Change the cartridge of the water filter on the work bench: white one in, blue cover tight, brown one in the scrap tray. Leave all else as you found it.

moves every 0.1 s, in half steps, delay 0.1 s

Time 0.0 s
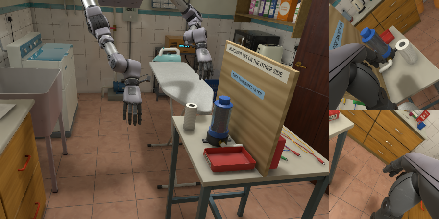C526 R476627499500600500520500402096t515488623i526605624m505606625r484606622l460602603e419541576 L554597581500600500480500598096t515512623i526395624m505394625r484394622l460398603e550534685

hold
R495500497498502500500t500501500i500499500m500499500r500499500l500499500 L498500498498502502500
R488498490496504501500 L493502497497504505500
R475498479494510499500 L489506496492508510500
R458496464488518501500 L480508492487512515500
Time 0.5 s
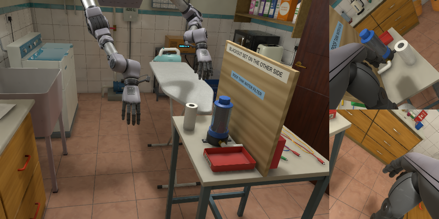C526 R475627498500600499518499402096t515489623i526604625m505606625r484605622l461601604e418542577 L553597580499600499482501598096t515512623i526395624m505394625r484394622l460398603e551533685

R445492454484524501500 L478508490482510520500
R433488445480526500500 L478510492476508523500
R427484444475528499500 L483510495472504524500
R423478443473528498500 L487508499470498525500
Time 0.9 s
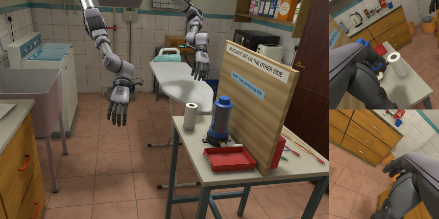C526 R461625487498599485499485401096t515489623i526604624m505606625r484605622l460601603e415544577 L548599578482597484489515598096t515512623i526395624m505394625r484394622l460398603e552531687

R423474447473526498500 L493508504470492523500
R424472449471524498500 L496510509472486520500
R425468454469524496500 L499512515473482518500
R424464459469522496500 L502512518473480518500
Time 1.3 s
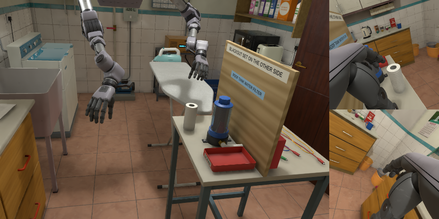C526 R444619474496594465480465408096t515489623i526604624m505605625r484605622l460601603e411547578 L545601578469587461478533592096t515512623i526395624m505394625r484394622l460398603e548532691

R422458461467520497500 L503514524475476518500
R426458467467516497500 L501514526477476515500
R426454471466514495500 L498514529476474513500e452522526
R428448476464512495500 L499512527478474513500
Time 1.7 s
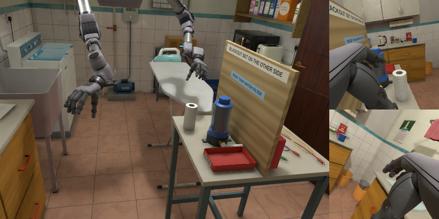C526 R427609465493582444467445423096t515489623i526604624m505605625r484605622l460601603e406552581 L546603583467573440458545579096t515512623i526395624m505394625r484394622l460398603e539537697

R429442484462510496500 L499510527479472515500
R431444494463506498500 L498506527481472514500
R433440502463504498500 L499502525480472512500
R439438513463500498500 L501498522480472512500
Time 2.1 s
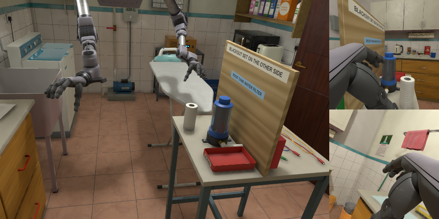C526 R411596462491564424461427444096t515489623i526604624m505605625r484605622l460601603e401557586 L546604588475559423438551560096t515512623i526395624m505394625r484394622l460398603e528541702

R443438530463494500500 L502498520480470512500
R449440550464490503500 L506494517480470512500
R458450572471484506500 L507490515480470512500
R470464592478480511500 L511486512480470512500
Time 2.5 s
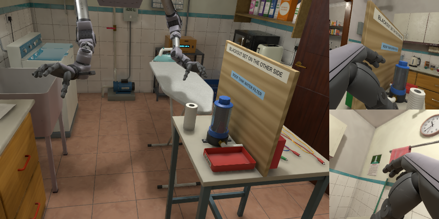C526 R400581469496542409464415462096t515489623i526604624m505605625r484605622l460601603e395564598 L548602592489545411422552536096t515512623i526395624m505394625r484394622l460398603e518545704

R481486604489478515500 L515486513482470510500
R492502608499478515500 L521484512482470510500
R498516609507478515500 L524486509482468512500
R501524604513480516500 L524486509484468513500
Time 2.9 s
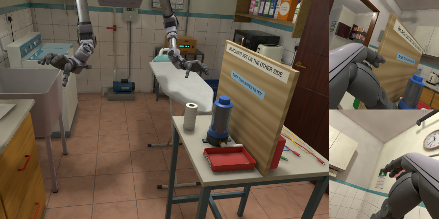C526 R397579492507537408479410462096t515489623i526604624m505605625r484605622l460601603e389570622 L552598594507531405413548509096t515512623i526395624m505394625r484394622l460398603e513547704

R503530602518478517500 L526486509486468513500
R503532602522478516500 L528488508489468515500
R499532594525478513500 L528492506491468516500
R498530588529478512500 L530494506493468516500
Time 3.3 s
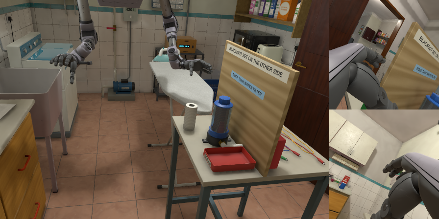C526 R398586515516552416497415447096t515489623i526604624m505605625r484605622l460601603e386569645 L559595596527524407409537483096t515512623i526395624m505394625r484394622l460398603e512549702

R495530583531480510500 L528496504496468519500
R492528577532484508500 L523500503499470523500
R484524571534486505500 L516502501501474524500
R478518562535490503500 L512506498506476527500
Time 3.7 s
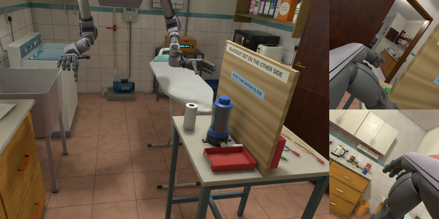C526 R397593533522572434511431429096t515489623i526604624m505605625r484605622l460601603e382564660 L565595598545527415411522460096t515512623i526395624m505394625r484394622l460398603e516550699

R468512554537498500500 L505508495510480529500
R462508545537506500500 L499508494514482530500
R454502536535514501500 L491508494517488531500
R448492525531520500500 L484506493516492527500
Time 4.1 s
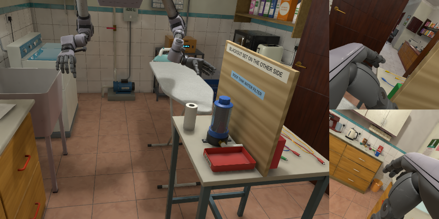C526 R390596545522587456511453412096t515489623i526604624m505605625r484605622l460601603e374561668 L566597597549544425415507448096t515512623i526395624m505394625r484394622l460398603e525549695

R446484513524526499500 L487504497514496519500
R442476506518532498500 L487504499511500514500
R443470500512536498500 L493500497506500507500
R443466494506536499500 L498500498
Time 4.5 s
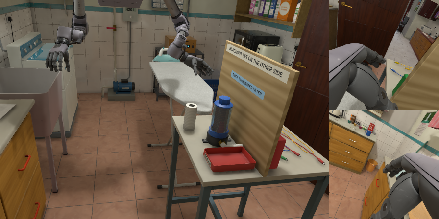C526 R379593549516593467494468406096t515489623i526604624m505605625r484605622l460601603e365559668 L563599597544556430415501447096t515512623i526395624m505394625r484394622l460398603e531546692

R451462490500534498500
R461464488496530499500
R471472490496522499500
R482482494498514498500
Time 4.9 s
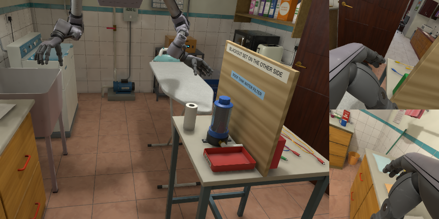C526 R367585547509593465468469410096t515489623i526604624m505605625r484605622l460601603e359559666 L563599597544557431416500446096t515512623i526395624m505394625r484394622l460398603e531547692

R491492498498508498500
R498498498
hold
hold
hold
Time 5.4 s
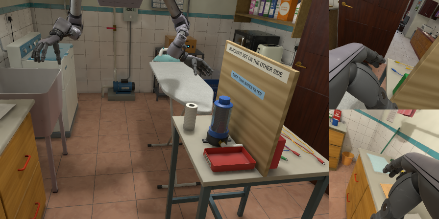C526 R365583546508593463464468412096t515489623i526604624m505605625r484605622l460601603e357559665 L563599597544557431416500446096t515512623i526395624m505394625r484394622l460398603e531547692

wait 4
B500499502
B501497507
B503494513
B505492519
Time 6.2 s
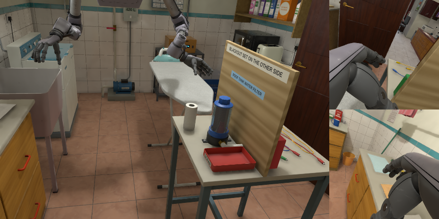C526 R366583545508593463465468412096t515489623i526604624m505605625r484605622l460601603e356559664 L563599598545557431416500445096t515512623i526395624m505394625r484394622l460398603e531547693

B506489526
B507486532
B508483538
B510481543
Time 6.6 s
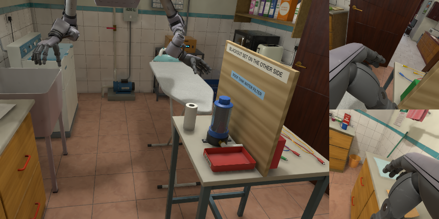C526 R370583536511593464472468409096t515489623i526604624m505605625r484605622l460601603e352559655 L562599605551557435421500439096t515512623i526395624m505394625r484394622l460398603e523546697

B511479548
B513477554
B514476558
B515474563
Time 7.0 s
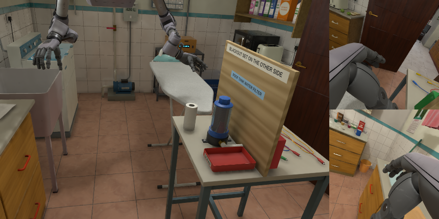C526 R380583521516593466486468406096t515489623i526604624m505605625r484605622l460601603e344559637 L559599619560557444431500427096t515512623i526395624m505394625r484394622l460398603e508546702

B515472567
B516470569
R500500500500500500500 B517469572
B518468575
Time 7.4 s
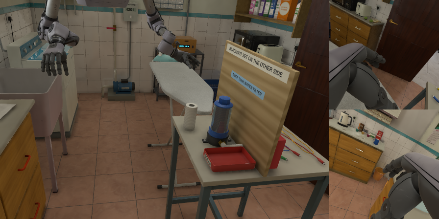C526 R397583503523593470506468405096t515489623i526604624m505605625r484605622l460601603e338559610 L552599636570557457448500415096t515512623i526395624m505394625r484394622l460398603e485546707

B520466580
B520466582
B520466582
B520465584
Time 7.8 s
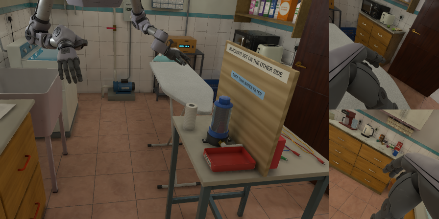C526 R421583487529593477529468410096t515489623i526604624m505605625r484605622l460601603e338559577 L539599653578557475470500405096t515512623i526395624m505394625r484394622l460398603e458546706

B520464584
B520464583
B521465584
B521465583
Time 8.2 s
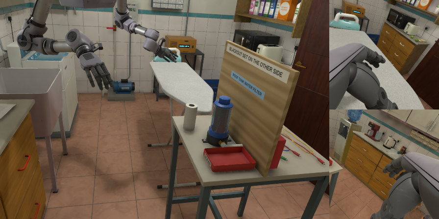C526 R450583477534593485551468420096t515489623i526604624m505605625r484605622l460601603e347559543 L522599668582557496495500400096t515512623i526395624m505394625r484394622l460398603e429546698

L502500502500500500500 B520466581
B519466581
L500500500 B519467580
B518468575
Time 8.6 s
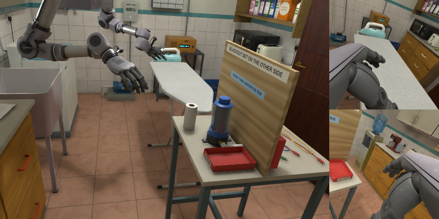C526 R480583474537593494569468435096t515489623i526604624m505605625r484605622l460601603e363559513 L502599677580557516520500402096t515512623i526395624m505394625r484394622l460398603e404546684

B517469572
B516471568
B516473565
B515474562
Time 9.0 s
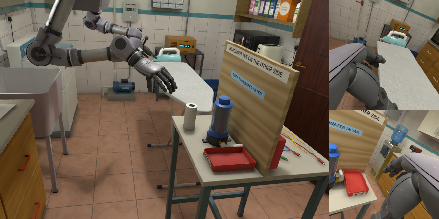C526 R505583478537593502582468452096t515489623i526604624m505605625r484605622l460601603e384559490 L483599681575557534541500409096t515512623i526395624m505394625r484394622l460398603e386546666

B513476557
B512478551
B511479548
B509482542
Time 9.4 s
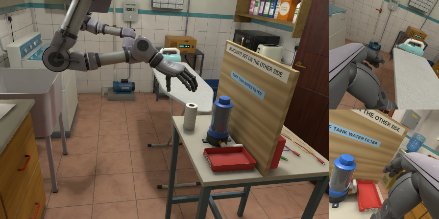C526 R525583485536593509589468467096t515489623i526604624m505605625r484605622l460601603e404559476 L468599682568557546556500417096t515512623i526395624m505394625r484394622l460398603e374546649

B508484536
B507487530
B505490524
B504492519
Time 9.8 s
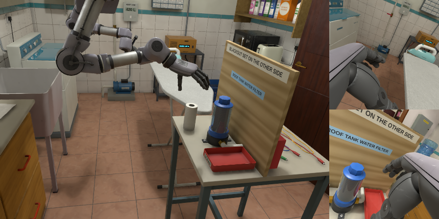C526 R536583491535593512592468476096t515489623i526604624m505605625r484605622l460601603e418559468 L458599680563557553565500424096t515512623i526395624m505394625r484394622l460398603e369546637

B503495512
B501497506
hold
hold
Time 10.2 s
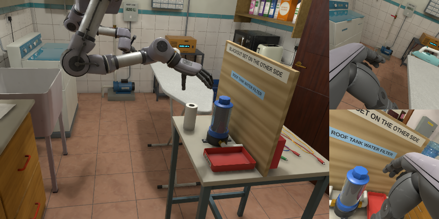C526 R539583494535593514592468479096t515489623i526604624m505605625r484605622l460601603e423559466 L455599680561557555567500426096t515512623i526395624m505394625r484394622l460398603e367546633

hold
hold
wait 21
R504502501500504502500
R511504504500508502500
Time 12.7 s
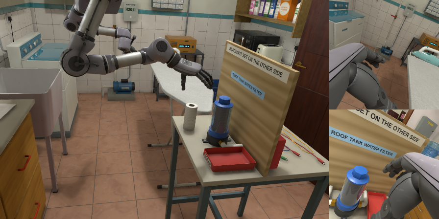C526 R539583493535593514592468479096t515489623i526604624m505605625r484605622l460601603e423559466 L455599680561557555567500426096t515512623i526395624m505394625r484394622l460398603e367546633

R522506506501512504500
R532510508502520508500
R544510513502528510500
R551510518501532514500
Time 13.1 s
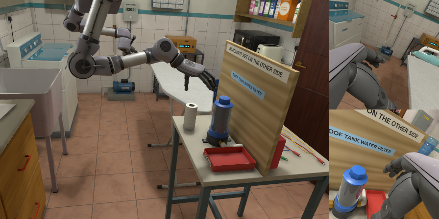C526 R543585494533594511591472470096t515489623i526604624m505605625r484605622l460601603e428564474 L455599680561557555567500426096t515512623i526395624m505394625r484394622l460398603e367546633

R553508518501532516500
R553506519501534516500
R552506522501534516500
R550506522499532516500
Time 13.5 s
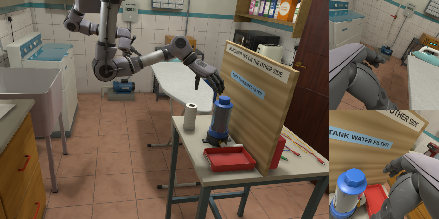C526 R554587498524597506583482447096t515489623i526604624m505605625r484605622l460601603e446570493 L455599680561557555567500426096t515512623i526395624m505394625r484394622l460398603e367546633

R551506520499534516500
R549506520501534516500
R547508521501532516500
R543512520499530515500
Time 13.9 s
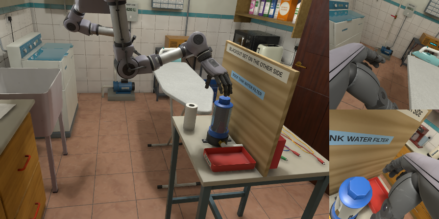C526 R565588502513599502568493427096t515489623i526604624m505605625r484605622l460601603e466569505 L455599680561557555567500426096t515512623i526395624m505394625r484394622l460398603e367546633

R536512517499528513500
R527510513501522512500
R518510506500514508500
R511508502499508504500
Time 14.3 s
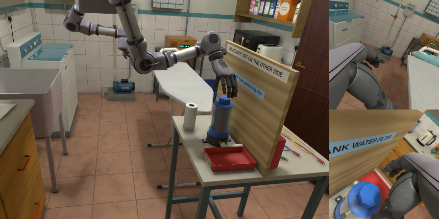C526 R573591506502600500552499415096t515489623i526604624m505605625r484605622l460601603e481565511 L455599680561557555567500426096t515512623i526395624m505394625r484394622l460398603e367546633

R504504501500504502500
hold
hold
hold
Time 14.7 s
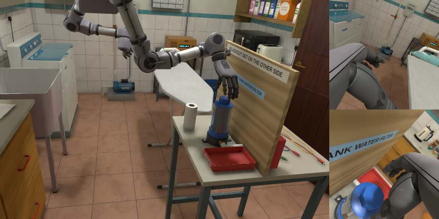C526 R574592506500600500549500413096t515489623i526604624m505605625r484605622l460601603e484564511 L455599680561557555567500426096t515512623i526395624m505394625r484394622l460398603e367546633

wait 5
R500508500500504500500
R502516502500508500500
R504530501500516500500
R504542501500522500500
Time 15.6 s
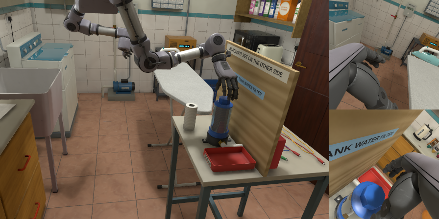C526 R574594506500600500546500411096t515489623i526604624m505605625r484605622l460601603e485564511 L455599680561557555567500426096t515512623i526395624m505394625r484394622l460398603e367546633

R502548500500522500500
R500546500500520500500
R500538500500518500500
R500532500500514500500
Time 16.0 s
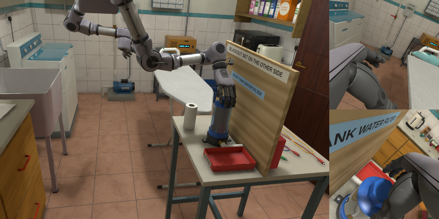C526 R575602506500600500533500406096t515489623i526604624m505605625r484605622l460601603e487563512 L455599680561557555567500426096t515512623i526395624m505394625r484394622l460398603e367546633

R500522500500508500500
R500512500500506500500
R500504500
hold
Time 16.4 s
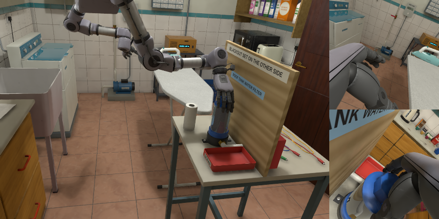C526 R575609506500600500524500403096t515489623i526604624m505605625r484605622l460601603e489562513 L455599680561557555567500426096t515512623i526395624m505394625r484394622l460398603e367546633

hold
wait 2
R500500502500498500500t500507501i499495501m500498500r500498500l504482506
R500500502500496500500t500510501i499492501m500495500r500495500l504480506
R500500500500496500500i499493501m500495500l504483504
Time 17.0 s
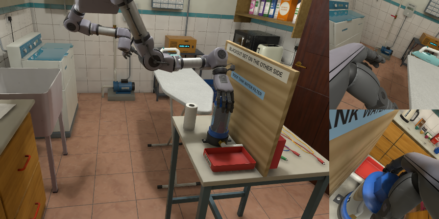C526 R575609507500600500524500403096t515491623i526603625m505605625r484605622l461597605e489562513 L455599680561557555567500426096t515512623i526395624m505394625r484394622l460398603e367546633

R500500498500496500500t500506500i499495500m500495500r500495500l502492501
Rt500501500i500496500m500495500r500495500l501494500
R500500500500498500500i500496500m500495500r500495500l501495500
R500500500500496500500i500501500m500495500r500495500l501495500
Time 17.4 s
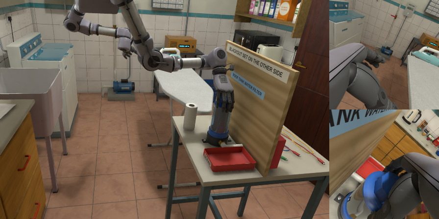C526 R575609507500600500526500404084t515498624i525595625m505598625r485598622l465578609e488562512 L455599680561557555567500426096t515512623i526395624m505394625r484394622l460398603e367546633

R500500500500496500500m500495500r500495500l501494500
R500500500500490500500m500495500r500495500l501495500
R500500500500482500500t500512501i500494501m500498500r500496500l497514500
R500500500500470500500t501530500i499485501m500494500l496518500
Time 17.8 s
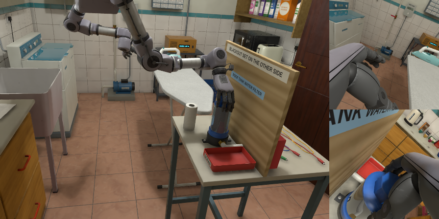C526 R575609506500600500531500405083t515497624i525596625m505594625r485592622l467571609e487563512 L455599680561557555567500426096t515512623i526395624m505394625r484394622l460398603e367546633

R502498502500460500500t501545495i498477500m500489499
R502500500500454500500t500548493i498475500m500486499
R502500498500452498500t498546492i498474499m500484499r500499500
R502500498500450498500i498474499l500499500
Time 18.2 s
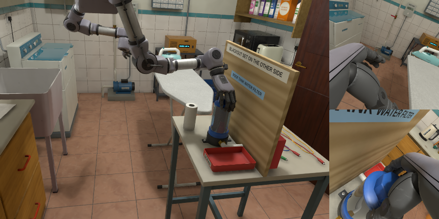C526 R575609507500600500555500416078t519502625i525594626m505595625r485589622l463589609e481565509 L455599680561557555567500426096t515512623i526395624m505394625r484394622l460398603e367546633

R502500498500444500500t498546492i498474499
R501500496500428500500i498474499
R501500496500410500500i498475499r500494500
R501500496500400500500
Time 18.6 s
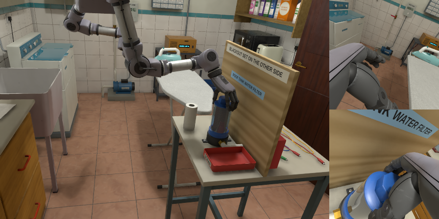C526 R575609507500600500585500447077t514502625i525593626m505595625r485589622l463588609e474568502 L455599680561557555567500426096t515512623i526395624m505394625r484394622l460398603e367546633

R501500496500394500500
R501500496500390500500t503547492i498476499r500497500
R503500495502388500500
R503500495502388500500
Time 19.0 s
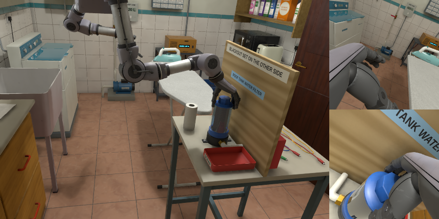C526 R574609507500600499597500523078t514502625i525593626m505595625r486588622l463588609e473568484 L455599680561557555567500426096t515512623i526395624m505394625r484394622l460398603e367546633

R504500497500388500500
R504500497500388502500
R506500499502390502500
R506500499502392502500
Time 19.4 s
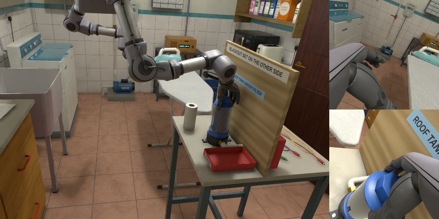C526 R574609507500600499557501582078t515502625i525593625m505595625r486588622l463588609e486561469 L455599680561557555567500426096t515512623i526395624m505394625r484394622l460398603e367546633

R504498501500396502500
R504498501500420502500
R503498504500448502500
R503498504500472500500
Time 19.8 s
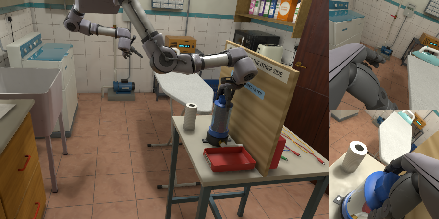C526 R574608506500600500478500598077t515502625i525594625m505595625r486588622l463588609e504554476 L455599680561557555567500426096t515512623i526395624m505394625r484394622l460398603e367546633

hold
hold
hold
R500500502500500500500
hold
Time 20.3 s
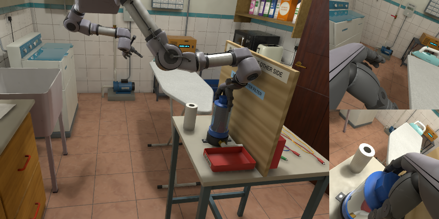C526 R574608506500600500466500594077t515502625i525594625m505595625r486588622l463588609e507552479 L455599680561557555567500426096t515512623i526395624m505394625r484394622l460398603e367546633

hold
hold
R503500504500506502500t501528498i499485501m500490500r500498500
R503500504500510502500t500505500i500497500m500498500r500499500
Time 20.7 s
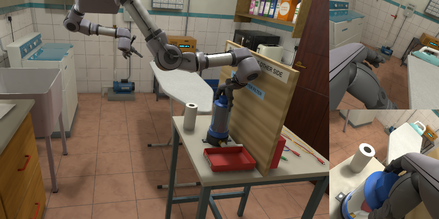C526 R574608506500600500466500594078t515502625i525594625m505595625r486588622l463588609e507552479 L455599680561557555567500426096t515512623i526395624m505394625r484394622l460398603e367546633

R503498504500512500500t500499500i500501500m500501500r500501500
R503498504500512500500l500501500
R502488502500514500500t500501500i500501500m500501500r500502500
R502478502500518500500t500501500i500501500m500501500r500502500l500502500
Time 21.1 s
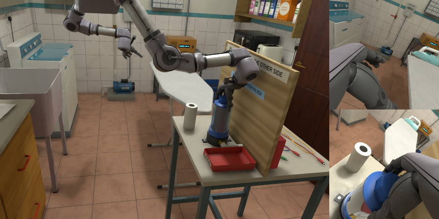C526 R575608507500600500475500597083t515498624i525596625m505596625r485589622l463589609e505553478 L455599680561557555567500426096t515512623i526395624m505394625r484394622l460398603e367546633

R500470500500522500500t500498500i500504500m500504500r500504500l499504499
R498468500500520502500t500493500i501508500m500507500r499510500l498508497
R498478500500512502500t500492499i500505500r499510500l498510496
Rt500495500m500503500r499508500
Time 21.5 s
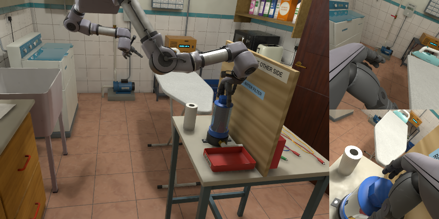C526 R575602507500600500489500599094t515493624i526603625m505602625r485597622l462595607e502554473 L455599680561557555567500426096t515512623i526395624m505394625r484394622l460398603e367546633

Rt500499500
Rr500502500
R500500500500506500500t500504501m500498500r500499500
R502500500500530500500t500507501i500500499m500495500r500495500l500498501
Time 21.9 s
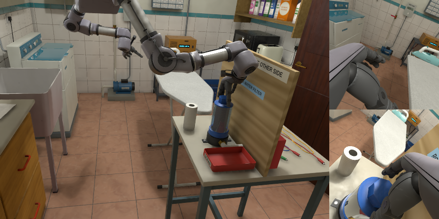C526 R575601507500600500490500599095t515491624i525598627m505603625r484602622l461600604e501554472 L455599680561557555567500426096t515512623i526395624m505394625r484394622l460398603e367546633

R500502498500556500500t500509500i500497499m500492500r501491500l501495502
R498502498500584500500t500510500i500495499m500490500r501490500l501494503
R500500500500600500500t500509499i500496498m500489500r501489500l501495502
R498500502500608498500t500509500i500495499m500489500r501490500l501494502
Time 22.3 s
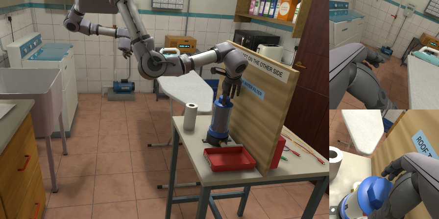C526 R575602506499600500538501592076t515502625i525593626m505593625r485592622l462595607e492558467 L455599680561557555567500426096t515512623i526395624m505394625r484394622l460398603e367546633

R498500502500610498500t500504500i499493500m500495500r500496500l502493502
R498500502500610498500t500503500i500495500m500496500r500497500l502492502
R502500500500608498500i500496500
R500502500500612498500t500503500i500499500
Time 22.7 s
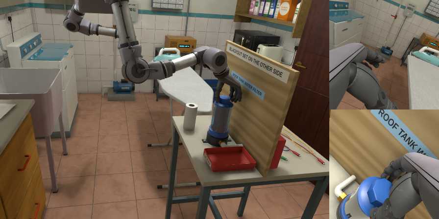C526 R575601506499600501594500534062t515509624i524586626m505585625r486585622l464586609e477566475 L455599680561557555567500426096t515512623i526395624m505394625r484394622l460398603e367546633

R500502500498610500500t500515499i499493500m500495500
R500500502498610500500t499500500i500498500m500499500
R500498502496610501500t500496500m500501500
R501498504496610501500
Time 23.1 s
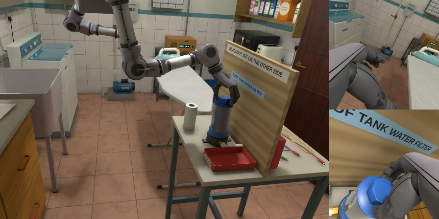C526 R575602506500600502589500454054t514513624i524582626m505582625r486584622l464584610e473569498 L455599680561557555567500426096t515512623i526395624m505394625r484394622l460398603e367546633

R501500504498608500500
R500500502498592500500
R500498500498570502500
R500498500498540502500
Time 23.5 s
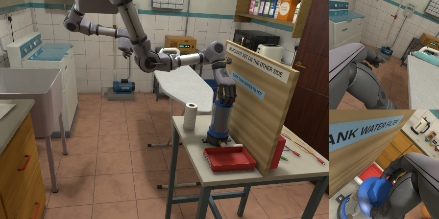C526 R575601507501600501534500406059t515510624i524583626m505584625r486584622l464584610e485564511 L455599680561557555567500426096t515512623i526395624m505394625r484394622l460398603e367546633

R500500500
hold
hold
R500500502500498500500t500502500i500499500m500498500r500498500l500499500
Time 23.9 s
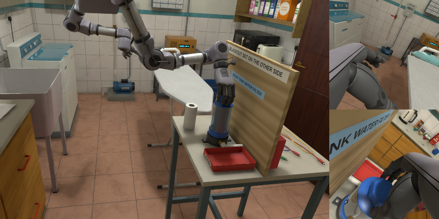C526 R575601506500600500523500403059t515510624i524583626m505584625r486584622l464584610e489562513 L455599680561557555567500426096t515512623i526395624m505394625r484394622l460398603e367546633

R500500500500496500500t500505500i500495500m500495500r500495500l501496500
R500500500500496500500t500505500m500495500l501493500
R500500500500496500500t500505500i500495500m500495500r500495500l501497500
Rt500504500i500495500m500495500r500495500l501497500
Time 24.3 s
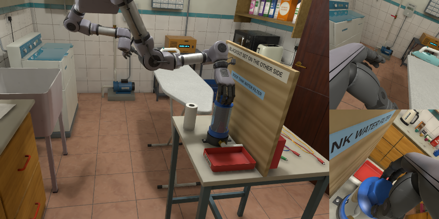C526 R575601507500600500526500403050t515514624i523579626m505579625r486579622l465579610e489562513 L455599680561557555567500426096t515512623i526395624m505394625r484394622l460398603e367546633

R500500500500494500500t500507499m500498499r501494500l501495500
R500500500500480500500t501524495i499488498m500494498
R500500500500460500500t503539488i498480495m500490497
R500500500500432500500t504542486i498477494m500488497
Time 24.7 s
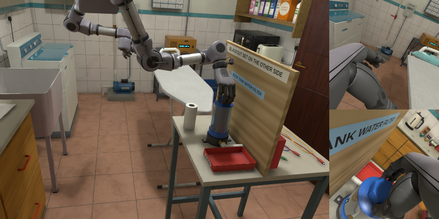C526 R575601507500600500536500407046t515517624i523577626m505578625r487573622l466574610e487563512 L455599680561557555567500426096t515512623i526395624m505394625r484394622l460398603e367546633

R500498498500406500500t504542486i498475494m500485497
R500498498500396500500t504539488i498477495m500486497r500497500l501497500
R502498498500392500500t504533490i498480496m500487497
R502498498500390500500t503526494i499484497m500491498
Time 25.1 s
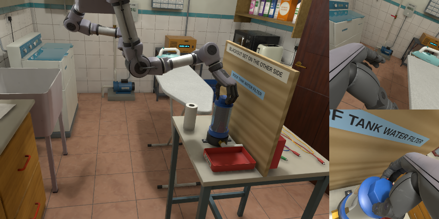C526 R575601507500600500588500452045t514517624i523577626m505578625r487571622l467572610e476568504 L455599680561557555567500426096t515512623i526395624m505394625r484394622l460398603e367546633

R502498498502388500500t502519496i499489498m500493498
R502496498502390500500t501514498i499491499m500494499
R502496498502388500500t501510499i499493499m500496499
R502496500502388500500t500510499
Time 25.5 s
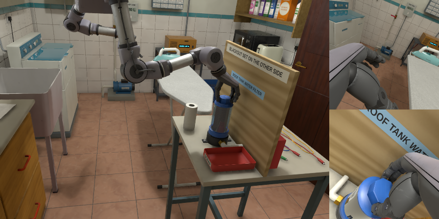C526 R575601507500600499595500533046t515516624i523577626m505577625r487570622l467571610e474568482 L455599680561557555567500426096t515512623i526395624m505394625r484394622l460398603e367546633

R500496500502390500500t500515498i499491499m500494499
R500496500502392502500t500523496i499488498m500493499
R502496498502392502500t501527494i499485497m500492498
R502494500502390502500t502526494i499486497
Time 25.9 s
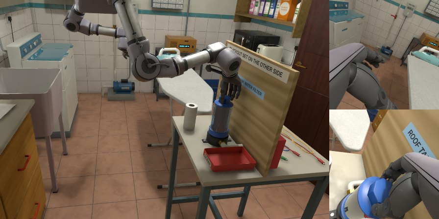C526 R575601507500600499540501592046t515516625i523577626m505577626r487570622l467571610e487560467 L455599680561557555567500426096t515512623i526395624m505394625r484394622l460398603e367546633

R502494500500394502500t501524495
R502494502500420502500t501522495i499487498
R502494502502446502500t501521496
R502494502500472500500
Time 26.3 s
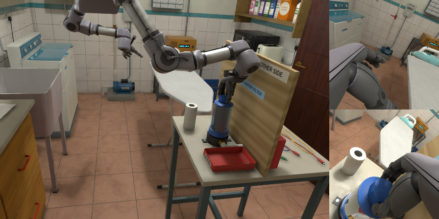C526 R575601506500600500474500597046t515516625i523577625m505577625r487570622l467571610e504553474 L455599680561557555567500426096t515512623i526395624m505394625r484394622l460398603e367546633

R500494502500490500500t501520496i499488498m500492498
hold
R502494502500500502500t501520496m500493498
Rt501519496
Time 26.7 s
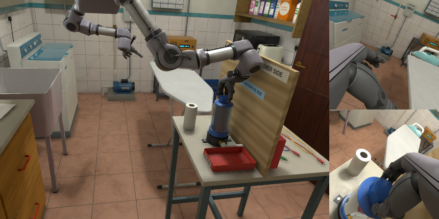C526 R575601506500600500466500594046t515516625i523577626m505577625r487570622l467571610e507552477 L455599680561557555567500426096t515512623i526395624m505394625r484394622l460398603e367546633

Ri499489498
Rt501515498i499491499m500495499
R502498502500502500500t500505500i500497500m500498500
R502502502500504500500t500499500i500501500m500501500
R502502500500504500500r500501500l500501500
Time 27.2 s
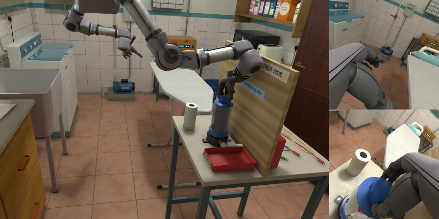C526 R575601507500600500467500594047t515515625i523577626m505578626r487570622l467571610e507552477 L455599680561557555567500426096t515512623i526395624m505394625r484394622l460398603e367546633

R502502500500506500500i500501500m500501500r500502500l500502500
R500502500500520500500t499500500i500501500m500501500r500502500
R500502500500540500500t500498500i500503500m500503500r500504500l499504500
R498502498500570500500t500493500i501506500m500506500r499508500l498508500
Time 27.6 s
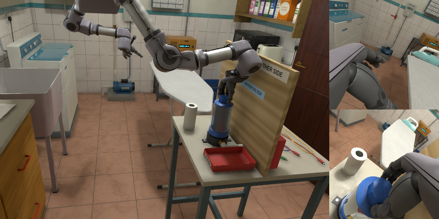C526 R575601507500600500478500598051t515513625i523579626m505579626r487572622l467572610e505553476 L455599680561557555567500426096t515512623i526395624m505394625r484394622l460398603e367546633

R498502498500596500500i500504500r499510500l498510500
R498502498500606500500t500497500m500502500r499509500l498508500
R500500500500608498500t500501500
R498500500500610498500
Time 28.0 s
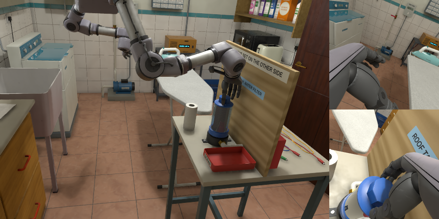C526 R575601506499600499547501588061t515508625i524584626m505584626r486583622l464584610e490559467 L455599680561557555567500426096t515512623i526395624m505394625r484394622l460398603e367546633

R498500500502610498500
R500500500500608498500
R500500500498612500500
R498502502498610500500
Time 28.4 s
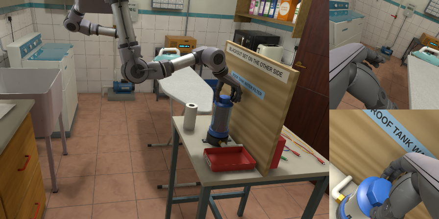C526 R575601506499600501594500535060t515509625i524584626m505584626r486584622l464584610e476567478 L455599680561557555567500426096t515512623i526395624m505394625r484394622l460398603e367546633

R500502500498608498500
R500500500496610499500
R500500502496612501500
R500500502498610500500
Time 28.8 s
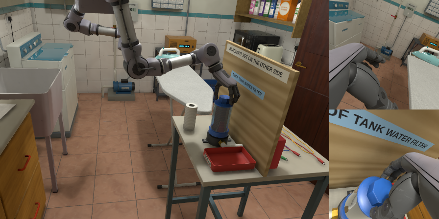C526 R575601506500600501584500445060t515509625i524584626m505584626r486584622l464584610e474568500 L455599680561557555567500426096t515512623i526395624m505394625r484394622l460398603e367546633

R500498500498604500500
R500498500498580502500
R500498500498554502500
R498500500496526503500
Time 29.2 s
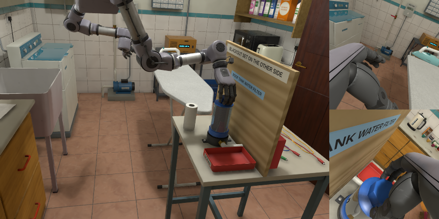C526 R575601507501600501530501405060t515509625i524584626m505584626r486584622l464584610e487563512 L456599680561557555567500426096t515512623i526395624m505394625r484394622l460398603e367546633

R498500500498508500500
hold
hold
R500500500500498502500t500501500i500499500m500498500r500498500
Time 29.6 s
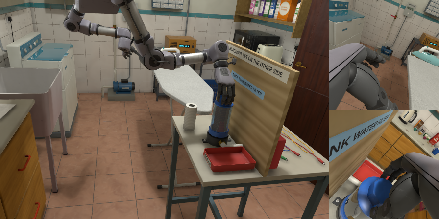C526 R575601506501600500523500403060t515509625i524584626m505584626r486584622l464584610e489561513 L455599680561557555567500426096t515512623i526395624m505394625r484394622l460398603e367546633

R500500500500496502500t500505500i500496500m500495500r500495500l501496500
R500500500500494500500t500508500i499493500m500495500l501493500
Rt500504500i500496500m500495500r500495500l502492499
R500500500500498500500t500499500i500495500m500495500r500495500l500498499
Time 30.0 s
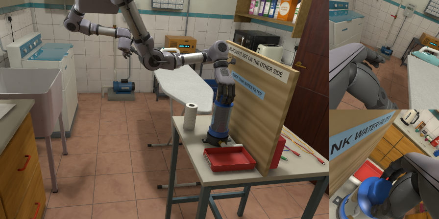C526 R575601507500600500526500403050t515514625i523579626m505579626r486580622l465578610e489562513 L455599680561557555567500426096t515512623i526395624m505394625r484394622l460398603e367546633

R500500500500494500500t500507499i500496499m500498499r501494500l501497500
R500500500500480500500t501525495i499487498m500495498
R500500502500462500500t503540488i498481496m500491497
R500498500500432500500t503542486i498478495m500488497
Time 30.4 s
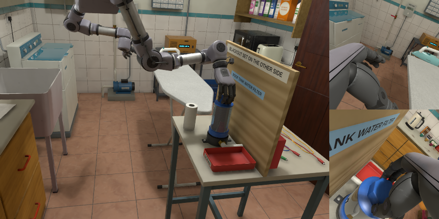C526 R575601507500600500536500407046t515516624i523577625m505578625r487573622l466574610e487563512 L455599680561557555567500426096t515512623i526395624m505394625r484394622l460398603e367546633

R500498498500406500500t504541486i498475494m500485497r500499500l500499500
R502498498500396500500t504538488i498477495m500486497r500497500l501497500
R502498498500392498500t504532491i498480496m500488497
R502498498502390498500t503525494i499485497m500491498
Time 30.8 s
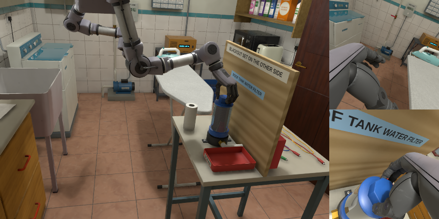C526 R575601507499600500588501452045t514517624i523577625m505577625r487571622l467572610e476568504 L455599680561557555567500426096t515512623i526395624m505394625r484394622l460398603e367546633

R502496498502390500500t503518496i499489498m500493498
R502496498502390500500t502513498i499491499m500495499
R502496500502388500500t501510499i499493499
R502496500502388500500t500512498i499492499
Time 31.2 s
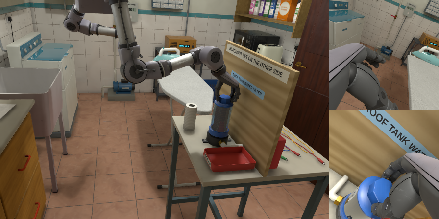C526 R575601506500600500595500532046t516516624i523577626m505577625r487570622l467571610e474568482 L455599680561557555567500426096t515512623i526395624m505394625r484394622l460398603e367546633

R502496500502388502500t500517497i499490498m500494499
R500496500500388502500t501525495i499486498m500493499
R502494500502390502500t501528493i499484497m500491498
R502494500502392502500t501529493
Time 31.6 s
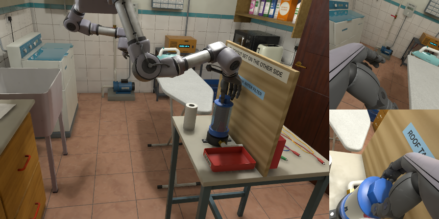C526 R575600507500600499539501592046t516516624i523577625m505577626r487570622l467571610e487560467 L455599680561557555567500426096t515512623i526395624m505394625r484394622l460398603e367546633

R502494500502398502500t501527494
R502494500500420502500t501525494i499485497
R502494502500446502500t501523495i499486498m500492498
R502494502500472502500t501520496i499488498m500493498
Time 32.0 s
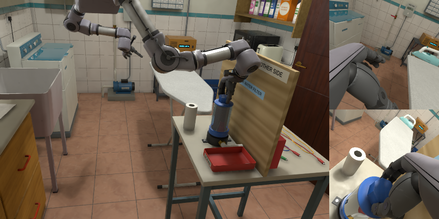C526 R575600506500600500474500597046t515517624i523577626m505577626r487570622l467571610e504553474 L455599680561557555567500426096t515512623i526395624m505394625r484394622l460398603e367546633

Rt500519496i499489498
R500494502500498500500t500517497
Ri499489498
hold
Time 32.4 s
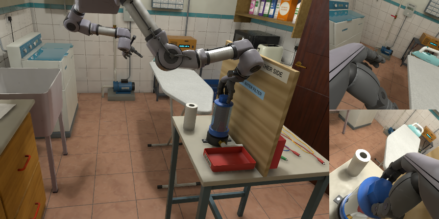C526 R575600506500600500466500594046t515516624i523577626m505577626r487570622l467571610e507552477 L455599680561557555567500426096t515512623i526395624m505394625r484394622l460398603e367546633

Rt500514498i499492499m500495499
R502498500500502500500t500505500i500497500m500498500
R502500500500504500500t500499500i500501500m500501500
R502502500500504500500r500501500l500501500
R502502500500506500500i500501500m500501500r500502500l500502500
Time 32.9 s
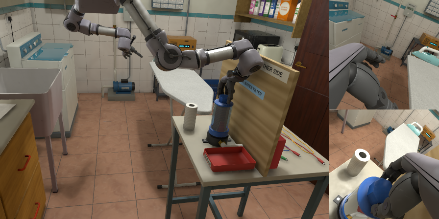C526 R575600507500600500468500595049t515514625i523578626m505578626r487570622l467571610e507552477 L455599680561557555567500426096t515512623i526395624m505394625r484394622l460398603e367546633

R500500500500520500500t500499500i500501500m500501500r500502500
R500500500500540500500t500497500i500503500m500503500r500504500l499504500
R498502498500570500500t500493500i501506500m500506500r499508500l498508500
R498502498500596500500t500495500i500504500m500504500r499510500l498510500
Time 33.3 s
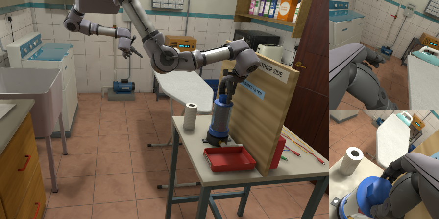C526 R575600507500600500491500600054t515512625i524581626m505581626r487574622l466575610e503554473 L456599680561557555567500426096t515512623i526395624m505394625r484394622l460398603e367546633

R498502498500604500500t500498500r499509500l498508500
R500500500502610500500t500501500
R500500502502610500500
R498502502500610498500
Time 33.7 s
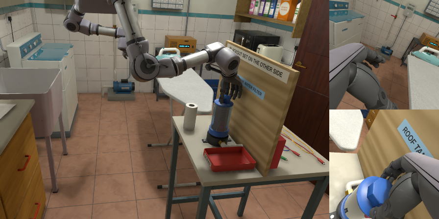C526 R575600506499600500565500576060t515509625i524584626m505584626r486584622l464585610e486560466 L455599680561557555567500426096t515512623i526395624m505394625r484394622l460398603e367546633

R498502502498610498500
R498500500498612498500
R500500500498612500500
R500500500498610500500
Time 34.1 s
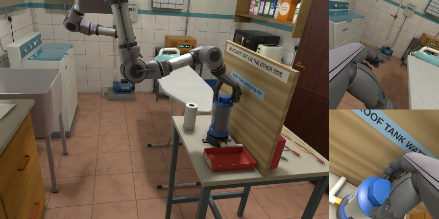C526 R575600506500600501600500504060t515509625i524584626m505584626r486584622l464585610e474568484 L455599680561557555567500426096t515512623i526395624m505394625r484394622l460398603e367546633

R500500502498608500500
R500502502496610501500
R500502502496610501500
R500500502498602500500
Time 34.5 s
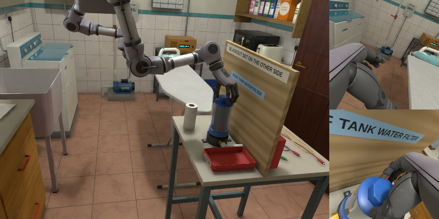C526 R575601507500600501571501429060t515509625i524584626m505584626r486584622l464585610e477567504 L455599680561557555567500426096t515512623i526395624m505394625r484394622l460398603e367546633

R500498500498582500500
R500498500496554503500
R498500500498528502500
hold
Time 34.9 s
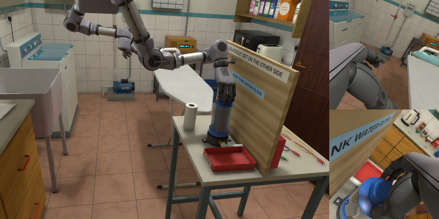C526 R575600507501600500524500403060t515509625i524584626m505584626r486584622l464585610e489562513 L455599680561557555567500426096t515512623i526395624m505394625r484394622l460398603e367546633

hold
hold
R500500500500498500500t500501500i500499500m500498500r500498500
R500500500500496500500t500505500i500496500m500495500r500495500l501496500
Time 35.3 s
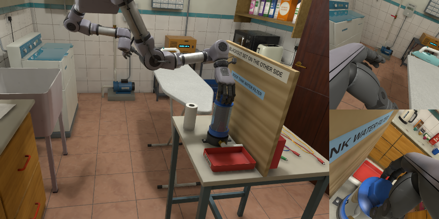C526 R575600507500600500523500403060t515509625i524584626m505583626r486584622l464585610e490561513 L455599680561557555567500426096t515512623i526395624m505394625r484394622l460398603e367546633

R500500500500494500500i499492500m500495500l502493500
Rt500504500i500496500m500494500r500495500l502492500
R500500500500498500500t500504500i500495500m500495500r500495500l501497500
R500500500500494500500t499500500i500498500m500499500r500495500l501497500
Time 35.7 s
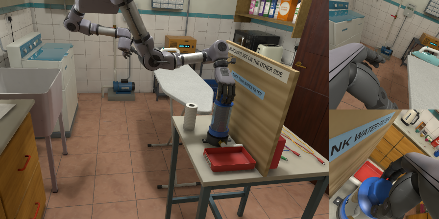C526 R575600506501600500526500403050t515513625i523578626m505578626r486578622l466577610e489562513 L455599680561557555567500426096t515512623i526395624m505394625r484394622l460398603e367546633

R500500500500480500500t501516497i499490498m500496498r501494500l501496500
R498500500500462500500t502533492i499483496m500491497
R500500500500432500500t503543485i498477494m500488496
R500498500500406500500t503540487
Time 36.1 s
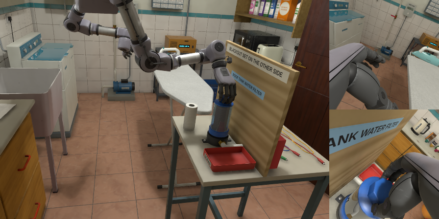C526 R575600507500600500547500412045t516517624i523577625m505577625r487572622l467573610e485564511 L455599680561557555567500426096t515512623i526395624m505394625r484394622l460398603e367546633

R500498498500394500500i498476494m500486496r500498500l501497500
R501496496500392500500t503534490i498479495m500486497
R502496498500392498500t503528493i499482497m500489498
R502496498500390498500t502520496i499487498m500492499
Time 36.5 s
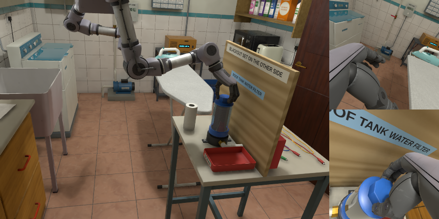C526 R575600507499600500596501471045t515517624i523577625m505577625r487570622l467570610e474568499 L455599680561557555567500426096t515512623i526395624m505394625r484394622l460398603e367546633

R502496498502388500500t501514498i499490499m500493499
R502496498502390500500t500510499i499491499m500494499
R502496498502388500500t499508499i499493499m500495499
R502496498500390502500
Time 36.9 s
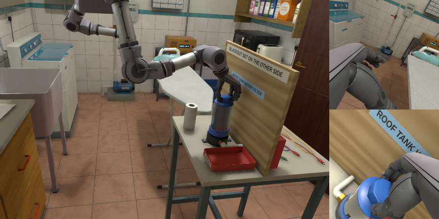C526 R575600507500600499586500552047t516515625i523577626m505577626r487570622l467570610e476566476 L455599680561557555567500426096t515512623i526395624m505394625r484394622l460398603e367546633

R502496498500390502500t499513498i499491499m500495499
R502496498502390502500t500519496i499488498m500493498
R502494498502390502500t500522496i499487498m500492498
R502494498502396502500
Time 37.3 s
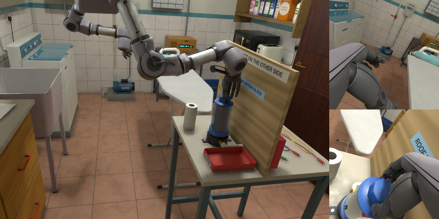C526 R575600507500600499520501598046t516516624i523577626m505577626r487570622l467570610e492558467 L455599680561557555567500426096t515512623i526395624m505394625r484394622l460398603e367546633

R502494500502418502500t500520496
R502494500500448502500
R502494502500472500500
Rt500518497i499488498
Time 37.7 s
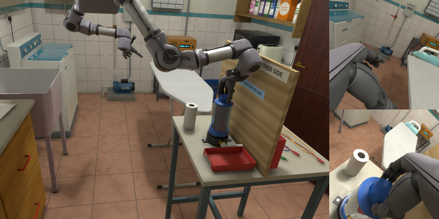C526 R575600506500600500468500595046t516516624i523577626m505577626r487570622l467570610e506552475 L455599680561557555567500426096t515512623i526395624m505394625r484394622l460398603e367546633

hold
Rm500493498
Rt500513498i499491499m500495499
R502498500500502500500t500505500i500497500m500498500
R502500500500504500500t500499500i500501500m500501500
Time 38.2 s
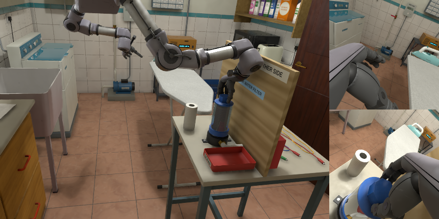C526 R575600507500600500466500594047t516515624i523577626m505577626r487570622l467570610e507552477 L455599680561557555567500426096t515512623i526395624m505394625r484394622l460398603e367546633

R502502500500504500500r500501500l500501500
R502502500500506500500i500501500m500501500r500502500l500502500
R500500500498520500500t500499500m500501500r500502500
R500500500498540500500t500497500i500503500m500503500r500504500l499504500
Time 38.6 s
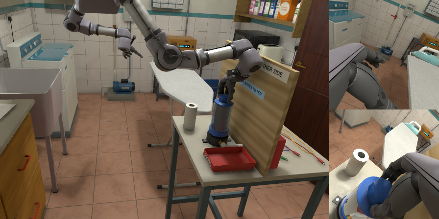C526 R575600507500600500471500596050t516514625i523579626m505578626r487571622l467571610e506552476 L455599680561557555567500426096t515512623i526395624m505394625r484394622l460398603e367546633

R500502498500570500500t500494500i501506500m500506500r499508500l498508500
R500502498500594500500t499496500r499510500l498510500
R498502498502606500500t499498500i500502500r499509500l498509499
R498500502502608500500t500501500
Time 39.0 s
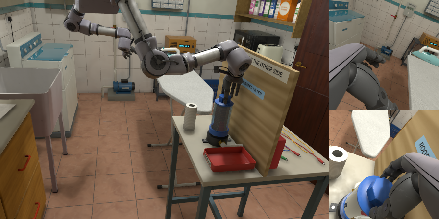C526 R575600506499600499528501596061t515509625i524584626m505584626r486580622l465581610e495557468 L455599680561557555567500426096t515512623i526395624m505394625r484394622l460398603e367546633

R498500502502610500500t500501500
R498502502500610498500i500500499m500499499l500501500
R498502500500610498500
R500500500500612498500
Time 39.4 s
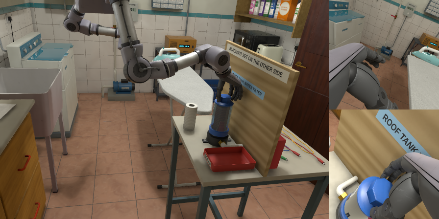C526 R575600506499600501590500544059t515509625i524584625m505584625r486584622l464584609e479565472 L455599680561557555567500426096t515512623i526395624m505394625r484394622l460398603e367546633

R500500500498610500500
R500500502496610501500
R498502502496610501500
R498502502498608500500
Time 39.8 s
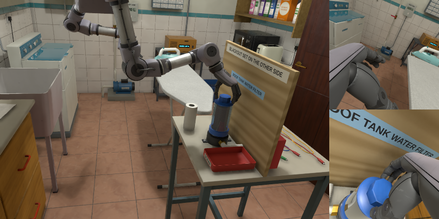C526 R575600506500600501593501463059t515509625i524584625m505583625r486584622l464584609e474569495 L455599680561557555567500426096t515512623i526395624m505394625r484394622l460398603e367546633

R500500500498608500500
R502498500498606500500
R500498502498580502500
R498500502496554503500
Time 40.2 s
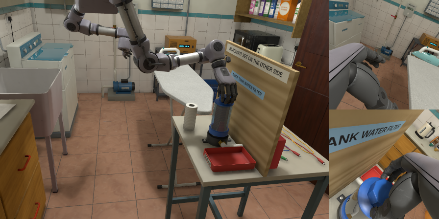C526 R575600506501600501540501409059t515509625i524584625m505583625r486584622l464584609e484564510 L455599680561557555567500426096t515512623i526395624m505394625r484394622l460398603e367546633

R498500500498528502500
hold
hold
R500500500498500500500
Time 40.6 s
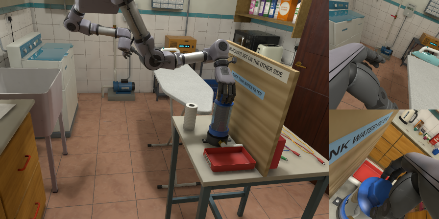C526 R575600506500600500523500403059t515509625i524584625m505583625r486584622l464584609e490561513 L455599680561557555567500426096t515512623i526395624m505394625r484394622l460398603e367546633

hold
hold
R500502500500498500500t500501500i500498500m500498500r500498500l501497500
R500502500500496500500t500505500i499494500m500495500r500495500l501494500
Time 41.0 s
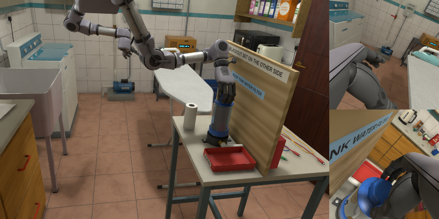C526 R575600506500600500523500403059t515509625i524584625m505583625r486584622l464584609e490561513 L455599680561557555567500426096t515512623i526395624m505394625r484394622l460398603e367546633

R498500500500496500500
R500500500500496500500t500504500i500495500m500495500r500495500l501494500
Rt500504500i500495500m500495500r500495500
R500500500500494500500t500506499i500497500m500499500r500495500l501496500
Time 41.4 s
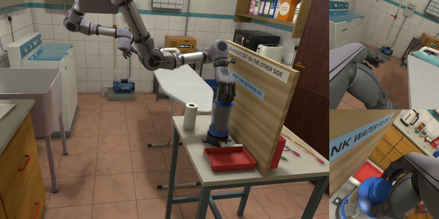C526 R575600506500600500526499404050t515513625i523578625m505578625r486578622l466577609e489562513 L455599680561557555567500426096t515512623i526395624m505394625r484394622l460398603e367546633

R500498502500480500500t501524496i499490499m500496499
R500498502502460500500t503539488i499482496m500491497
R500500500502432500500t503542486i498478495m500488497
R502498498500406500500t504541486i498475494m500485496r500498500l500499500
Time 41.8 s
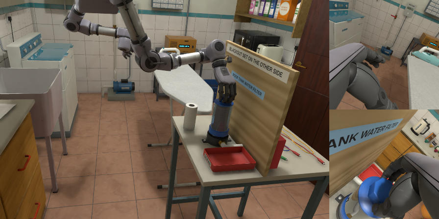C526 R575600507500600500547500412045t515518624i523578625m505578625r487574622l466574609e485563512 L455599680561557555567500426096t515512623i526395624m505394625r484394622l460398603e367546633

R501498496500394500500t504538487i498476494r500496500l501497500
R501498496500390500500t504533490i498480496m500487497
R502498498500390500500t503526493i499484497m500491498
R502496498502390498500t502518497i499488499m500493499
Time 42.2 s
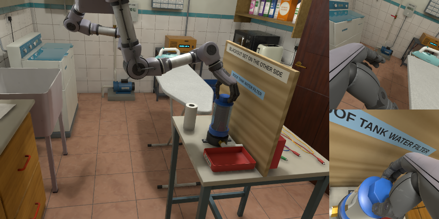C526 R575600507499600500596501472045t515517624i523577625m505577625r487570622l467571609e474568499 L455599680561557555567500426096t515512623i526395624m505394625r484394622l460398603e367546633

R502496498502390500500t501513498i499491499m500494499
R502496498500392500500t501511498i499492499m500495499
R502496500502390500500t500509499i499493499m500496499
R502496500502388502500t500513498i499492499m500495499
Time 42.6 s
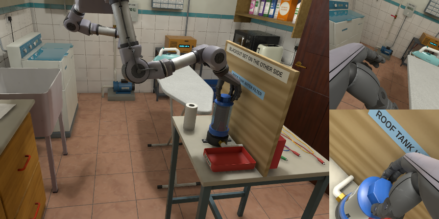C526 R575599507500600499586500552047t516516624i523577626m505577625r487570622l467571609e476566477 L455599680561557555567500426096t515512623i526395624m505394625r484394622l460398603e367546633

R502496498502390502500t500520496i499488498m500493498
R502496498502392502500t501528493i499484497m500491498
R502494500500392502500t501529493
R502494500500396502500i499483497m500490498l500499500
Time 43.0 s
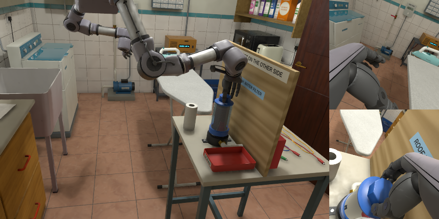C526 R575599506500600499520500598046t516516624i523577625m505577625r487570622l467571609e492558466 L455599680561557555567500426096t515512623i526395624m505394625r484394622l460398603e367546633

R502494500502418502500t501527494
R502494500500446502500t501525494i499485497m500491498
R502494502500472500500t500522496i499486498
Rt501520496i499488498m500492498
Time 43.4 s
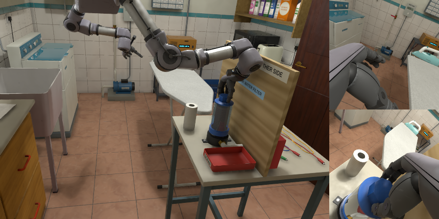C526 R575599506500600500468500595046t515516624i523577626m505577626r487570622l467570609e506552476 L455599680561557555567500426096t515512623i526395624m505394625r484394622l460398603e367546633

Rt500518497i499489498
Rt500516497i499490498m500493498
Rt500512499i499492499m500495499
R502498500500502500500t500504500i500498500m500498500
R502500500500504500500t500501500i500501500m500501500
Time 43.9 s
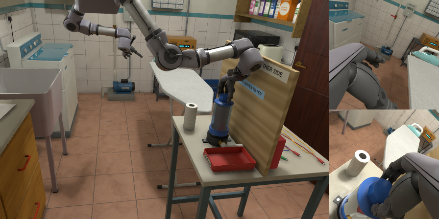C526 R575599507500600500467500594047t515515625i523577626m505577626r487570622l467570609e507552476 L455599680561557555567500426096t515512623i526395624m505394625r484394622l460398603e367546633

R502502500t500500499r500501500l500501500
R502502500500506500500i500501500m500501500r500502500l500502500
R500500500500520500500t500499500i500501500m500501500r500502500
R500500498498540500500t500498500i500503500m500503500r500504500l499504500
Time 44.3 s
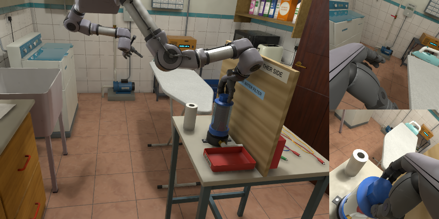C526 R575599507500600500472500596050t516514624i523579626m505578626r487572622l467572609e506552476 L455599680561557555567500426096t515512623i526395624m505394625r484394622l460398603e367546633

R498502498498570500500t500494500i501506500m500506500r499508500l498508500
R498502500500594500500t500495500r499511500l498511500
R498502500502604500500t500498500i500502499m500502499
R500500500502610500500
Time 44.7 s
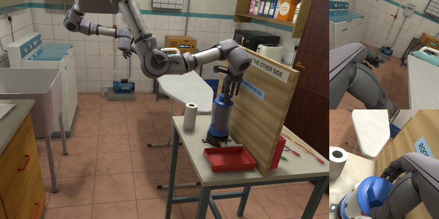C526 R575599506499600499528501596061t515509624i524585626m505584626r486581622l465582609e495557468 L455599680561557555567500426096t515512623i526395624m505394625r484394622l460398603e367546633

R498500502502610500500i500499500
R498502502500610498500l500501500
R500502500498610498500
R500500500498610498500
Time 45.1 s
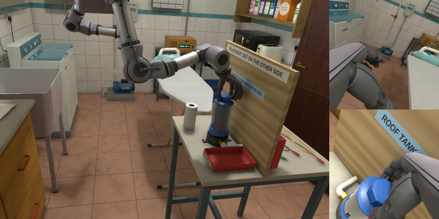C526 R575599507499600501590500544059t515509624i524584625m505583625r486584622l464584609e479565472 L455599680561557555567500426096t515512623i526395624m505394625r484394622l460398603e367546633

R498500500498610500500
R498502502498610500500
R500502502498610500500
R500500502498610500500
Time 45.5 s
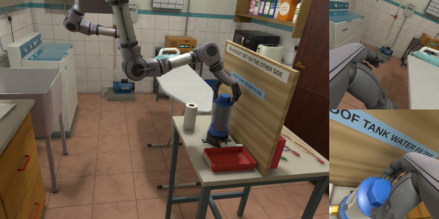C526 R575599506500600502593501463059t515509624i524584625m505583625r486584622l464584609e474569495 L455599680561557555567500426096t515512623i526395624m505394625r484394622l460398603e367546633

R500500502496610501500
R500500502496602501500
R500500500498580500500
R498498500498556502500
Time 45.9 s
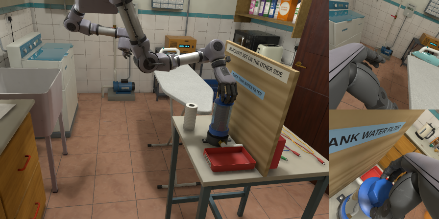C526 R575599507501600501540500409059t515509624i524584625m505583625r486584622l464584609e484564510 L455599680561557555567500426096t515512623i526395624m505394625r484394622l460398603e367546633

R498500500498528502500
hold
hold
hold
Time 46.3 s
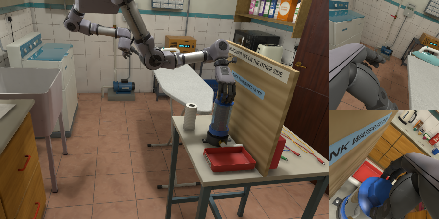C526 R575599506501600500523500403059t515509624i524584625m505583625r486584622l464584609e490561513 L455599680561557555567500426096t515512623i526395624m505394625r484394622l460398603e367546633

R500500500500498500500t500503500i500498500m500499500r500498500l500498500
R500500500500496500500t500506500i500495500m500495500r500495500l501495500
R500500500500494500500l501495500
Rt500505500i500495500m500495500r500495499l501495500
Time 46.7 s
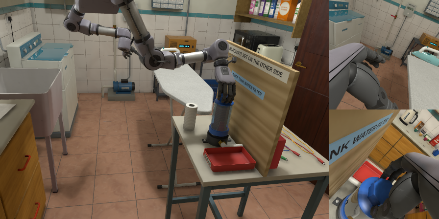C526 R575599506500600500525500403053t515513624i524580625m505581625r486580622l465581609e489561513 L455599680561557555567500426096t515512623i526395624m505394625r484394622l460398603e367546633

R500500500500498500500t500499500i500495500m500496500r500495499l501495500
R500500500500494500500i500499500m500496500r500495500l501495500
R500500500500480500500t500516498i499493499
R498500502500462500500t502533493i499484497m500493498
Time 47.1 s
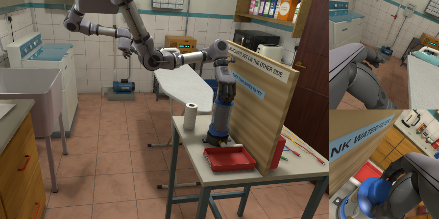C526 R575599506500600500530500405050t516513624i523578626m505577625r487574622l466575609e489562513 L455599680561557555567500426096t515512623i526395624m505394625r484394622l460398603e367546633

R500500500500432500500t503544486i498477495m500489497
R500498498500406500500t503541486i498477494
R500498498500394500500t504542485i498475493m500485496r500497500l501497500
R502498498500390500500i498474493m500484496
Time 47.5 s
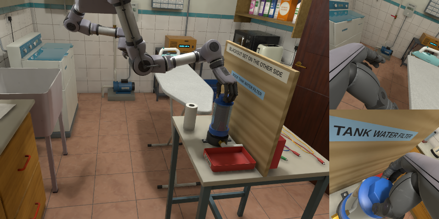C526 R575599507500600500576500435045t515518624i523577625m505578625r487573622l466574609e479566507 L455599680561557555567500426096t515512623i526395624m505394625r484394622l460398603e367546633

R501498496500390500500
R502496498502390500500
R502496498502388500500
R504496497502390500500
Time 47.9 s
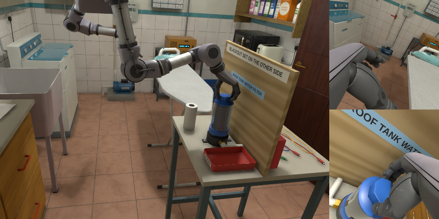C526 R574599507499600500599501513045t515517624i523577625m505578625r487571622l467571609e474569488 L455599680561557555567500426096t515512623i526395624m505394625r484394622l460398603e367546633

R504496497502390500500
R502496498502390500500
R502496500502392500500
R502494500502392502500
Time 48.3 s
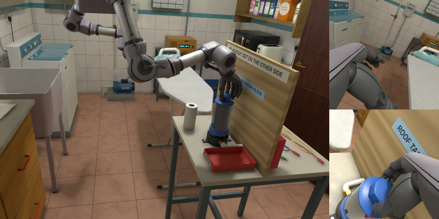C526 R575599506500600499557501582045t514518624i523577625m505578625r487571622l467571609e483562467 L455599680561557555567500426096t515512623i526395624m505394625r484394622l460398603e367546633

R502494500500392502500t506542485
R502494500500398502500
R502492502502420502500
R502492502502446502500
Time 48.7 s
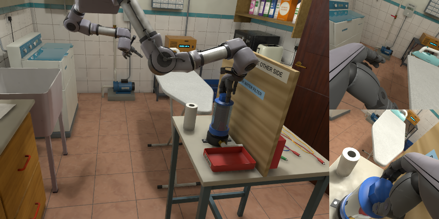C526 R575599507500600500483500599045t514518624i523577625m505578626r487571622l467571609e501554471 L455599680561557555567500426096t515512623i526395624m505394625r484394622l460398603e367546633

R500494500500472502500
hold
Rt507542484
hold
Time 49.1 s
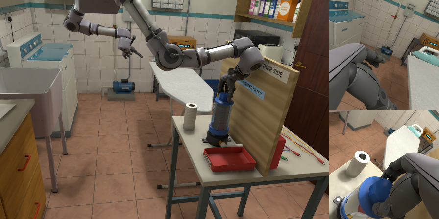C526 R575598507500600500466500594045t514518624i523577625m505578626r487571622l467571609e507551476 L455599680561557555567500426096t515512623i526395624m505394625r484394622l460398603e367546633

L500498500t500499501i500501501m500502500r500502500l500501501
R502486500500502500500 L497492496t500499500i500503501m500501500r500505500l501503502
R502468500500504500500 L495486495t500489503i500505502m500503501
R502442500500508500500 L497490495t500497501i500501500m500501500r500501500l500499500
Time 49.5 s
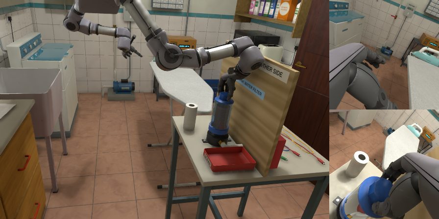C526 R575596507500600500467500594045t515518624i523577625m505578626r487571622l467571609e507551476 L455598679561557555567500426096t515510623i526398625m505395625r484397622l461400604e366546633

R500418500500512500500 Lt500495501r500501500l500501500
R500400500500514500500 Lt500484502i500506501m500504500
R500392498500514500500 Lt501471502i499514503m500508501
R502388500500516500500 Lt500507499i500499500m500501500
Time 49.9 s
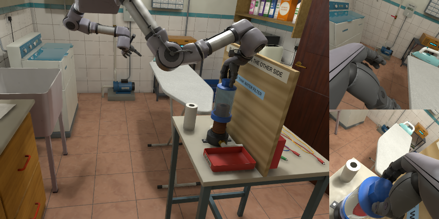C526 R575578507500600500476500597045t515518624i523577625m505578626r487571622l467571609e507549470 L454597679561557555567500426081t515496626i525402626m505398626r484399622l461402605e366545634

R498392498500516500500
R476414495500516502500 Lm500497499
R455444489500514502500
R453472489500510502500
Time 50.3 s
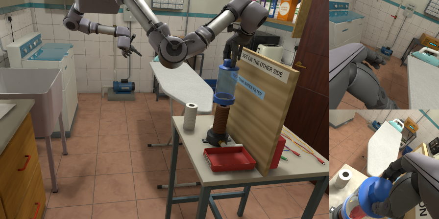C526 R571558506500600499487501599045t515518624i523577625m505578625r487571622l467571609e509543461 L455597679561557555567500426093t515507625i525399626m505399625r484399622l461402605e366545634

R466490495502506502500
R483496497 L502498502
hold
R502498500500500500500
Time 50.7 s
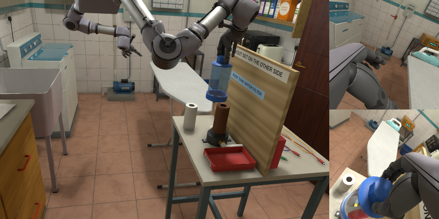C526 R565555505500600500491500600045t516518624i523577625m505578626r487571622l467571609e504541450 L454597679561557555567500426094t515508624i525399626m505399625r484399622l461402605e366545634

hold
hold
B500496495
L500500500 B501488485
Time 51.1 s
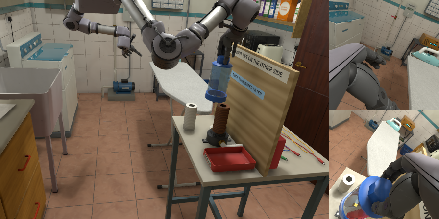C526 R565556505500600500491500600045t516518624i523577625m505578626r487571622l467571609e504541450 L455597679561557555567500426094t515508624i525399626m505399625r484399622l461402605e366545634

B502480474
B502472464
B502465455
B502457446
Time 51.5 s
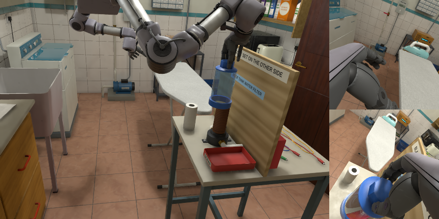C526 R565556484500600500500500600045t516518624i523577625m505578626r487571622l467571609e501541437 L471597667565557549560500420094t515508624i525399626m505399625r484399622l461402605e376545631

B503452440
B503448434
B502443428
B501441425
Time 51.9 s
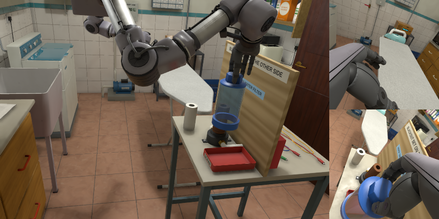C526 R560556438500600500519500598045t516518624i523577625m505578626r487571622l467571609e488541406 L502597636574557536544500410094t515508624i525399626m505399625r484399622l461402605e401545620

B502439422
B502439422
B502439422
B501440423
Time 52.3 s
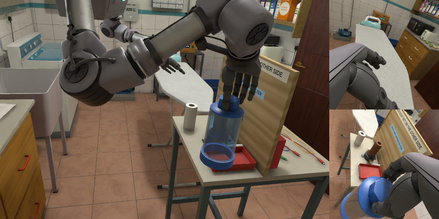C526 R540556384500600501542499591045t516518624i523577625m505578626r487571622l467571609e464541371 L532597590580557518521500402094t515508624i525399626m505399625r484399622l461402605e429545599

B502444428
B502448433
B502452438
B502458446
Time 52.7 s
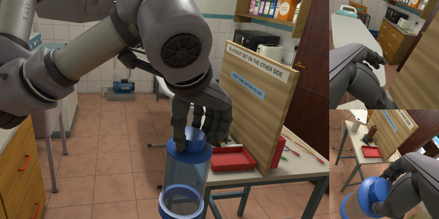C526 R512556340500600500561500579045t516518624i523577625m505578626r487571622l467571609e433541343 L548597543582557500500500400094t515508624i525399626m505399625r484399622l461402605e450545573

B502464455
B502472465
B502480474
B501488484
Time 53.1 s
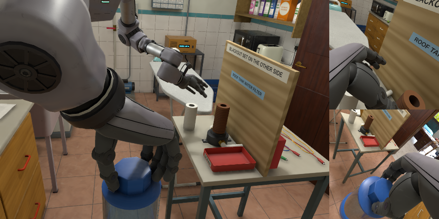C526 R490556317500600500571500571045t516518624i523577625m505578626r487571622l467571609e411541329 L552597514581557489487500401094t515508624i525399626m505399625r484399622l461402605e460545554

hold
hold
hold
hold
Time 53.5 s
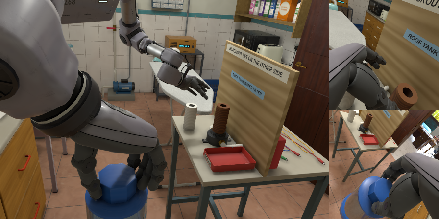C526 R488556315500600501572500570045t516518624i523577625m505578626r487571622l467571609e406541327 L553597510581557488485500401094t515508624i525399626m505399625r484399622l461402605e462545551

hold
hold
L508510498t500498500m500502500r500502500l502507504
L520522496t500495500i500504500m500505500r500505500
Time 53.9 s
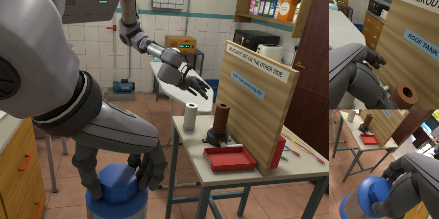C526 R487556315500600500572500570045t516518624i523577625m505578626r487571622l467571609e406541327 L553597510581557488485500401094t515508624i525399626m505399625r484399622l461402605e462545551

L537540490t500495500i499507500m500505500
L549558488t500495500i499508499m500505500r500505500
L554562487t500495500i500502499m500505500r500505500
L557556488t500498500m500501500
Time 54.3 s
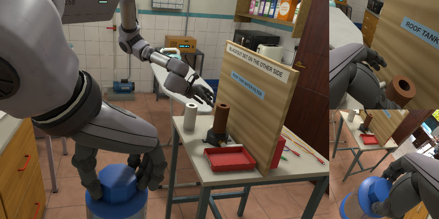C526 R487556314500600500572500570045t516518624i523577625m505578626r487571622l467571609e406541327 L562607508581557488485500401080t515501624i525408626m505405625r485405622l463409608e463552543

L553546491t500489501i500505501m500504500
L543534493t500499500i500502500m500502500r500501500
L530520496t500493500i500505500m500502500
L518510498t500503499i500499499
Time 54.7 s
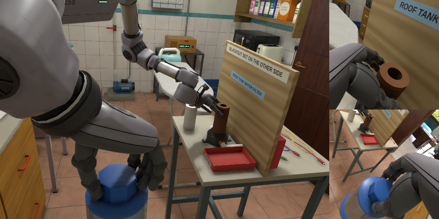C526 R487556314500600500572500570045t516518624i523577625m505578626r487571622l467571609e406541327 L572616506581557488485500401071t515495625i524410626m505408625r485408622l463409608e469559533

L508504498500498500500i500499500
L502502500i500498500
hold
Rt505541485m500483494
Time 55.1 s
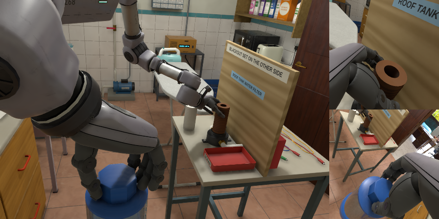C526 R487556314500600500572500570045t516518624i523577625m505578626r487571622l467571609e406541327 L574617506581557488485500401073t515497624i525409625m505408625r485408622l463409608e470560530

Lt500497500i500502500m500502500r500502500l501505501
L500502500t500494500i499506500m500505500r500505500l502508501
L498504500t500494500m500505500r500505500
Lt500494500i499505500m500505500r500505500l501505500
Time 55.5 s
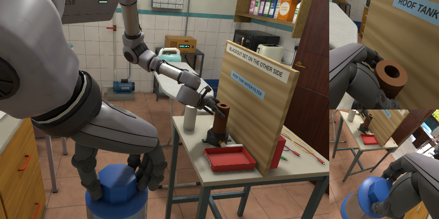C526 R487556314500600500572500570045t516518624i523577625m505578625r487571622l467571609e406541327 L574618506581557488485500401066t515493624i524413625m505412625r485411622l464416609e470560530

Lt500495500i499505500m500505500r500505500l501505500
Lt500495500i499505500m500505500r500505500l501505500
Lt500496500i500505500m500505500r500505500l501505500
Lt500496500i500501500m500505500r500505500l501505500
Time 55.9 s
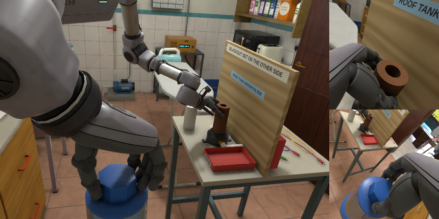C526 R487556314500600500572500570045t516518624i523577625m505578625r487571622l467571609e406541327 L574618506581557488485500401054t515487624i524418625m505417625r486418622l465422609e470560530

Lt500493500i500504500m500502500r500505500l500501500
Lt501476496i499512499m500505499
Lt503462489i498521496m500510497
L502496498t504458486i498523495m500512497r500506499
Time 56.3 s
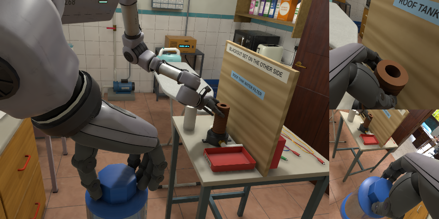C526 R487556314500600500572500570045t516518624i523577625m505578625r487571622l467571609e406541327 L574618506581557488485500401051t515485624i524420625m505418625r486422622l466424609e470560530

L500490500t504457486i498526495m500515497
L500478500l500502500
L502462500t506458485i498526494
L505438495t507457485r500506499
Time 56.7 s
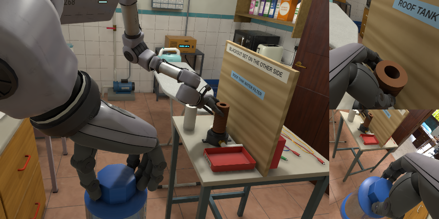C526 R487556314500600500572500570045t516518624i523577625m505578625r487571622l467571609e406541327 L573615506581558488486500401049t513484624i523421626m505419626r487423621l466425609e470560531

L502420481
L503444444
L501490410
L503512389
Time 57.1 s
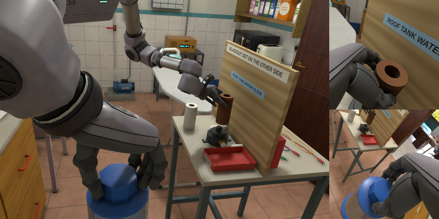C526 R488556315500600501572500570045t516518624i523577625m505578625r487571622l467571609e406541327 L574603498581557488486500401049t514484624i523420626m505419626r487423621l466426609e471558533

L506514392
L506516392
L505522397
L502540422t507457484i498525494
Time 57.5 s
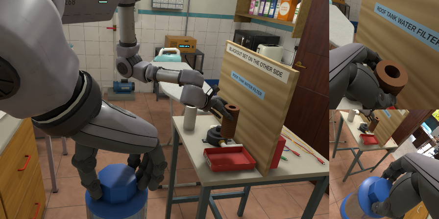C526 R487556315500600500572500570045t516518624i523577625m505578625r487571622l467571609e406541327 L575607474581558489486500401049t514484624i523420626m505419626r487423621l466426609e467569506

L501554455
L500548482
L501532494
L500514502
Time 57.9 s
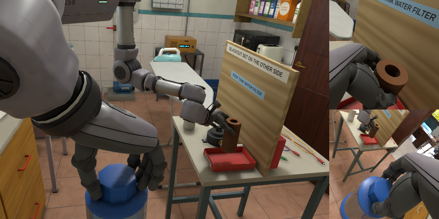C526 R487556314500600500572500570045t516518624i523577625m505578625r487571622l467571609e406541327 L575616465581557488486501401049t516484624i523420626m505419626r487423621l466426609e467571490

L500504502
hold
hold
L500506500
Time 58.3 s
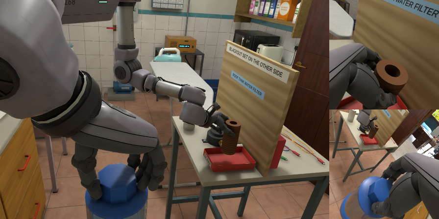C526 R487556314500600500572500570045t516518624i523577625m505578625r487571622l467571609e406541327 L575618465581557488485500401049t516484624i523420626m505419626r487423621l466426609e467571490

L500514500
L500526500
L502538500502500502500
L502544500
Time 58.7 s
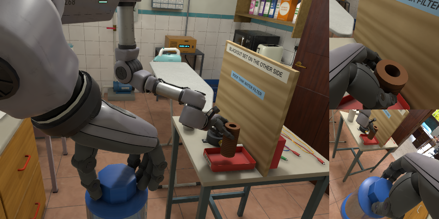C526 R487556314500600500572500570045t516518624i523577625m505578625r487571622l467571609e406541327 L575621465581557488485500401049t516484624i523420626m505419626r487423621l466426609e468571489

L500542500502500502500
L500530500
L500520500
L500512500
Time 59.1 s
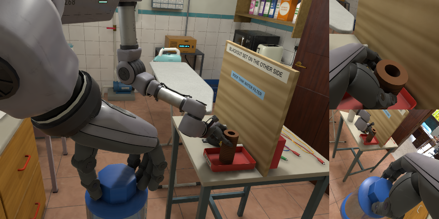C526 R487556314500600500572500570045t516518624i523577625m505578625r487571622l467571609e406541327 L575631465581558489485502401049t516484624i523420626m505419626r487423621l466426609e471570487

L500504498
L498504498t504458485
hold
hold
L500506500t501477495i499513498m500508498r500502500
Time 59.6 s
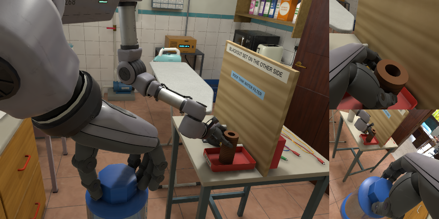C526 R488556314500600500572500570045t516518624i523577625m505578625r487571622l467571609e406541327 L575631465581558489485502401049t517484624i524420625m505419625r487423621l466426609e472570486

L500506500498502500500t501500500i500501500m500501500r500501500
L500504498498504500500t500501500i500499500m500499500r500499500l500499500
L498504498500504502500
L500504500500504500500t499499500i500499500m500499500r500498500l500498500
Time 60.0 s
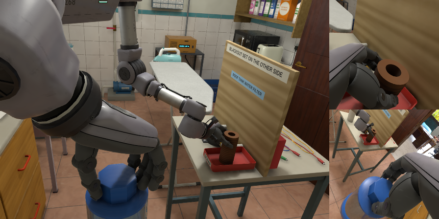C526 R487556315500600500572500570045t516518624i523577625m505578625r487571622l467571609e406541327 L576632465580558488483502401053t517487624i524418625m505418625r487423621l466425609e471570487

L500502500t499500500i500499500m500499500r500498500l500498500
L500500500500502500500t499504500i500495500m500495500r500495500l499495500
L498498500500504500500t499509499i501493500m500492500r499492500l498490500
L490488502t499510500i501491500m500490500r499490500
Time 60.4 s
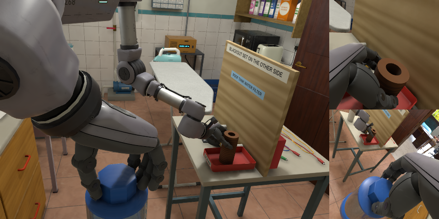C526 R487556314500600500572500570045t516518624i523577625m505578625r487571622l467571609e406541327 L575632465580558486481502402059t516489624i524415626m505414626r486419621l465421609e471570487

L480472502t499510500i501490500m500490500r499489500l498492499
L464450502t499509500i501490500m500490500r499489500l499493498
L448432507t500509500i501493500m500490500r499490500l498492498
L437430523t500508500i501492499m500491500r499492500l498493497
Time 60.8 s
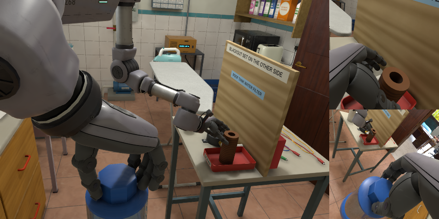C526 R487556314500600500572500570045t516518624i523577625m505578625r487571622l467571609e406541327 L569624466580558485481502402085t515501624i525401626m505401626r485405621l463409608e464571491

L435434542i500496499m500496499l499494498
L443456567i500499500l499496498
L449478586498498498500m500502500r500499500
L455492595i500502500m500502500l500499499
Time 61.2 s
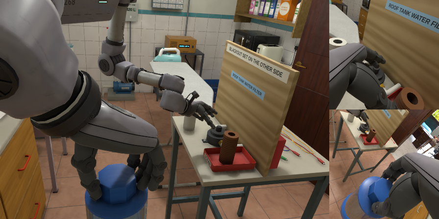C526 R487556314500600500572500570045t516518624i523577625m505578625r487571622l467571609e406541327 L556612477580558485481502402096t515508624i526396625m505396625r484399622l461402605e449568503

L455496599500498500500i500502500m500502500l500499500
L457498599500498500500i500501500
L455498599
L455496599500498500500
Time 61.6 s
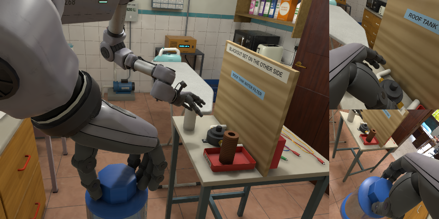C526 R487556314500600500572500570045t516518624i523577625m505578625r487571622l467571609e406541327 L546611499580558486482501402095t515508624i526398625m505398625r484398622l461401605e445559528

L457496599500496500500
L459496597
L459500597500498498500
L470514588500498500500
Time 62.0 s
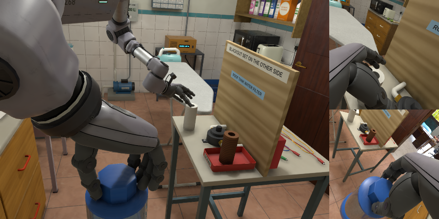C526 R487556314500600500572500570045t516518624i523577625m505578625r487571622l467571609e406541327 L537610521581558487484500401095t515508624i526399625m505398625r484398622l461401605e447543550

L482528571500496500500
L498530541
L507526515
L508516500
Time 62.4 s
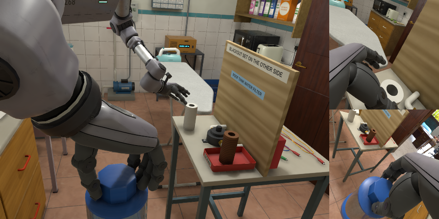C526 R487556314500600500572500570045t516518624i523577625m505578625r487571622l467571609e406541327 L534615534581557488485500401095t515508624i526399625m505398625r484398622l461401605e450535558

L502506498
hold
hold
L504504499t500498500i500502500m500503500r500502500l500501501
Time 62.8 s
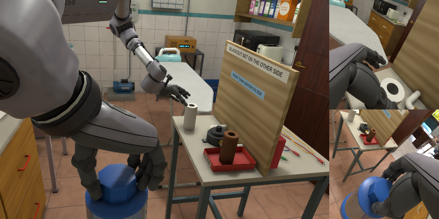C526 R487556314500600500572500570045t516518624i523577625m505578625r487571622l467571609e406541327 L535617534581557488485500401095t515508624i526399625m505398625r484398622l461401605e450536556

L510510498t500495500i499505500m500506500r500505500l501504502
L516520497t500495500i500505500m500506500r500505500l501503501
L520528496t500495500i500505500m500506500r501506500
L520536496t500499500i500501500m500501500l501503501
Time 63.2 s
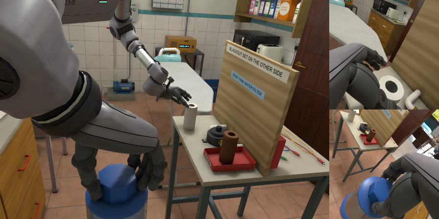C526 R487556314500600500572500570045t516518624i523577625m505578625r487571622l467571609e406541327 L537620534581557488485500401084t515503624i525404626m505404625r485403621l462406607e450539554

L518542496t500488501i500506500m500504500r500503500
L514540497t500499500i500501500m500502500
L510534498t500493500i500504500m500503500
L506522499t500503499i500499500m500500501l499497499
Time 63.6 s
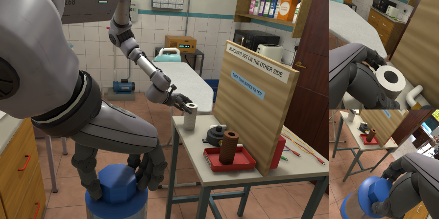C526 R487556314500600500572500570045t516518624i523577625m505578625r487571622l467571609e406541327 L541629533581557488485500401074t515497625i525408626m505407625r485407621l463411609e451546548

L504512499
L502506500
hold
Lm500500499
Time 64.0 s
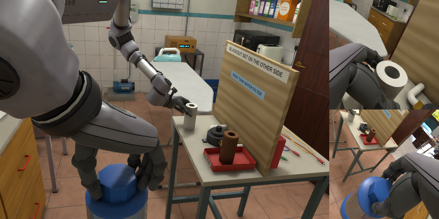C526 R487556314500600500572500570045t516518624i523577625m505578625r487571622l467571609e406541327 L541632533581557488485500401076t515499624i525408626m505407625r485407621l462408608e451548545

hold
Lt500497500i500501500m500501500r500502500l500502501
L500502500t500494500i500504500m500504500r501505500l501504501
L502506500t500494500i500504500m500505500r500505500l501504501
Lt500494500i500504500m500505500r500505500l501504501
Lt500494500i500504500m500505500r500505500l501505500
Lt500495500i500504500m500505500r500505500l501505500
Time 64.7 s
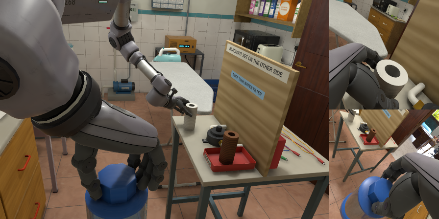C526 R487556314500600500572500570045t516518624i523577625m505578625r487571622l467571609e406541327 L541632533581557488485500401065t515492624i524412626m505412625r486412621l463413609e451549544

Lt500495500i500505500m500505500r500505500l501504500
Lt500496500i500505500m500505500r500505500l501505500
Lt500496500i500505500m500505500r500505500l501505500
L500500498t500501500i500505500m500499500r500505500l501504500
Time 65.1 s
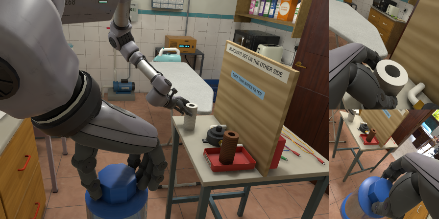C526 R487556314500600500572500570045t516518624i523577625m505578625r487571622l467571609e406541327 L541632533581557488485500401054t515487624i524417626m505417625r486419621l465419609e451549544

Li500501500m500501500
Lt501483498i499507499m500505499
L500498500t502466492i499515497m500510498l500501500
L500490500t504455486i498522496m500512497r500506499
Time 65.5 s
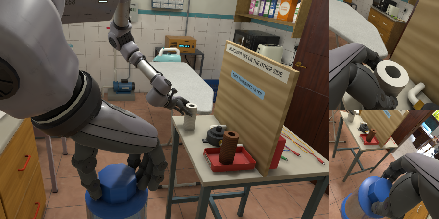C526 R487556314500600500572500570045t516518624i523577625m505578625r487571622l467571609e406541327 L541632533581557488485500401052t515487624i523420625m505419625r487423621l466423609e451549544

L500480500t504458486m500513497
L502460500t505457486i498524495m500516497l500502500
L504438497i498525495
L509418494
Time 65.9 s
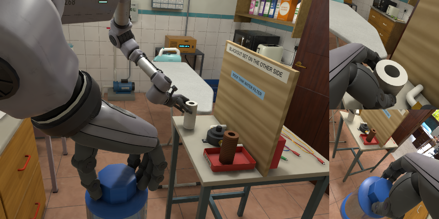C526 R487556314500600500572500570045t516518624i523577625m505578625r487571622l467571609e406541327 L541629533581558488485500401049t514484624i523420625m505419625r486422622l466424609e451546548

L519408484
L542420465
L565444448
L580468434
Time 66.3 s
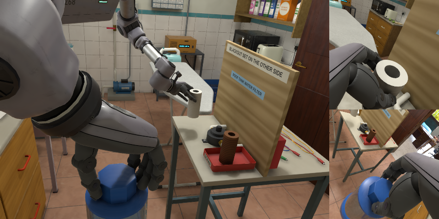C526 R487556315500600500572500570045t516518624i523577625m505578625r487571622l467571609e406541327 L546610529581558488485500401049t514485624i523421625m505419626r487423621l466425609e460536558

L582488432
L583496429
L580496434
L565500448t506456485i498524495m500515496
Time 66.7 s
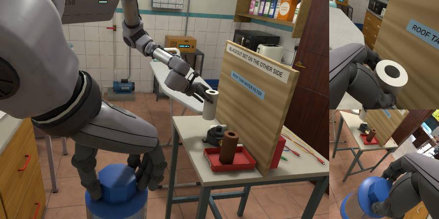C526 R487556314500600500572500570045t516518624i523577625m505578625r487571622l467571609e406541327 L563606515581557488486500401049t514485624i523421625m505419626r487423621l466425609e468548547

L544506464
L521510481
L507510494
hold
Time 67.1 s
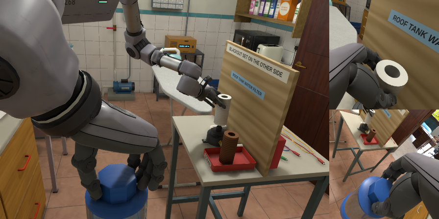C526 R487556314500600500572500570045t516518624i523577625m505578625r487571622l467571609e406541327 L574607506581557488486500401049t515485624i523421625m505419625r487423621l466425609e472556537

L500502500
hold
hold
L500502500
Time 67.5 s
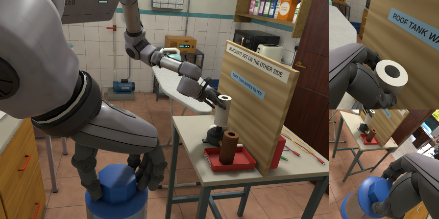C526 R487556314500600500572500570045t516518624i523577625m505578625r487571622l467571609e406541327 L574608506581557488485500401049t515485624i523421625m505419625r487423621l466425609e472557536

L500506500
L500512500500500502500
L502516502
L502520502
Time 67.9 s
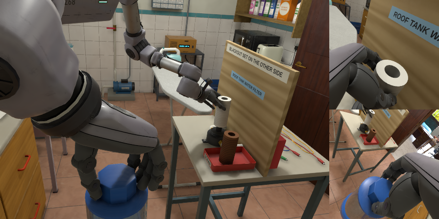C526 R487556314500600500572500570045t516518624i523577625m505578625r487571622l467571609e406541327 L574610506581558488485500401049t515485624i523421625m505419625r487423621l466425609e472557535

L500524500
L500526498
L500526500
L500526500
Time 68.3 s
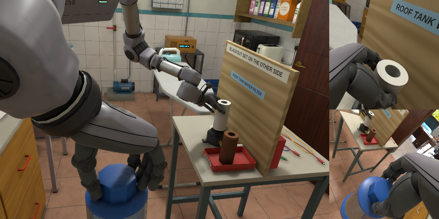C526 R487556314500600500572500570045t516518624i523577625m505578625r487571622l467571609e406541327 L574614506581558488485501401049t516485624i523421625m505420625r487423621l466425609e471559532

L498524498
L498518498
L498512500
hold
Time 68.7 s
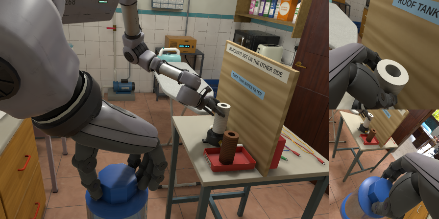C526 R488556315500600500572500570045t516518624i523577625m505578625r487571622l467571609e406541327 L574618506581558488485501401049t516485624i523421625m505420625r487424621l466425609e470560530

hold
L500508498498500502500t501477495i499512498m500507498r500503500
L500504498498502502500t499500500i500501500m500501500r500500501
Lt500501500i500499500m500499500r500499500l500499500
L500504500498504500500
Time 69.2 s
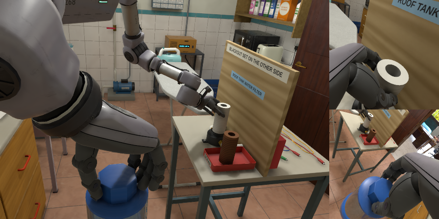C526 R488556315500600500572500570045t516518624i523577625m505578625r487571622l467571609e406541327 L574618506580558488484501401051t517486624i524420625m505419625r487423621l466425609e470560531

Lt500499500i500499500m500499500r500499500l500498500
L500500500498504500500t500500499i500499500m500499500r500498500l500498500
Lt500504500i500495500m500496500r499494500l499495500
L500500500500502500500t499509500i501492500m500493500r499490500l499493500
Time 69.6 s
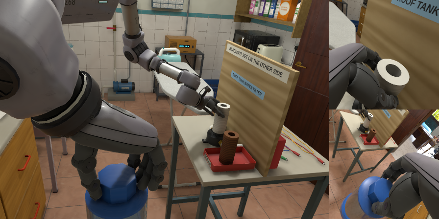C526 R487556314500600500572500570045t516518624i523577625m505578625r487571622l467571609e406541327 L574619506580558485482500402055t517488624i524418625m505418625r486422621l466424609e470559532

L494494501t498510500i501490500m500490500r499489500l498489500
L486484501t499509500i501490500m500489500r499490500l498491499
L472470504t499508500i501490500m500489500r499491500l498492498
L458458505500498500500i501494500m500493500l499493497
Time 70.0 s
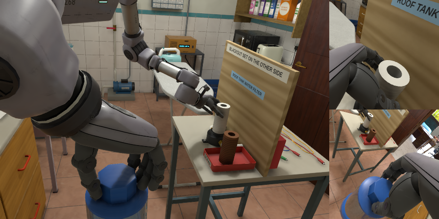C526 R487556314500600500572500570045t516518624i523577625m505578625r487571622l467571609e406541327 L572617506580558485481500402076t516498624i525407626m505407625r485409622l463411609e469558534

L444444508500496500500i500499500m500498500
L438438507500496500500i500502500m500501500
L442442506500496500500i500502500m500502500
L452452504m500502500
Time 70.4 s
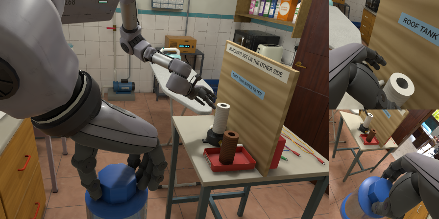C526 R487556314500600500572500570045t516518624i523577625m505578625r487571622l467571609e406541327 L561605508580558486483500401086t515503624i525402626m505401625r485404622l462408608e464551544

L470468502
L482480502
L490490502500498500500
hold
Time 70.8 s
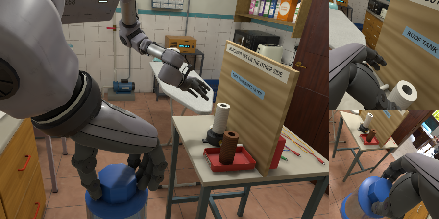C526 R487556314500600500572500570045t516518624i523577625m505578625r487571622l467571609e406541327 L553597509580558487484500401085t515503624i525403626m505403625r485404622l462408608e462545550

hold
hold
Rt504542485i498475494 B500501501
B499504506
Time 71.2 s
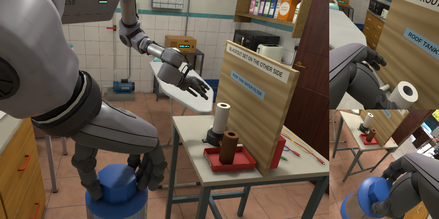C526 R487556314500600500572500570045t516518624i523577625m505578625r487571622l467571609e406541327 L553597509580559488485500401085t515503624i525403626m505403625r485404622l462408608e462545550

B499511514
B498519525
B497528536
B495535545
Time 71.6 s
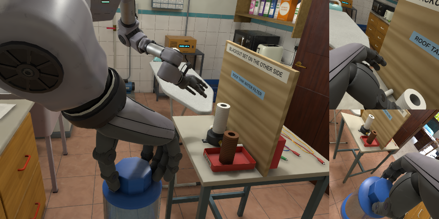C526 R494556321500600500569500573045t515518624i523577626m505578625r487571622l467571609e413541330 L552597518581558491489500401085t515503624i525403626m505403625r485404622l462408608e460545555

B494541554
B493546561
B492551567
B491554572
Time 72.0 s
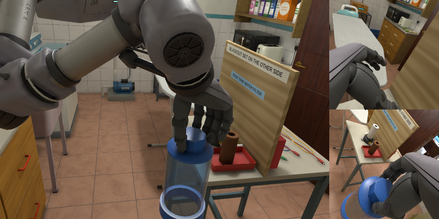C526 R519556349500600500556500583045t515518624i523577626m505578625r487571622l467571609e438541346 L545597553581559504505500400085t515503624i525403626m505403625r485404622l462408608e448545575

B490557576
L500500500 B490559578
B490559578
B490559579
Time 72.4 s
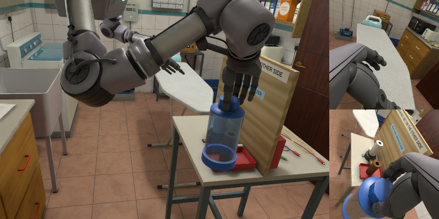C526 R546556397499600500536500593045t515518624i523577626m505578625r487571622l467571609e468541374 L525597601578558522528500404085t515503624i525403626m505403625r485404622l462408608e426545600

B490557577
B491555574
B492551568
B493548563
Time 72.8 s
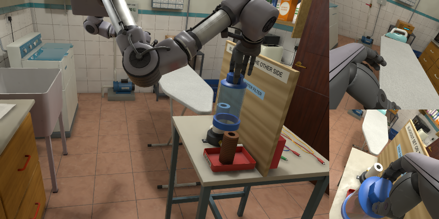C526 R562556450499600500513500599045t515518624i523578626m505578625r487571622l467571609e491541410 L494597643571558540549500413085t515503624i525403626m505403625r485404622l462408608e397545620

B494542556
B495536548
B496529539
B497521528
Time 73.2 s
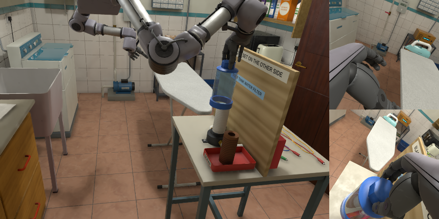C526 R566556491499600500496500600045t515518624i523578626m505578625r487571622l467571609e503541439 L465597670563558551564500423085t515503624i525403626m505403625r485404622l462408608e374545629

Rt506541485i498474494 B498513518
B499506508
hold
hold
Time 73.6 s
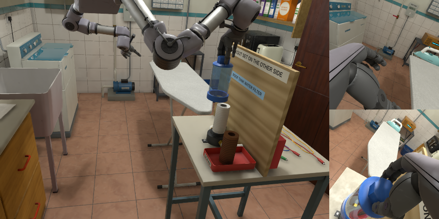C526 R565556505500600500490500599045t515518624i523578626m505578625r487571622l467571609e505541449 L453597677559558555568500427085t515503624i525403626m505403625r485404622l462408608e365545632

hold
hold
R511498502
R523500503500498500500
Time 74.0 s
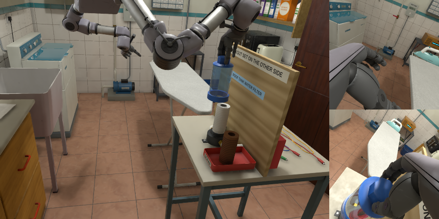C526 R566556505500600500490500600045t516518624i523578626m505578625r487571622l467571609e505541449 L454597677559558555568500427085t515503624i525403626m505403625r485404622l462408608e365545632

R540508506500494502500
R547524509500490502500
R532552508502488500500
R513580503500488500500
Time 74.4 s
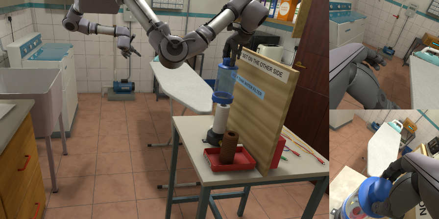C526 R573559506498600501486499599045t516518624i523578626m505578625r487571622l467571609e510543459 L454597677559558555568500427085t515503624i525403626m505403625r485404622l462408608e365546631

R502596500500488500500
R500596502500488498500
R500596500500488498500
R500592500500488500500
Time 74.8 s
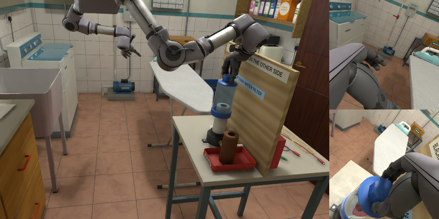C526 R575579506498600501477499597045t516518624i523578626m505578625r487571622l467571609e508549467 L454597677559558555568500427085t515503624i525403626m505403625r485404622l462408608e365546631

R500576500500490500500
R502552500500494498500
R502532498
R500516500
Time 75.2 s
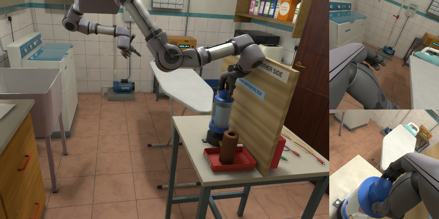C526 R575596506498600501470498595045t516518624i523578626m505578625r487571622l467571609e507552473 L454597677559558555568500427085t515503624i525403626m505403625r485404622l462408608e365545632

R500508500
R502502502
hold
R500500500
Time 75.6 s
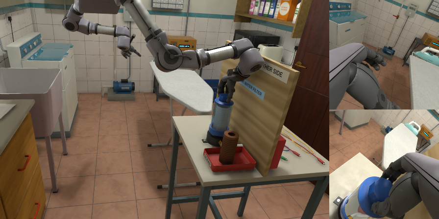C526 R575599506499600501470499595045t516518624i523578626m505578625r487571622l467571609e507552474 L454597677559559555568500427085t515503624i525403626m505403625r485404622l462408608e365545632

hold
hold
R500500500500518500500
R500500500500540500500
R500500500500570500500
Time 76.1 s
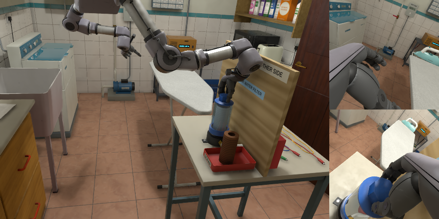C526 R575599506499600500479499598045t516518624i523578626m505578625r487571622l467571609e506553473 L454597677559559555568500427085t515503624i525403626m505403625r485404622l462408608e365545632

R498502500500594500500
R498502502500606498500
R498502502500610498500
R498502502500610498500
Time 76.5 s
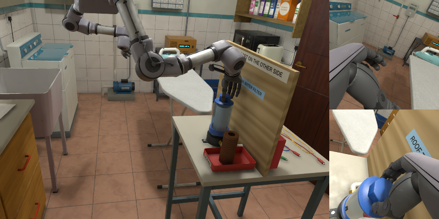C526 R574599506499600500538500593045t516518624i523577626m505578625r487571622l467571609e490558464 L454597677559559555568500427085t515503624i525403626m505403625r485404622l462408608e365545632

R500502502500610498500
R501502504500610500500
R501500504498610500500
R501502504498612500500
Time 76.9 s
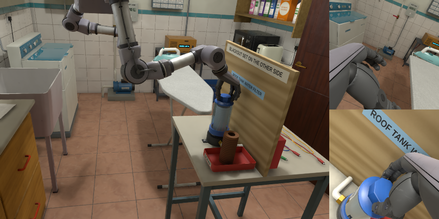C526 R574599507500600501597500524045t516518624i523577626m505578625r487571622l467571609e476567476 L454597677559559555568500427085t515503624i525403626m505403625r485404622l462408608e365546632

R503502504498610500500
R503502504498610500500
R503502504496608501500
R502502502498610502500
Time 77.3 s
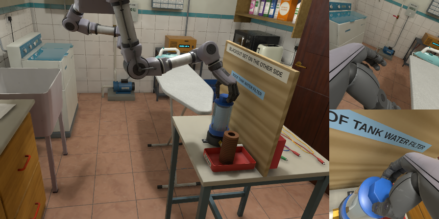C526 R575599507501600501583500444045t515518624i523577626m505578625r487571622l467571609e475568500 L454597677559558555568500427085t515503624i525403626m505403625r485404622l462408608e365546631

R502500502498602502500
R502500502498578502500
R502500502498554502500
R500500502498528502500
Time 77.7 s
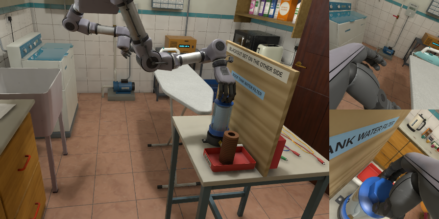C526 R575599507501600501531500405045t514518624i523577626m505578625r487571622l467571609e487563511 L454597677559558555568500427085t515503624i525403626m505403625r485404622l462408608e365546631

hold
hold
hold
R500500500500498502500t505532491i498480496m500487497
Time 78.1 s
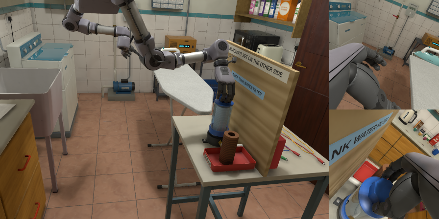C526 R575599507501600500523500403045t514518624i523577626m505578625r487571622l467571609e490561513 L454597677559559555568500427085t515503624i525403626m505403625r485404622l462408608e365545632

R500500498500496502500t502511498i499493499m500496499
R500500498500496500500t499500500i500501500m500501500
R500500498500494500500t499500500r500501500l500501500
R500500500500480500500t499500500i500501500m500501500r500502500l500502500
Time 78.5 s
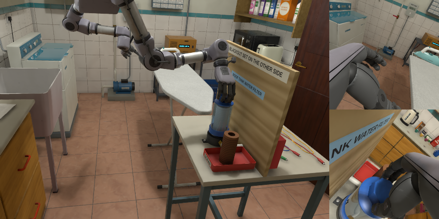C526 R575599507501600500526500403048t515515624i523579626m505579625r487571622l467571609e489562512 L454597677559558555568500427085t515503624i525403626m505403625r485404622l462408608e365545632

R500500500500460500500i500501500m500501500r500502500
R498502498500432500500t500499499i500503500m500503500r500504500l499504500
R500502498500406500500t500494499i501505500m500507500r499508500l498508500
R498500498500394500500t500491499i501506499m500508500r499511500l498508500
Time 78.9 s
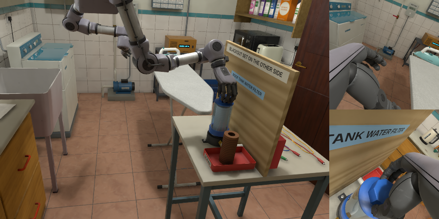C526 R575600507500600500562500421052t515514624i524581626m505582625r487574622l466575609e483565509 L454597677559558555568500427085t515503624i525403626m505403625r485404622l462408608e365545632

R500498498500392500500t500495500i500503499m500504500l499506500
R500500500500390498500t500499501i500500499l499504500
R500500500502390498500t500502501i500499500m500498500
R500498500502390500500m500497500
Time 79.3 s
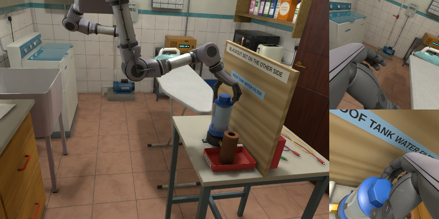C526 R575600507500600499600500491063t515508624i524584625m505587625r486584622l464583609e473569493 L454597677559559555568500427085t515503624i525403626m505403625r485404622l462408608e365545632

R502498500502388500500m500497500l500501500
R502498500502388502500
R500498498502390502500
R500498498502390502500
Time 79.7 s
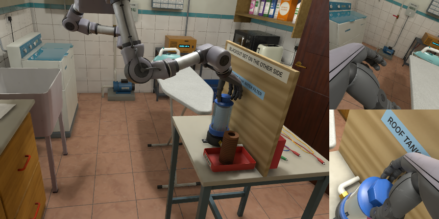C526 R575600507500600499574501567060t515509625i524584625m505584625r486584622l464584609e480564471 L454597677559559555568500427085t515503624i525403626m505403625r485404622l462408608e365545632

R500500500502388502500
R502498500502392502500
R502496500502396502500
R500496502502420502500
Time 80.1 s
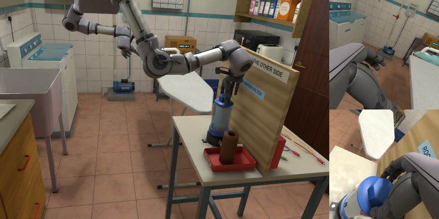C526 R575600506500600499500501600060t515509625i524584625m505584625r486584622l464584609e497556467 L454597677559558555568500427085t515503624i525403626m505403625r485404622l462408608e365545632

R500498502500446502500
R498500500498472502500
hold
hold
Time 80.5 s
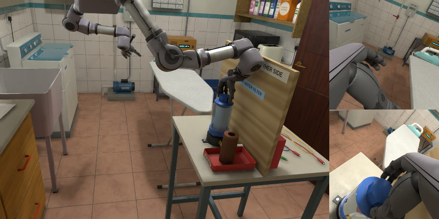C526 R575599507500600500466500594060t515509625i524584625m505584625r486584622l464584609e507552476 L454597677559558555568500427085t515503624i525403626m505403625r485404622l462408608e365545632

hold
R500500500500502500500t500501500i500498500m500498500r500498500l500498500
R500500500500504500500t500505500i499495500m500495500r500495500l501495500
R500500498500504500500t500508500i499495500
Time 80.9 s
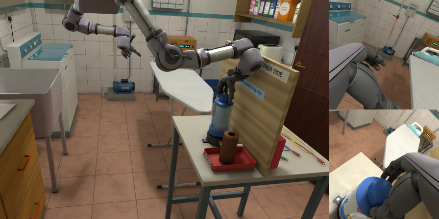C526 R575599507500600500467500594059t515509625i524584625m505584625r486584622l464584609e507552476 L454597677559558555568500427085t515503624i525403626m505403625r485404622l462408608e365545632

R500500500500504500500t500504500i500495500m500495500r500495500l501495500
R500500500500504500500t500499500i500495500m500495500r500495500l501495500
R500500500500506500500t500500499i500500501m500501500r500495500
R500500500500520500500t501517497i500493499m500498499l501497500
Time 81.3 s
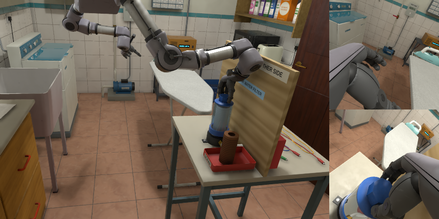C526 R575599507500600500470500595050t515513625i523578625m505577625r487576622l466576609e507552475 L454597677559558555568500427085t515503624i525403626m505403625r485404622l462408608e365545632

R500500500500538500500t503534492i499485497m500493498
R500502500500568500500t505543486i498477494m500489497
R500502502500594500500m500489497
R498502502502608498500t506541486i498475494m500486497r500497500l500498500
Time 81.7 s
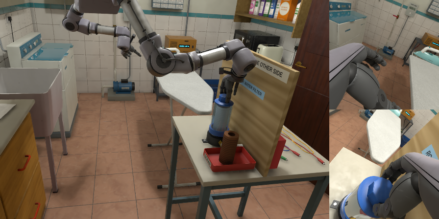C526 R575600506499600499509501600045t513518624i523578625m505578625r487574622l466574609e500555469 L454597677559559555568500427085t515503624i525403626m505403625r485404622l462408608e365545632

R500502502502606498500t506538488i498476494m500487497l501497500
R501502504500610500500t505532491i498481496m500489498
R501502504500610500500t505526494i499484497m500491498l500499500
R501502504500610498500t505520496i499488498m500493499
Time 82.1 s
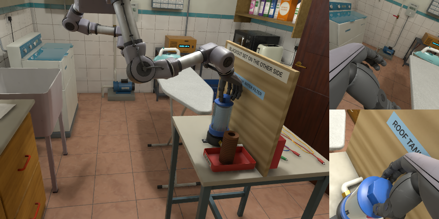C526 R575600506499600500579501561045t513517624i523578625m505577625r487571622l467571609e482563468 L454597677559559555568500427085t515503624i525403626m505403625r485404622l462408608e365545632

R500502502500610498500t504515498i499490499m500495499
R500502502500612498500t504513498i499492499
R503502504498610498500i499490499
R501502504498608500500t503520497i499488498m500494499
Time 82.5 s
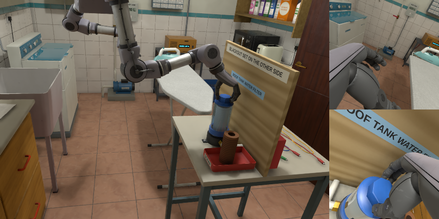C526 R575600506500600501598500482046t514516624i523578625m505577625r487571622l467571609e473569489 L454597677559558555568500427085t515503624i525403626m505403625r485404622l462408608e365546631

R501502504498610500500t504529493i499484497m500492498
R503502504498610500500t505532492i499482496m500491498
R503502504498606500500r500499500l500499500
R502500502498580500500t506530492
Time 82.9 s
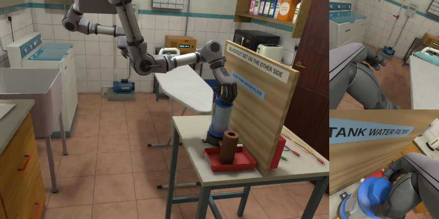C526 R575600507501600501555501416045t513516624i523577625m505577625r487571622l467571609e480566507 L454597677559558555568500427085t515503624i525403626m505403625r485404622l462408608e365546631

R502500502498554502500t506529493i499484497
R502500502498528502500t506526494i499485497
Rt506524495m500492498
Rt506522496i499488498m500493499
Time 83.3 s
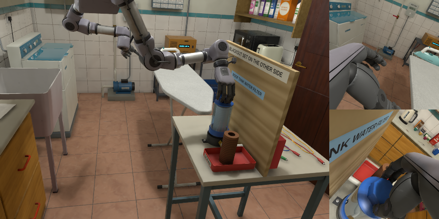C526 R575600507501600500523500403046t513516624i523577625m505577625r487570622l467571609e490562512 L454597677559558555568500427085t515503624i525403626m505403625r485404622l462408608e365545632

Rt506521496
R502500500500500500500t506520497
hold
hold
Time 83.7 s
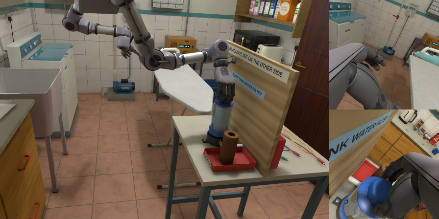C526 R575600506501600500523500403046t515516624i523577625m505576625r487570622l467571609e490562512 L454597677559559555568500427085t515503624i525403626m505403625r485404622l462408608e365545632

R502500502
Rt504518497i499490499m500495499
R502500502500498500500t501507500i500496500m500498500
R502500502498496500500t500499500i500501500m500501500
R502500502498494500500r500501500l500501500
R502502502m500501500r500502500
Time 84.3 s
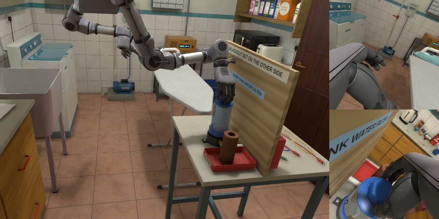C526 R575600506501600500524500403048t515514625i523578626m505577625r487570622l467571609e489562512 L454597677559559555568500427085t515503624i525403626m505403625r485404622l462408608e365545632

R502502500500484502500t500499500i500501500m500501500l500502500
R500500500500464502500t500498500i500502500m500502500r500503500l499503500
R498500500500436500500t501494500i501506500m500506500r499507500l498507500
R498502500500410500500r499510500l498510500
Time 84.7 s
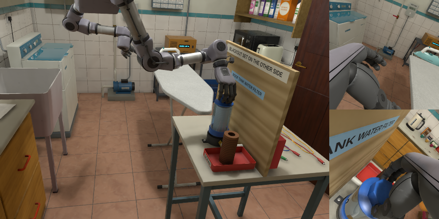C526 R575600507500600500538500408052t515513625i523579625m505579625r487573622l467573609e486563511 L454597677559558555568500427085t515503624i525403626m505403625r485404622l462408608e365545632

R500500498500394500500t500498500i500502500m500503500r499509500l499507500
R500500498500392498500l499505500
R500500500502392498500
R500500500502388500500t500501500
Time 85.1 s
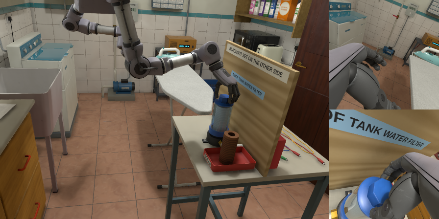C526 R575600506500600500590500457060t515509625i524584625m505584625r486583622l465582610e475568499 L454597677559559555568500427085t515503624i525403626m505403625r485404622l462408608e365545632

R502498498500390500500
R500498500500390500500
R500500500502390502500
R500498500502390502500
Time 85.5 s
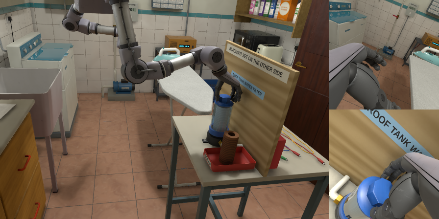C526 R575600507500600499592500538059t515510624i524583625m505584625r486584622l464584610e476567477 L454597677559559555568500427085t515503624i525403626m505403625r485404622l462408608e365545632

R502498498502390502500
R500498500502390502500
R502498500502390502500
R502498500502394502500
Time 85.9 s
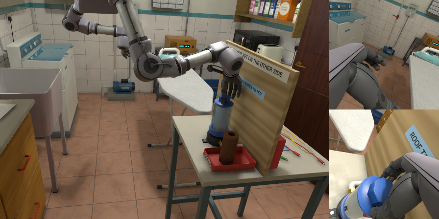C526 R575600507500600499533501594059t515510624i524583625m505584625r486584622l464584610e491559465 L454597677559559555568500427085t515503624i525403626m505403625r485404622l462408608e365545632

R500498500502414502500
R500496500500442502500
R498498500500468502500
hold
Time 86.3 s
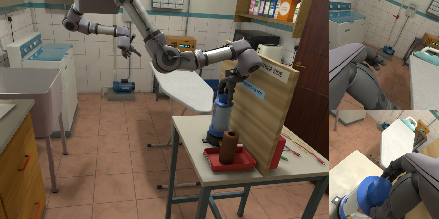C526 R575600506500600500471500596059t515510624i524583625m505584625r486584622l464584610e506553474 L454597677559558555568500427085t515503624i525403626m505403625r485404622l462408608e365545632

R500500498498498502500
hold
hold
R500502500500502500500t500501500i500499500m500499500r500499500
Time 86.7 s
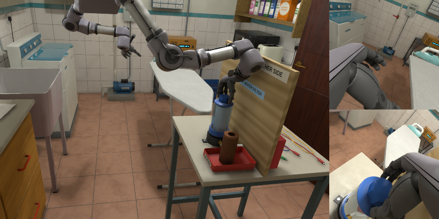C526 R575600506499600500466500594059t515510624i524583625m505584625r486584622l464584610e508552476 L454597677559558555568500427085t515503624i525403626m505403625r485404622l462408608e365545632

R500502500500504500500t500505500i500496500m500495500r500496500l501496500
R500500500500506500500i500495500m500495500r500495500
Rt500505500i500495500m500495500r500495500l501496500
R500500500500502500500t500504500i500495500m500495500r500495500l501496500
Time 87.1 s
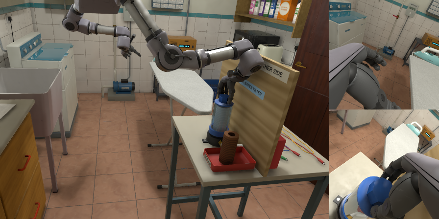C526 R575600507499600500469500595052t515513625i523580625m505580626r486580622l465580610e507552475 L454597677559558555568500427085t515503624i525403626m505403625r485404622l462408608e365545632

R500500500500506500500t501500500i500499500m500499500r500495500l501496500
R500500500500520500500t501516498i499492499m500496499r500496500l501495500
R500500498500540500500t503533492i499484497m500492498
R500502498500568500500t504543485i498477494m500489496
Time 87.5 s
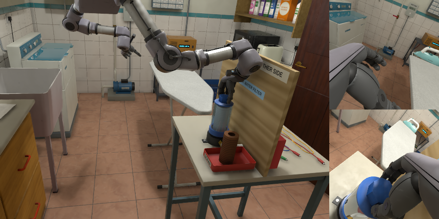C526 R575600507499600500476500597048t515515625i523578625m505577626r487575622l466576610e505553474 L454597677559558555568500427085t515503624i525403626m505403625r485404622l462408608e365545632

R500502500500592498500t505540486m500488496
R500502502500604498500t505539487i498476494m500486496r500497500l501498500
R501500504500610498500t505534489i498477495m500486497r500496500l501497500
R501500504500608498500t505528492i498482497m500489498
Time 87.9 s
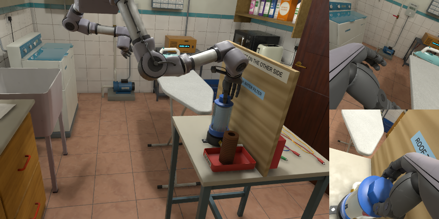C526 R575600506499600500539501592045t513518624i523578625m505578625r487573622l466573610e490559465 L454597677559559555568500427085t515503624i525403626m505403625r485404622l462408608e365545632

R502502502502610498500t504522495i499486498m500491499
R502502502500610498500t504516497i499489499m500494499
R500502502498610500500t503513498i499492499m500495499
R502502502498610500500t503510499i499493499m500496499
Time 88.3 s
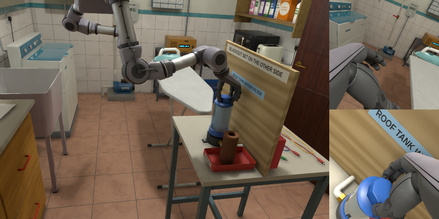C526 R575600506500600501594500534046t514516624i523578625m505577625r487570622l467571610e476567477 L454597677559559555568500427085t515503624i525403626m505403625r485404622l462408608e365546631

R500502502498610500500t503512499
R500500502498608500500t503519497i499490499m500495499
R500502502498610500500t503527494i499486497m500493498
R501502504496608501500t504529493i499485497m500492498
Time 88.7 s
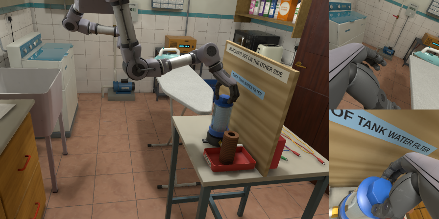C526 R575600506500600502588501453047t515515624i523577625m505576625r487570622l467571610e475568499 L454597677559558555568500427085t515503624i525403626m505403625r485404622l462408608e365546631

R502500502496604501500
R502500502498578500500t505527494
R502500502498552502500t505526495i499486498
R502500500498528502500t505524495i499487498
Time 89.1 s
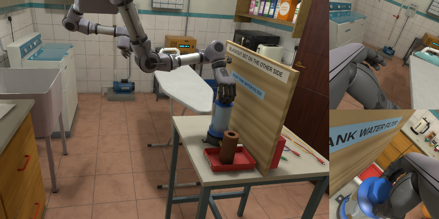C526 R575601506501600500535500406046t513516624i523577625m505577625r487570622l467571610e486563511 L454597677559558555568500427085t515503624i525403626m505403625r485404622l462408608e365545631

Rt505523496i499488498m500493499
Rt505521496i499489498m500494499
Rt505520497
R500500500500500500500t505519497i499490499
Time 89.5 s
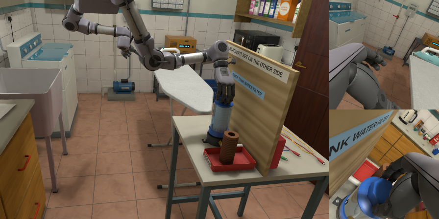C526 R575601506501600500523500403046t514516624i523577625m505577625r487570622l467571610e489562512 L454597677559558555568500427085t515503624i525403626m505403625r485404622l462408608e365545632

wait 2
R502500500
Rt504516498i499491499m500495499
R502500502500498502500t501507500i500496500m500498500
R502500502498496502500t500500499i500501500m500501500
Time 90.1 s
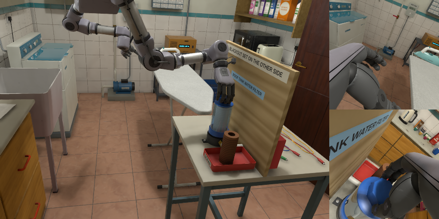C526 R575601506501600500523500403046t515515624i523577626m505576625r487570622l467571610e489562512 L454597677559558555568500427085t515503624i525403626m505403625r485404622l462408608e365545632

R502500502498496502500t500499500r500501500l500501500
R502500502500494502500i500501500m500501500r500502500
R502500502500482500500i500501500m500501500l500502500
R500500500500466500500t500499500i500502500m500502500r500503500l499503500
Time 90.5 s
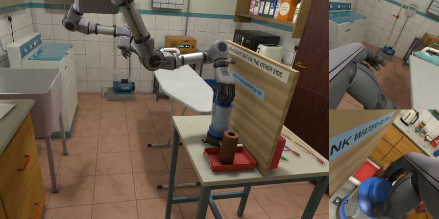C526 R575601506500600500526500404050t514513624i523578626m505578626r487571622l467571610e489562512 L454597677559558555568500427085t515503624i525403626m505403625r485404622l462408608e365545632

R498502500500438500500t501495500i501506500m500506500r499507500l498507500
R500500500500410500500m500506500r499510500l498510500
R498500498500394500500t500497500i500503500m500504500r499510500l498509500
R500500498500392500500t500500499m500501500
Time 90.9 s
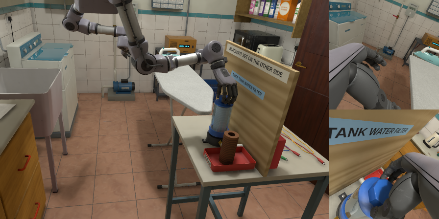C526 R575601507500600500566500425059t515509625i524583626m505583626r486578622l465579610e480566507 L454597677559559555568500427085t515503624i525403626m505403625r485404622l462408608e365545632

R500500500500392500500t500501500
R500500500502390500500
R500498500502388500500
R500498500502390500500
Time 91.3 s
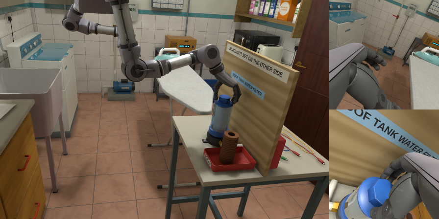C526 R575601507500600500600500498060t515509624i524584626m505584626r486584622l464584610e473569489 L454597677559559555568500427085t515503624i525403626m505403625r485404622l462408608e365545632

R500500500502390500500
R500500498502390500500
R500498498502390502500
R500498500502392502500
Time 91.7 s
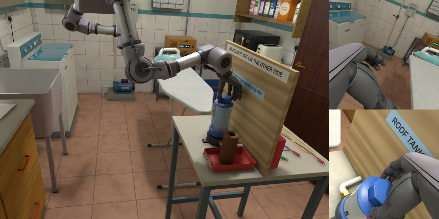C526 R575601507500600499568500573060t515510624i524584626m505584626r486584622l464584610e482563468 L454597677559559555568500427085t515503624i525403626m505403625r485404622l462408608e365545632

R502498500500390502500
R502498500500396502500
R500496500502414502500
R500498500502440502500
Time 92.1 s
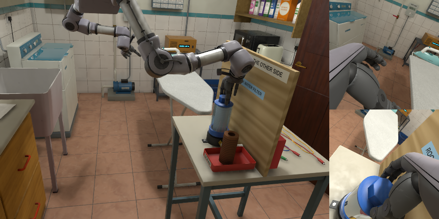C526 R575601506501600499494501600060t515510624i524584626m505584626r486584622l464584610e500555470 L454597677559558555568500427085t515503624i525403626m505403625r485404622l462408608e365545632

R498500500500466502500
hold
hold
hold
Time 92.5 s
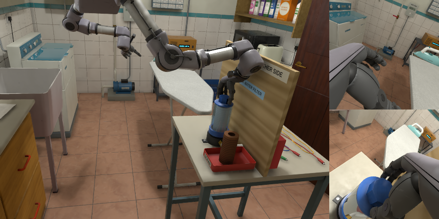C526 R575601507500600501466499594060t515510624i524584626m505584626r486584622l464584610e507552476 L454597677559558555568500427085t515503624i525403626m505403625r485404622l462408608e365545632

hold
R500500500500502500500t500503500i500498500m500497500r500497500l500498500
R500500500500504500500t500505500i500495500m500495500r500495500l501495500
R500500500498506500500t500505500i499492500m500495500l501496500
Rt500504500i500496500m500495500r500495500l501497500
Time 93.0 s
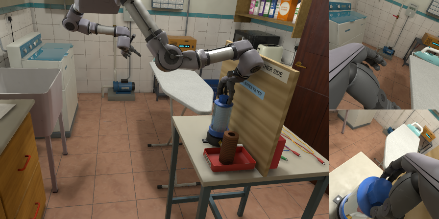C526 R575601507500600500467500595055t515512624i524582626m505582626r486582622l465582610e507552475 L454597677559558555568500427085t515503624i525403626m505403625r485404622l462408608e365545632

R500500500500502500500t500504500m500495500r500495500l501497500
R500500500502506500500t500507499i500495499m500498499r501494500l501495500
R500500500500520500500t502524495i499486497m500495498l501495500
R502500500500538500500t504539488i498478495m500490497
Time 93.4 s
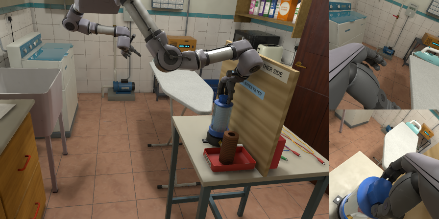C526 R575601507500600500471500596048t515514625i523578626m505577626r487575622l466577610e506553475 L454597677559558555568500427085t515503624i525403626m505403625r485404622l462408608e365545632

R502500500500568500500t505542486i498477494m500489497
R500500500500594500500t505542486i498475494m500486497r500499500l500499500
R500500500500606500500t505539487i498476494m500487497r500497500l501497500
R500502502502610498500t505533491i498479496m500488498
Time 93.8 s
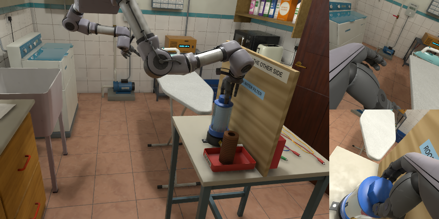C526 R575601506499600499508501600045t514518624i523577625m505578625r487573622l466574610e495557466 L454597677559559555568500427085t515503624i525403626m505403625r485404622l462408608e365545632

R502502502500610498500t505525494i499483497m500491498
R502502502500608500500t504518497i499487498m500494499
R502502502500610500500t503513498i499490499m500495499
R502502502500610500500t502510499i499492499m500496499
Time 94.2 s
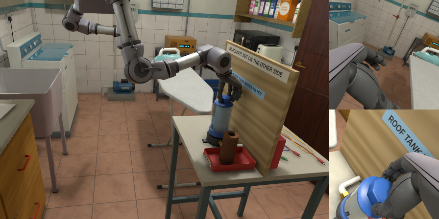C526 R575601506499600501585500552046t515516624i523577625m505577625r487570622l467571610e478565472 L454597677559559555568500427085t515503624i525403626m505403625r485404622l462408608e365546632

R500502502498610500500t502509499i499493499m500497499
R500502502498608500500t502514498i499491499m500496499
R500502502498608500500t503522496i499488498m500494499
R500502502496610501500t503527494i499485497m500493498
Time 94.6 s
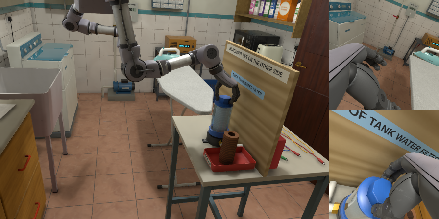C526 R575601506500600502596500472047t515515624i523577626m505577625r487570622l467571610e473569494 L454597677559558555568500427085t515503624i525403626m505403625r485404622l462408608e365546631

R500502502496610503500t503527494
R502502502498602502500
R502500500498580502500t505525495
R500500500498552502500t506524495i499486498m500493499
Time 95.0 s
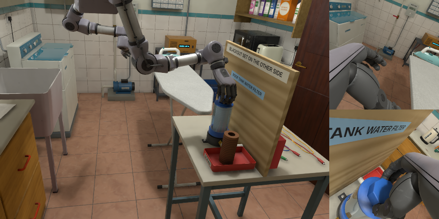C526 R575601506501600501546500411046t513516624i523576625m505577625r487570622l467571610e484564509 L454597677559558555568500427085t515503624i525403626m505403625r485404622l462408608e365546631

R500500500498528502500t506523496i499487498
Rt505522496m500494499
Rt504521496i499488498
Rt504519497i499489498m500495499
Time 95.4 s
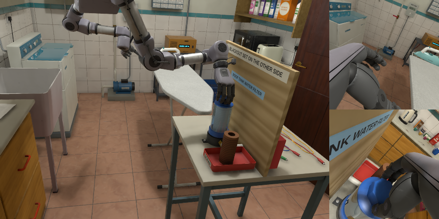C526 R575601506501600500523500403046t515515624i523576626m505576625r487570622l467571610e489562512 L454597677559558555568500427085t515503624i525403626m505403625r485404622l462408608e365545632

Rt503514498i499492499m500496499
R502500502500498502500t501505500i500497500m500499500
R502500502500496502500t500499500i500501500m500501500
R500500502500496502500r500501500l500501500
R500500502500494502500i500501500m500501500r500502500l500502500
R500500500500478500500t501500500i500501500m500501500r500502500
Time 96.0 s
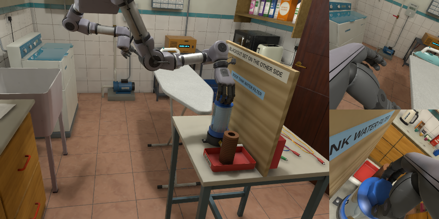C526 R575601506501600500525500403050t514513624i523578626m505578626r487570622l467571610e489562512 L454597677559558555568500427085t515503624i525403626m505403625r485404622l462408608e365545632

R500500500500460500500t500497500i500503500m500503500r500504500l499504500
R498502500500432502500t500494500i501506500m500507500r499508500l498508500
R500502500500406502500t500495500m500505500r499511500l498509500
R498502498500392500500t500498500l498507500
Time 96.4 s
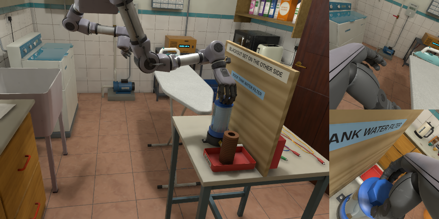C526 R575601507500600500553500415056t515511625i524581626m505582626r487575622l466576610e483565509 L454597677559558555568500427085t515503624i525403626m505403625r485404622l462408608e365545632

R500500498500392498500t500501500l499505500
R500500500500390498500i500500499
R500500500502388500500
R500500500502390500500
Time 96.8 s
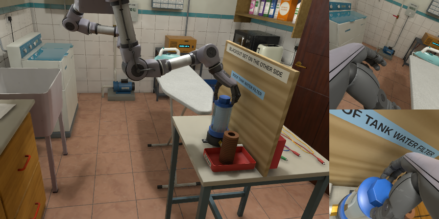C526 R575601507500600499598500481060t515509624i524584626m505584626r486583622l464584610e473569493 L454597677559559555568500427085t515503624i525403626m505403625r485404622l462408608e365545632

R500498500502390500500
R500500500500388502500
R502498498502388502500i500500501
R500498498502388502500
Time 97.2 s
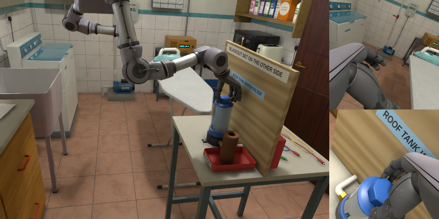C526 R575601507500600499580501559060t515509624i524584625m505584626r486584622l464585610e479565471 L454597677559559555568500427085t515503624i525403626m505403625r485404622l462408608e365545632

R500498498502388502500
R502498500502390502500
R502498500502396502500
R500498502500418502500
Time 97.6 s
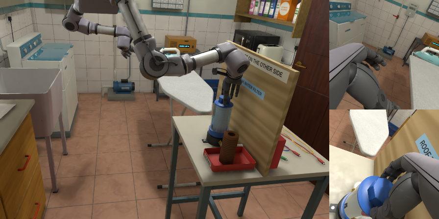C526 R575601506501600499511501599060t515509624i524584626m505584626r486584622l464585610e496557467 L454597677559558555568500427085t515503624i525403626m505403625r485404622l462408608e365545632

R498498502500444502500
R498498500501472504500
hold
hold
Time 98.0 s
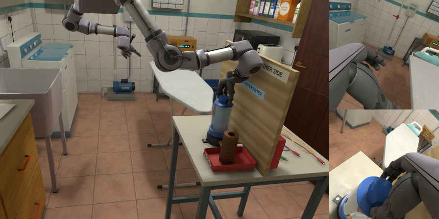C526 R575601507500600501467499594060t515509624i524584626m505584626r486584622l464585610e507552476 L454597677559558555568500427085t515503624i525403626m505403625r485404622l462408608e365545632

hold
R500500500500502500500t500503500i500498500m500496500r500497500l500498500
R500500500500504500500t500505500i499494500m500495500r500495500l501495500
R500500500498504500500i499491500m500495500l502492499
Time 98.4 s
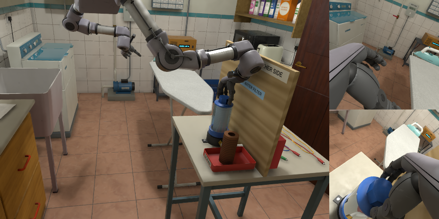C526 R575601507500600501467499594059t515510625i524584626m505583626r486583622l464584610e507552476 L454597677559558555568500427085t515503624i525403626m505403625r485404622l462408608e365545632

R500500500500504500500t500504500i500496500m500495500r500495500l501497499
Rt500504500i500500499m500495500r500495500l500498500
R500500498500506500500t501508499i500495499m500498499r501494500l501496500
R500500500500520500500t502524495i499485497m500494498l501495500
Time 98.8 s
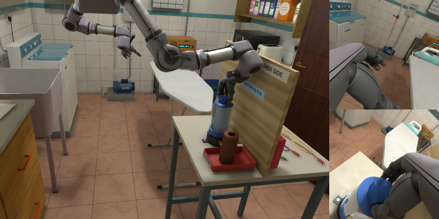C526 R575601507499600501469499595049t515514625i523579626m505578626r487576622l465578609e507552475 L454597677559558555568500427085t515503624i525403626m505403625r485404622l462408608e365545632

R500500500500538500500t504539488i498478495m500490496
R500502500500568500500t505542486i498476494m500488497
R500502500500594500500i498474494m500486497r500499500l500499500
R500500502500604498500t505538487i498475494r500497500l501497500
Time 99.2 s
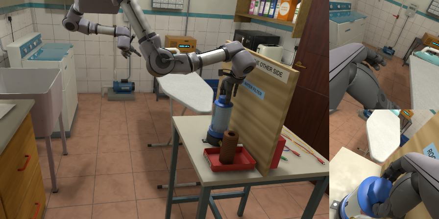C526 R575601506499600500508500600045t513518624i523578625m505578625r487572622l466573609e499555469 L454597677559559555568500427085t515503624i525403626m505403625r485404622l462408608e365545632

R500502502500612498500t505533491i498479496m500488498
R502502502500610498500t505526494i499483497m500491498
R502502502500612498500t504519496i499487498m500493498
R502502502500610500500t503514498i499490499m500495499
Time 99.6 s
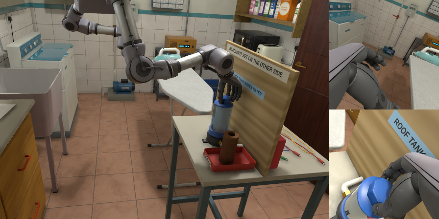C526 R575601506499600500579500562046t514517624i523577625m505577625r487570622l467570609e482563468 L454597677559559555568500427085t515503624i525403626m505403625r485404622l462408608e365545632

R500502502500612500500t502510499i499492499m500496499
R500502500498610500500t503510499
R500502500496608501500t503515498i499491499
R500502502496608501500t503523496i499487498m500494499
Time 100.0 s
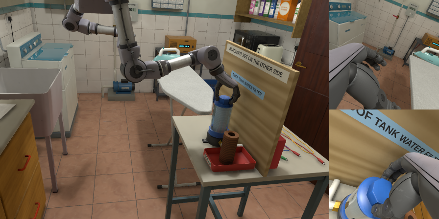C526 R575601506500600502598501482047t515515624i523577625m505577625r487569622l467570609e473569489 L454597677559558555568500427085t515503624i525403626m505403625r485404622l462408608e365546631

R500502502496608501500t503528493i499484497m500493498
R500502502498610500500
R500502502498606500500t504528494m500492498l500499500
R500500500498582502500t505526495
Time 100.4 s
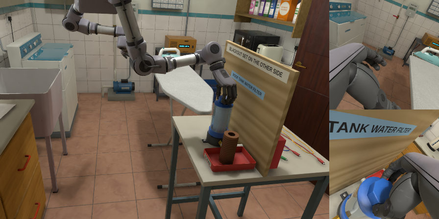C526 R575602506501600501563500422046t513516624i523576625m505577625r487569622l467570609e480566507 L454597677559558555568500427085t515503624i525403626m505403625r485404622l462408608e365546631

R500500500498552502500t505524495i499485497
R500500500498526502500t505522496i499487498m500493499
R502500502498510502500t505520497i499488498m500494499
Rt505518497i499489498
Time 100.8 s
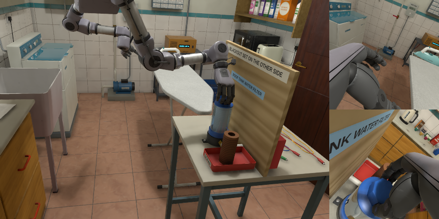C526 R575602506501600500523500403046t514516624i523576625m505576625r487569622l467569609e489562512 L454597677559558555568500427085t515503624i525403626m505403625r485404622l462408608e365545632

Rt504517497
R500500500500500500500
hold
Rm500495499
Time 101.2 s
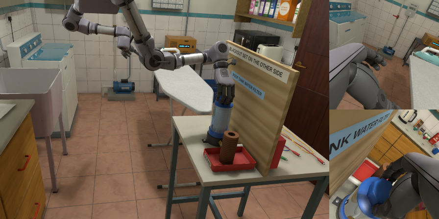C526 R575602506501600500523500403046t514515624i523576625m505576625r487569622l467569609e490562512 L454597677559558555568500427085t515503624i525403626m505403625r485404622l462408608e365545632

hold
Rt503515498i499491499m500496499
R502500502500498500500t501506500i500496500m500498500
R502500502500496500500t500499500i500501500m500501500
R502500502500494500500r500501500l500501500
R500500502500494500500m500501500r500502500
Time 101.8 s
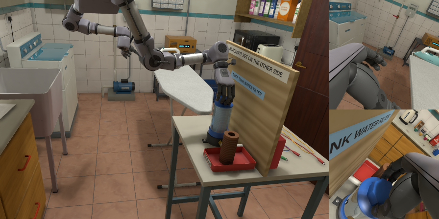C526 R575602506501600500525500403049t514513624i523578626m505577625r487569622l467570609e489562512 L454597677559559555568500427085t515503624i525403626m505403625r485404622l462408608e365545632

R500500500500478500500t500499500i500501500m500501500l500502500
R500500500500454500500t500498500i500502500m500502500r500503500l499503500
R500502500500434500500t500494500i501506500m500506500r499507500l498507500
R498502500500422500500t500493500i501508500m500508500r499513500l497513500
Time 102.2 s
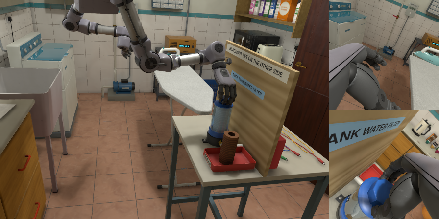C526 R575601507501600500542500409052t514512624i523579626m505579626r487572622l467572609e485564510 L454597677559558555568500427085t515503624i525403626m505403625r485404622l462408608e365545632

R498500498500414500500t501491500i501510500m500510500r498517500l497516499
R500500498500412500500t501491500i501510500m500510500r499516500l497514498
R502500498500414500500t500490500i501510500m500511500r499513499l498511497
R500500500502414500500t500490500i501510500m500511500r499511499l498509497
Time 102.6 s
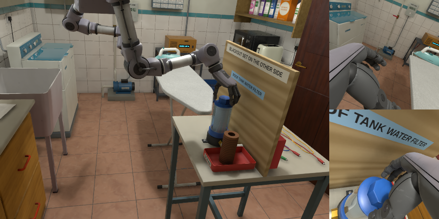C526 R575602507500600500591500459076t515501624i525592626m505592626r485592622l463591608e475568501 L454597677559559555568500427085t515503624i525403626m505403625r485404622l462408608e365545632

R500500498502414500500t500490499i501509499m500511499r499511500l498508496
R500500498502412500500i501507499m500508500r499507500l499506497
R500498500502412500500t500496499m500504500r500504500
R500500500500414502500
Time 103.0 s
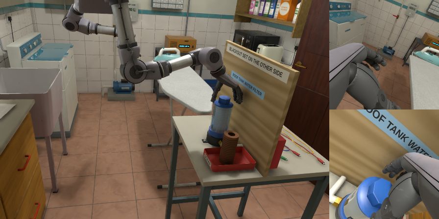C526 R575602507500600500597500523096t515490624i526604625m505605625r484604622l461598605e474568483 L454597677559559555568500427085t515503624i525403626m505403625r485404622l462408608e365545632

R500500500500412502500
R502498500502414502500
R500498498502422502500
R500500498502434502500
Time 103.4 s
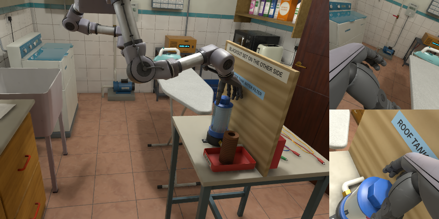C526 R575602507500600499563500577096t515489623i526605625m505605625r484605622l461599605e482563468 L454597677559559555568500427085t515503624i525403626m505403625r485404622l462408608e365545632

R500510498502446502500
R500522500502458502500
R500530500500470500500
R500530500500480500500
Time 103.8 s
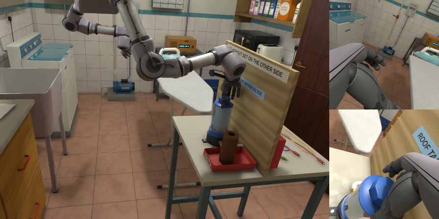C526 R575605507500600500530500595096t515489623i526605625m505605625r484605622l461599605e491559466 L454597677559558555568500427085t515503624i525403626m505403625r485404622l462408608e365545632

R500520500500488502500
hold
R500502500
R500500500500500500500
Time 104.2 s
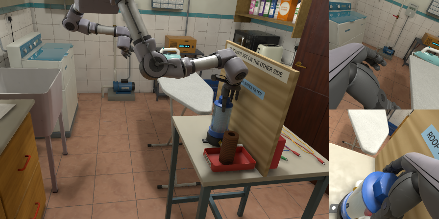C526 R575608507499600500523500597096t515489623i526605625m505605625r484605622l461599605e493558468 L454597677559558555568500427085t515503624i525403626m505403625r485404622l462408608e365545632

R500500500
Rt500505501i500499500r500499500l500498501
R500500500500502500500t500508501i500496501m500496500r500495500l501495502
R500500500500504500500t500508501i499494501
R500500500500504500500t500506500i499494500m500495500r500495500l501496502
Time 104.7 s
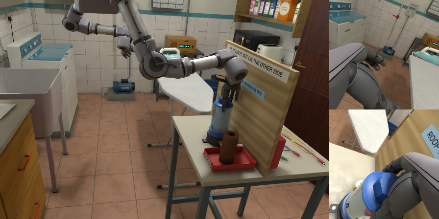C526 R575608507500600500523500597095t515493624i526603625m505604625r484603622l462596606e493558468 L454597677559558555568500427085t515503624i525403626m505403625r485404622l462408608e365545632

R500500500500504500500t500505500i500495500m500495500r500495500l501496501
R500500500t500499500i500496500m500495500r500495500l501495501
R500500500500502500500i500495500m500495500r500495500
R500500500500504500500m500495500r500495500l501495500
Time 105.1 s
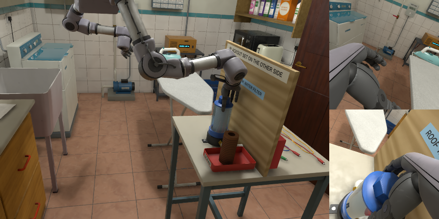C526 R575608506500600500526500597084t514498624i525596626m505598625r485597622l463589609e493559468 L454597677559559555568500427085t515503624i525403626m505403625r485404622l462408608e365545632

Ri500501500m500495500r500495500l501495500
R500500500500514500500m500495500r500495500l501495500
R500500500500530500500t501506501i500496500m500499500l499505500
R498502498498558500500t501525502i499486501m500495500
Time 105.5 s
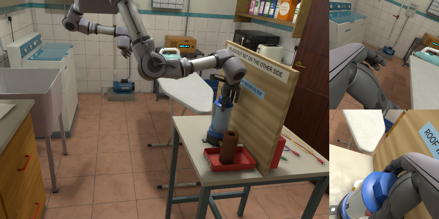C526 R575608507500600501531500595084t514496624i525595626m505593625r485590622l465582609e491559468 L454597677559558555568500427085t515503624i525403626m505403625r485404622l462408608e365545632

R498502498498586500500t502542498i498478500m500490499
R498502500500602498500t503547494i498475499m500486498
R500500502500606498500i498474499m500485499
R502500502500596498500t505544495i498473499
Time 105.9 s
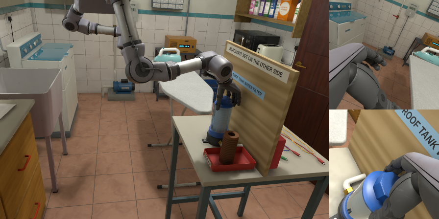C526 R575609506499600500579500562078t513501625i525594625m505594625r485589622l463588609e479565471 L454597677559559555568500427085t515503624i525403626m505403625r485404622l462408608e365545632

R502500502500584498500m500484499
R502500502498564500500
R504500501498548500500
R504500499498540498500t509543495
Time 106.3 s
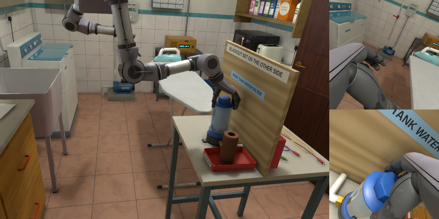C526 R574609507500600501600500504078t511501625i525594625m505594625r485589622l463588609e472569486 L454597677559558555568500427085t515503624i525403626m505403625r485404622l462408608e365546631

R504498499500536500500
R504498499500538500500
R504500499498538500500
R504498499498538500500t512544495
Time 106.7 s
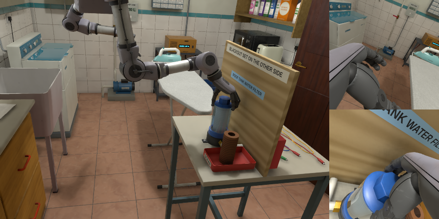C526 R575609507500600501597500477078t510501625i525593625m505594625r485589622l463588609e472569494 L454597677559558555568500427085t515503624i525403626m505403625r485404622l462408608e365546632

R503498495498540500500t518544495r500493500
R501498494498536500500t523544495m499483498r500493500
R499500496500490500500t525545495m499483498r500493500
Rt527545495i497476499m499483499r500493500
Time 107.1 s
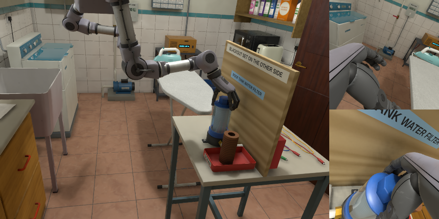C526 R575609508501600501591499458077t502501623i525591626m505595625r485590622l463588609e473569499 L454597678559558555568500427085t515503624i525403626m505403625r485404622l462408608e365545632

Rm499484499r500494500
Rm499484499r499498500
Rm499484499r499499500
R502500500498508500500t510526500i498486500m499491499
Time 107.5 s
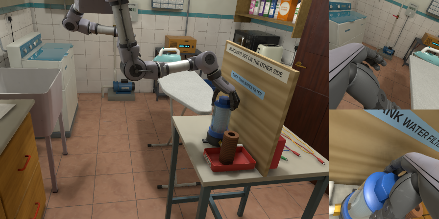C526 R575609507501600501595499469078t512501625i525592626m505594625r486587622l463588609e472569496 L454597677559559555568500427085t515503624i525403626m505403625r485404622l462408608e365545632

R502502498496504501500t501502500i500499500m500499500r500499500
R502502498496500501500t500499500i500501500m500501500r500501500l500501500
R502502498498496500500
R500500498500494500500t501501500i500501500m500501500l500501500
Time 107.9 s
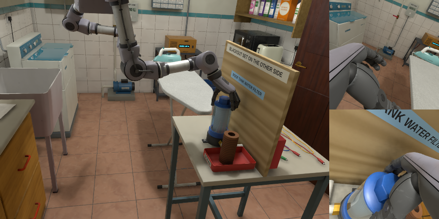C526 R575609507500600500596500471081t511498624i525594625m505595625r486587622l463588609e472569496 L454597677559558555568500427085t515503624i525403626m505403625r485404622l462408608e365545632

R500500498500492500500t500501501m500502500r500502500l500501500
R500494498500492500500t500498500i500504500m500505500r500505500l499504499
R500480500t501494499i501508500m500507500r499509500l498508497
R500456500t502493499r499511500l498508496
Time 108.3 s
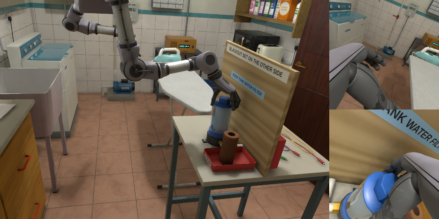C526 R575608507500600500597500477086t512496625i525596625m505597625r485590622l463590609e472569494 L454597677559558555568500427085t515503624i525403626m505403625r485404622l462408608e365545632

R502426502t502496500r499509500l499507497
R495416497502504500500
R480418494509510494500
R468438492516518488500t501501500
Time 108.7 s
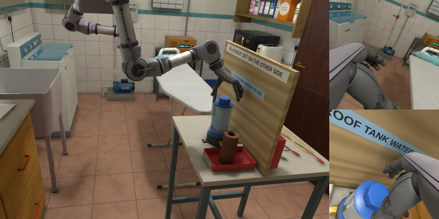C526 R575594506501600500597499476096t514490624i526603625m505603625r484602622l461600604e474569494 L454597677559558555568500427085t515503624i525403626m505403625r485404622l462408608e365545632

R461462490521522485500
R459478490521524485500
R457482489521526485500
R459484490521524485500
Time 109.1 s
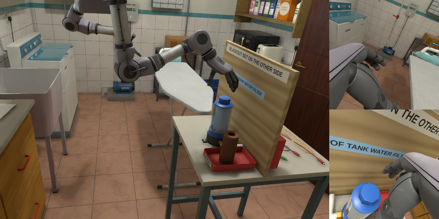C526 R567584505513598514592494461096t515491624i526603625m505603625r484602622l461600604e465570491 L454597677559559555568500427085t515503624i525403626m505403625r485404622l462408608e365545632

R461484490521524485500
R467486491518520486500
R476490495512514491500
R487494497507508494500
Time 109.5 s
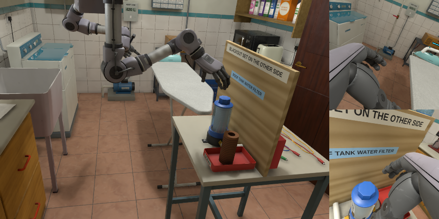C526 R559580503527593525582491444096t515491624i526603625m505603625r484602622l461600604e452570489 L454597677559559555568500427085t515503624i525403626m505403625r485404622l462408608e365545632

hold
hold
hold
hold
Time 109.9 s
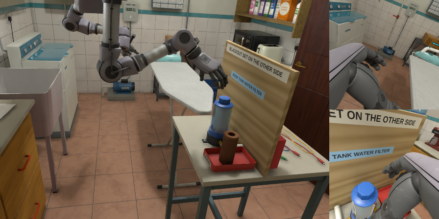C526 R558579503530592527580491441096t515491624i526603625m505603625r484602622l461600604e449570489 L454597677559558555568500427085t515503624i525403626m505403625r485404622l462408608e365545632

hold
hold
hold
hold
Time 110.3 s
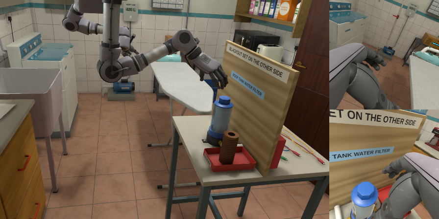C526 R558580503530592527580491441096t515491624i526603625m505603625r484602622l461600604e449570489 L454597677559558555568500427085t515503624i525403626m505403625r485404622l462408608e365545632

hold
hold
hold
hold
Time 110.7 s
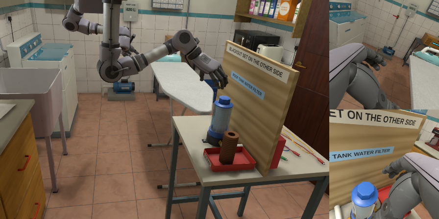C526 R558580503530592527580491441096t515491624i526603625m505603625r484602622l461600604e449570489 L454597677559558555568500427085t515503624i525403626m505403625r485404622l462408608e365545632

done
